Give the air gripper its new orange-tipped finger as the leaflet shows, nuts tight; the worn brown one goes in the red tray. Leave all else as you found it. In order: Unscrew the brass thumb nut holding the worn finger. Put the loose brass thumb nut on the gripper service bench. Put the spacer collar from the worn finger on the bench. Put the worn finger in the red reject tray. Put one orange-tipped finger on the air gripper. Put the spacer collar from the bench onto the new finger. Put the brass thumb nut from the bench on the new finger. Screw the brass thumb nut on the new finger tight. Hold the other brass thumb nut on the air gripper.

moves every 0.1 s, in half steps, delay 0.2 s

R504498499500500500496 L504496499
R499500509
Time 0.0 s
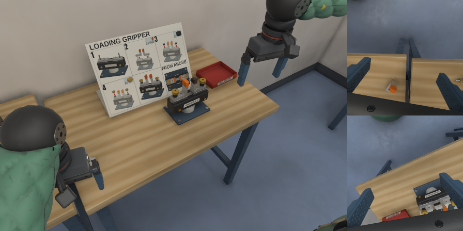C547 R564605382500600500406500465110e681567428 L448629307500600500406500465110e453628193

R489502525500498500487
R478506547500496500500
R468510568500494500490
R459516581500492500500e472528509
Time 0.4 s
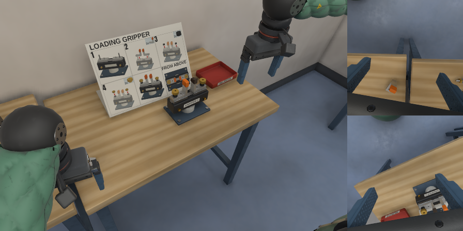C547 R561605387500600500407500464097e679569429 L448628306500600500406500465110e453628193

R456518588501490502489e469526508
R456518590501490502500
R456522590503492501490
R457526586503492501500
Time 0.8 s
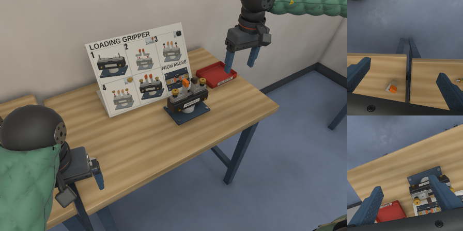C547 R552610406500600499409500458076e675574431 L448629307500600500406500465110e453628193

R456528588503492501490
R457534586501492502500e453530503
R457538586501492502492
R463546580503490501500
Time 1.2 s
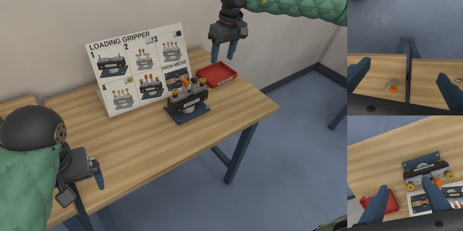C547 R542616424500600499412500453056e667580432 L448629307500600500406500465110e453628193

R468554568503492501496
R478552547503494501500
R488544527500496500500
R496524508500496500500
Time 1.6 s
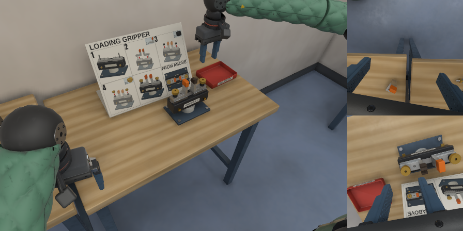C547 R535627439500600500415500448044e661587433 L448629307500600500406500465110e453628193

hold
R502498499503500501500
hold
R504498499501500502497
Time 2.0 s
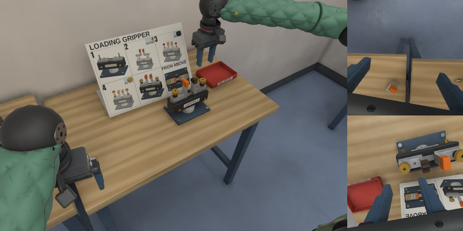C547 R534631440500600500416500446044e660589433 L448628306500600500406500465110e453628193

R503510497500504500500
R505530496500510500496
R504552494500516500500
R507566496500522500500
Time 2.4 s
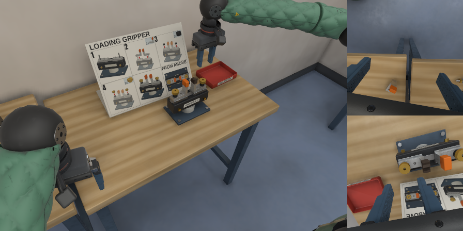C547 R534634440500600500414500449037e661591434 L448628306500600500406500465110e453628193

R505566496500522500500e493530504
R503558497501518502500
R503544497501512502500
R503534497500506500497
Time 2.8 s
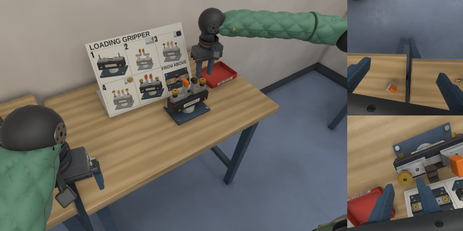C547 R535647439500600500407500462037e662596435 L448628307500600500406500465110e453628193

R502520499500530500500
R502506499500570500500
R504498499501600502500
R504496499501608502500e492488496
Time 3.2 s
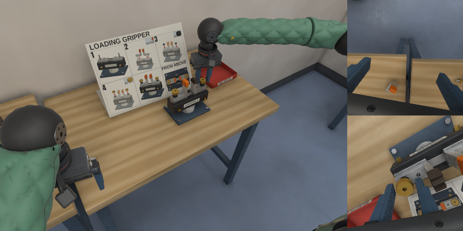C547 R535653439500600500401500487034e662598435 L448629307500600500406500465110e453628193

R504496499500612500500
R502496499500612500500
R502496499500612500500
R502496499501612502500
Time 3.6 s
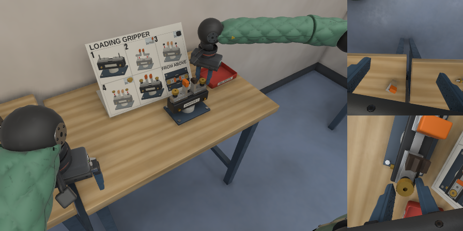C547 R535653439500600500421500562034e662595435 L448628306500600500406500465110e453628193

R504496499501612502500e488486496
R504498499500610500500
R502496499500612500500
R501496497500610500500e483484493
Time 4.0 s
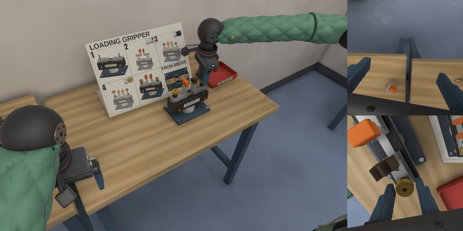C547 R535653439500600500490500600034e662591434 L448628307500600500406500465110e453628193

R504496499500610500500
R504496499501610502500
R502498499501612502500
R501498497500612500500e482480491
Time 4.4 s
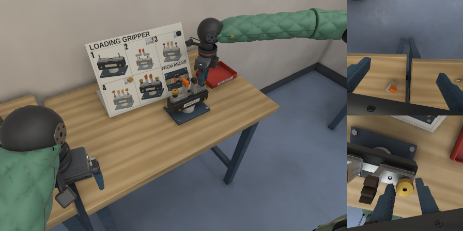C547 R535653439500600500564500577034e662587433 L448629307500600500406500465110e453628193

R501496497500610500500
R502494499500612500500
R504496499500612500500
R504496499500612500500
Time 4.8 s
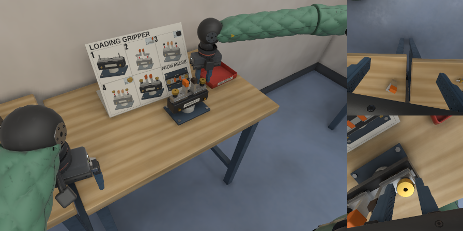C547 R535653439500600500600500507034e661581431 L448629306500600500406500465110e453628193

R504498499500584500500
R504498499500542500500
R502496499
R502496499500500500466
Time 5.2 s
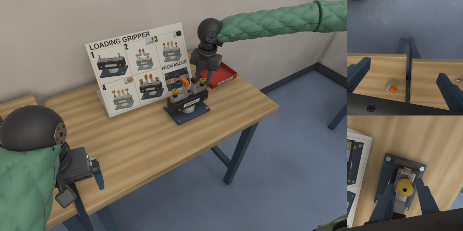C547 R535653439500600500587500450034e660577430 L448629307500600500406500465110e453628193

hold
hold
hold
hold
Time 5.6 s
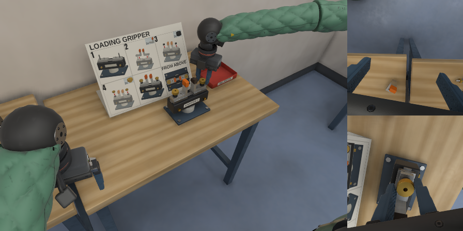C547 R535653439501600500587499450027e660577430 L448629307500600500406500465110e453628193

hold
R502496499501454502500e491514503
R502496499501408502500
R502496499501386502500
R502496499500384500500
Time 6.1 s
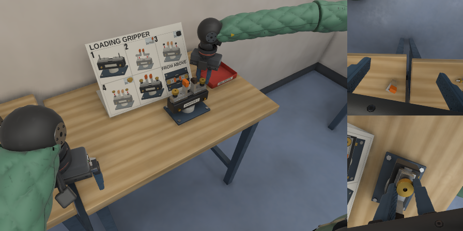C547 R535653439501600500598499480027e661579431 L448629307500600500406500465110e453628193

R502496499500384500500
R502496499500388500500e489530506
R502496499500386500500
R502496499500386500500
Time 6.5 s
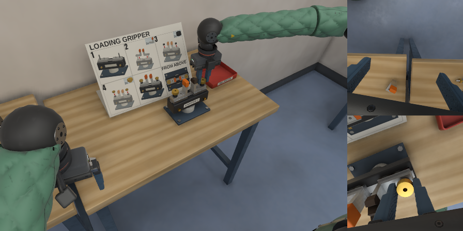C547 R535653439501600500581499559027e661585432 L448629307500600500406500465110e453628193

R504496499500386500500
R504496499498382501500
R504496499498384501500e489526504
R502496499500386500500
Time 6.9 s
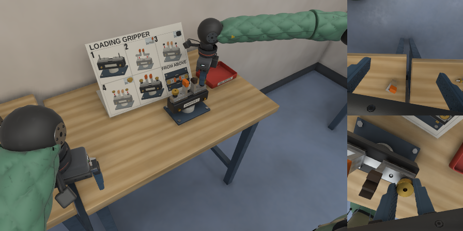C547 R535653439500600500511500599027e662591434 L448629307500600500406500465110e453628193

R502496499500386500500
R502496499500386500500
R502496499500386500500
R502496499500384500500e490520501
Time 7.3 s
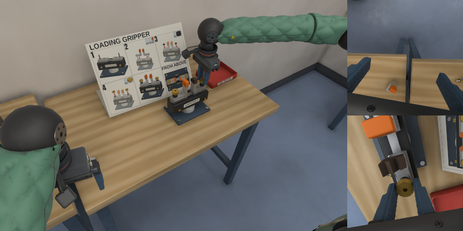C547 R535653439500600500435500576027e662595435 L448628307500600500406500465110e453628193

R502496499500386500500
R502496499500386500500
R502496499500386500500
R502496499500384500500
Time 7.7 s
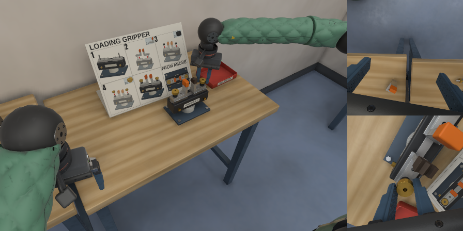C547 R535653439500600500400500503027e662598435 L448629307500600500406500465110e453628193

R502496499500386500500
R502496499500384500500e483512499
R502496499500386500500
R502496499500394500500
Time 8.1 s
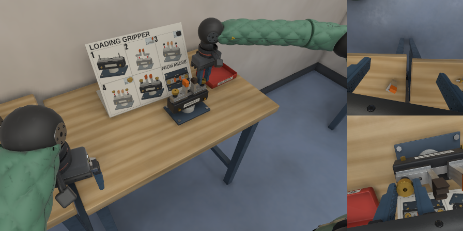C547 R535653439500600500431500427027e662601436 L448628307500600500406500465110e453628193

R502496499500432500500
R502496499500472500500
hold
hold
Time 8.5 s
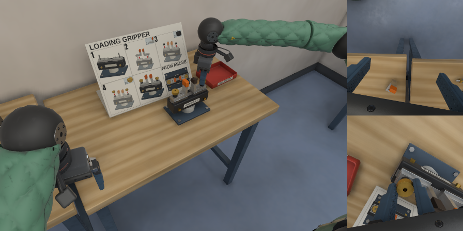C547 R535653439500600499475499403027e662603436 L448629307500600500406500465110e453628193

R502496499500502500510
R502496499500502500507
hold
hold
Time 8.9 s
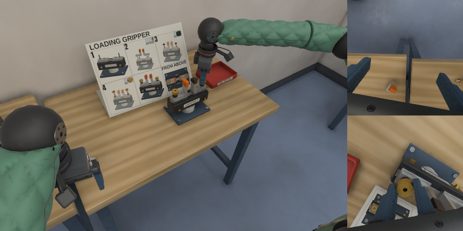C547 R535653439500600499475499403037e662603436 L448629307500600500406500465110e453628193

R504498499500508500500
R504498499500544500500
R502496499500584500500
R501496497500606500500
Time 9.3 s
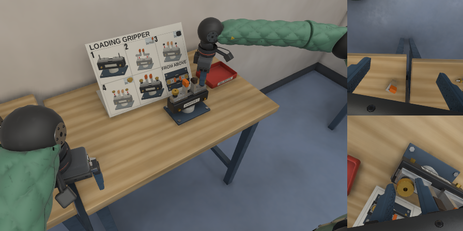C547 R535653439500600499463499407034e662602436 L448629307500600500406500465110e453628193

R501496497500612500500e486490496
R504498499500608500500
R504496499500612500500
R504496499500612500500 L502496499
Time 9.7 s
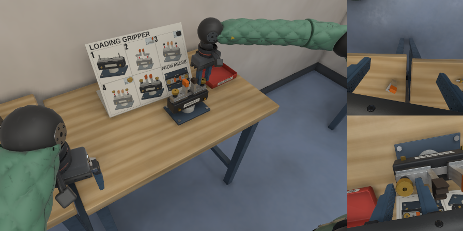C547 R535653439500600500409500459034e662600436 L448629307500600500406500465110e453628193

R502496499500612500500e488486496
R502498499500610500500
R501496497500608500500
R504496499500608500500
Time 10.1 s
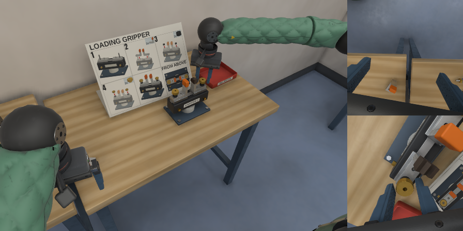C547 R535653439500600500408500538034e662596435 L448629307500600500406500465110e453628193

R504496499502612499500
R504498499502612499500e485484494
R501496497501608502500
R502496499501610502500
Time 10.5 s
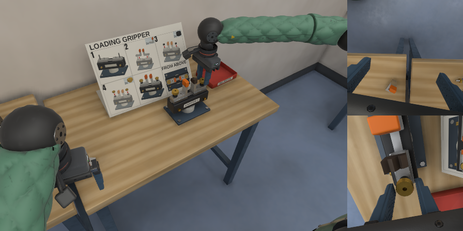C547 R535653439500600500462500593034e662593434 L448629307500600500406500465110e453628193

R502496499500610500500
R502498499500610500500e483482493
R504498499500612500500
R503494497500610500500
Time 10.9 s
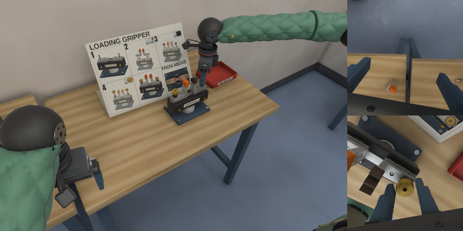C547 R535653439500600500540500592034e662589433 L448629307500600500406500465110e453628193

R503496497500610500500
R502496499500610500500
R502496499500608500500e482478491
R502498499500612500500
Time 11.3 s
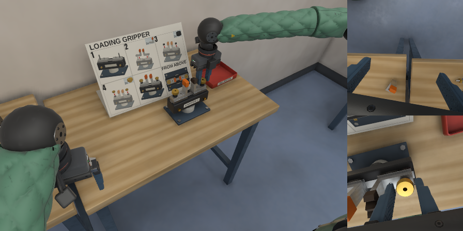C547 R535653439500600500593500536034e661584432 L448629307500600500406500465110e453628193

R504496499502610499500
R504496499502612499500
R504496499500604500500
R502496499501566502500
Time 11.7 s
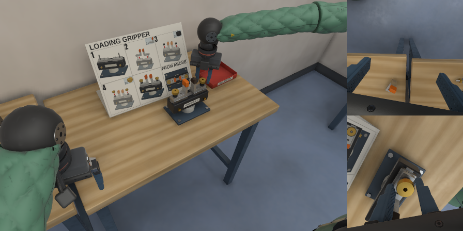C547 R535653439501600500591499458034e660578430 L448629307500600500406500465110e453628193

R502496499500526500500
R504498499500504500500
R504498499500500500466
hold
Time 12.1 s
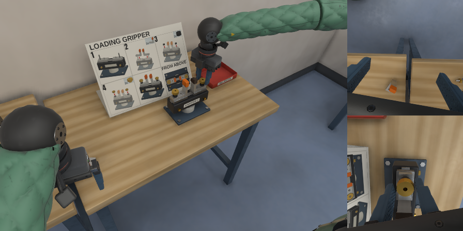C547 R535652439500600500574500433034e660576429 L448629307500600500406500465110e453628193

hold
hold
R501496497500492500500
R501496497500454500500
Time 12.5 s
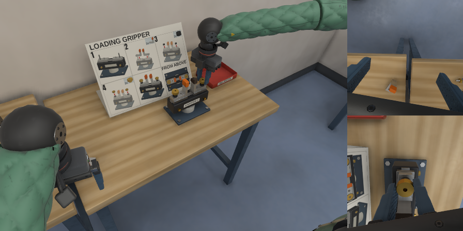C547 R535653439500600500574500433027e660576429 L448629307500600500406500465110e453628193

R501496497500414500500
R501496497500394500500e490532508
R501496497500388500500
R503496497500390500500
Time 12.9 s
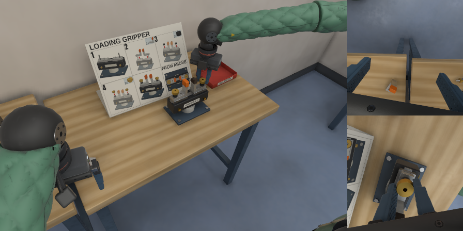C547 R535653439500600500597500477027e661579431 L448629307500600500406500465110e453628193

R503496497500390500500
R503496497500388500500
R503496497500388500500e487530506
R503496497500390500500
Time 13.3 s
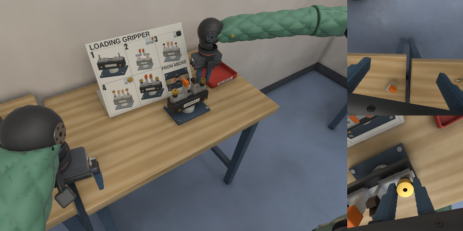C547 R535652439500600501584500554027e662585433 L448629307500600500406500465110e453628193

R504496499499388498500
R504496499499390498500
R504496499500388500500
R504496499500388500500e486524503
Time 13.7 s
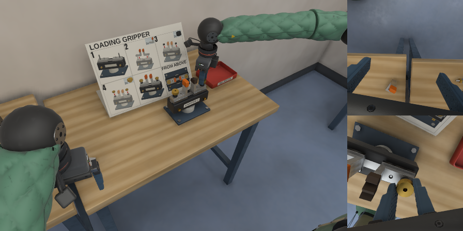C547 R535652439500600500520500598027e662590434 L448629306500600500406500465110e453628193

R504496499500390500500
R504496499500390500500
R504496499500388500500
R504496499500390500500
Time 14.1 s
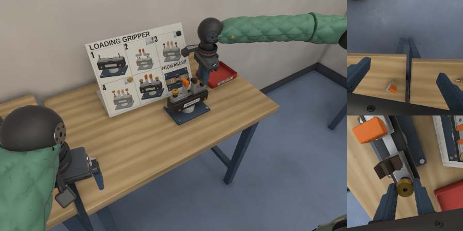C547 R535652439500600500444500583027e662594435 L448629307500600500406500465110e453628193

R504496499500392500500e485518501
R504496501500388500500
R503496501500390500500
R503496501500390500500
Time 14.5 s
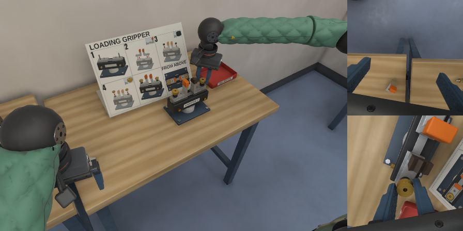C547 R535652439500600500402500518027e662597435 L448629307500600500406500465110e453628193

R503496501500388500500
R502496499500388500500e483514499
R502496499500392500500
R502496499500390500500
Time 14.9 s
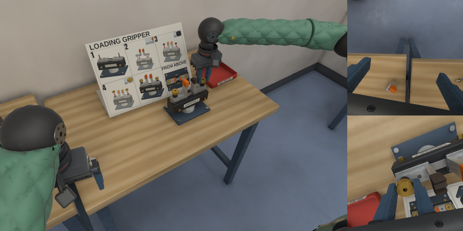C547 R535652439500600500419500441027e662601436 L448629307500600500406500465110e453628193

R502496499500396500500
R502496499500434500500
hold
hold
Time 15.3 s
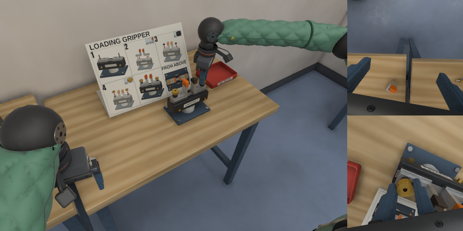C547 R535652439500600500473500404027e662603436 L448629307500600500406500465110e453628193

hold
R502496499500500500510
R502496499500500500507
hold
hold
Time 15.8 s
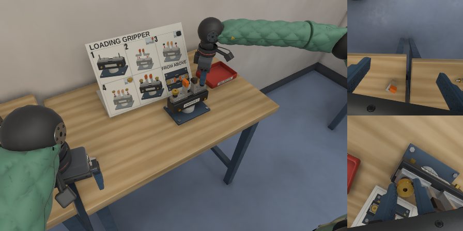C547 R535652439500600499475499403037e662603436 L448629307500600500406500465110e453628193

R504498499500524500500
R504498499500566500500
R502496499500598500500e491490497
R501496497500610500500
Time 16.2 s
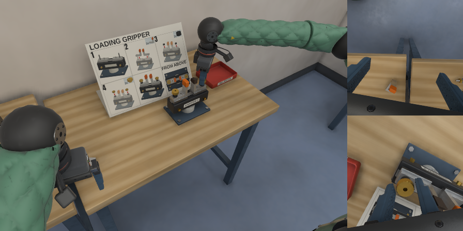C547 R535652439500600499455500410034e662603436 L448629307500600500406500465110e453628193

R501496497500608500500
R504498499500610500500
R504496499500610500500
R504496499500612500500e488486496
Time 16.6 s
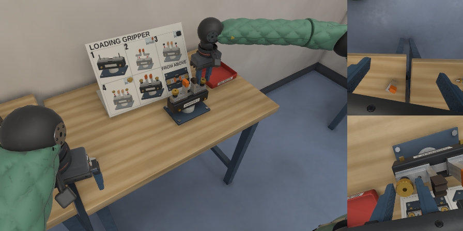C547 R535652439500600499405500468034e662600436 L448629307500600500406500465110e453628193

R502496499500612500500
R502496499500610500500
R502498499502610499500
R504498499502610499500
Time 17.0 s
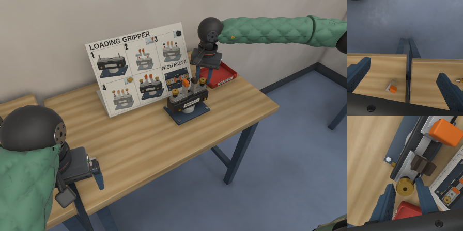C547 R535652439500600499411500547034e662596435 L448629307500600500406500465110e453628193

R503496497501610502500
R502496499501610502500e490484495
R502496499500608500500
R502496499500610500500
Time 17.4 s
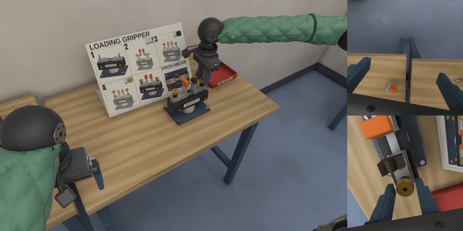C547 R535652439500600500472500596034e662593434 L448629307500600500406500465110e453628193

R501498497500610500500
R504498499500608500500
R504496499500610500500e485480492
R504494499501610502500
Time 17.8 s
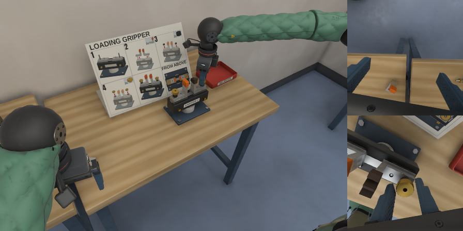C547 R535653439500600500549500587034e662589433 L448629307500600500406500465110e453628193

R501496497500610500500
R503498497500610500500
R502496499502608499500
R504496499500608500500e482478491
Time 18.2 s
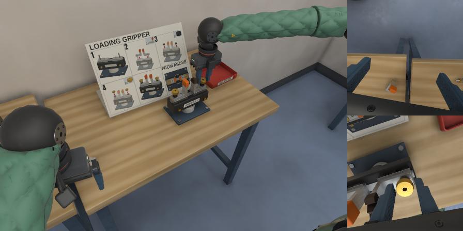C547 R535652439500600500597500525034e661583432 L448629307500600500406500465110e453628193

R502496499500610500500
R502496499500612500500
R504498499500588500500
R504496499500546500500
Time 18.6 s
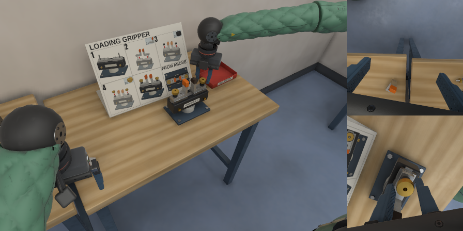C547 R535652439500600500586499449034e660577430 L448629307500600500406500465110e453628193

hold
hold
R502498499500498500466
hold
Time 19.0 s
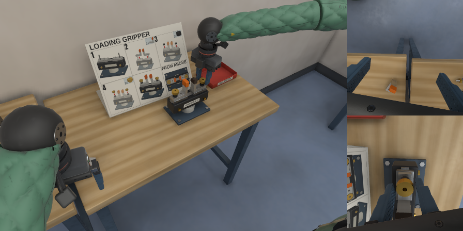C547 R535652439501600500574499433034e660576429 L448629307500600500406500465110e453628193

hold
hold
R504496499501476502500
R504496499501434502500
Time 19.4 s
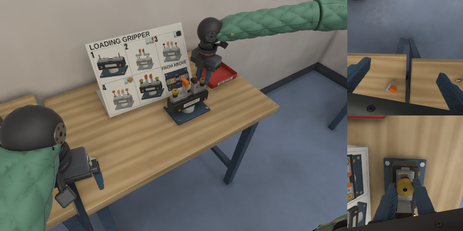C547 R535652439501600500574499433027e660576430 L448629307500600500406500465110e453628193

R504496499500402500500
R504496499500392500500e490532508
R502496499500390500500
R502496499500390500500
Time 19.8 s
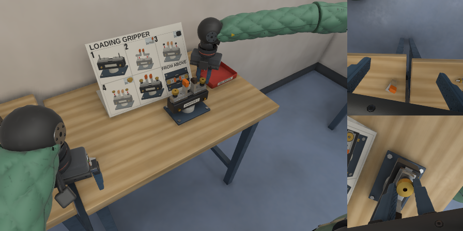C547 R535652439500600500599500487027e661581431 L448629307500600500406500465110e453628193

R504496499500390500500
R504496499500390500500
R504496499500388500500e491528505
R504496499500390500500
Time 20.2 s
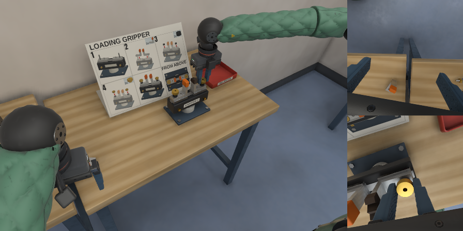C547 R535652439500600500578500562027e662586433 L448629307500600500406500465110e453628193

R504496499500390500500
R504496499500390500500
R504496499500392500500
R504496499500388500500e486522503
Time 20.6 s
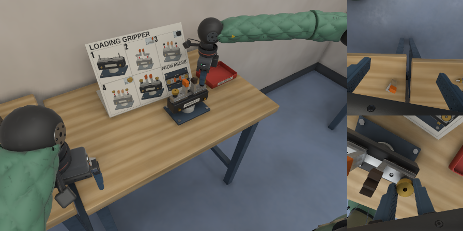C547 R535652439500600500511500599027e662591434 L448629307500600500406500465110e453628193

R504496499500390500500
R504496499500390500500
R504496499500388500500
R504496499500388500500
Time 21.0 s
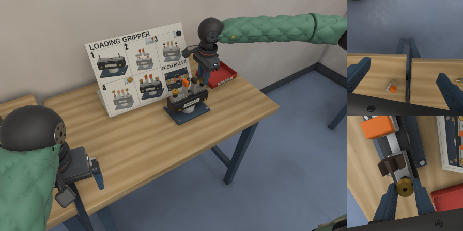C547 R535652439500600500436500577027e662595435 L448629307500600500406500465110e453628193

R504496499500390500500
R504496499500390500500e487516500
R504496499500390500500
R504496499500388500500
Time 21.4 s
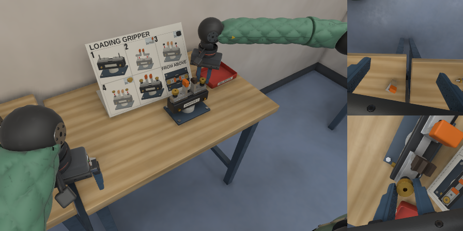C547 R535652439500600500400500508027e663598435 L448629307500600500406500465110e453628193

R504496499500388500500
R504496499500388500500
R504496499500390500500
R504496499500390500500e485510499
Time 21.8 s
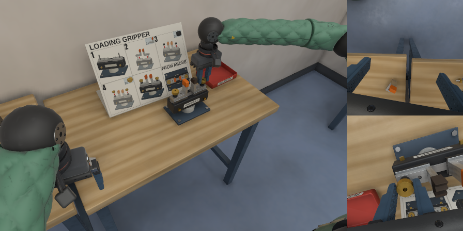C547 R535652439500600500425499434027e662602436 L448629307500600500406500465110e453628193

R502496499500414500500
R502496499500454500500
hold
hold
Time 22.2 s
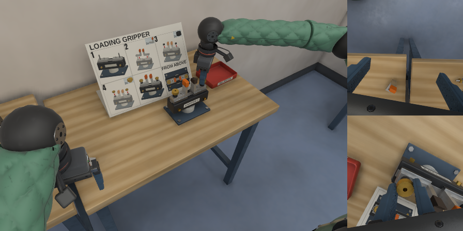C547 R535652439500600499475499403027e662603436 L448629307500600500406500465110e453628193

hold
R504496499500500500510
R504496499500500500507
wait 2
R501498497500524500500
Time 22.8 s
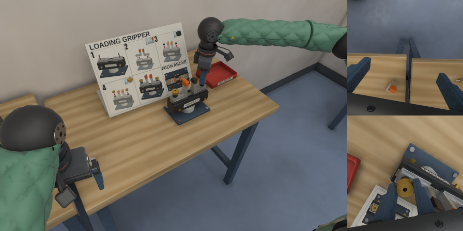C547 R535652439500600499475500403034e662603436 L448629307500600500406500465110e453628193

R501498497500566500500
R502496499500598500500
R502496499500612500500
R504496499500612500500
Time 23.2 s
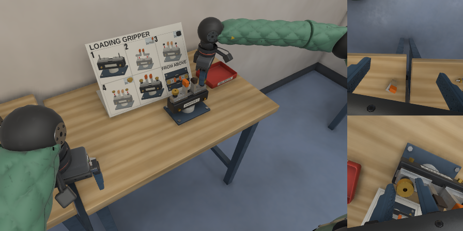C547 R535652439500600499448500415034e662602436 L448629307500600500406500465110e453628193

R504498499500608500500e491490497
R504498499500610500500
R502496499502612499500
R501496497500610500500
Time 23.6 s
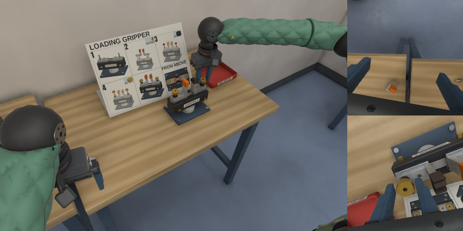C547 R535652439500600499402500478034e662599435 L448629307500600500406500465110e453628193

R501496497501608502500
R504498499501612502500e486486496
R504496499500610500500
R502494499500608500500
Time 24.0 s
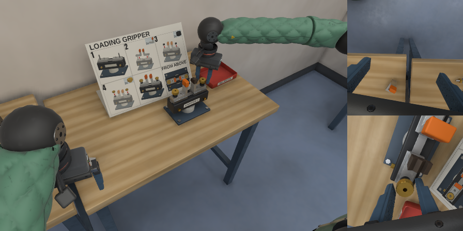C547 R535652439500600500417500555034e662596435 L448629307500600500406500465110e453628193

R502498499500610500500
R504498499500610500500
R504496499500610500500e487482494
R502496499500610500500
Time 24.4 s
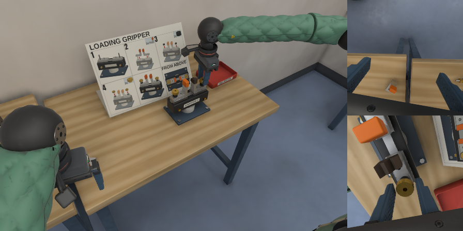C547 R535652439500600500481500598034e662593434 L448629307500600500406500465110e453628193

R501494497501608502500
R503498497500610500500
R504496499502610499500
R502496499500610500500e482478491
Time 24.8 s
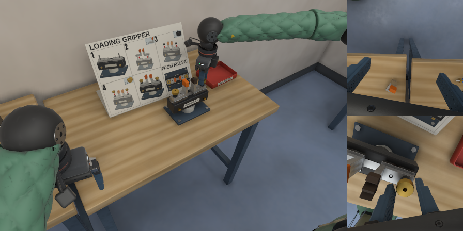C547 R535652439500600500557500582034e662588433 L448629307500600500406500465110e453628193

R502496499500608500500
R502496499500610500500
R503498497500612500500
R504496499500612500500
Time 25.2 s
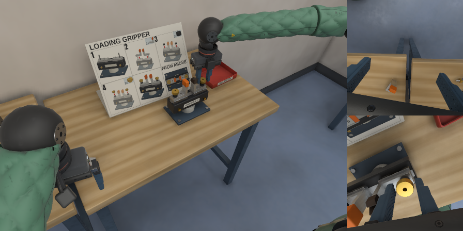C547 R535652439500600500599500517034e661582431 L448629307500600500406500465110e453628193

R502496499500610500500
R502496499500586500500
R504496499500544500500
R504496499
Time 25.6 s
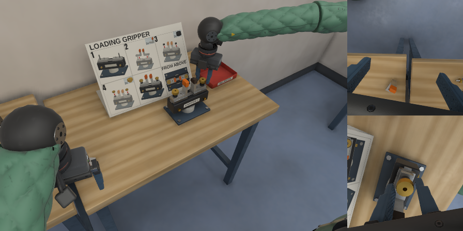C547 R535652439500600500581499441034e660577430 L448629307500600500406500465110e453628193

hold
R502498499500500500466
hold
hold
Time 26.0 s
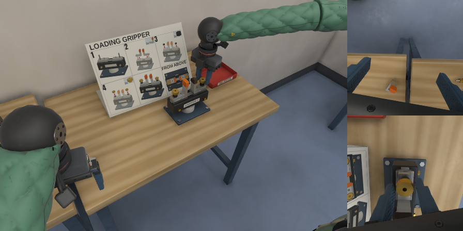C547 R535652439500600500574499433034e660577430 L448629307500600500406500465110e453628193

hold
R504496499500476500500
R504496499500434500500e489518504
R504496499500402500500
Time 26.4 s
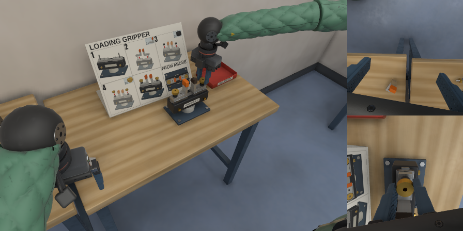C547 R535652439500600500575499434027e660577430 L448629307500600500406500465110e453628193

R504496499500392500500
R504496499501388502500
R504496499501388502500
R504496499500390500500
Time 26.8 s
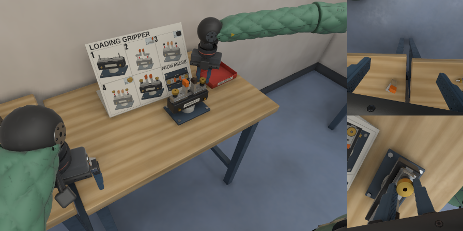C547 R535652439501600500600499497027e661582432 L448629307500600500406500465110e453628193

R501496497500390500500
R501496497500390500500e487526504
R504496499500390500500
R504496499500390500500
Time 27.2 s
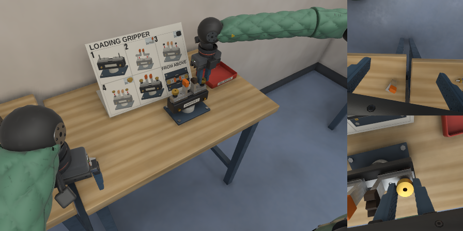C547 R535652439500600500572500570027e662588433 L448629307500600500406500465110e453628193

R504496499500388500500
R504496499500388500500
R504496499500390500500e488522502
R504496499500388500500
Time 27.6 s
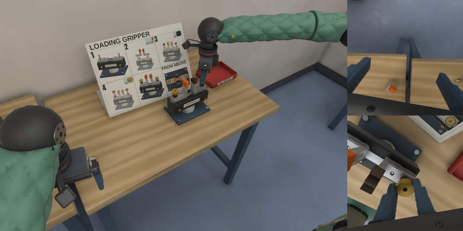C547 R535652439500600500500500600027e662592434 L448629307500600500406500465110e453628193

R504496499500388500500
R504496499500390500500
R504496499500390500500
R504496499500388500500
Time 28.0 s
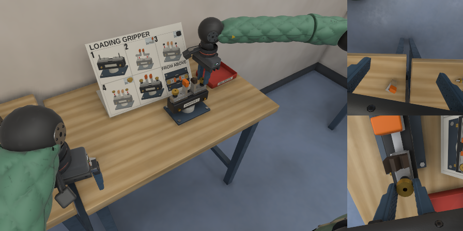C547 R535652439499600500429500570027e663596435 L448629307500600500406500465110e453628193

R504496499500388500500e481514500
R504496499500390500500
R504496499500392500500
R504496499500388500500
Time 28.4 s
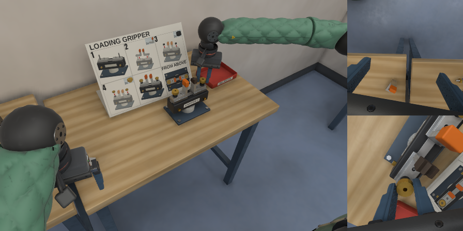C547 R535652439499600500400499498027e663599435 L448629307500600500406500465110e453628193

R504496499500388500500
R504496499500390500500
R504496499500390500500
R504496499500412500500e485510499
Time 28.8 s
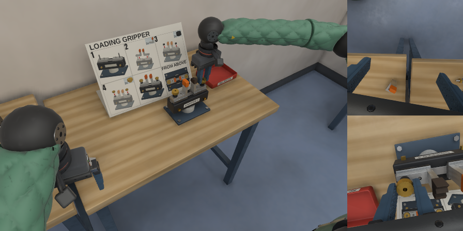C547 R535652439500600499432499427027e662602436 L448629307500600500406500465110e453628193

R504496499500456500500
hold
hold
R504496499500500500510
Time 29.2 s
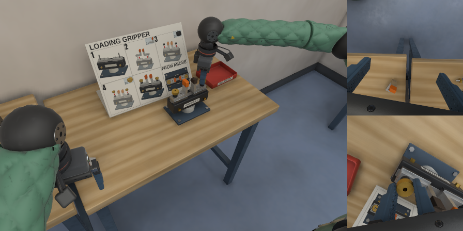C547 R535652439500600499475499403027e662603436 L448629307500600500406500465110e453628193

R504496499500500500507
hold
hold
R501498497500508500500
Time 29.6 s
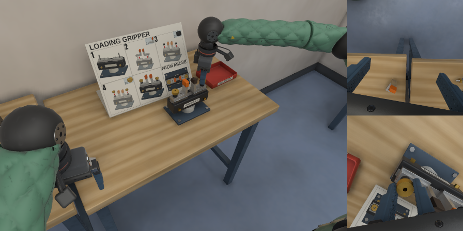C547 R535652439500600499476499403035e662603436 L448629307500600500406500465110e453628193

R501498497500546500500
R501498497500586500500
R502496499500606500500
R502496499500608500500e486488496
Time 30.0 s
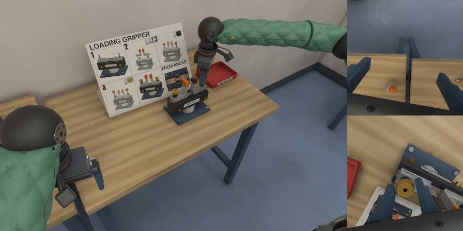C547 R535652439500600499455500411034e662602436 L448629307500600500406500465110e453628193

R502496499500610500500
R504496499500612500500
R504496499500610500500
R502496499500610500500
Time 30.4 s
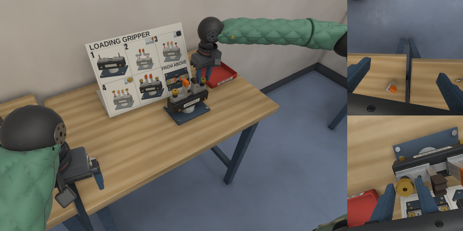C547 R535652439500600499405500469034e662599435 L448629307500600500406500465110e453628193

R501498497500612500500
R501498497500610500500e488486496
R504498499502612499500
R504494499502612499500
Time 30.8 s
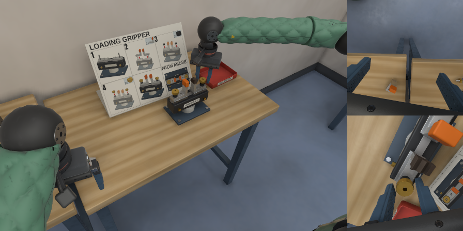C547 R535652439500600499411500546034e662597435 L448629307500600500406500465110e453628193

R502496499501610502500
R502496499501608502500
R504498499500612500500e485486494
R503496497500612500500
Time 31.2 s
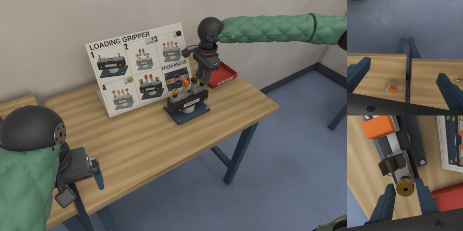C547 R535652439500600500471500596034e662593434 L448629307500600500406500465110e453628193

R502496499500610500500
R502496499500608500500
R502498499500612500500e485480492
R502496499500612500500
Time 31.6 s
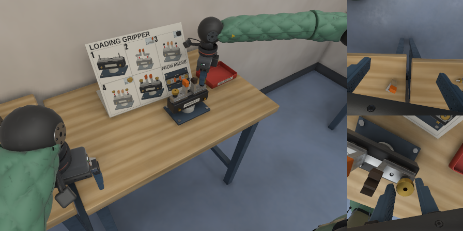C547 R535652439500600500548500588034e662589433 L448629307500600500406500465110e453628193

R503496497500610500500
R503496497502610499500
R502496499502608499500
R502496499500610500500
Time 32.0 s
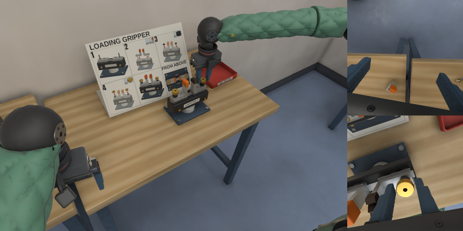C547 R535652439500600500597500526034e661583432 L448629307500600500406500465110e453628193

R504496499500612500500
R504496499501604502500e484478490
R502496499501566502500
R504496501500526500500
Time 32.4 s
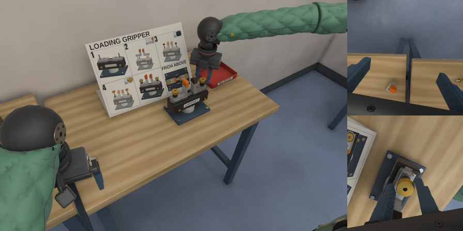C547 R535652439501600500586499449034e661578430 L448629307500600500406500465110e453628193

R502498499
R502498499500500500466
hold
hold
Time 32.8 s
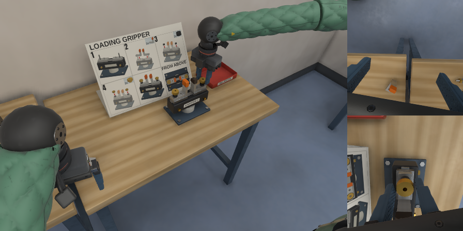C547 R535652439500600500574500433034e660577430 L448629307500600500406500465110e453628193

hold
R502496499500492500500
R502496499500456500500
R502496499500414500500
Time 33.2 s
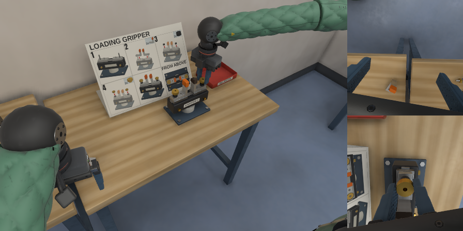C547 R535652439500600500574500433027e660577430 L448629307500600500406500465110e453628193

R502496499500392500500
R502496499500390500500
R502496499500390500500
R502496499500390500500e489528506
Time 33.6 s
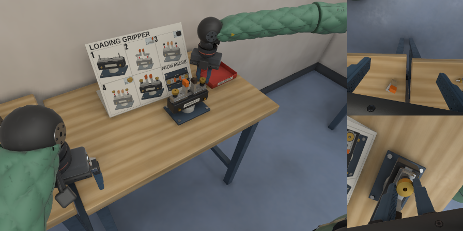C547 R535652439501600500599499487027e661582432 L448629307500600500406500465110e453628193

R502496499500388500500
R502496499500386500500
R502496499500388500500
R502496499500390500500
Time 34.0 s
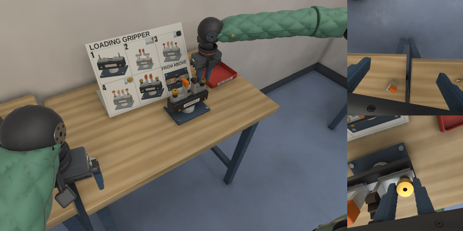C547 R535652439500600500578500562027e662587433 L448629307500600500406500465110e453628193

R502494499500390500500
R502494499500388500500e488522502
R502494499500390500500
R502494499500390500500
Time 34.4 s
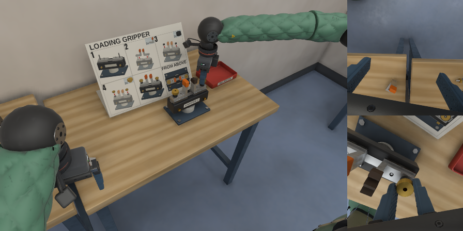C547 R535652439500600500510500599027e662592434 L448629307500600500406500465110e453628193

R502494499500388500500
R502494499500390500500
R502494499500388500500e485516501
R502494499500390500500
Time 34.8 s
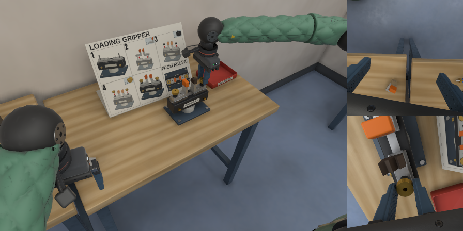C547 R535652439500600500436500577027e662596435 L448629307500600500406500465110e453628193

R502494499500390500500
R502494499500388500500
R502494499500388500500
R502494499500390500500
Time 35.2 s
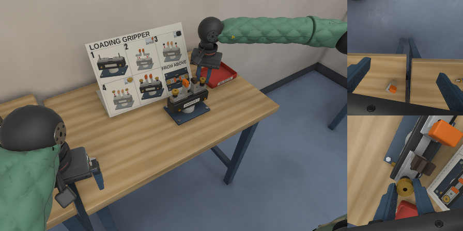C547 R535652439500600500400500508027e662599435 L448629307500600500406500465110e453628193

R502494499500388500500
R502494499500388500500e483514499
R502492499500388500500
R503494497500396500500
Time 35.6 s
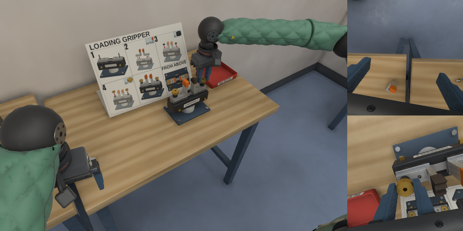C547 R535652439500600500425500434027e662602436 L448629307500600500406500465110e453628193

R503498497500432500500
hold
R502496499500496500500
hold
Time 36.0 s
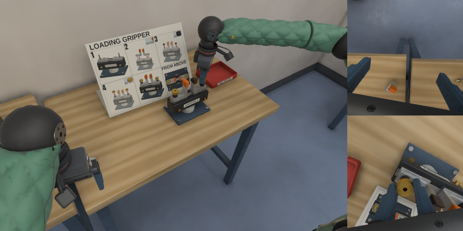C547 R535651439500600500475500403027e662603436 L448629307500600500406500465110e453628193

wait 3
R504496499
R505494496
hold
R504494499
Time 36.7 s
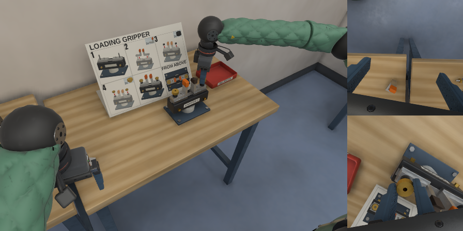C547 R535651439500600500475500403027e662603436 L448629307500600500406500465110e453628193

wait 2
R504484499
R506472498500502500500
R516464505500508500500
R528466514500518500500
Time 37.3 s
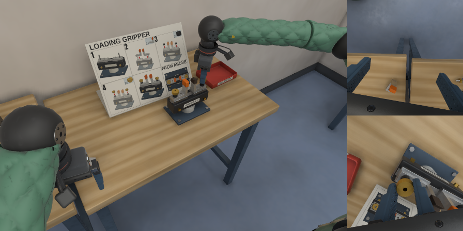C547 R535649439500600500475500403027e662602436 L448629307500600500406500465110e453628193

R547480529500526500500
R561498537500532500500e542498505
R568522539500534500500
R563538536500534500500
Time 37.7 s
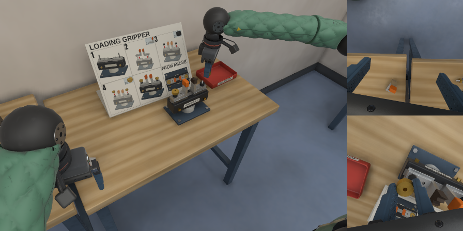C547 R542645443500600500461500408027e671600437 L448629307500600500406500465110e453628193

R554556530500536500500
R544562525500536500500
R536572520500536500500
R528576516500536500500
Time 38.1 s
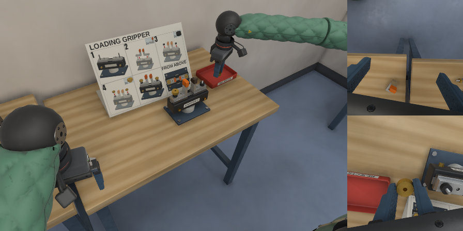C547 R554654450500600500439500421027e681605438 L448628307500600500406500465110e453628193

R520582508500534500500
R513580506502534499500
R507570502500530500500
R504552499500524500500e492528501
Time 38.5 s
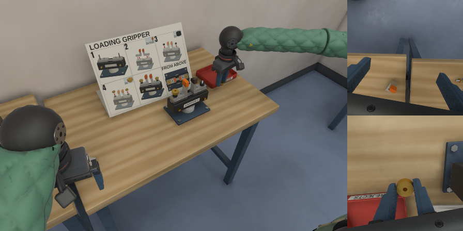C547 R559671454500600500421500439027e685613439 L448629307500600500406500465110e453628193

R503536497e487516500
R501524497501504502512
R502510499
R502500499500500500500
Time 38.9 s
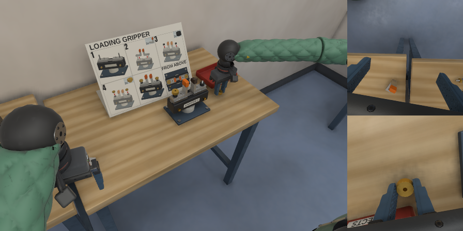C547 R559682454501600500413500450027e685617439 L448629307500600500406500465110e453629193

hold
hold
hold
R502476499
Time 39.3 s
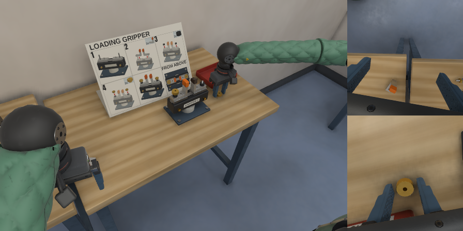C547 R559683454500600500413500450039e685617439 L448629307500600500406500465110e453629193

R501452497
R493424492
R481408481501500502496
R470402466
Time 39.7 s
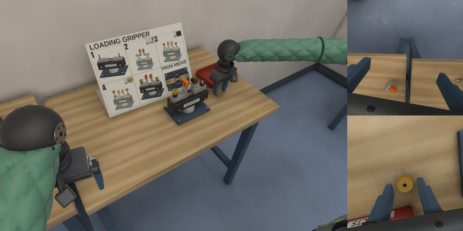C547 R559677454500600500413500450039e684613439 L448629307500600500406500465110e453629193

R463406451
R457416441
R453426435500500500497
R448444450
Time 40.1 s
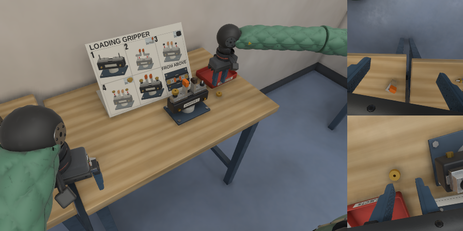C547 R552658446500600500413500450035e677604438 L448629306500600500406500465110e453629193

R445462468e427476490
R448484494e432488491
R455500511e439506493
R475522513e459522497
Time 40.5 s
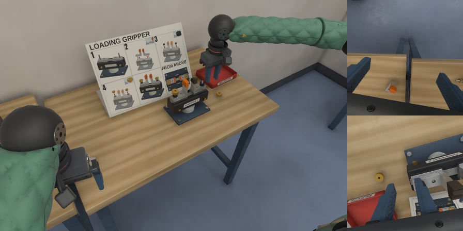C547 R540648437500600500413500450032e666598436 L448628307500600500406500465110e453628193

R491530505
R501534502
R504532499
R504518499
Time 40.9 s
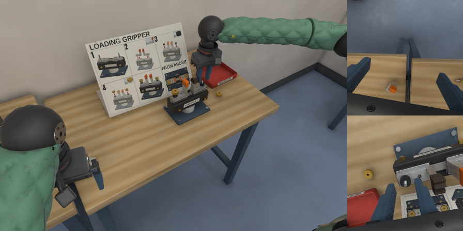C547 R535653439500600500413500450032e662602436 L448629307500600500406500465110e453628193

hold
hold
R502496499500500500468
hold
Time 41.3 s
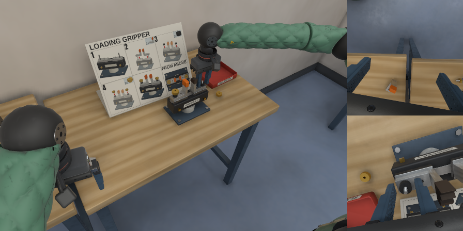C547 R535656439500600500413500450032e662603436 L448629307500600500406500465110e453628193

hold
hold
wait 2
R504486499
R504474499
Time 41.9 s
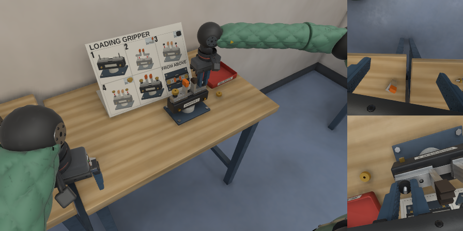C547 R535656439500600500413500450019e662603436 L448629307500600500406500465110e453628193

R502466499
R504464499
R507464502
R515466506
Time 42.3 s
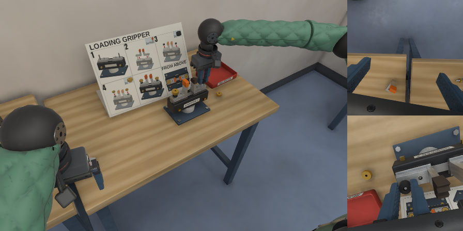C547 R535652439500600500413500450019e662601436 L448629307500600500406500465110e453628193

R534482518
R554498530
R570522540
R578540546
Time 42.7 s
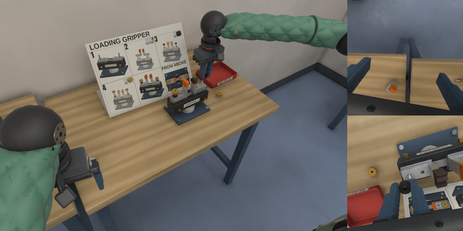C547 R540647442500600500413500450019e668600436 L448629307500600500406500465110e453628193

R581554547
R576560544
R573566543e552532504
R568570539e545532502
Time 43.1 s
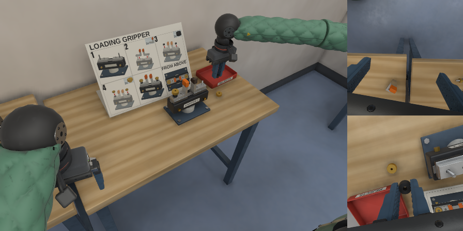C547 R555656451500600500413500450019e683606438 L448628307500600500406500465110e453628193

R560574535e540540501
R552578529
R536568520
R522558510
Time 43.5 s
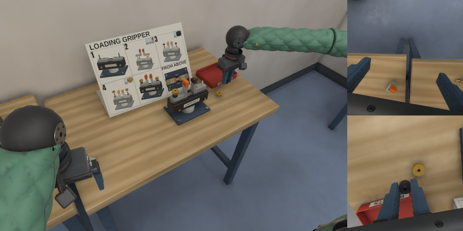C547 R568672460500600500413500450019e694613438 L448628307500600500406500465110e453628193

R509538503
R504526501500500500514
R502510499
hold
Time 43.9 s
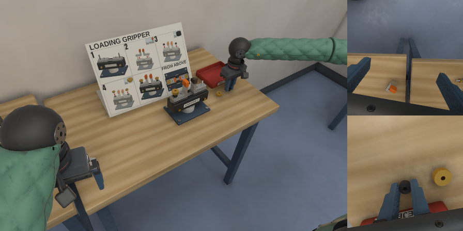C547 R572683462500600500413500450019e696618438 L448629307500600500406500465110e453628193

hold
hold
hold
R502476499
R499454496
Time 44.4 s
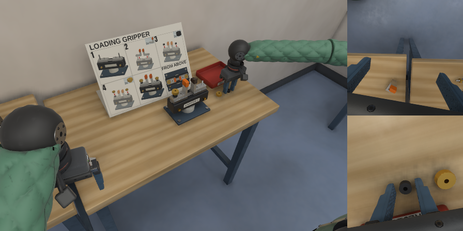C547 R572684462500600500413500450033e696619438 L448629307500600500406500465110e453628193

R486426490
R472410480
R456404470500498500500
R446408463500498500497
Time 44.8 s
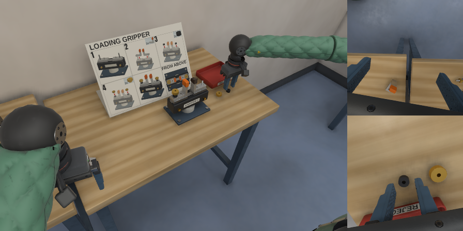C547 R570674461500600500413500450033e694613438 L448628307500600500406500465110e453628193

R438418459500498500500e430460498
R432420455e425458495
R429426452500498500500e420462493
R427428451
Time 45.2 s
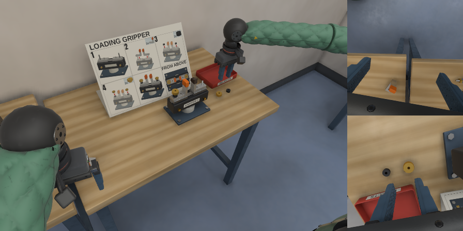C547 R557656453500600500414500449030e682603438 L448629307500600500406500465110e453628193

R424436449500498500500
R420440449
R420454449500498500497
R425466451500498500500
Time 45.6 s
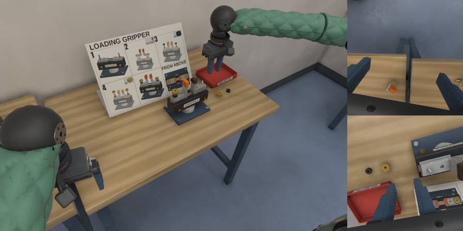C547 R541642443500600500415500448030e666596435 L448629307500600500406500465110e453628193

R442490460
R461514471501498502500
R482532485
R496536495
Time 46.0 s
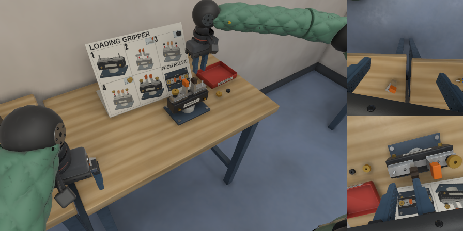C547 R527638434501600500415501447027e653594433 L448629307500600500406500465110e453628193

R502536499
R501532497
R501520497
hold
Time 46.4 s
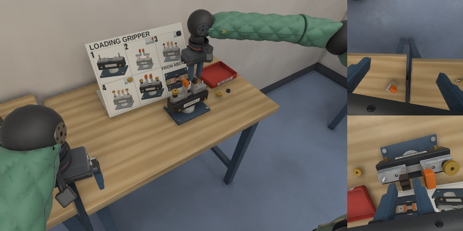C547 R525645433500600500415500447027e652599433 L448628307500600500406500465110e453628193

hold
R504496499500500500473
hold
hold
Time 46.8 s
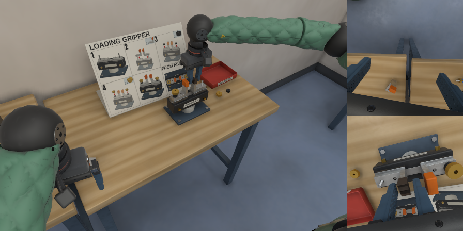C547 R525647433500600500415500447027e652599433 L448629306500600500406500465110e453628193

hold
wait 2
R502482499
R502468499
R503458497
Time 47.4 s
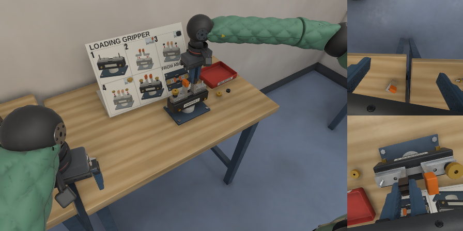C547 R525647433500600500415500447014e652599433 L448629307500600500406500465110e453628193

R504458499e489480493
R504456501
R506452506500502500500
R515456525500504500500
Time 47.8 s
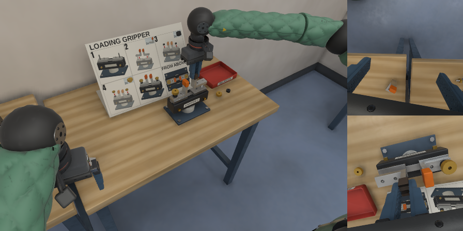C547 R525640433500600500415500447014e652594432 L448629307500600500406500465110e453628193

R528464547500506500500
R544480574501506502500
R552498592501508502500
R554518600500510500500
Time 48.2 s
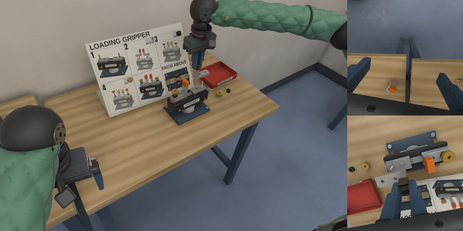C547 R529632440500600500414500449014e656591433 L448629307500600500406500465110e453628193

R553528596502510499500
R553538596502508499500
R552544592500508500500
R549552589500508500500
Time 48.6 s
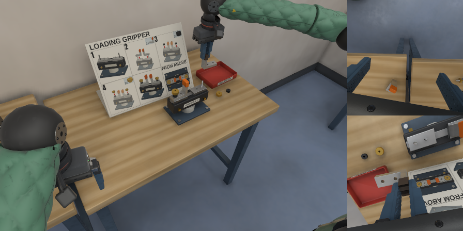C547 R539636460500600500411500455014e664596435 L448629307500600500406500465110e453628193

R547560585502510499500
R541566573502510499500
R535568562502508499500e501538504
R523562539500506500500e494532502
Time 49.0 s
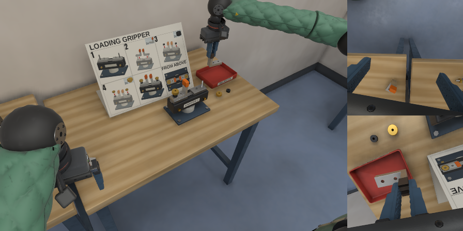C547 R549649479500600500408500461014e669603437 L448629307500600500406500465110e453628193

R515544518
R506524504
hold
hold
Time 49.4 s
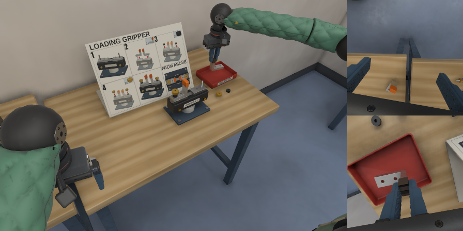C547 R553661486500600500407500464014e670607438 L448629307500600500406500465110e454628193

R504496499
R504500499
R504512499
R504526499
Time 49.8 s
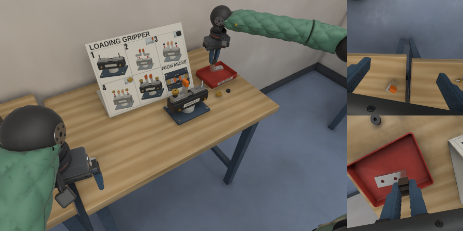C547 R553661486500600500407500464014e670607438 L448629307500600500406500465110e453628193

R504536499
R502534499
R504528499501500502500
R504520499501500502518
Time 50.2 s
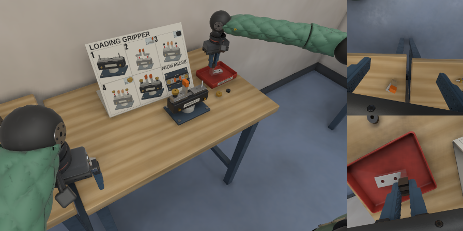C547 R553668487500600500407500464014e670611438 L448629307500600500406500465110e453628193

R504510499
hold
hold
hold
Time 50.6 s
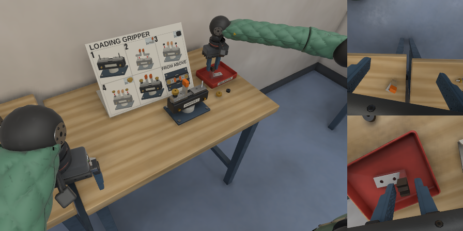C547 R553671487500600500407500464032e671613438 L448629307500600500406500465110e453628193

R502496499
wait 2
R501478497 L498502513500490500494e488502521
R503460497 L493510530500478500486e482500534
R506450494 L487516544500470500500e477498544
R514456485500500500503 L487518549501466502492e476496548
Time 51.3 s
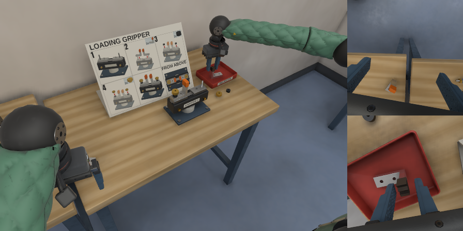C547 R553669487500600500407500464032e671611438 L447629309500600500408500461098e452629196

R532474462 L485520551501464502500e476496548
R547490440500502500504 L488520552501464502492e477490546
R560510425 L487520551500464500500e480486540
R562526420 L487522549500464500493e481482544
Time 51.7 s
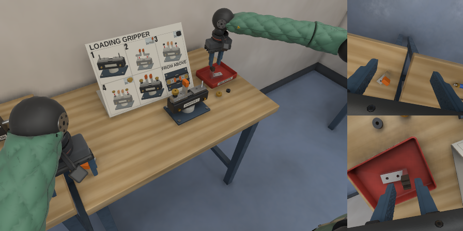C547 R557662481500600501407500464036e679608438 L444634319500600499420500440080e448628204

R556542427497500499500 L486524547501464502500e483480537
R547550438 L485526549503464501492e485478537
R532548456 L485528549502464499500e485476539
R519538475498500501503 L486526547500464500492e484472539
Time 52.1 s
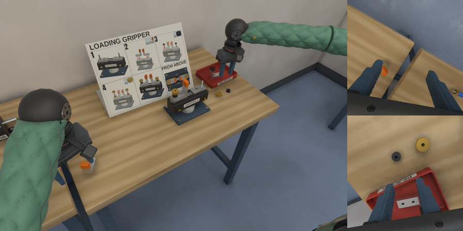C547 R568669466500600500406500465036e693611438 L440640329500600499439499421065e445625211

R509520489 L487528544501466502500
L487532544501466502492
L489532542501464502500
L490534539502464499492
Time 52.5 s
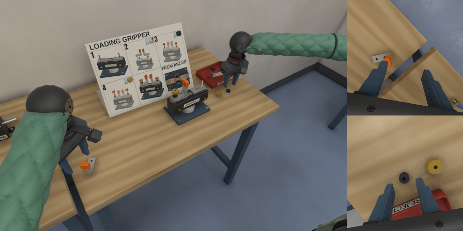C547 R572676462500600500406500465039e696614438 L437646340500600499461499408049e442621218

L492540534502464499500
R502498499 L493542530500466500495
L496540520501470502500
L499534511501476502500
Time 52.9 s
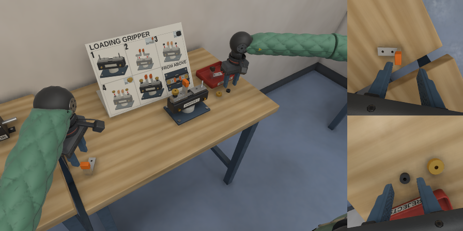C547 R572676462500600500406500465039e696614438 L434655348500600499487499401036e440617223

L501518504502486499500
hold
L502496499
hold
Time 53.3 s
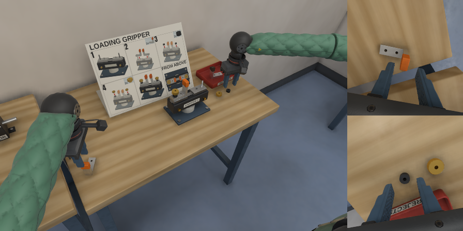C547 R572676462500600500406500465039e696614438 L434661350501600500501500400036e440617224

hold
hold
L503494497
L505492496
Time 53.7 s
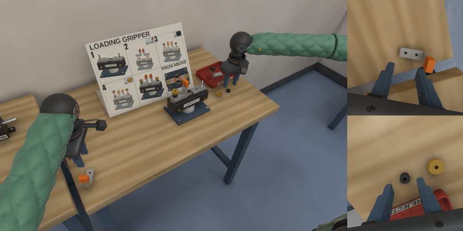C547 R572676462500600499406500465039e696614438 L434661350501600500501500400036e440617224

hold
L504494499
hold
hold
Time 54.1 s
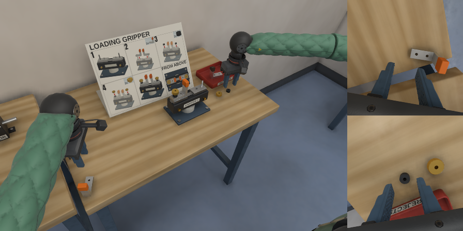C547 R572676462500600500406500465039e696614438 L434661350501600500501500400036e440617224

L504498480501498502500
L507498458501496502500
L511500433500494500500
L511502420500492500500e522556446
L510506429e521558455
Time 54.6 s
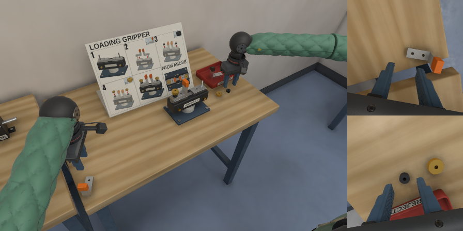C547 R572676462500600499406500465039e696614438 L435661344500600500503500400036e442623216

L510504453498496501500e513536475
L507502477
hold
L502496499500500500500
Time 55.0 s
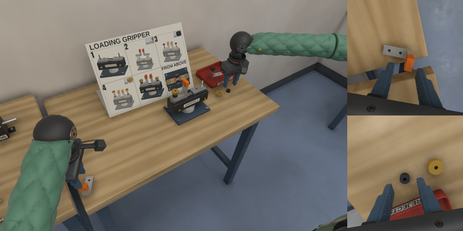C547 R572676462500600500406500465039e696614438 L436663332499600500507500400036e446633208

L501496497
L501498497
L501508497
L501520496
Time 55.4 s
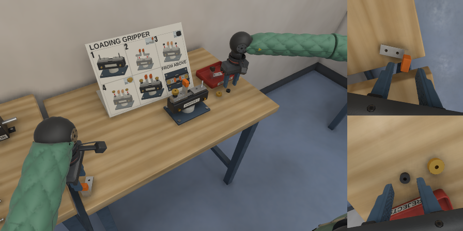C547 R572676462500600499406500465039e696614438 L436663331500600499507499400036e446633208

L503528495
L503528497502500499500
L502526499
L502522499
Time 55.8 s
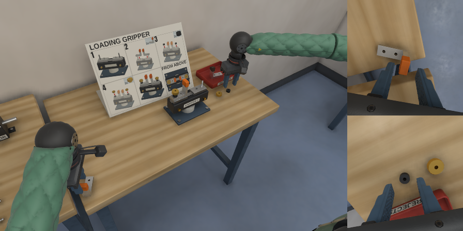C547 R572676462500600500406500465039e696614438 L436668331500600499507499400036e447635207

L504512499
hold
hold
L502496499500500500464
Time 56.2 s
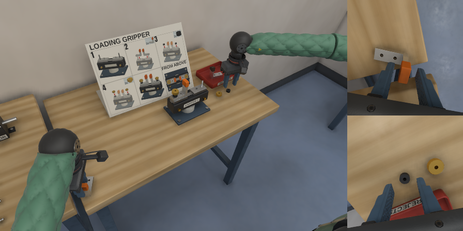C547 R572676462500600499406500465039e696614438 L436672331500600500507500400036e448635206

hold
hold
hold
hold
hold
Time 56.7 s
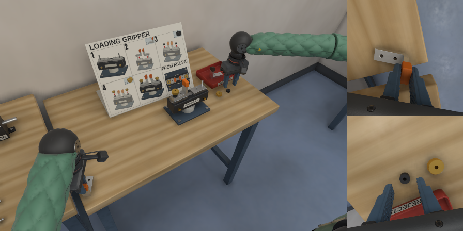C547 R572676462500600499406500465039e696614438 L436672331500600500507500400014e448635206

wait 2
L505478503500502500500
L511458509500506500500
L528438527500512500500
L545430546500518500500
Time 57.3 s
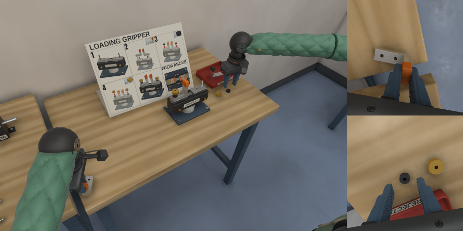C547 R572676462500600500406500465039e696614438 L437669332500600500505500400014e447634207

L556430561500522500500
L563434568500522500500
L566438571500522500500
L566444571500522500500
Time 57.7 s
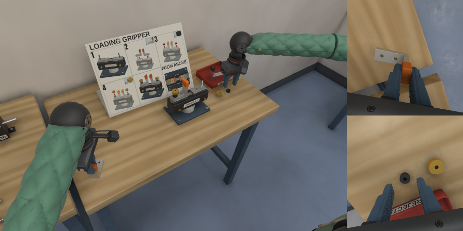C547 R572676462500600499406500465039e696614438 L447655344500600500491500400014e442621219

L568446572502524499500e484412585
L569448574502524499500e489416592
L569452576500522500500e493418599
L569452576500522500500
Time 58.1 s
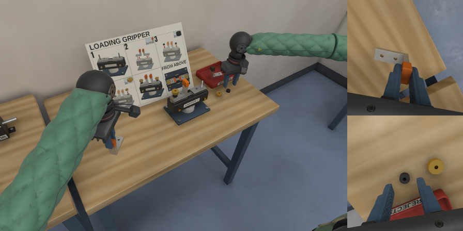C547 R572676462500600500406500465039e696614438 L461645359500600500474500403014e438603235

L573454579502522499500
L569456576502522499500
L569460576500522500500
L569462576500522500500e518436604
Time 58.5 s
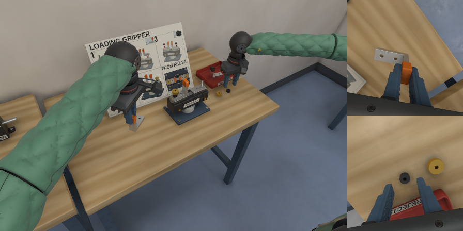C547 R572676462500600499406500465039e696614438 L475636376500600500459500409014e439586254

L572464577502522499500e520448605
L573464579502522499500e525450606
L570468578502522499500e531450606
L572470577500522500500e533458607
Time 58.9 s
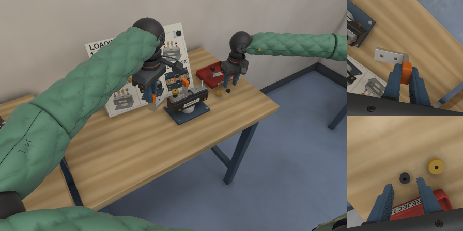C547 R572676462500600499406500465039e696614438 L489629392500600500445500416014e444573274

L575476579500522500500e537466610
L576478582502522499500e541470611
L573484581502522499500e542476608
L576490582502522499500e547482611
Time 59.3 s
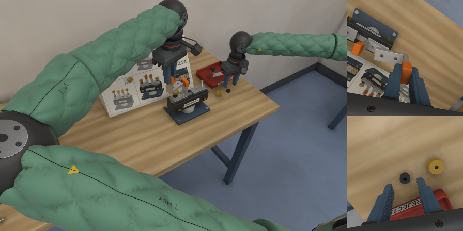C547 R572676462500600499406500465039e696614438 L504625409500600499433500426014e451565294

L575504580501522502500e547492611
L567518575501520502500
L556534560502520499500
L542550545502518499500
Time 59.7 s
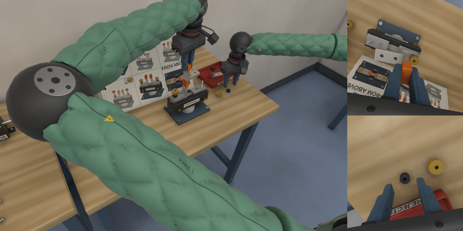C547 R572676462500600499406500465039e696614438 L519626426500600499422499438014e460561314

L523550524502512499500
L511540509502508499500e504528532
L503520497e501524523
Le501516516
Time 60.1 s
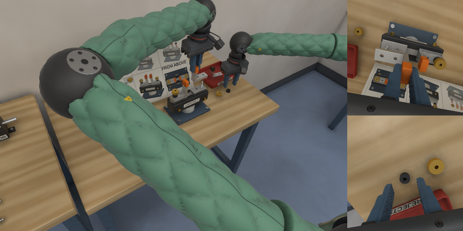C547 R572676462500600499406500465039e696614438 L525636433500600500416500446014e463564323

L501496497
hold
hold
hold
L502498499498500501500
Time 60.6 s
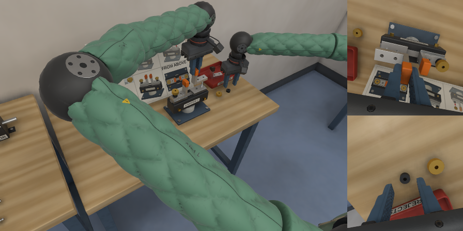C547 R572676462500600500406500465039e696614438 L525637433500600500416500446014e463565323

hold
L503502501498500501500
L502504499
L504508499
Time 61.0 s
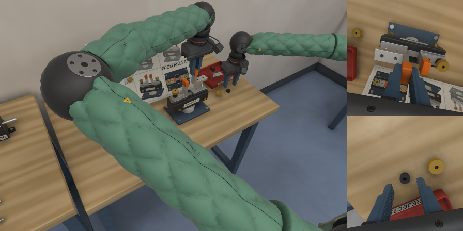C547 R572676462500600499406500465039e696614438 L525638433500600499416500446014e463565323

L504506499
L502508499
L501506497
L503506497
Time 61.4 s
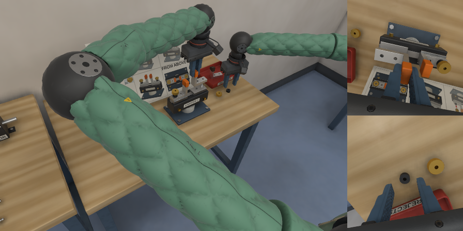C547 R572676462500600499406500465039e696614438 L525640433500600499416499446014e463566324

L504506499
L502508499
L502508499
L501508497
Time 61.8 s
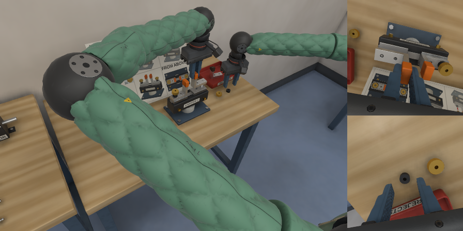C547 R572676462500600500406500465039e696614438 L525642433500600499416499446014e463567324

L503506497
L503506497
L502506499
L502508499
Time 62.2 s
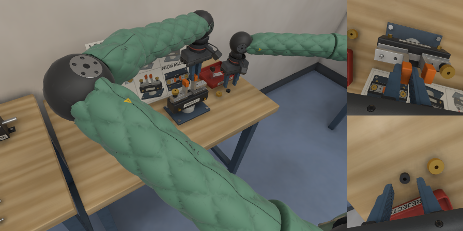C547 R572676462500600499406500465039e696614438 L525645433500600499416499446014e463567325

L502508499
L502508499
L502506499
L501504497e504516518
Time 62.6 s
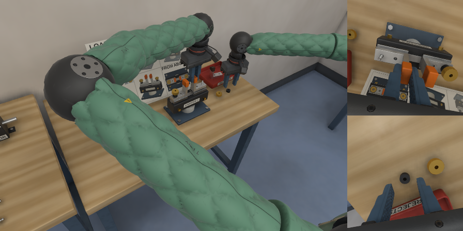C547 R572676462500600499406500465039e696614438 L525647433500600499416499446014e463568325

Le501518516
L501502497
hold
hold
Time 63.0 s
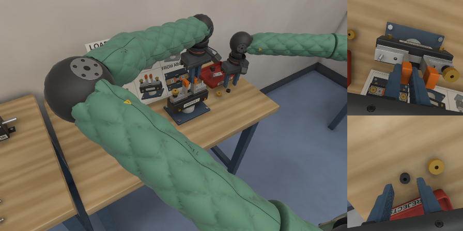C547 R572676462500600500406500465039e696614438 L525647433500600499416500446014e462569325

L502496499500500500500
hold
hold
hold
hold
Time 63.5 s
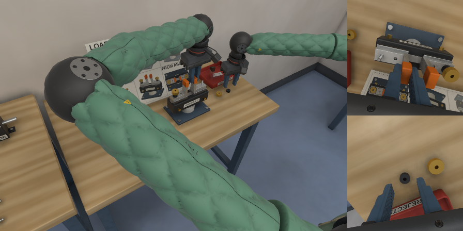C547 R572676462500600500406500465039e696614438 L525647433500600499416500446014e462569325

hold
hold
hold
L501496497500500500512
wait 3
R504500499 L504494499
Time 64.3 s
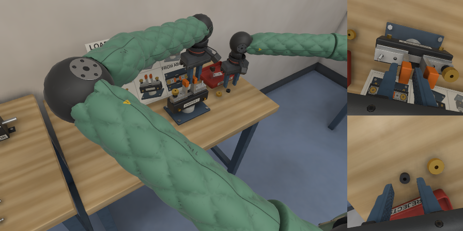C547 R572676462500600500406500465039e696614438 L525647433500600499416500446026e462569325

R504510499 L504480499
R501522497 L501464497501500502500
R501528497502500499500 L496456493
R502528499 L488454483
R502524499 L467460463e481504468
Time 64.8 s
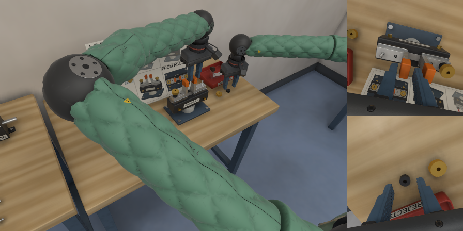C547 R572680462500600500406500465039e696616438 L524642433500600499416499446026e463566323

R501518497500500500461 L445466442e469504445
R501508497 L430472428e471486425
L425474421e472486421
L423476420e463508415
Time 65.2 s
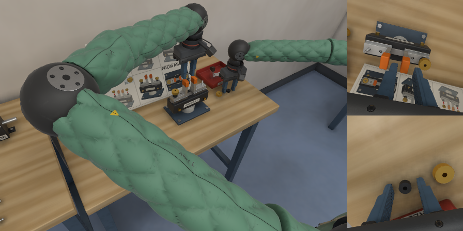C547 R572684462500600500406501465033e696618438 L514635423500600500416500446026e457564310

L421478421e462524418
L423482420e465530419
R502498499 L424482422e467534420
L424482422
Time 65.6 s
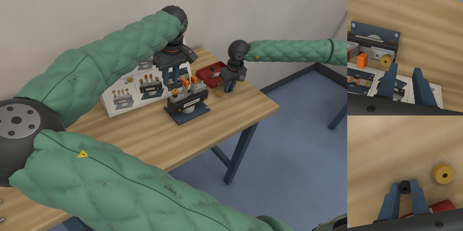C547 R572685462500600500406500465018e696618438 L497631406500600500416500446026e449566289

L423482420
L422484418
L422486418e478550421
L422486418
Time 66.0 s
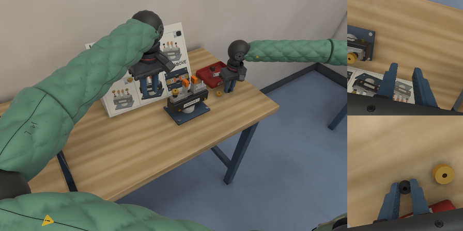C547 R572685462500600500406500465018e696618438 L481628390500600500416500446026e443574268

L423488420
L426486423
L433488432
L449492447
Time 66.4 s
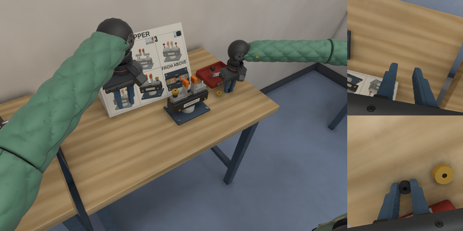C547 R572685462500600500406500465018e696618438 L464626373500600500416500446026e440586249

L467496465e496528482
L485496482
hold
L504496499
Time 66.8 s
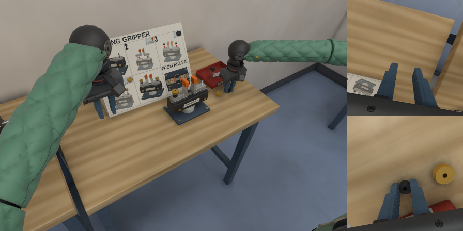C547 R572685462500600500406500465018e696618438 L456626365500600500416500446026e439593242

hold
hold
R501494497
R501480497
R497460497
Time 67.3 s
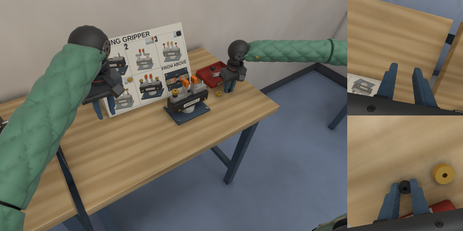C547 R572684462500600500406500465018e696618438 L456626365500600499416499446026e439593242

R486438490
R472422480
R459416471
R448416465
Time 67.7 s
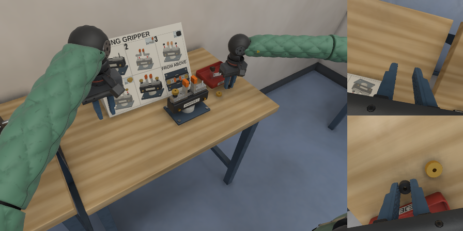C547 R569674460500600500406500465018e694613438 L456625365500600499416499446026e439593241

R443424462
R438426459e427464497
R436432458e429464494
R432438455
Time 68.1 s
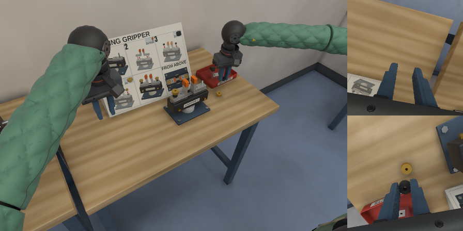C547 R556658452501600500406501465018e683605438 L455626365500600499416499446026e439593242

R432448453
R432456453
R443474462
R456494470
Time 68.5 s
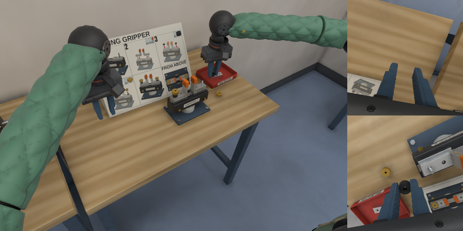C547 R542647443501600500406501465018e668598436 L456626365500600499416499446026e439592242

R475512483
R491520491
R499516498499500503500
R501504497
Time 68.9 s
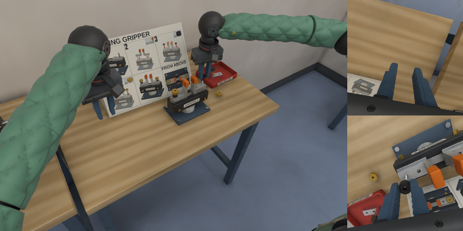C547 R535649439501600500406501465018e662599435 L456626365500600499416499446026e439592242

hold
hold
hold
R504498499
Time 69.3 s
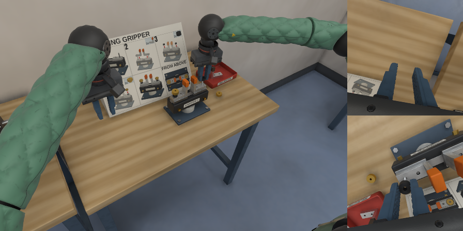C547 R535649439500600500407500465018e662600436 L456626365500600499416499446026e439592242

R504500499502500499500
R504504499
R501506497
R502510499
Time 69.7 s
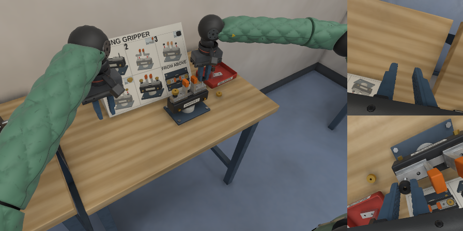C547 R535650439500600500407500465018e662600436 L456626365500600499416499446026e439592242

R502508499
R504508499
R504508499
R504510499
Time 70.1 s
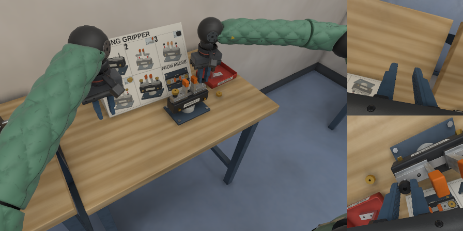C547 R535652439500600500407500465018e662601436 L456626365500600499416499446026e439592242

R501510497
R501508497
R504508499
R504508499
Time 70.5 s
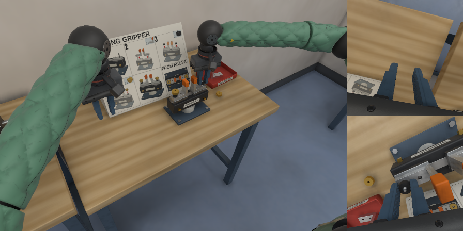C547 R535655439500600500406500465018e662603436 L456626365500600499416499446026e439592242

R502508499
hold
hold
hold
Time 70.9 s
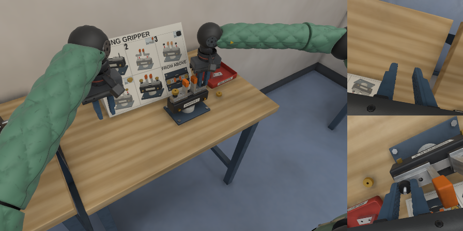C547 R535657439500600500406500465018e662604436 L456625365500600499416499446026e439592242

R502498499
hold
hold
hold
R504498499500500500513
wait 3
R501490497
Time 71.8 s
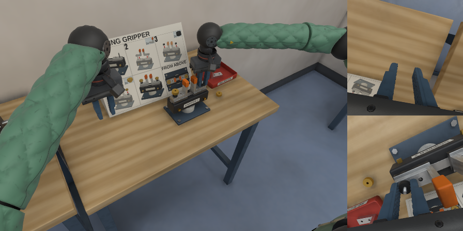C547 R535657439500600500407500465031e662604436 L456626365500600499416499446026e439592242

R501476497
R504460499
R509450501
R520454508498500501503
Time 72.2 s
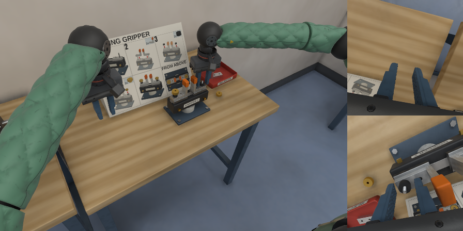C547 R535654439500600500407500465031e662602436 L456626365500600499416499446026e439592242

R538472519
R555498532500500500507
R567528537
R573552541500500500503
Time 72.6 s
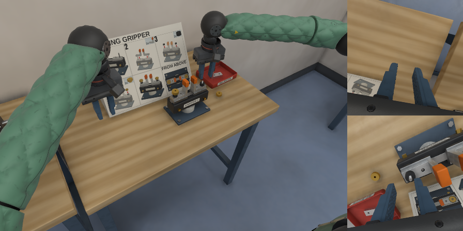C547 R540647442500600500406500465038e668600436 L456626365500600499416499446026e439592242

R568568539
R558578534500500500503
R544578523
R533576516e518538503
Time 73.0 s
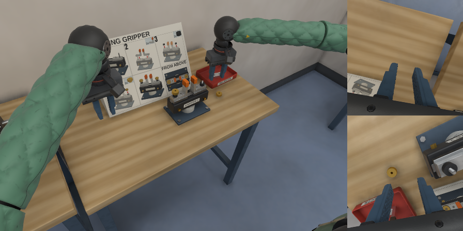C547 R554659450500600500407500464044e681608438 L456625365500600499416499446026e439592242

R519556506e501532502
R509534503e496526501
R504514499e492518501
Re487504500
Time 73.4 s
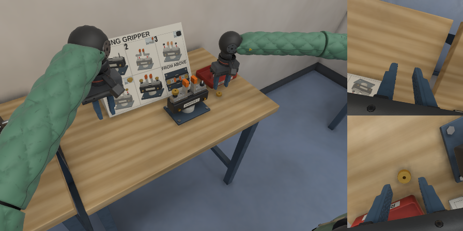C547 R559674453500600500407500464044e685614439 L455626365500600499416499446026e439592241

hold
L502494499
R500500500
R500512500
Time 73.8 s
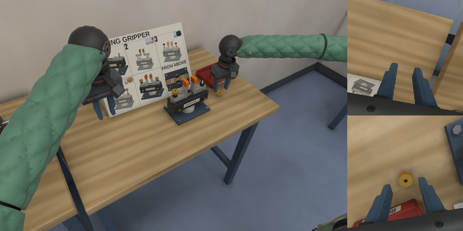C547 R559675453500600500407500464044e685613439 L456626365500600499416499446026e439593242

R500522500
R502526499
R502524499
R502522499
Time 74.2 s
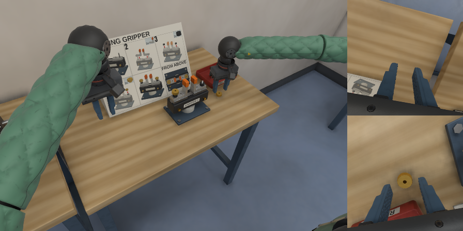C547 R559678454500600500407500465044e685616439 L456626365500600499416499446026e439593242

R502516499
hold
hold
R504498499501500502460
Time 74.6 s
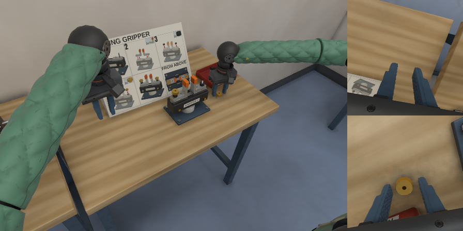C547 R559683454500600500407500464044e685618439 L456626365500600499416499446026e439593242

R504498499501500502460
R502498499498500501460
R502496499498500501490
R501496497500500500490
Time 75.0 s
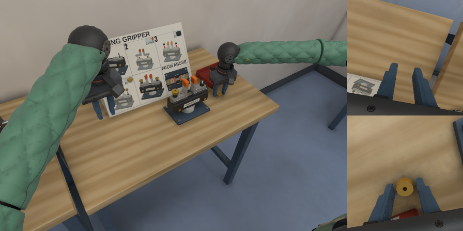C547 R559683454500600500407500464027e685618439 L456626365500600499416499446026e439593242

R501496497502500499490
hold
hold
hold
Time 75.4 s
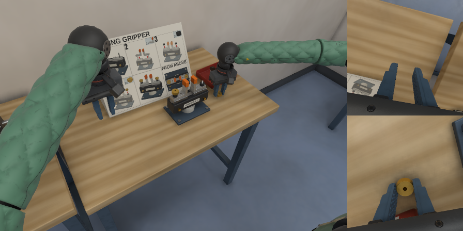C547 R559683454500600500407500464027e685618439 L455626365500600499416499446026e439593242

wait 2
R504480499500496500500
R501460497500494500500
R494434494500488500500
R484418489500482500500
R473408482500478500500
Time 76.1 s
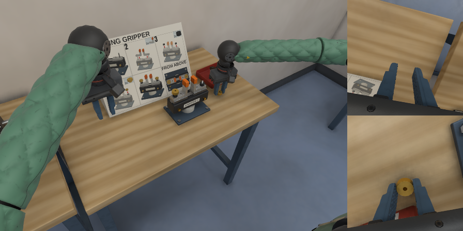C547 R559678453500600500408500462027e684614439 L456626365500600499416499446026e439593242

R465410476500478500500
R454414469498476501500
R446418465500476500500
R443430462500478500500
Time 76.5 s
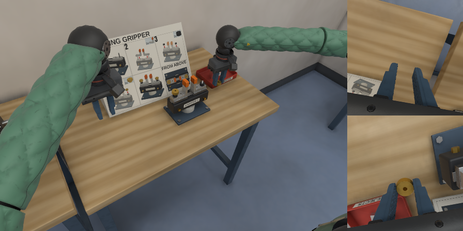C547 R552660449500600500415500448027e677606438 L455626365500600499416499446026e439593242

R443440462501480502500e431472489
R451460468500484500500
R461478473500488500500
R478502484501492502500
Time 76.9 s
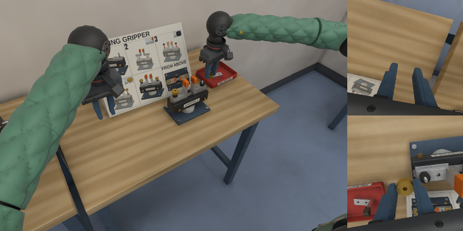C547 R540647442500600500424500435027e665599436 L455626365500600499416499446026e439592242

R491514492501494502500
hold
R501502497
hold
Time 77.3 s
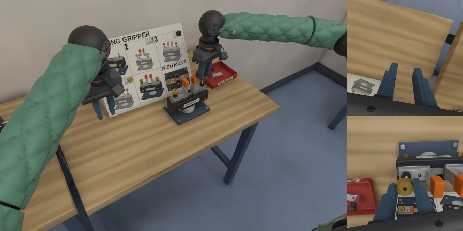C547 R535648439500600500428500431027e662600436 L456626365500600499416499446026e439592242

hold
R504496499
R504498499
R504500499
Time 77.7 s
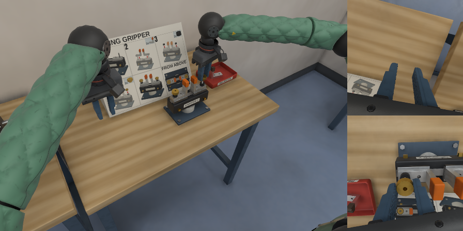C547 R535648439500600500428500431027e662600436 L455626365500600499416499446026e439592242

R503504497
R503506497
R502508499
R502508499
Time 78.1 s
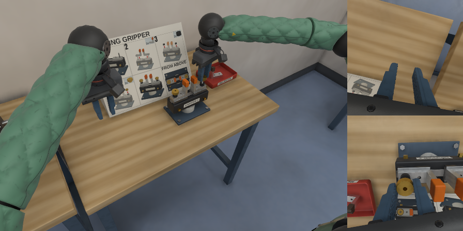C547 R535649439500600500428500431027e662601436 L456626365500600499416499446026e439592242

R504510499
R504508499
hold
R504496499
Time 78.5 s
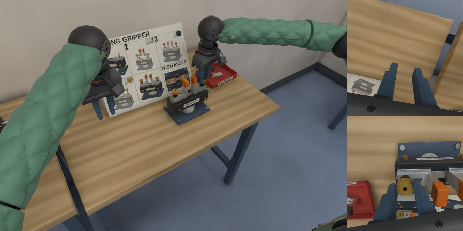C547 R535651439500600500428500431027e662602436 L455626365500600499416499446026e439592242

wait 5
R504496499500544500500
R504496499500588500500
R504496499500610500500
R504496499500608500500
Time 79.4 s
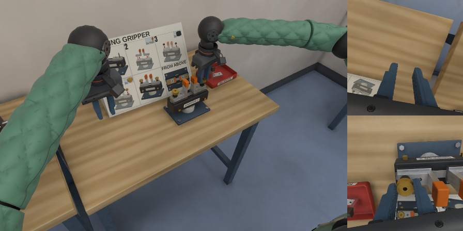C547 R535651439500600500415500447027e662602436 L455626365500600499416499446026e439592242

R504496499500612500500
R504496499500612500500e486488496
R504496499500610500500
R504496499500612500500
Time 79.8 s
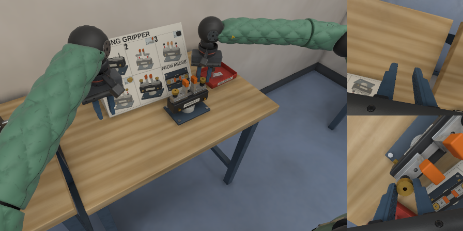C547 R535651439500600500403500522027e662599436 L456626365500600499416499446026e439592242

R504496499500608500500
R504496499500608500500
R504496499500608500500
R504496499500612500500e484486495
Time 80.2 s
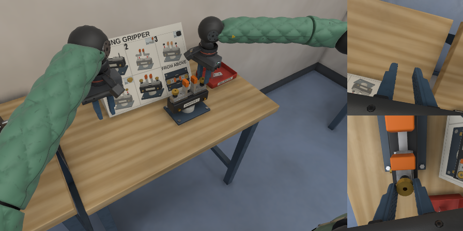C547 R535652439500600500447500585027e663597435 L455626365500600499416499446026e439592242

R504496499500610500500
R504496499500610500500
R504496499500608500500
R504496499500610500500
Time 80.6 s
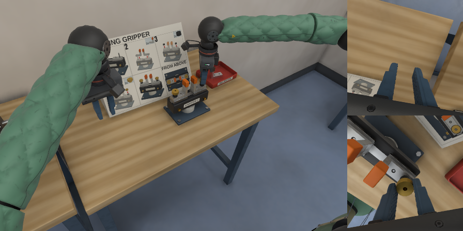C547 R535652439500600500524500597027e662593434 L455626365500600499416499446026e439592242

R504496499500608500500e485484494
R504496499500610500500
R504496499500610500500
R504496499500610500500
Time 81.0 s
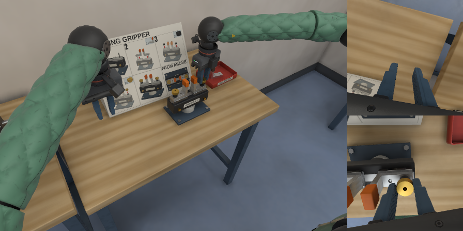C547 R535652439500600500586500551027e662588433 L455625365500600499416499446026e439592242

R504496499500610500500
R504496499500612500500e480482492
R504498499500608500500
R504498499500610500500
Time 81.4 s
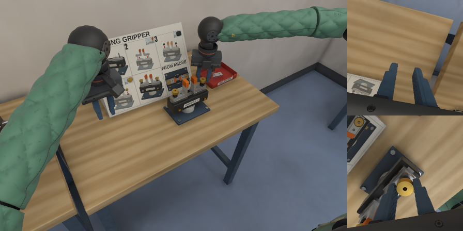C547 R535652439500600500597500474027e662584432 L455626365500600499416499446026e439592242

R504498499500610500500
R504498499500602500500
R504498499500564500500
hold
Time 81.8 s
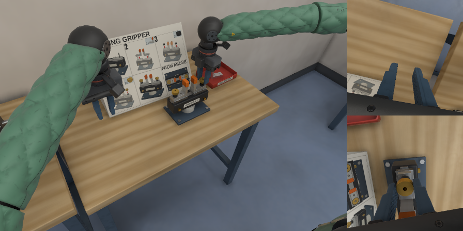C547 R535652439500600500550500413027e661579431 L456626365500600499416499446026e439592242

R504496499500504500500
hold
R504498499500500500510
R504498499500500500507
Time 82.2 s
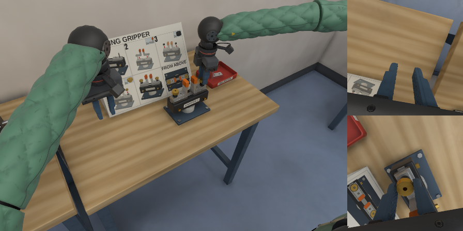C547 R535652439500600500532500405027e661578430 L455626365500600499416499446026e439592242

hold
hold
R502496499500492500500
R501496497500456500500e488514502
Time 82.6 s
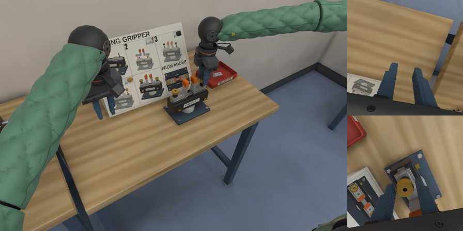C547 R535652439500600500532500405034e661578430 L456625365500600499416499446026e439592242

R503496497500416500500
R504498499500392500500
R504498499500388500500
R502498499500390500500
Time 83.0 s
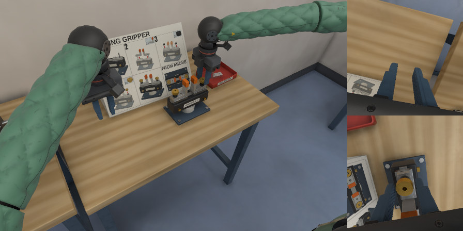C547 R535652439500600500573499432034e661581431 L455626365500600499416499446026e439592242

R501496497500390500500
R501498497501388502500
R502496499501390502500
R504498499500390500500e489526504
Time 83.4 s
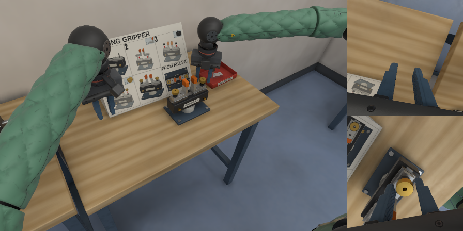C547 R535652439500600500600500505034e662587433 L455626365500600499416499446026e439592242

R504496499500390500500
R502496499500388500500
R502498499500388500500
R502498499500388500500
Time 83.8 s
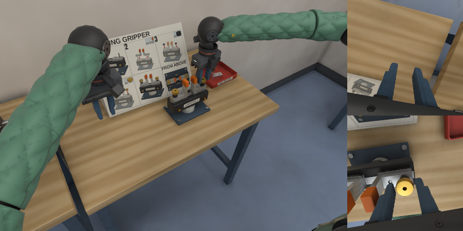C547 R535652439500600500566500575034e662591434 L456626365500600499416499446026e439592242

R504498499500390500500
R503496497500390500500e488522502
R501496497500390500500
R502496499500390500500
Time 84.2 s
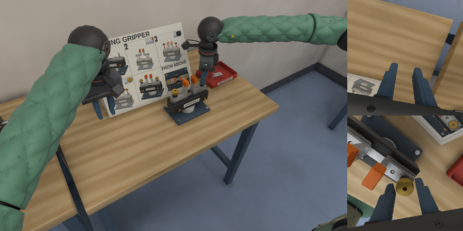C547 R535652439500600500492500600034e662595435 L456626365500600499416499446026e439592242

R504498499500390500500
R504496499498390501500
R502498499498388501500e487518500
R502498499500390500500
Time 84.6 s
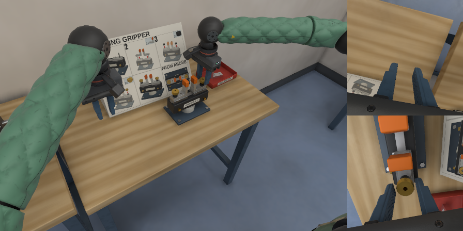C547 R535652439500600500423500564034e662598435 L455626365500600499416499446026e439592242

R502496499501392502500
R503496497500390500500
R504496499500392500500
R502498499500388500500
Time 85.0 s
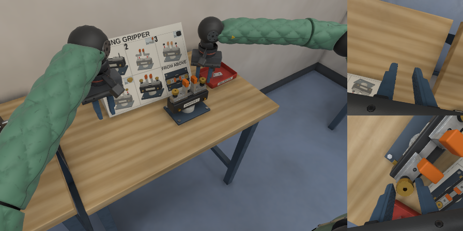C547 R535652439500600500400500491034e662601436 L455626365500600499416499446026e439593242

R502498499500396500500
R502498499500432500500
R504496499
R504496499500496500500
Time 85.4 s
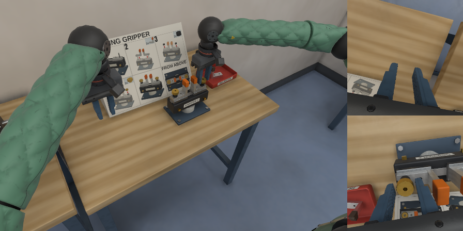C547 R535652439500600500428500430034e662604436 L455626365500600499416499446026e439593242

R503496497500500500466
hold
hold
hold
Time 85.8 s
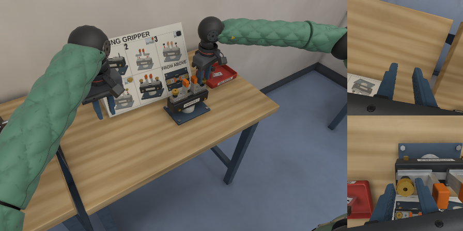C547 R535652439500600500430500429027e662604436 L456626365500600499416499446026e439593242

R502496499500508500500
R502496499500544500500e489496497
R502496499500584500500
R502498499502606499500
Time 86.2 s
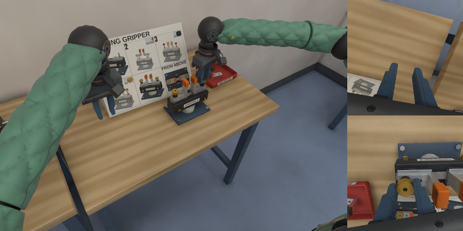C547 R535652439500600499421500438027e662603436 L456626365500600499416499446026e439592242

R502498499502610499500
R502498499500612500500
R504496501500608500500
R504496501502610499500e486488496
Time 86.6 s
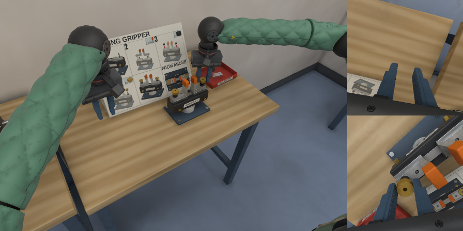C547 R535652439500600500401500511027e662601436 L456626365500600499416499446026e439592242

R504496501502610499500
R504496499500610500500
R504496499500610500500
R504496499500608500500e488488496
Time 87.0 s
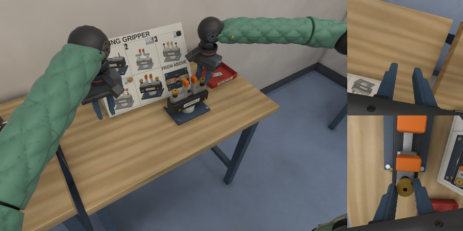C547 R535652439500600500439500579027e662598435 L455626365500600499416499446026e439592242

R504496499500610500500
R504498499500612500500
R506498498500610500500
R506496498499612498500
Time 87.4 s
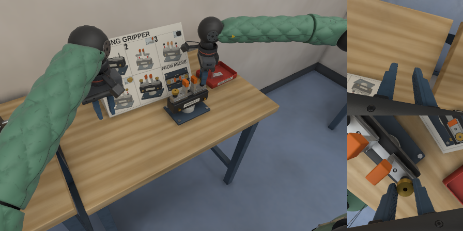C547 R535652439500600500513500599027e662594435 L455626365500600499416499446026e439592242

R506496498499610498500e485486494
R504496499499610498500
R503496497500610500500
R503496497500608500500
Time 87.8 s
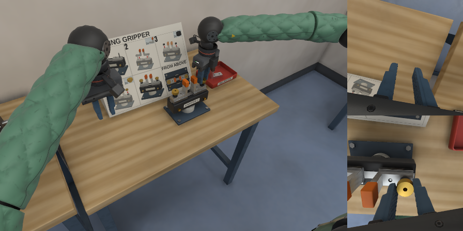C547 R535652439500600500581500559027e662590434 L455626365500600499416499446026e439592242

R503496497500610500500
R503496497500612500500e485480492
R503496497500608500500
R503496497500610500500
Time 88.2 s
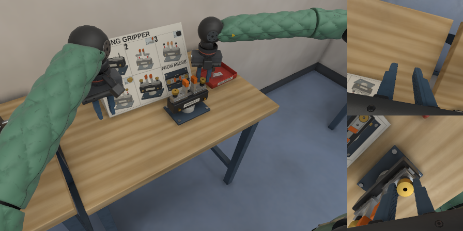C547 R535652439500600500599500484027e662586433 L456626365500600499416499446026e439592242

R503496497500608500500
R503496497500610500500
R503496497500602500500
R501496497500568500500
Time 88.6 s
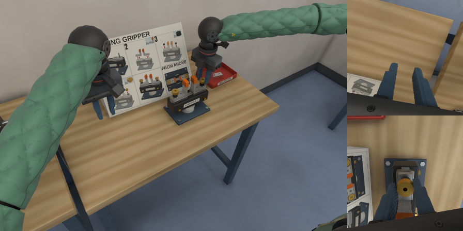C547 R535652439500600500559500419027e661580431 L456626365500600499416499446026e439592242

hold
R501496497500504500500
hold
hold
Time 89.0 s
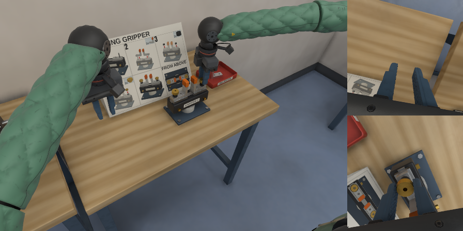C547 R535652439500600500532500405027e661578430 L456626365500600499416499446026e439592242

R504496499500500500500
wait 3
R501496497500500500510
R501496497500500500507
hold
hold
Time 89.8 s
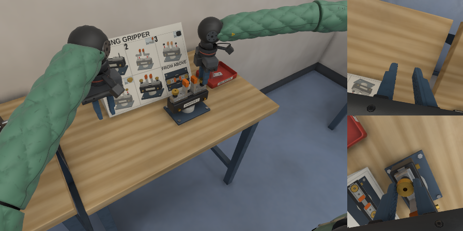C547 R535652439500600500531500405027e661578430 L456626365500600499416499446026e439592242

R504498499500496500500
R504498499500464500500
R502498499498424501500
R502498499498402501500
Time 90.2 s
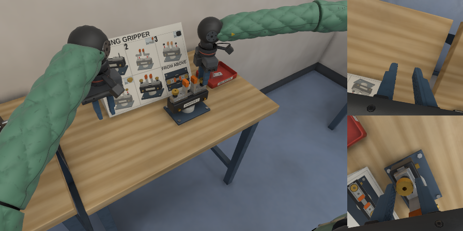C547 R535652439501600500535500406034e661579431 L455626365500600499416499446026e439592242

R502498499501394502500
R504496499501390502500
R504496499500388500500
R502496499500390500500
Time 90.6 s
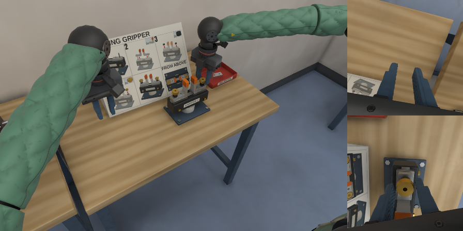C547 R535652439500600500587500451034e662585433 L455626365500600499416499446026e439592242

R501498497500390500500e484526503
R501498497500388500500
R502496499501392502500
R504498499501390502500
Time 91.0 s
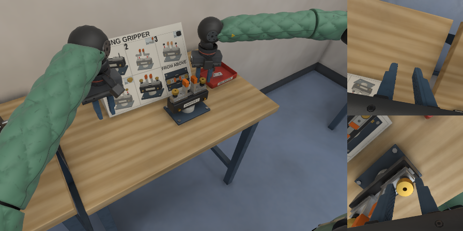C547 R535652439500600500596500529034e662589434 L455626365500600499416499446026e439592242

R504498499500390500500
R504496499500388500500
R502496499500392500500
R502498499500390500500e490520501
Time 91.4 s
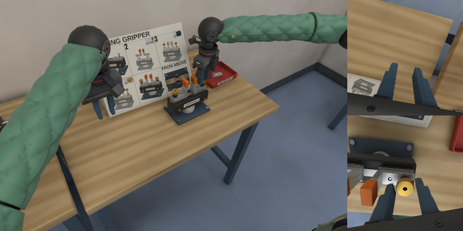C547 R535652439500600500546500589034e662594435 L456625365500600499416499446026e439592242

R502498499500390500500
R504496499500388500500
R503496497500390500500
R501496497500392500500
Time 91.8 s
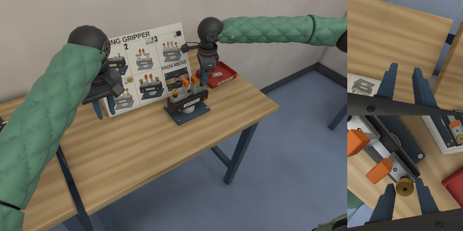C547 R535652439500600500469500595034e662597435 L455626365500600499416499446026e439592242

R502498499500390500500
R502498499500392500500e487518500
R504496499500390500500
R504496499500390500500
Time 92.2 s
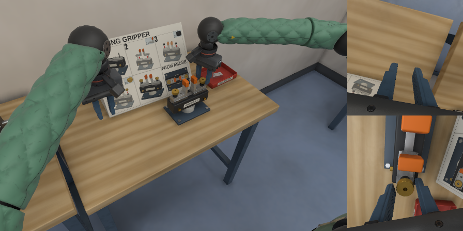C547 R535652439500600500410500544034e662600436 L455626365500600499416499446026e439592242

R504498499498390501500
R502498499498388501500
R502496499500392500500
R502496499502422499500e487506498
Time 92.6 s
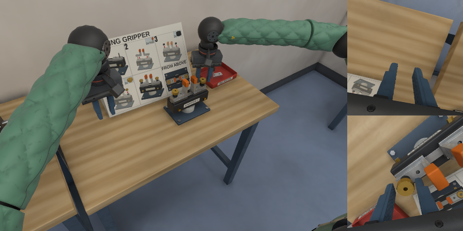C547 R535652439500600500406500467034e662603436 L456625365500600499416499446026e439592242

R503496497500466500500
R503496497
R504498499500500500466
hold
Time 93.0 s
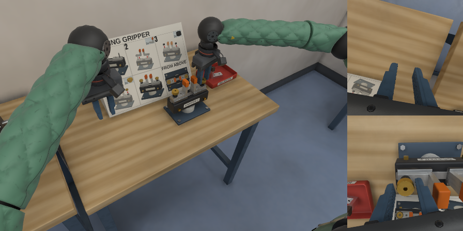C547 R535652439500600500430500429034e662603436 L455626365500600499416499446026e439592242

hold
hold
hold
R502496499500532500500
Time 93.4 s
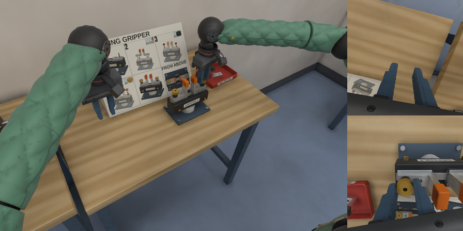C547 R535652439500600500430500429026e662603436 L455626365500600499416499446026e439592242

R502496499500576500500
R502496499501602502500
R502496499501608502500
R503496501500610500500
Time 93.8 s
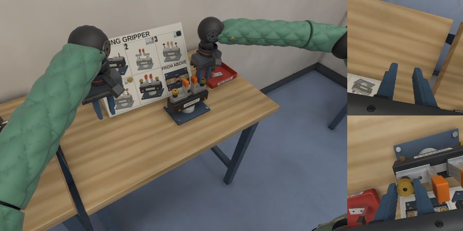C547 R535652439500600500406500466026e662602436 L456626365500600499416499446026e439592242

R504496501500612500500e484490497
R504496501500612500500
R504496501502610499500
R504496501502610499500
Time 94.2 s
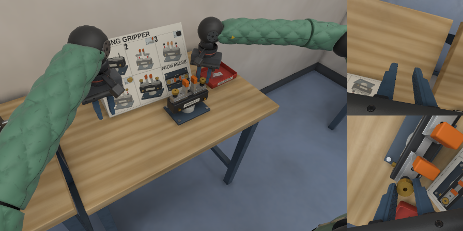C547 R535652439500600499410500543026e662600436 L455626365500600499416499446026e439592242

R504496499500610500500
R504496499500612500500e486490496
R504496499500610500500
R504496499500608500500
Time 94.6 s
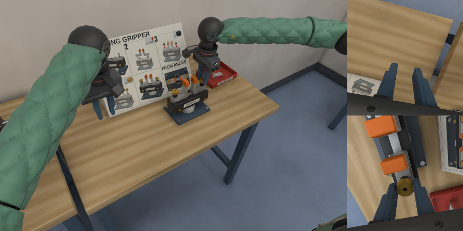C547 R535652439500600500469500595026e662597435 L456626365500600499416499446026e439592242

R504496499500612500500
R504496499500612500500
R504496499499608498500e481484494
R504496499499612498500
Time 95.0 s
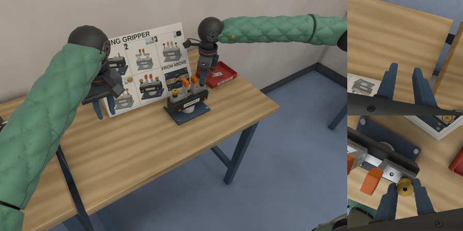C547 R535652439500600500545500589026e663594435 L455626365500600499416499446026e439592242

R504496499500610500500
R504496499500610500500
R504496499500610500500
R504496499500610500500
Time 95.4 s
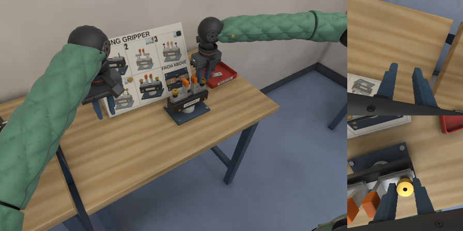C547 R535652439500600500595500530026e662590434 L455626365500600499416499446026e439592242

R504496499500608500500e485480492
R504496499500612500500
R504496499500612500500
R504496499500612500500
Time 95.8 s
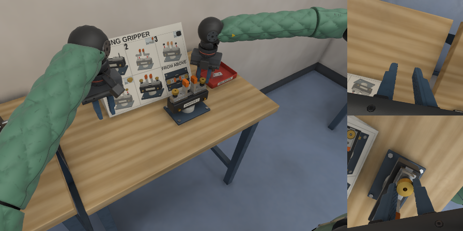C547 R535652439500600500588500453026e662585432 L455626365500600499416499446026e439592242

R504496499499610498500
R504496499499580498500
R504496499500536500500
hold
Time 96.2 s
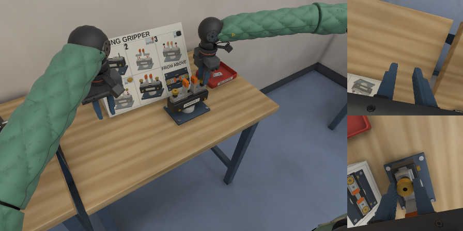C547 R535652439500600500535500406026e661580431 L455626365500600499416499446026e439592242

hold
R504496499500500500510
R504496499500498500508
hold
hold
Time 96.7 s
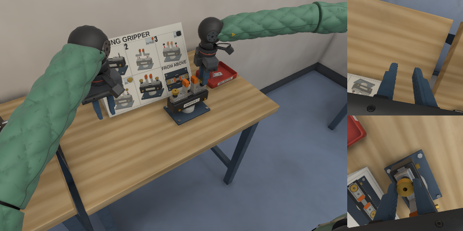C547 R535652439500600500531500405030e662580431 L455626365500600499416499446026e439592242

R501498497
R501498497500468500500
R501498497500426500500
R502496499500398500500
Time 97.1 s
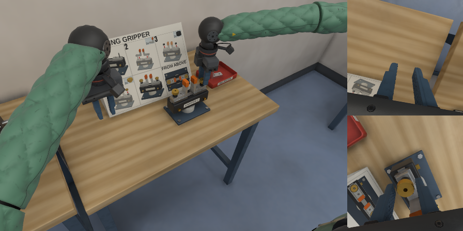C547 R535652439500600500534500406034e662580431 L456626365500600499416499446026e439592242

R502496499500390500500
R504498499500390500500e487526504
R504498499500390500500
R501496497501392502500
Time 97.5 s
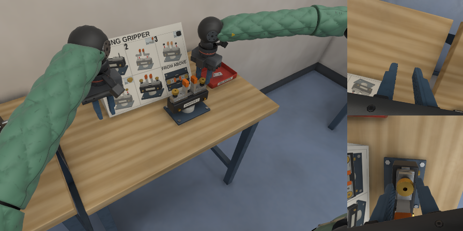C547 R535652439500600499588499452034e662585433 L456626365500600499416499446026e439592242

R501498497501390502500
R502498499500388500500
R504496499500390500500
R503498497500392500500
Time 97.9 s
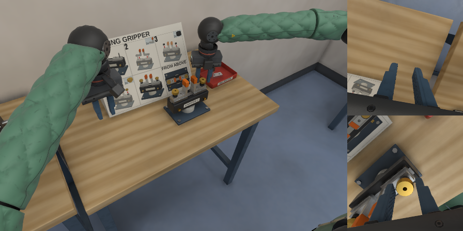C547 R535652439500600500596500530034e662590434 L455626365500600499416499446026e439592242

R502496499501392502500
R502496499501390502500
R504498499500390500500e488522502
R504498499500390500500
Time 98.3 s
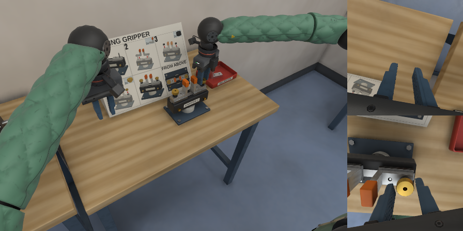C547 R535652439500600500546500589034e662595435 L455626365500600499416499446026e439592242

R502496499500388500500
R502496499500388500500
R502496499500392500500
R504498499500392500500e485520501
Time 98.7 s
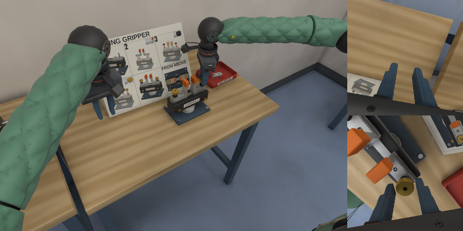C547 R535652439500600500469500595034e662598435 L455626365500600499416499446026e439592242

R504498499500390500500
R501496497500390500500
R501496497500390500500
R504498499500390500500e487516500
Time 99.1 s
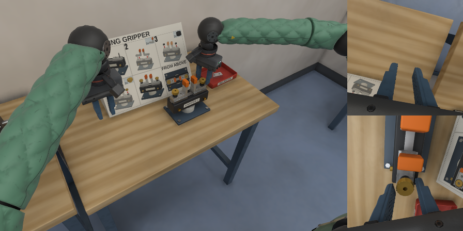C547 R535652439500600500410500544034e662601436 L456626365500600499416499446026e439592242

R504498499500390500500
R502496499500388500500
R501496497500392500500
R502498499500420500500
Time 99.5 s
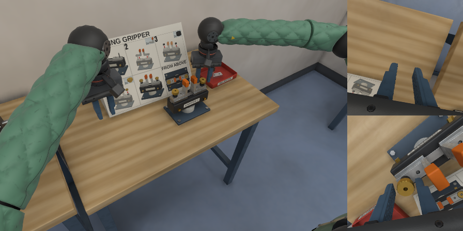C547 R535652439500600500405500468034e662603436 L456626365500600499416499446026e439592242

R504498499500462500500
hold
R503496497500500500466
hold
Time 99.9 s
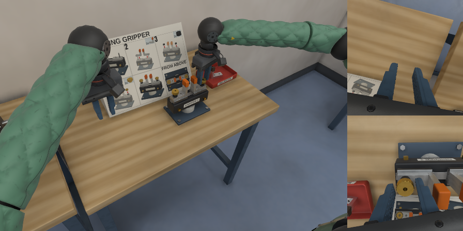C547 R535652439500600500430500429034e662604436 L455626365500600499416499446026e439592242

hold
hold
R502496499500502500500
R502496499500532500500
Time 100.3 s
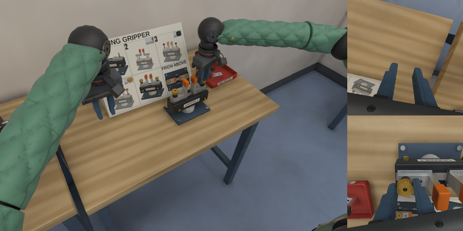C547 R535652439500600500430500429026e662604436 L456626365500600499416499446026e439592242

R502496499500574500500e489498497
R502496499500604500500
R502496499500610500500
R502496499501610502500
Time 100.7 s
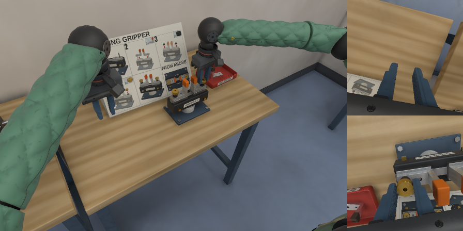C547 R535652439500600500410500456026e662603436 L456626365500600499416499446026e439592242

R502496499501610502500e491490497
R504496499500612500500
R504496499500612500500
R504496499500608500500
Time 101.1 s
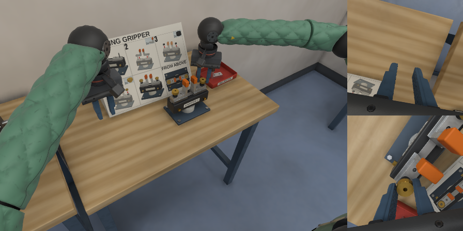C547 R535652439500600500406500535026e662600436 L455626365500600499416499446026e439592242

R504496499500610500500
R504496499500612500500
R504496499502610499500
R504496499502608499500e484486495
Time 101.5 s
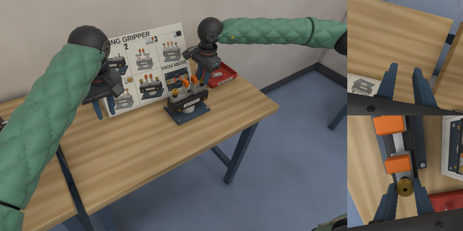C547 R535652439500600500459500591026e662598435 L455626365500600499416499446026e439592242

R504496499500610500500
R506496498500612500500
R506496498500610500500
R506496498500610500500
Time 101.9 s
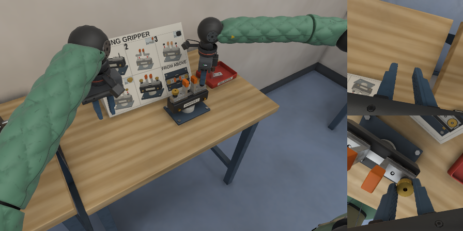C547 R535652439500600500536500593026e662594435 L455626365500600499416499446026e439592242

R505496496500612500500e484486495
R503496497500610500500
R503496497500610500500
R503496497500610500500
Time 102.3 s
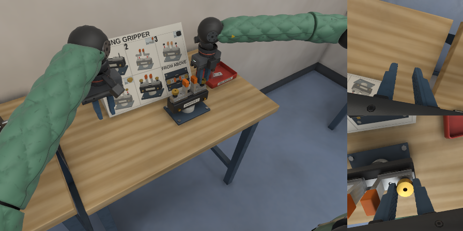C547 R535652439500600500592500539026e662590434 L455626365500600499416499446026e439592242

R503496497500612500500e483482493
R503496497500612500500
R503496497500608500500
R503496497500612500500
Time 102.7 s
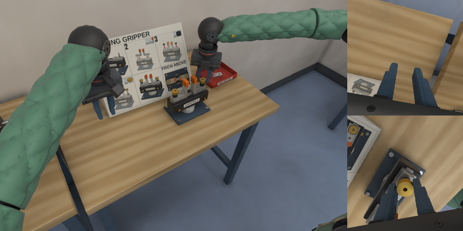C547 R535652439500600500592500462026e662585433 L456626365500600499416499446026e439592242

R503496497500608500500
R503496497500578500500
R501496497500534500500
hold
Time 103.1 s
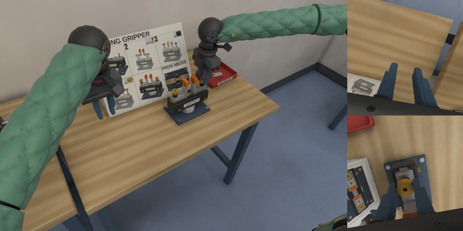C547 R535652439500600500539500408026e662581431 L456626365500600499416499446026e439592242

hold
R501496497500500500510
R501496497500500500508
hold
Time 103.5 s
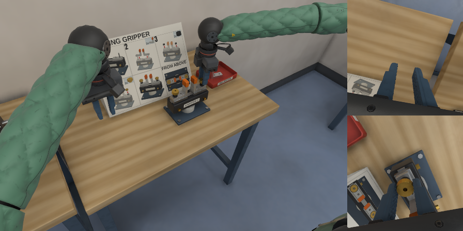C547 R535652439500600500532500405026e661580431 L456626365500600499416499446026e439592242

hold
R504496501500486500500
R504498501500446500500
R504498499500410500500
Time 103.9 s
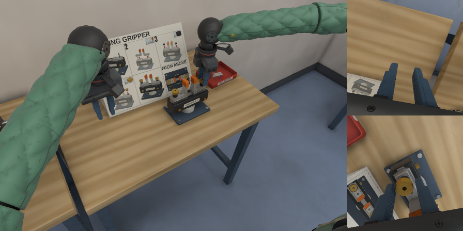C547 R535652439500600500533500405034e661581431 L455626365500600499416499446026e439592242

R503498497500392500500e489530506
R501496497500388500500
R502496499500388500500
R502498499500392500500
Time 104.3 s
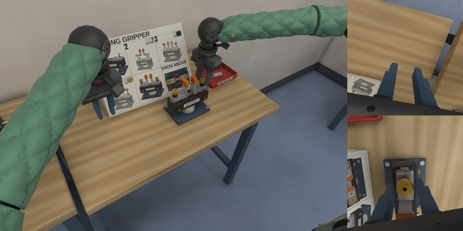C547 R535652439500600500583500444034e662585433 L456626365500600499416499446026e439592242

R504498499500390500500
R504498499500392500500
R504496499500392500500
R502498499500390500500e486524503
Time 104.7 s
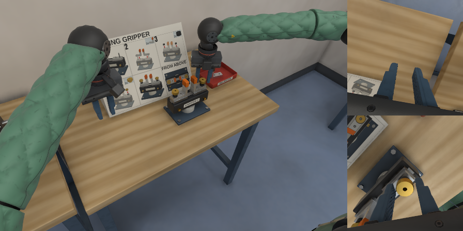C547 R535652439500600500598500520034e662590434 L455626365500600499416499446026e439592242

R502496499500390500500
R501496497500388500500
R503498497500390500500
R504498499500390500500
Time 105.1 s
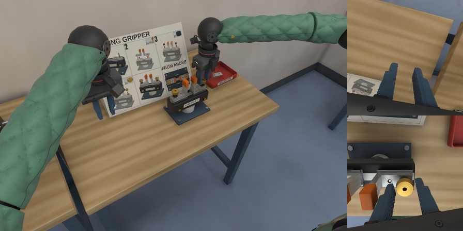C547 R535652439501600500555499584034e662594435 L455626365500600499416499446026e439592242

R504498501500390500500
R502496499498390501500
R501496497498390501500e485520501
R502498499500390500500
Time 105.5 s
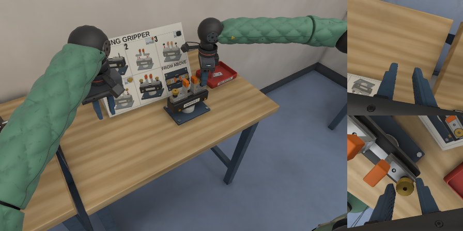C547 R535652439500600500479500598034e662598435 L456626365500600499416499446026e439592242

R502496499501392502500
R504496499500390500500
R504496499500388500500
R504498499500388500500
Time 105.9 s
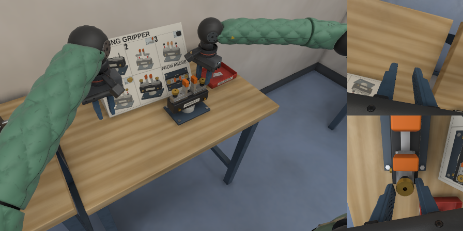C547 R535652439500600500416500554034e662601436 L455626365500600499416499446026e439592242

R502498499500390500500e489514499
R502498499500390500500
R501496497500390500500
R503498497500404500500
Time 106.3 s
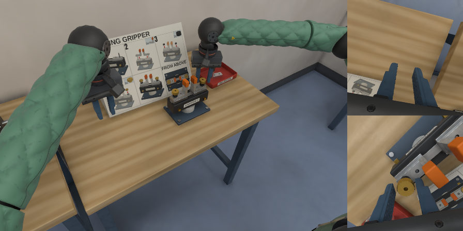C547 R535652439500600500403500476034e662602436 L456626365500600499416499446026e439592242

R504496499500442500500
R504496499500480500500
R502496499
R502496499500500500466
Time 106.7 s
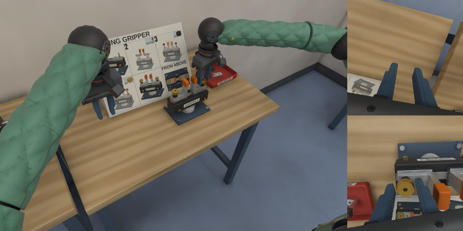C547 R535652439500600500429500429034e662604436 L455626365500600499416499446026e439592242

hold
hold
R504498499
R504498499500514500500
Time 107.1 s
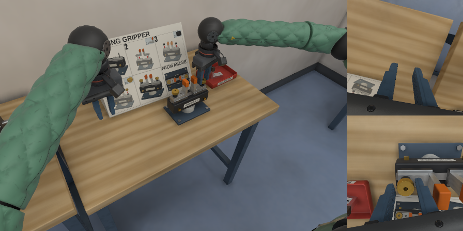C547 R535652439500600500430500429027e662604436 L455626365500600499416499446026e439592242

R504498499500552500500
R504498499500588500500
R504498499500606500500e491490497
R504498499500608500500
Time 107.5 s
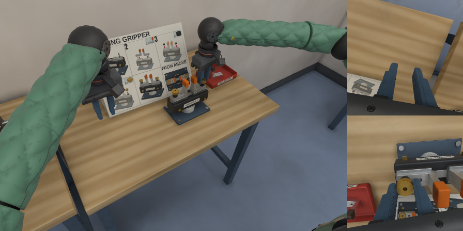C547 R535652439500600500415500448026e662604436 L455626365500600499416499446026e439592242

R504498499500610500500
R504498499500608500500
R504498499500610500500
R504498499500608500500
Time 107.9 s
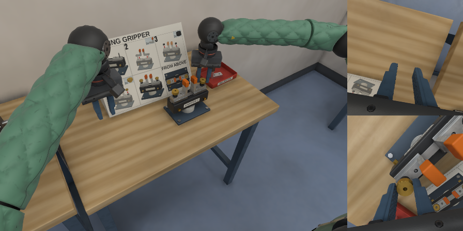C547 R535652439500600500402500522026e662601436 L455626365500600499416499446026e439592242

R504498499500608500500
R504498499500606500500
R504498499500610500500
R504498499500608500500e486490496
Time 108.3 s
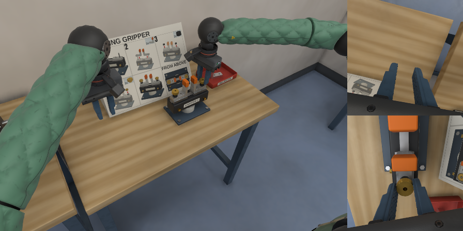C547 R535652439500600500446500584026e662599435 L455626365500600499416499446026e439592242

R504498499500608500500
R504498499500608500500
R504498499500610500500
R504498499500606500500e484488495
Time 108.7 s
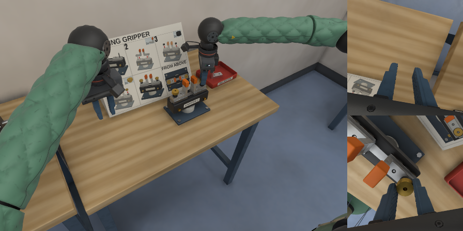C547 R535652439500600500520500598026e662595435 L455626365500600499416499446026e439592242

R504498499500608500500
R504498499500608500500
R504498499500608500500
R504498499500606500500
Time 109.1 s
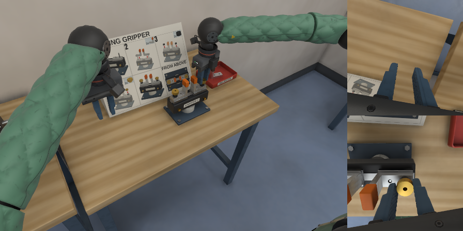C547 R535652439500600500583500556026e662591434 L455626365500600499416499446026e439592242

R504498499500606500500e485484494
R504498499500610500500
R504498499500610500500
R504498499500600500500
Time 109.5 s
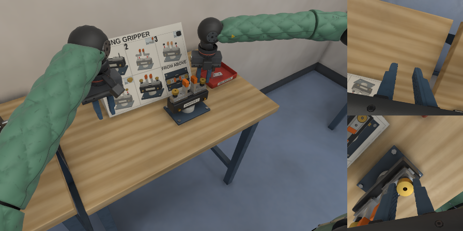C547 R535652439500600500598500482026e662587433 L456625365500600499416499446026e439592242

R504498499500582500500
R504498499500560500500
R504498499500540500500
R504498499500528500500
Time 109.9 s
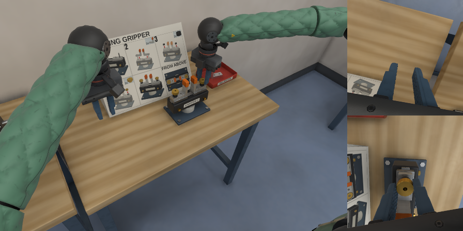C547 R535652439500600500568500426026e662584432 L455626365500600499416499446026e439592242

hold
hold
R504498499500502500511
hold
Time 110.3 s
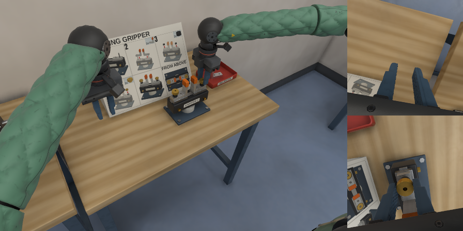C547 R535652439500600500555500417026e662583432 L455626365500600499416499446026e439592242

hold
hold
R501496497
R501482497
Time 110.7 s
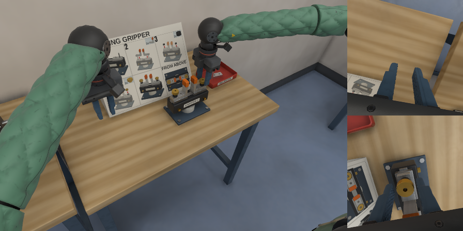C547 R535653439500600500555500416037e662583432 L456626365500600499416499446026e439592242

R501464497
R501448497
R499440496500496500500
R480442485500486500500
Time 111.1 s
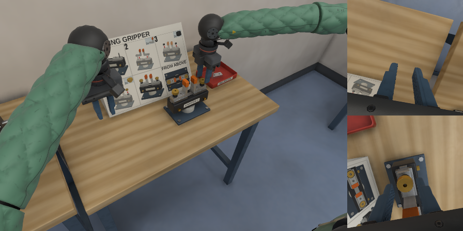C547 R535647439500600500555500416037e662580431 L455626365500600499416499446026e439592242

R456450470500478500500
R434468454500472500500
R420480444500468500500
R415498442501466502500
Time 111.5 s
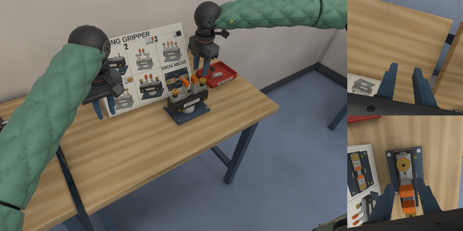C547 R527637434500600500566499425037e654577428 L455626365500600499416499446026e439592242

R418512445501468502500
R437528458500472500500
R458536470500476500500
R482542483501486502500
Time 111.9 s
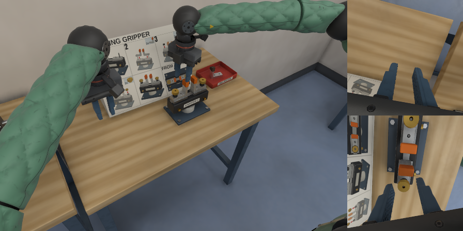C547 R510640423501600500581499442037e637580424 L455626365500600499416499446026e439592242

R496546493
R501542497
R502536499
R501524497
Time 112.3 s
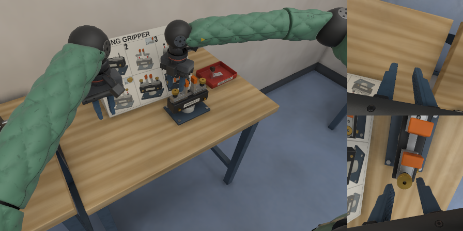C547 R507649421500600500585500447037e634585425 L456625365500600499416499446026e439592242

hold
R504498499
R504496499500500500463
hold
hold
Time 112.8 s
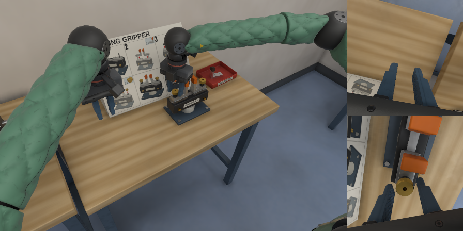C547 R507653421500600500585500447037e634587425 L455626365500600499416499446026e439592242

hold
hold
hold
R504496499500514500500e485500492
R504496499500530500500
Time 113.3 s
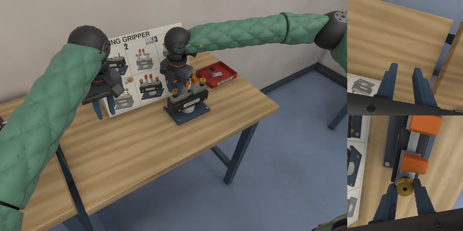C547 R507653421500600500585500447027e634587425 L455626365500600499416499446026e439592242

R504496499500536500500
R504496499500534500500
R504496499500522500500
hold
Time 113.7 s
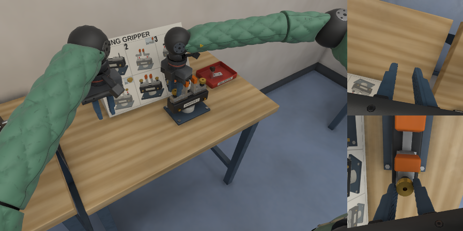C547 R507653421500600500571500430027e634584424 L455626365500600499416499446026e439592242

hold
R504496499500510500500
R504496499500518500500
R503496497500514500500
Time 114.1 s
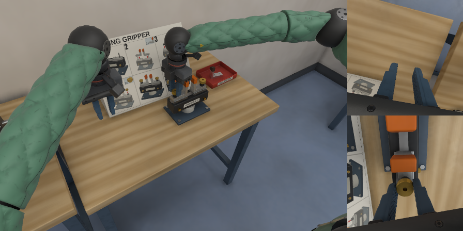C547 R507653421500600500567500426027e634584424 L455626365500600499416499446026e439592242

R503496497
hold
hold
R503496497500516500500
R503496497500530500500
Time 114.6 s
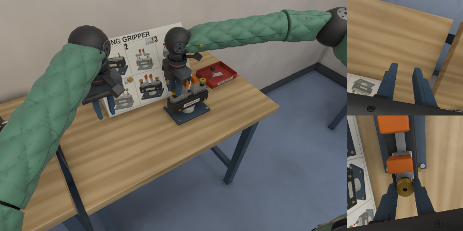C547 R507653421500600500563500422026e634583424 L455626365500600499416499446026e439592242

R503496497500524500500
R504496499500510500500
hold
hold
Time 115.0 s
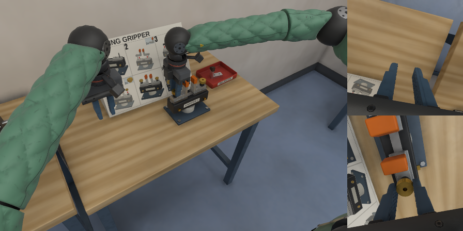C547 R507653421500600500552500415026e634582424 L455626365500600499416499446026e439592242

R504496499500502500511
hold
hold
hold
R503488497
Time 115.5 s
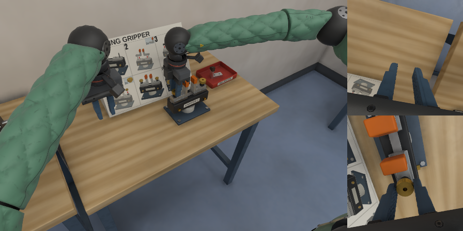C547 R507653421500600500551500414037e634582424 L456626365500600499416499446026e439592242

R503470497
R504442499
R504416499
R515402493
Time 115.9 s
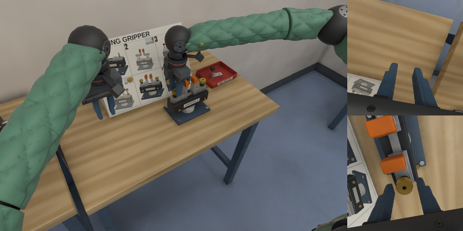C547 R507649421500600500551500414037e634580423 L455626365500600499416499446026e439592242

R537402484
R561420475
R582442467
R594464460499500498500
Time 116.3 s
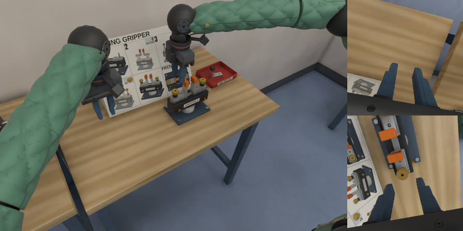C547 R512630419500600500551500414037e641570422 L455626365500600499416499446026e439592242

R600474458
R599478456
R594480458
R581482465
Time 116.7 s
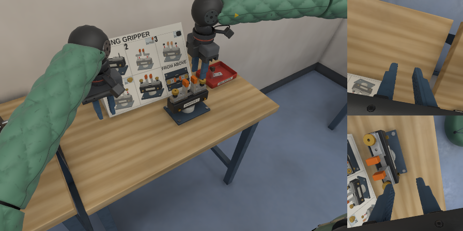C547 R531623411500600501551500414037e659564424 L456625365500600499416499446026e439592242

R559488474
R535492484
R516496492
hold
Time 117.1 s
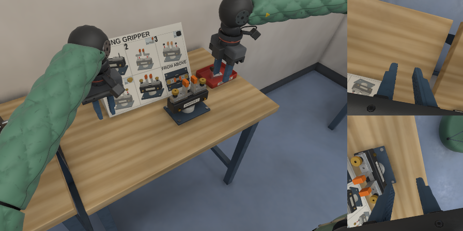C547 R545620404500600500551500414037e671561425 L456625365500600499416499446026e439592242

hold
hold
R504496499
hold
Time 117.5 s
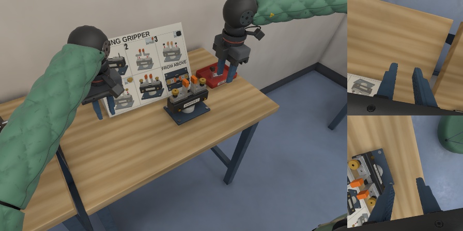C547 R546620404501600500551500414037e671561425 L455626365500600499416499446026e439592242

hold
hold
hold
hold
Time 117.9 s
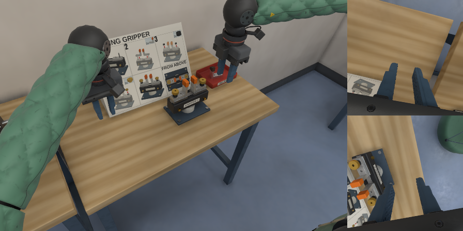C547 R546620404501600500551500414037e671561425 L456626365500600499416499446026e439592242

hold
hold
hold
hold
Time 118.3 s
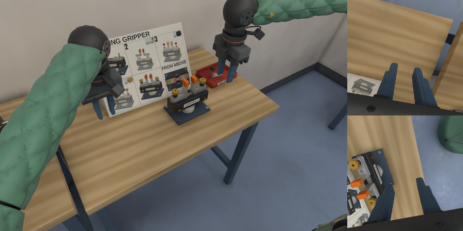C547 R546620404501600500551500414037e671561425 L455626365500600499416499446026e439592242

done
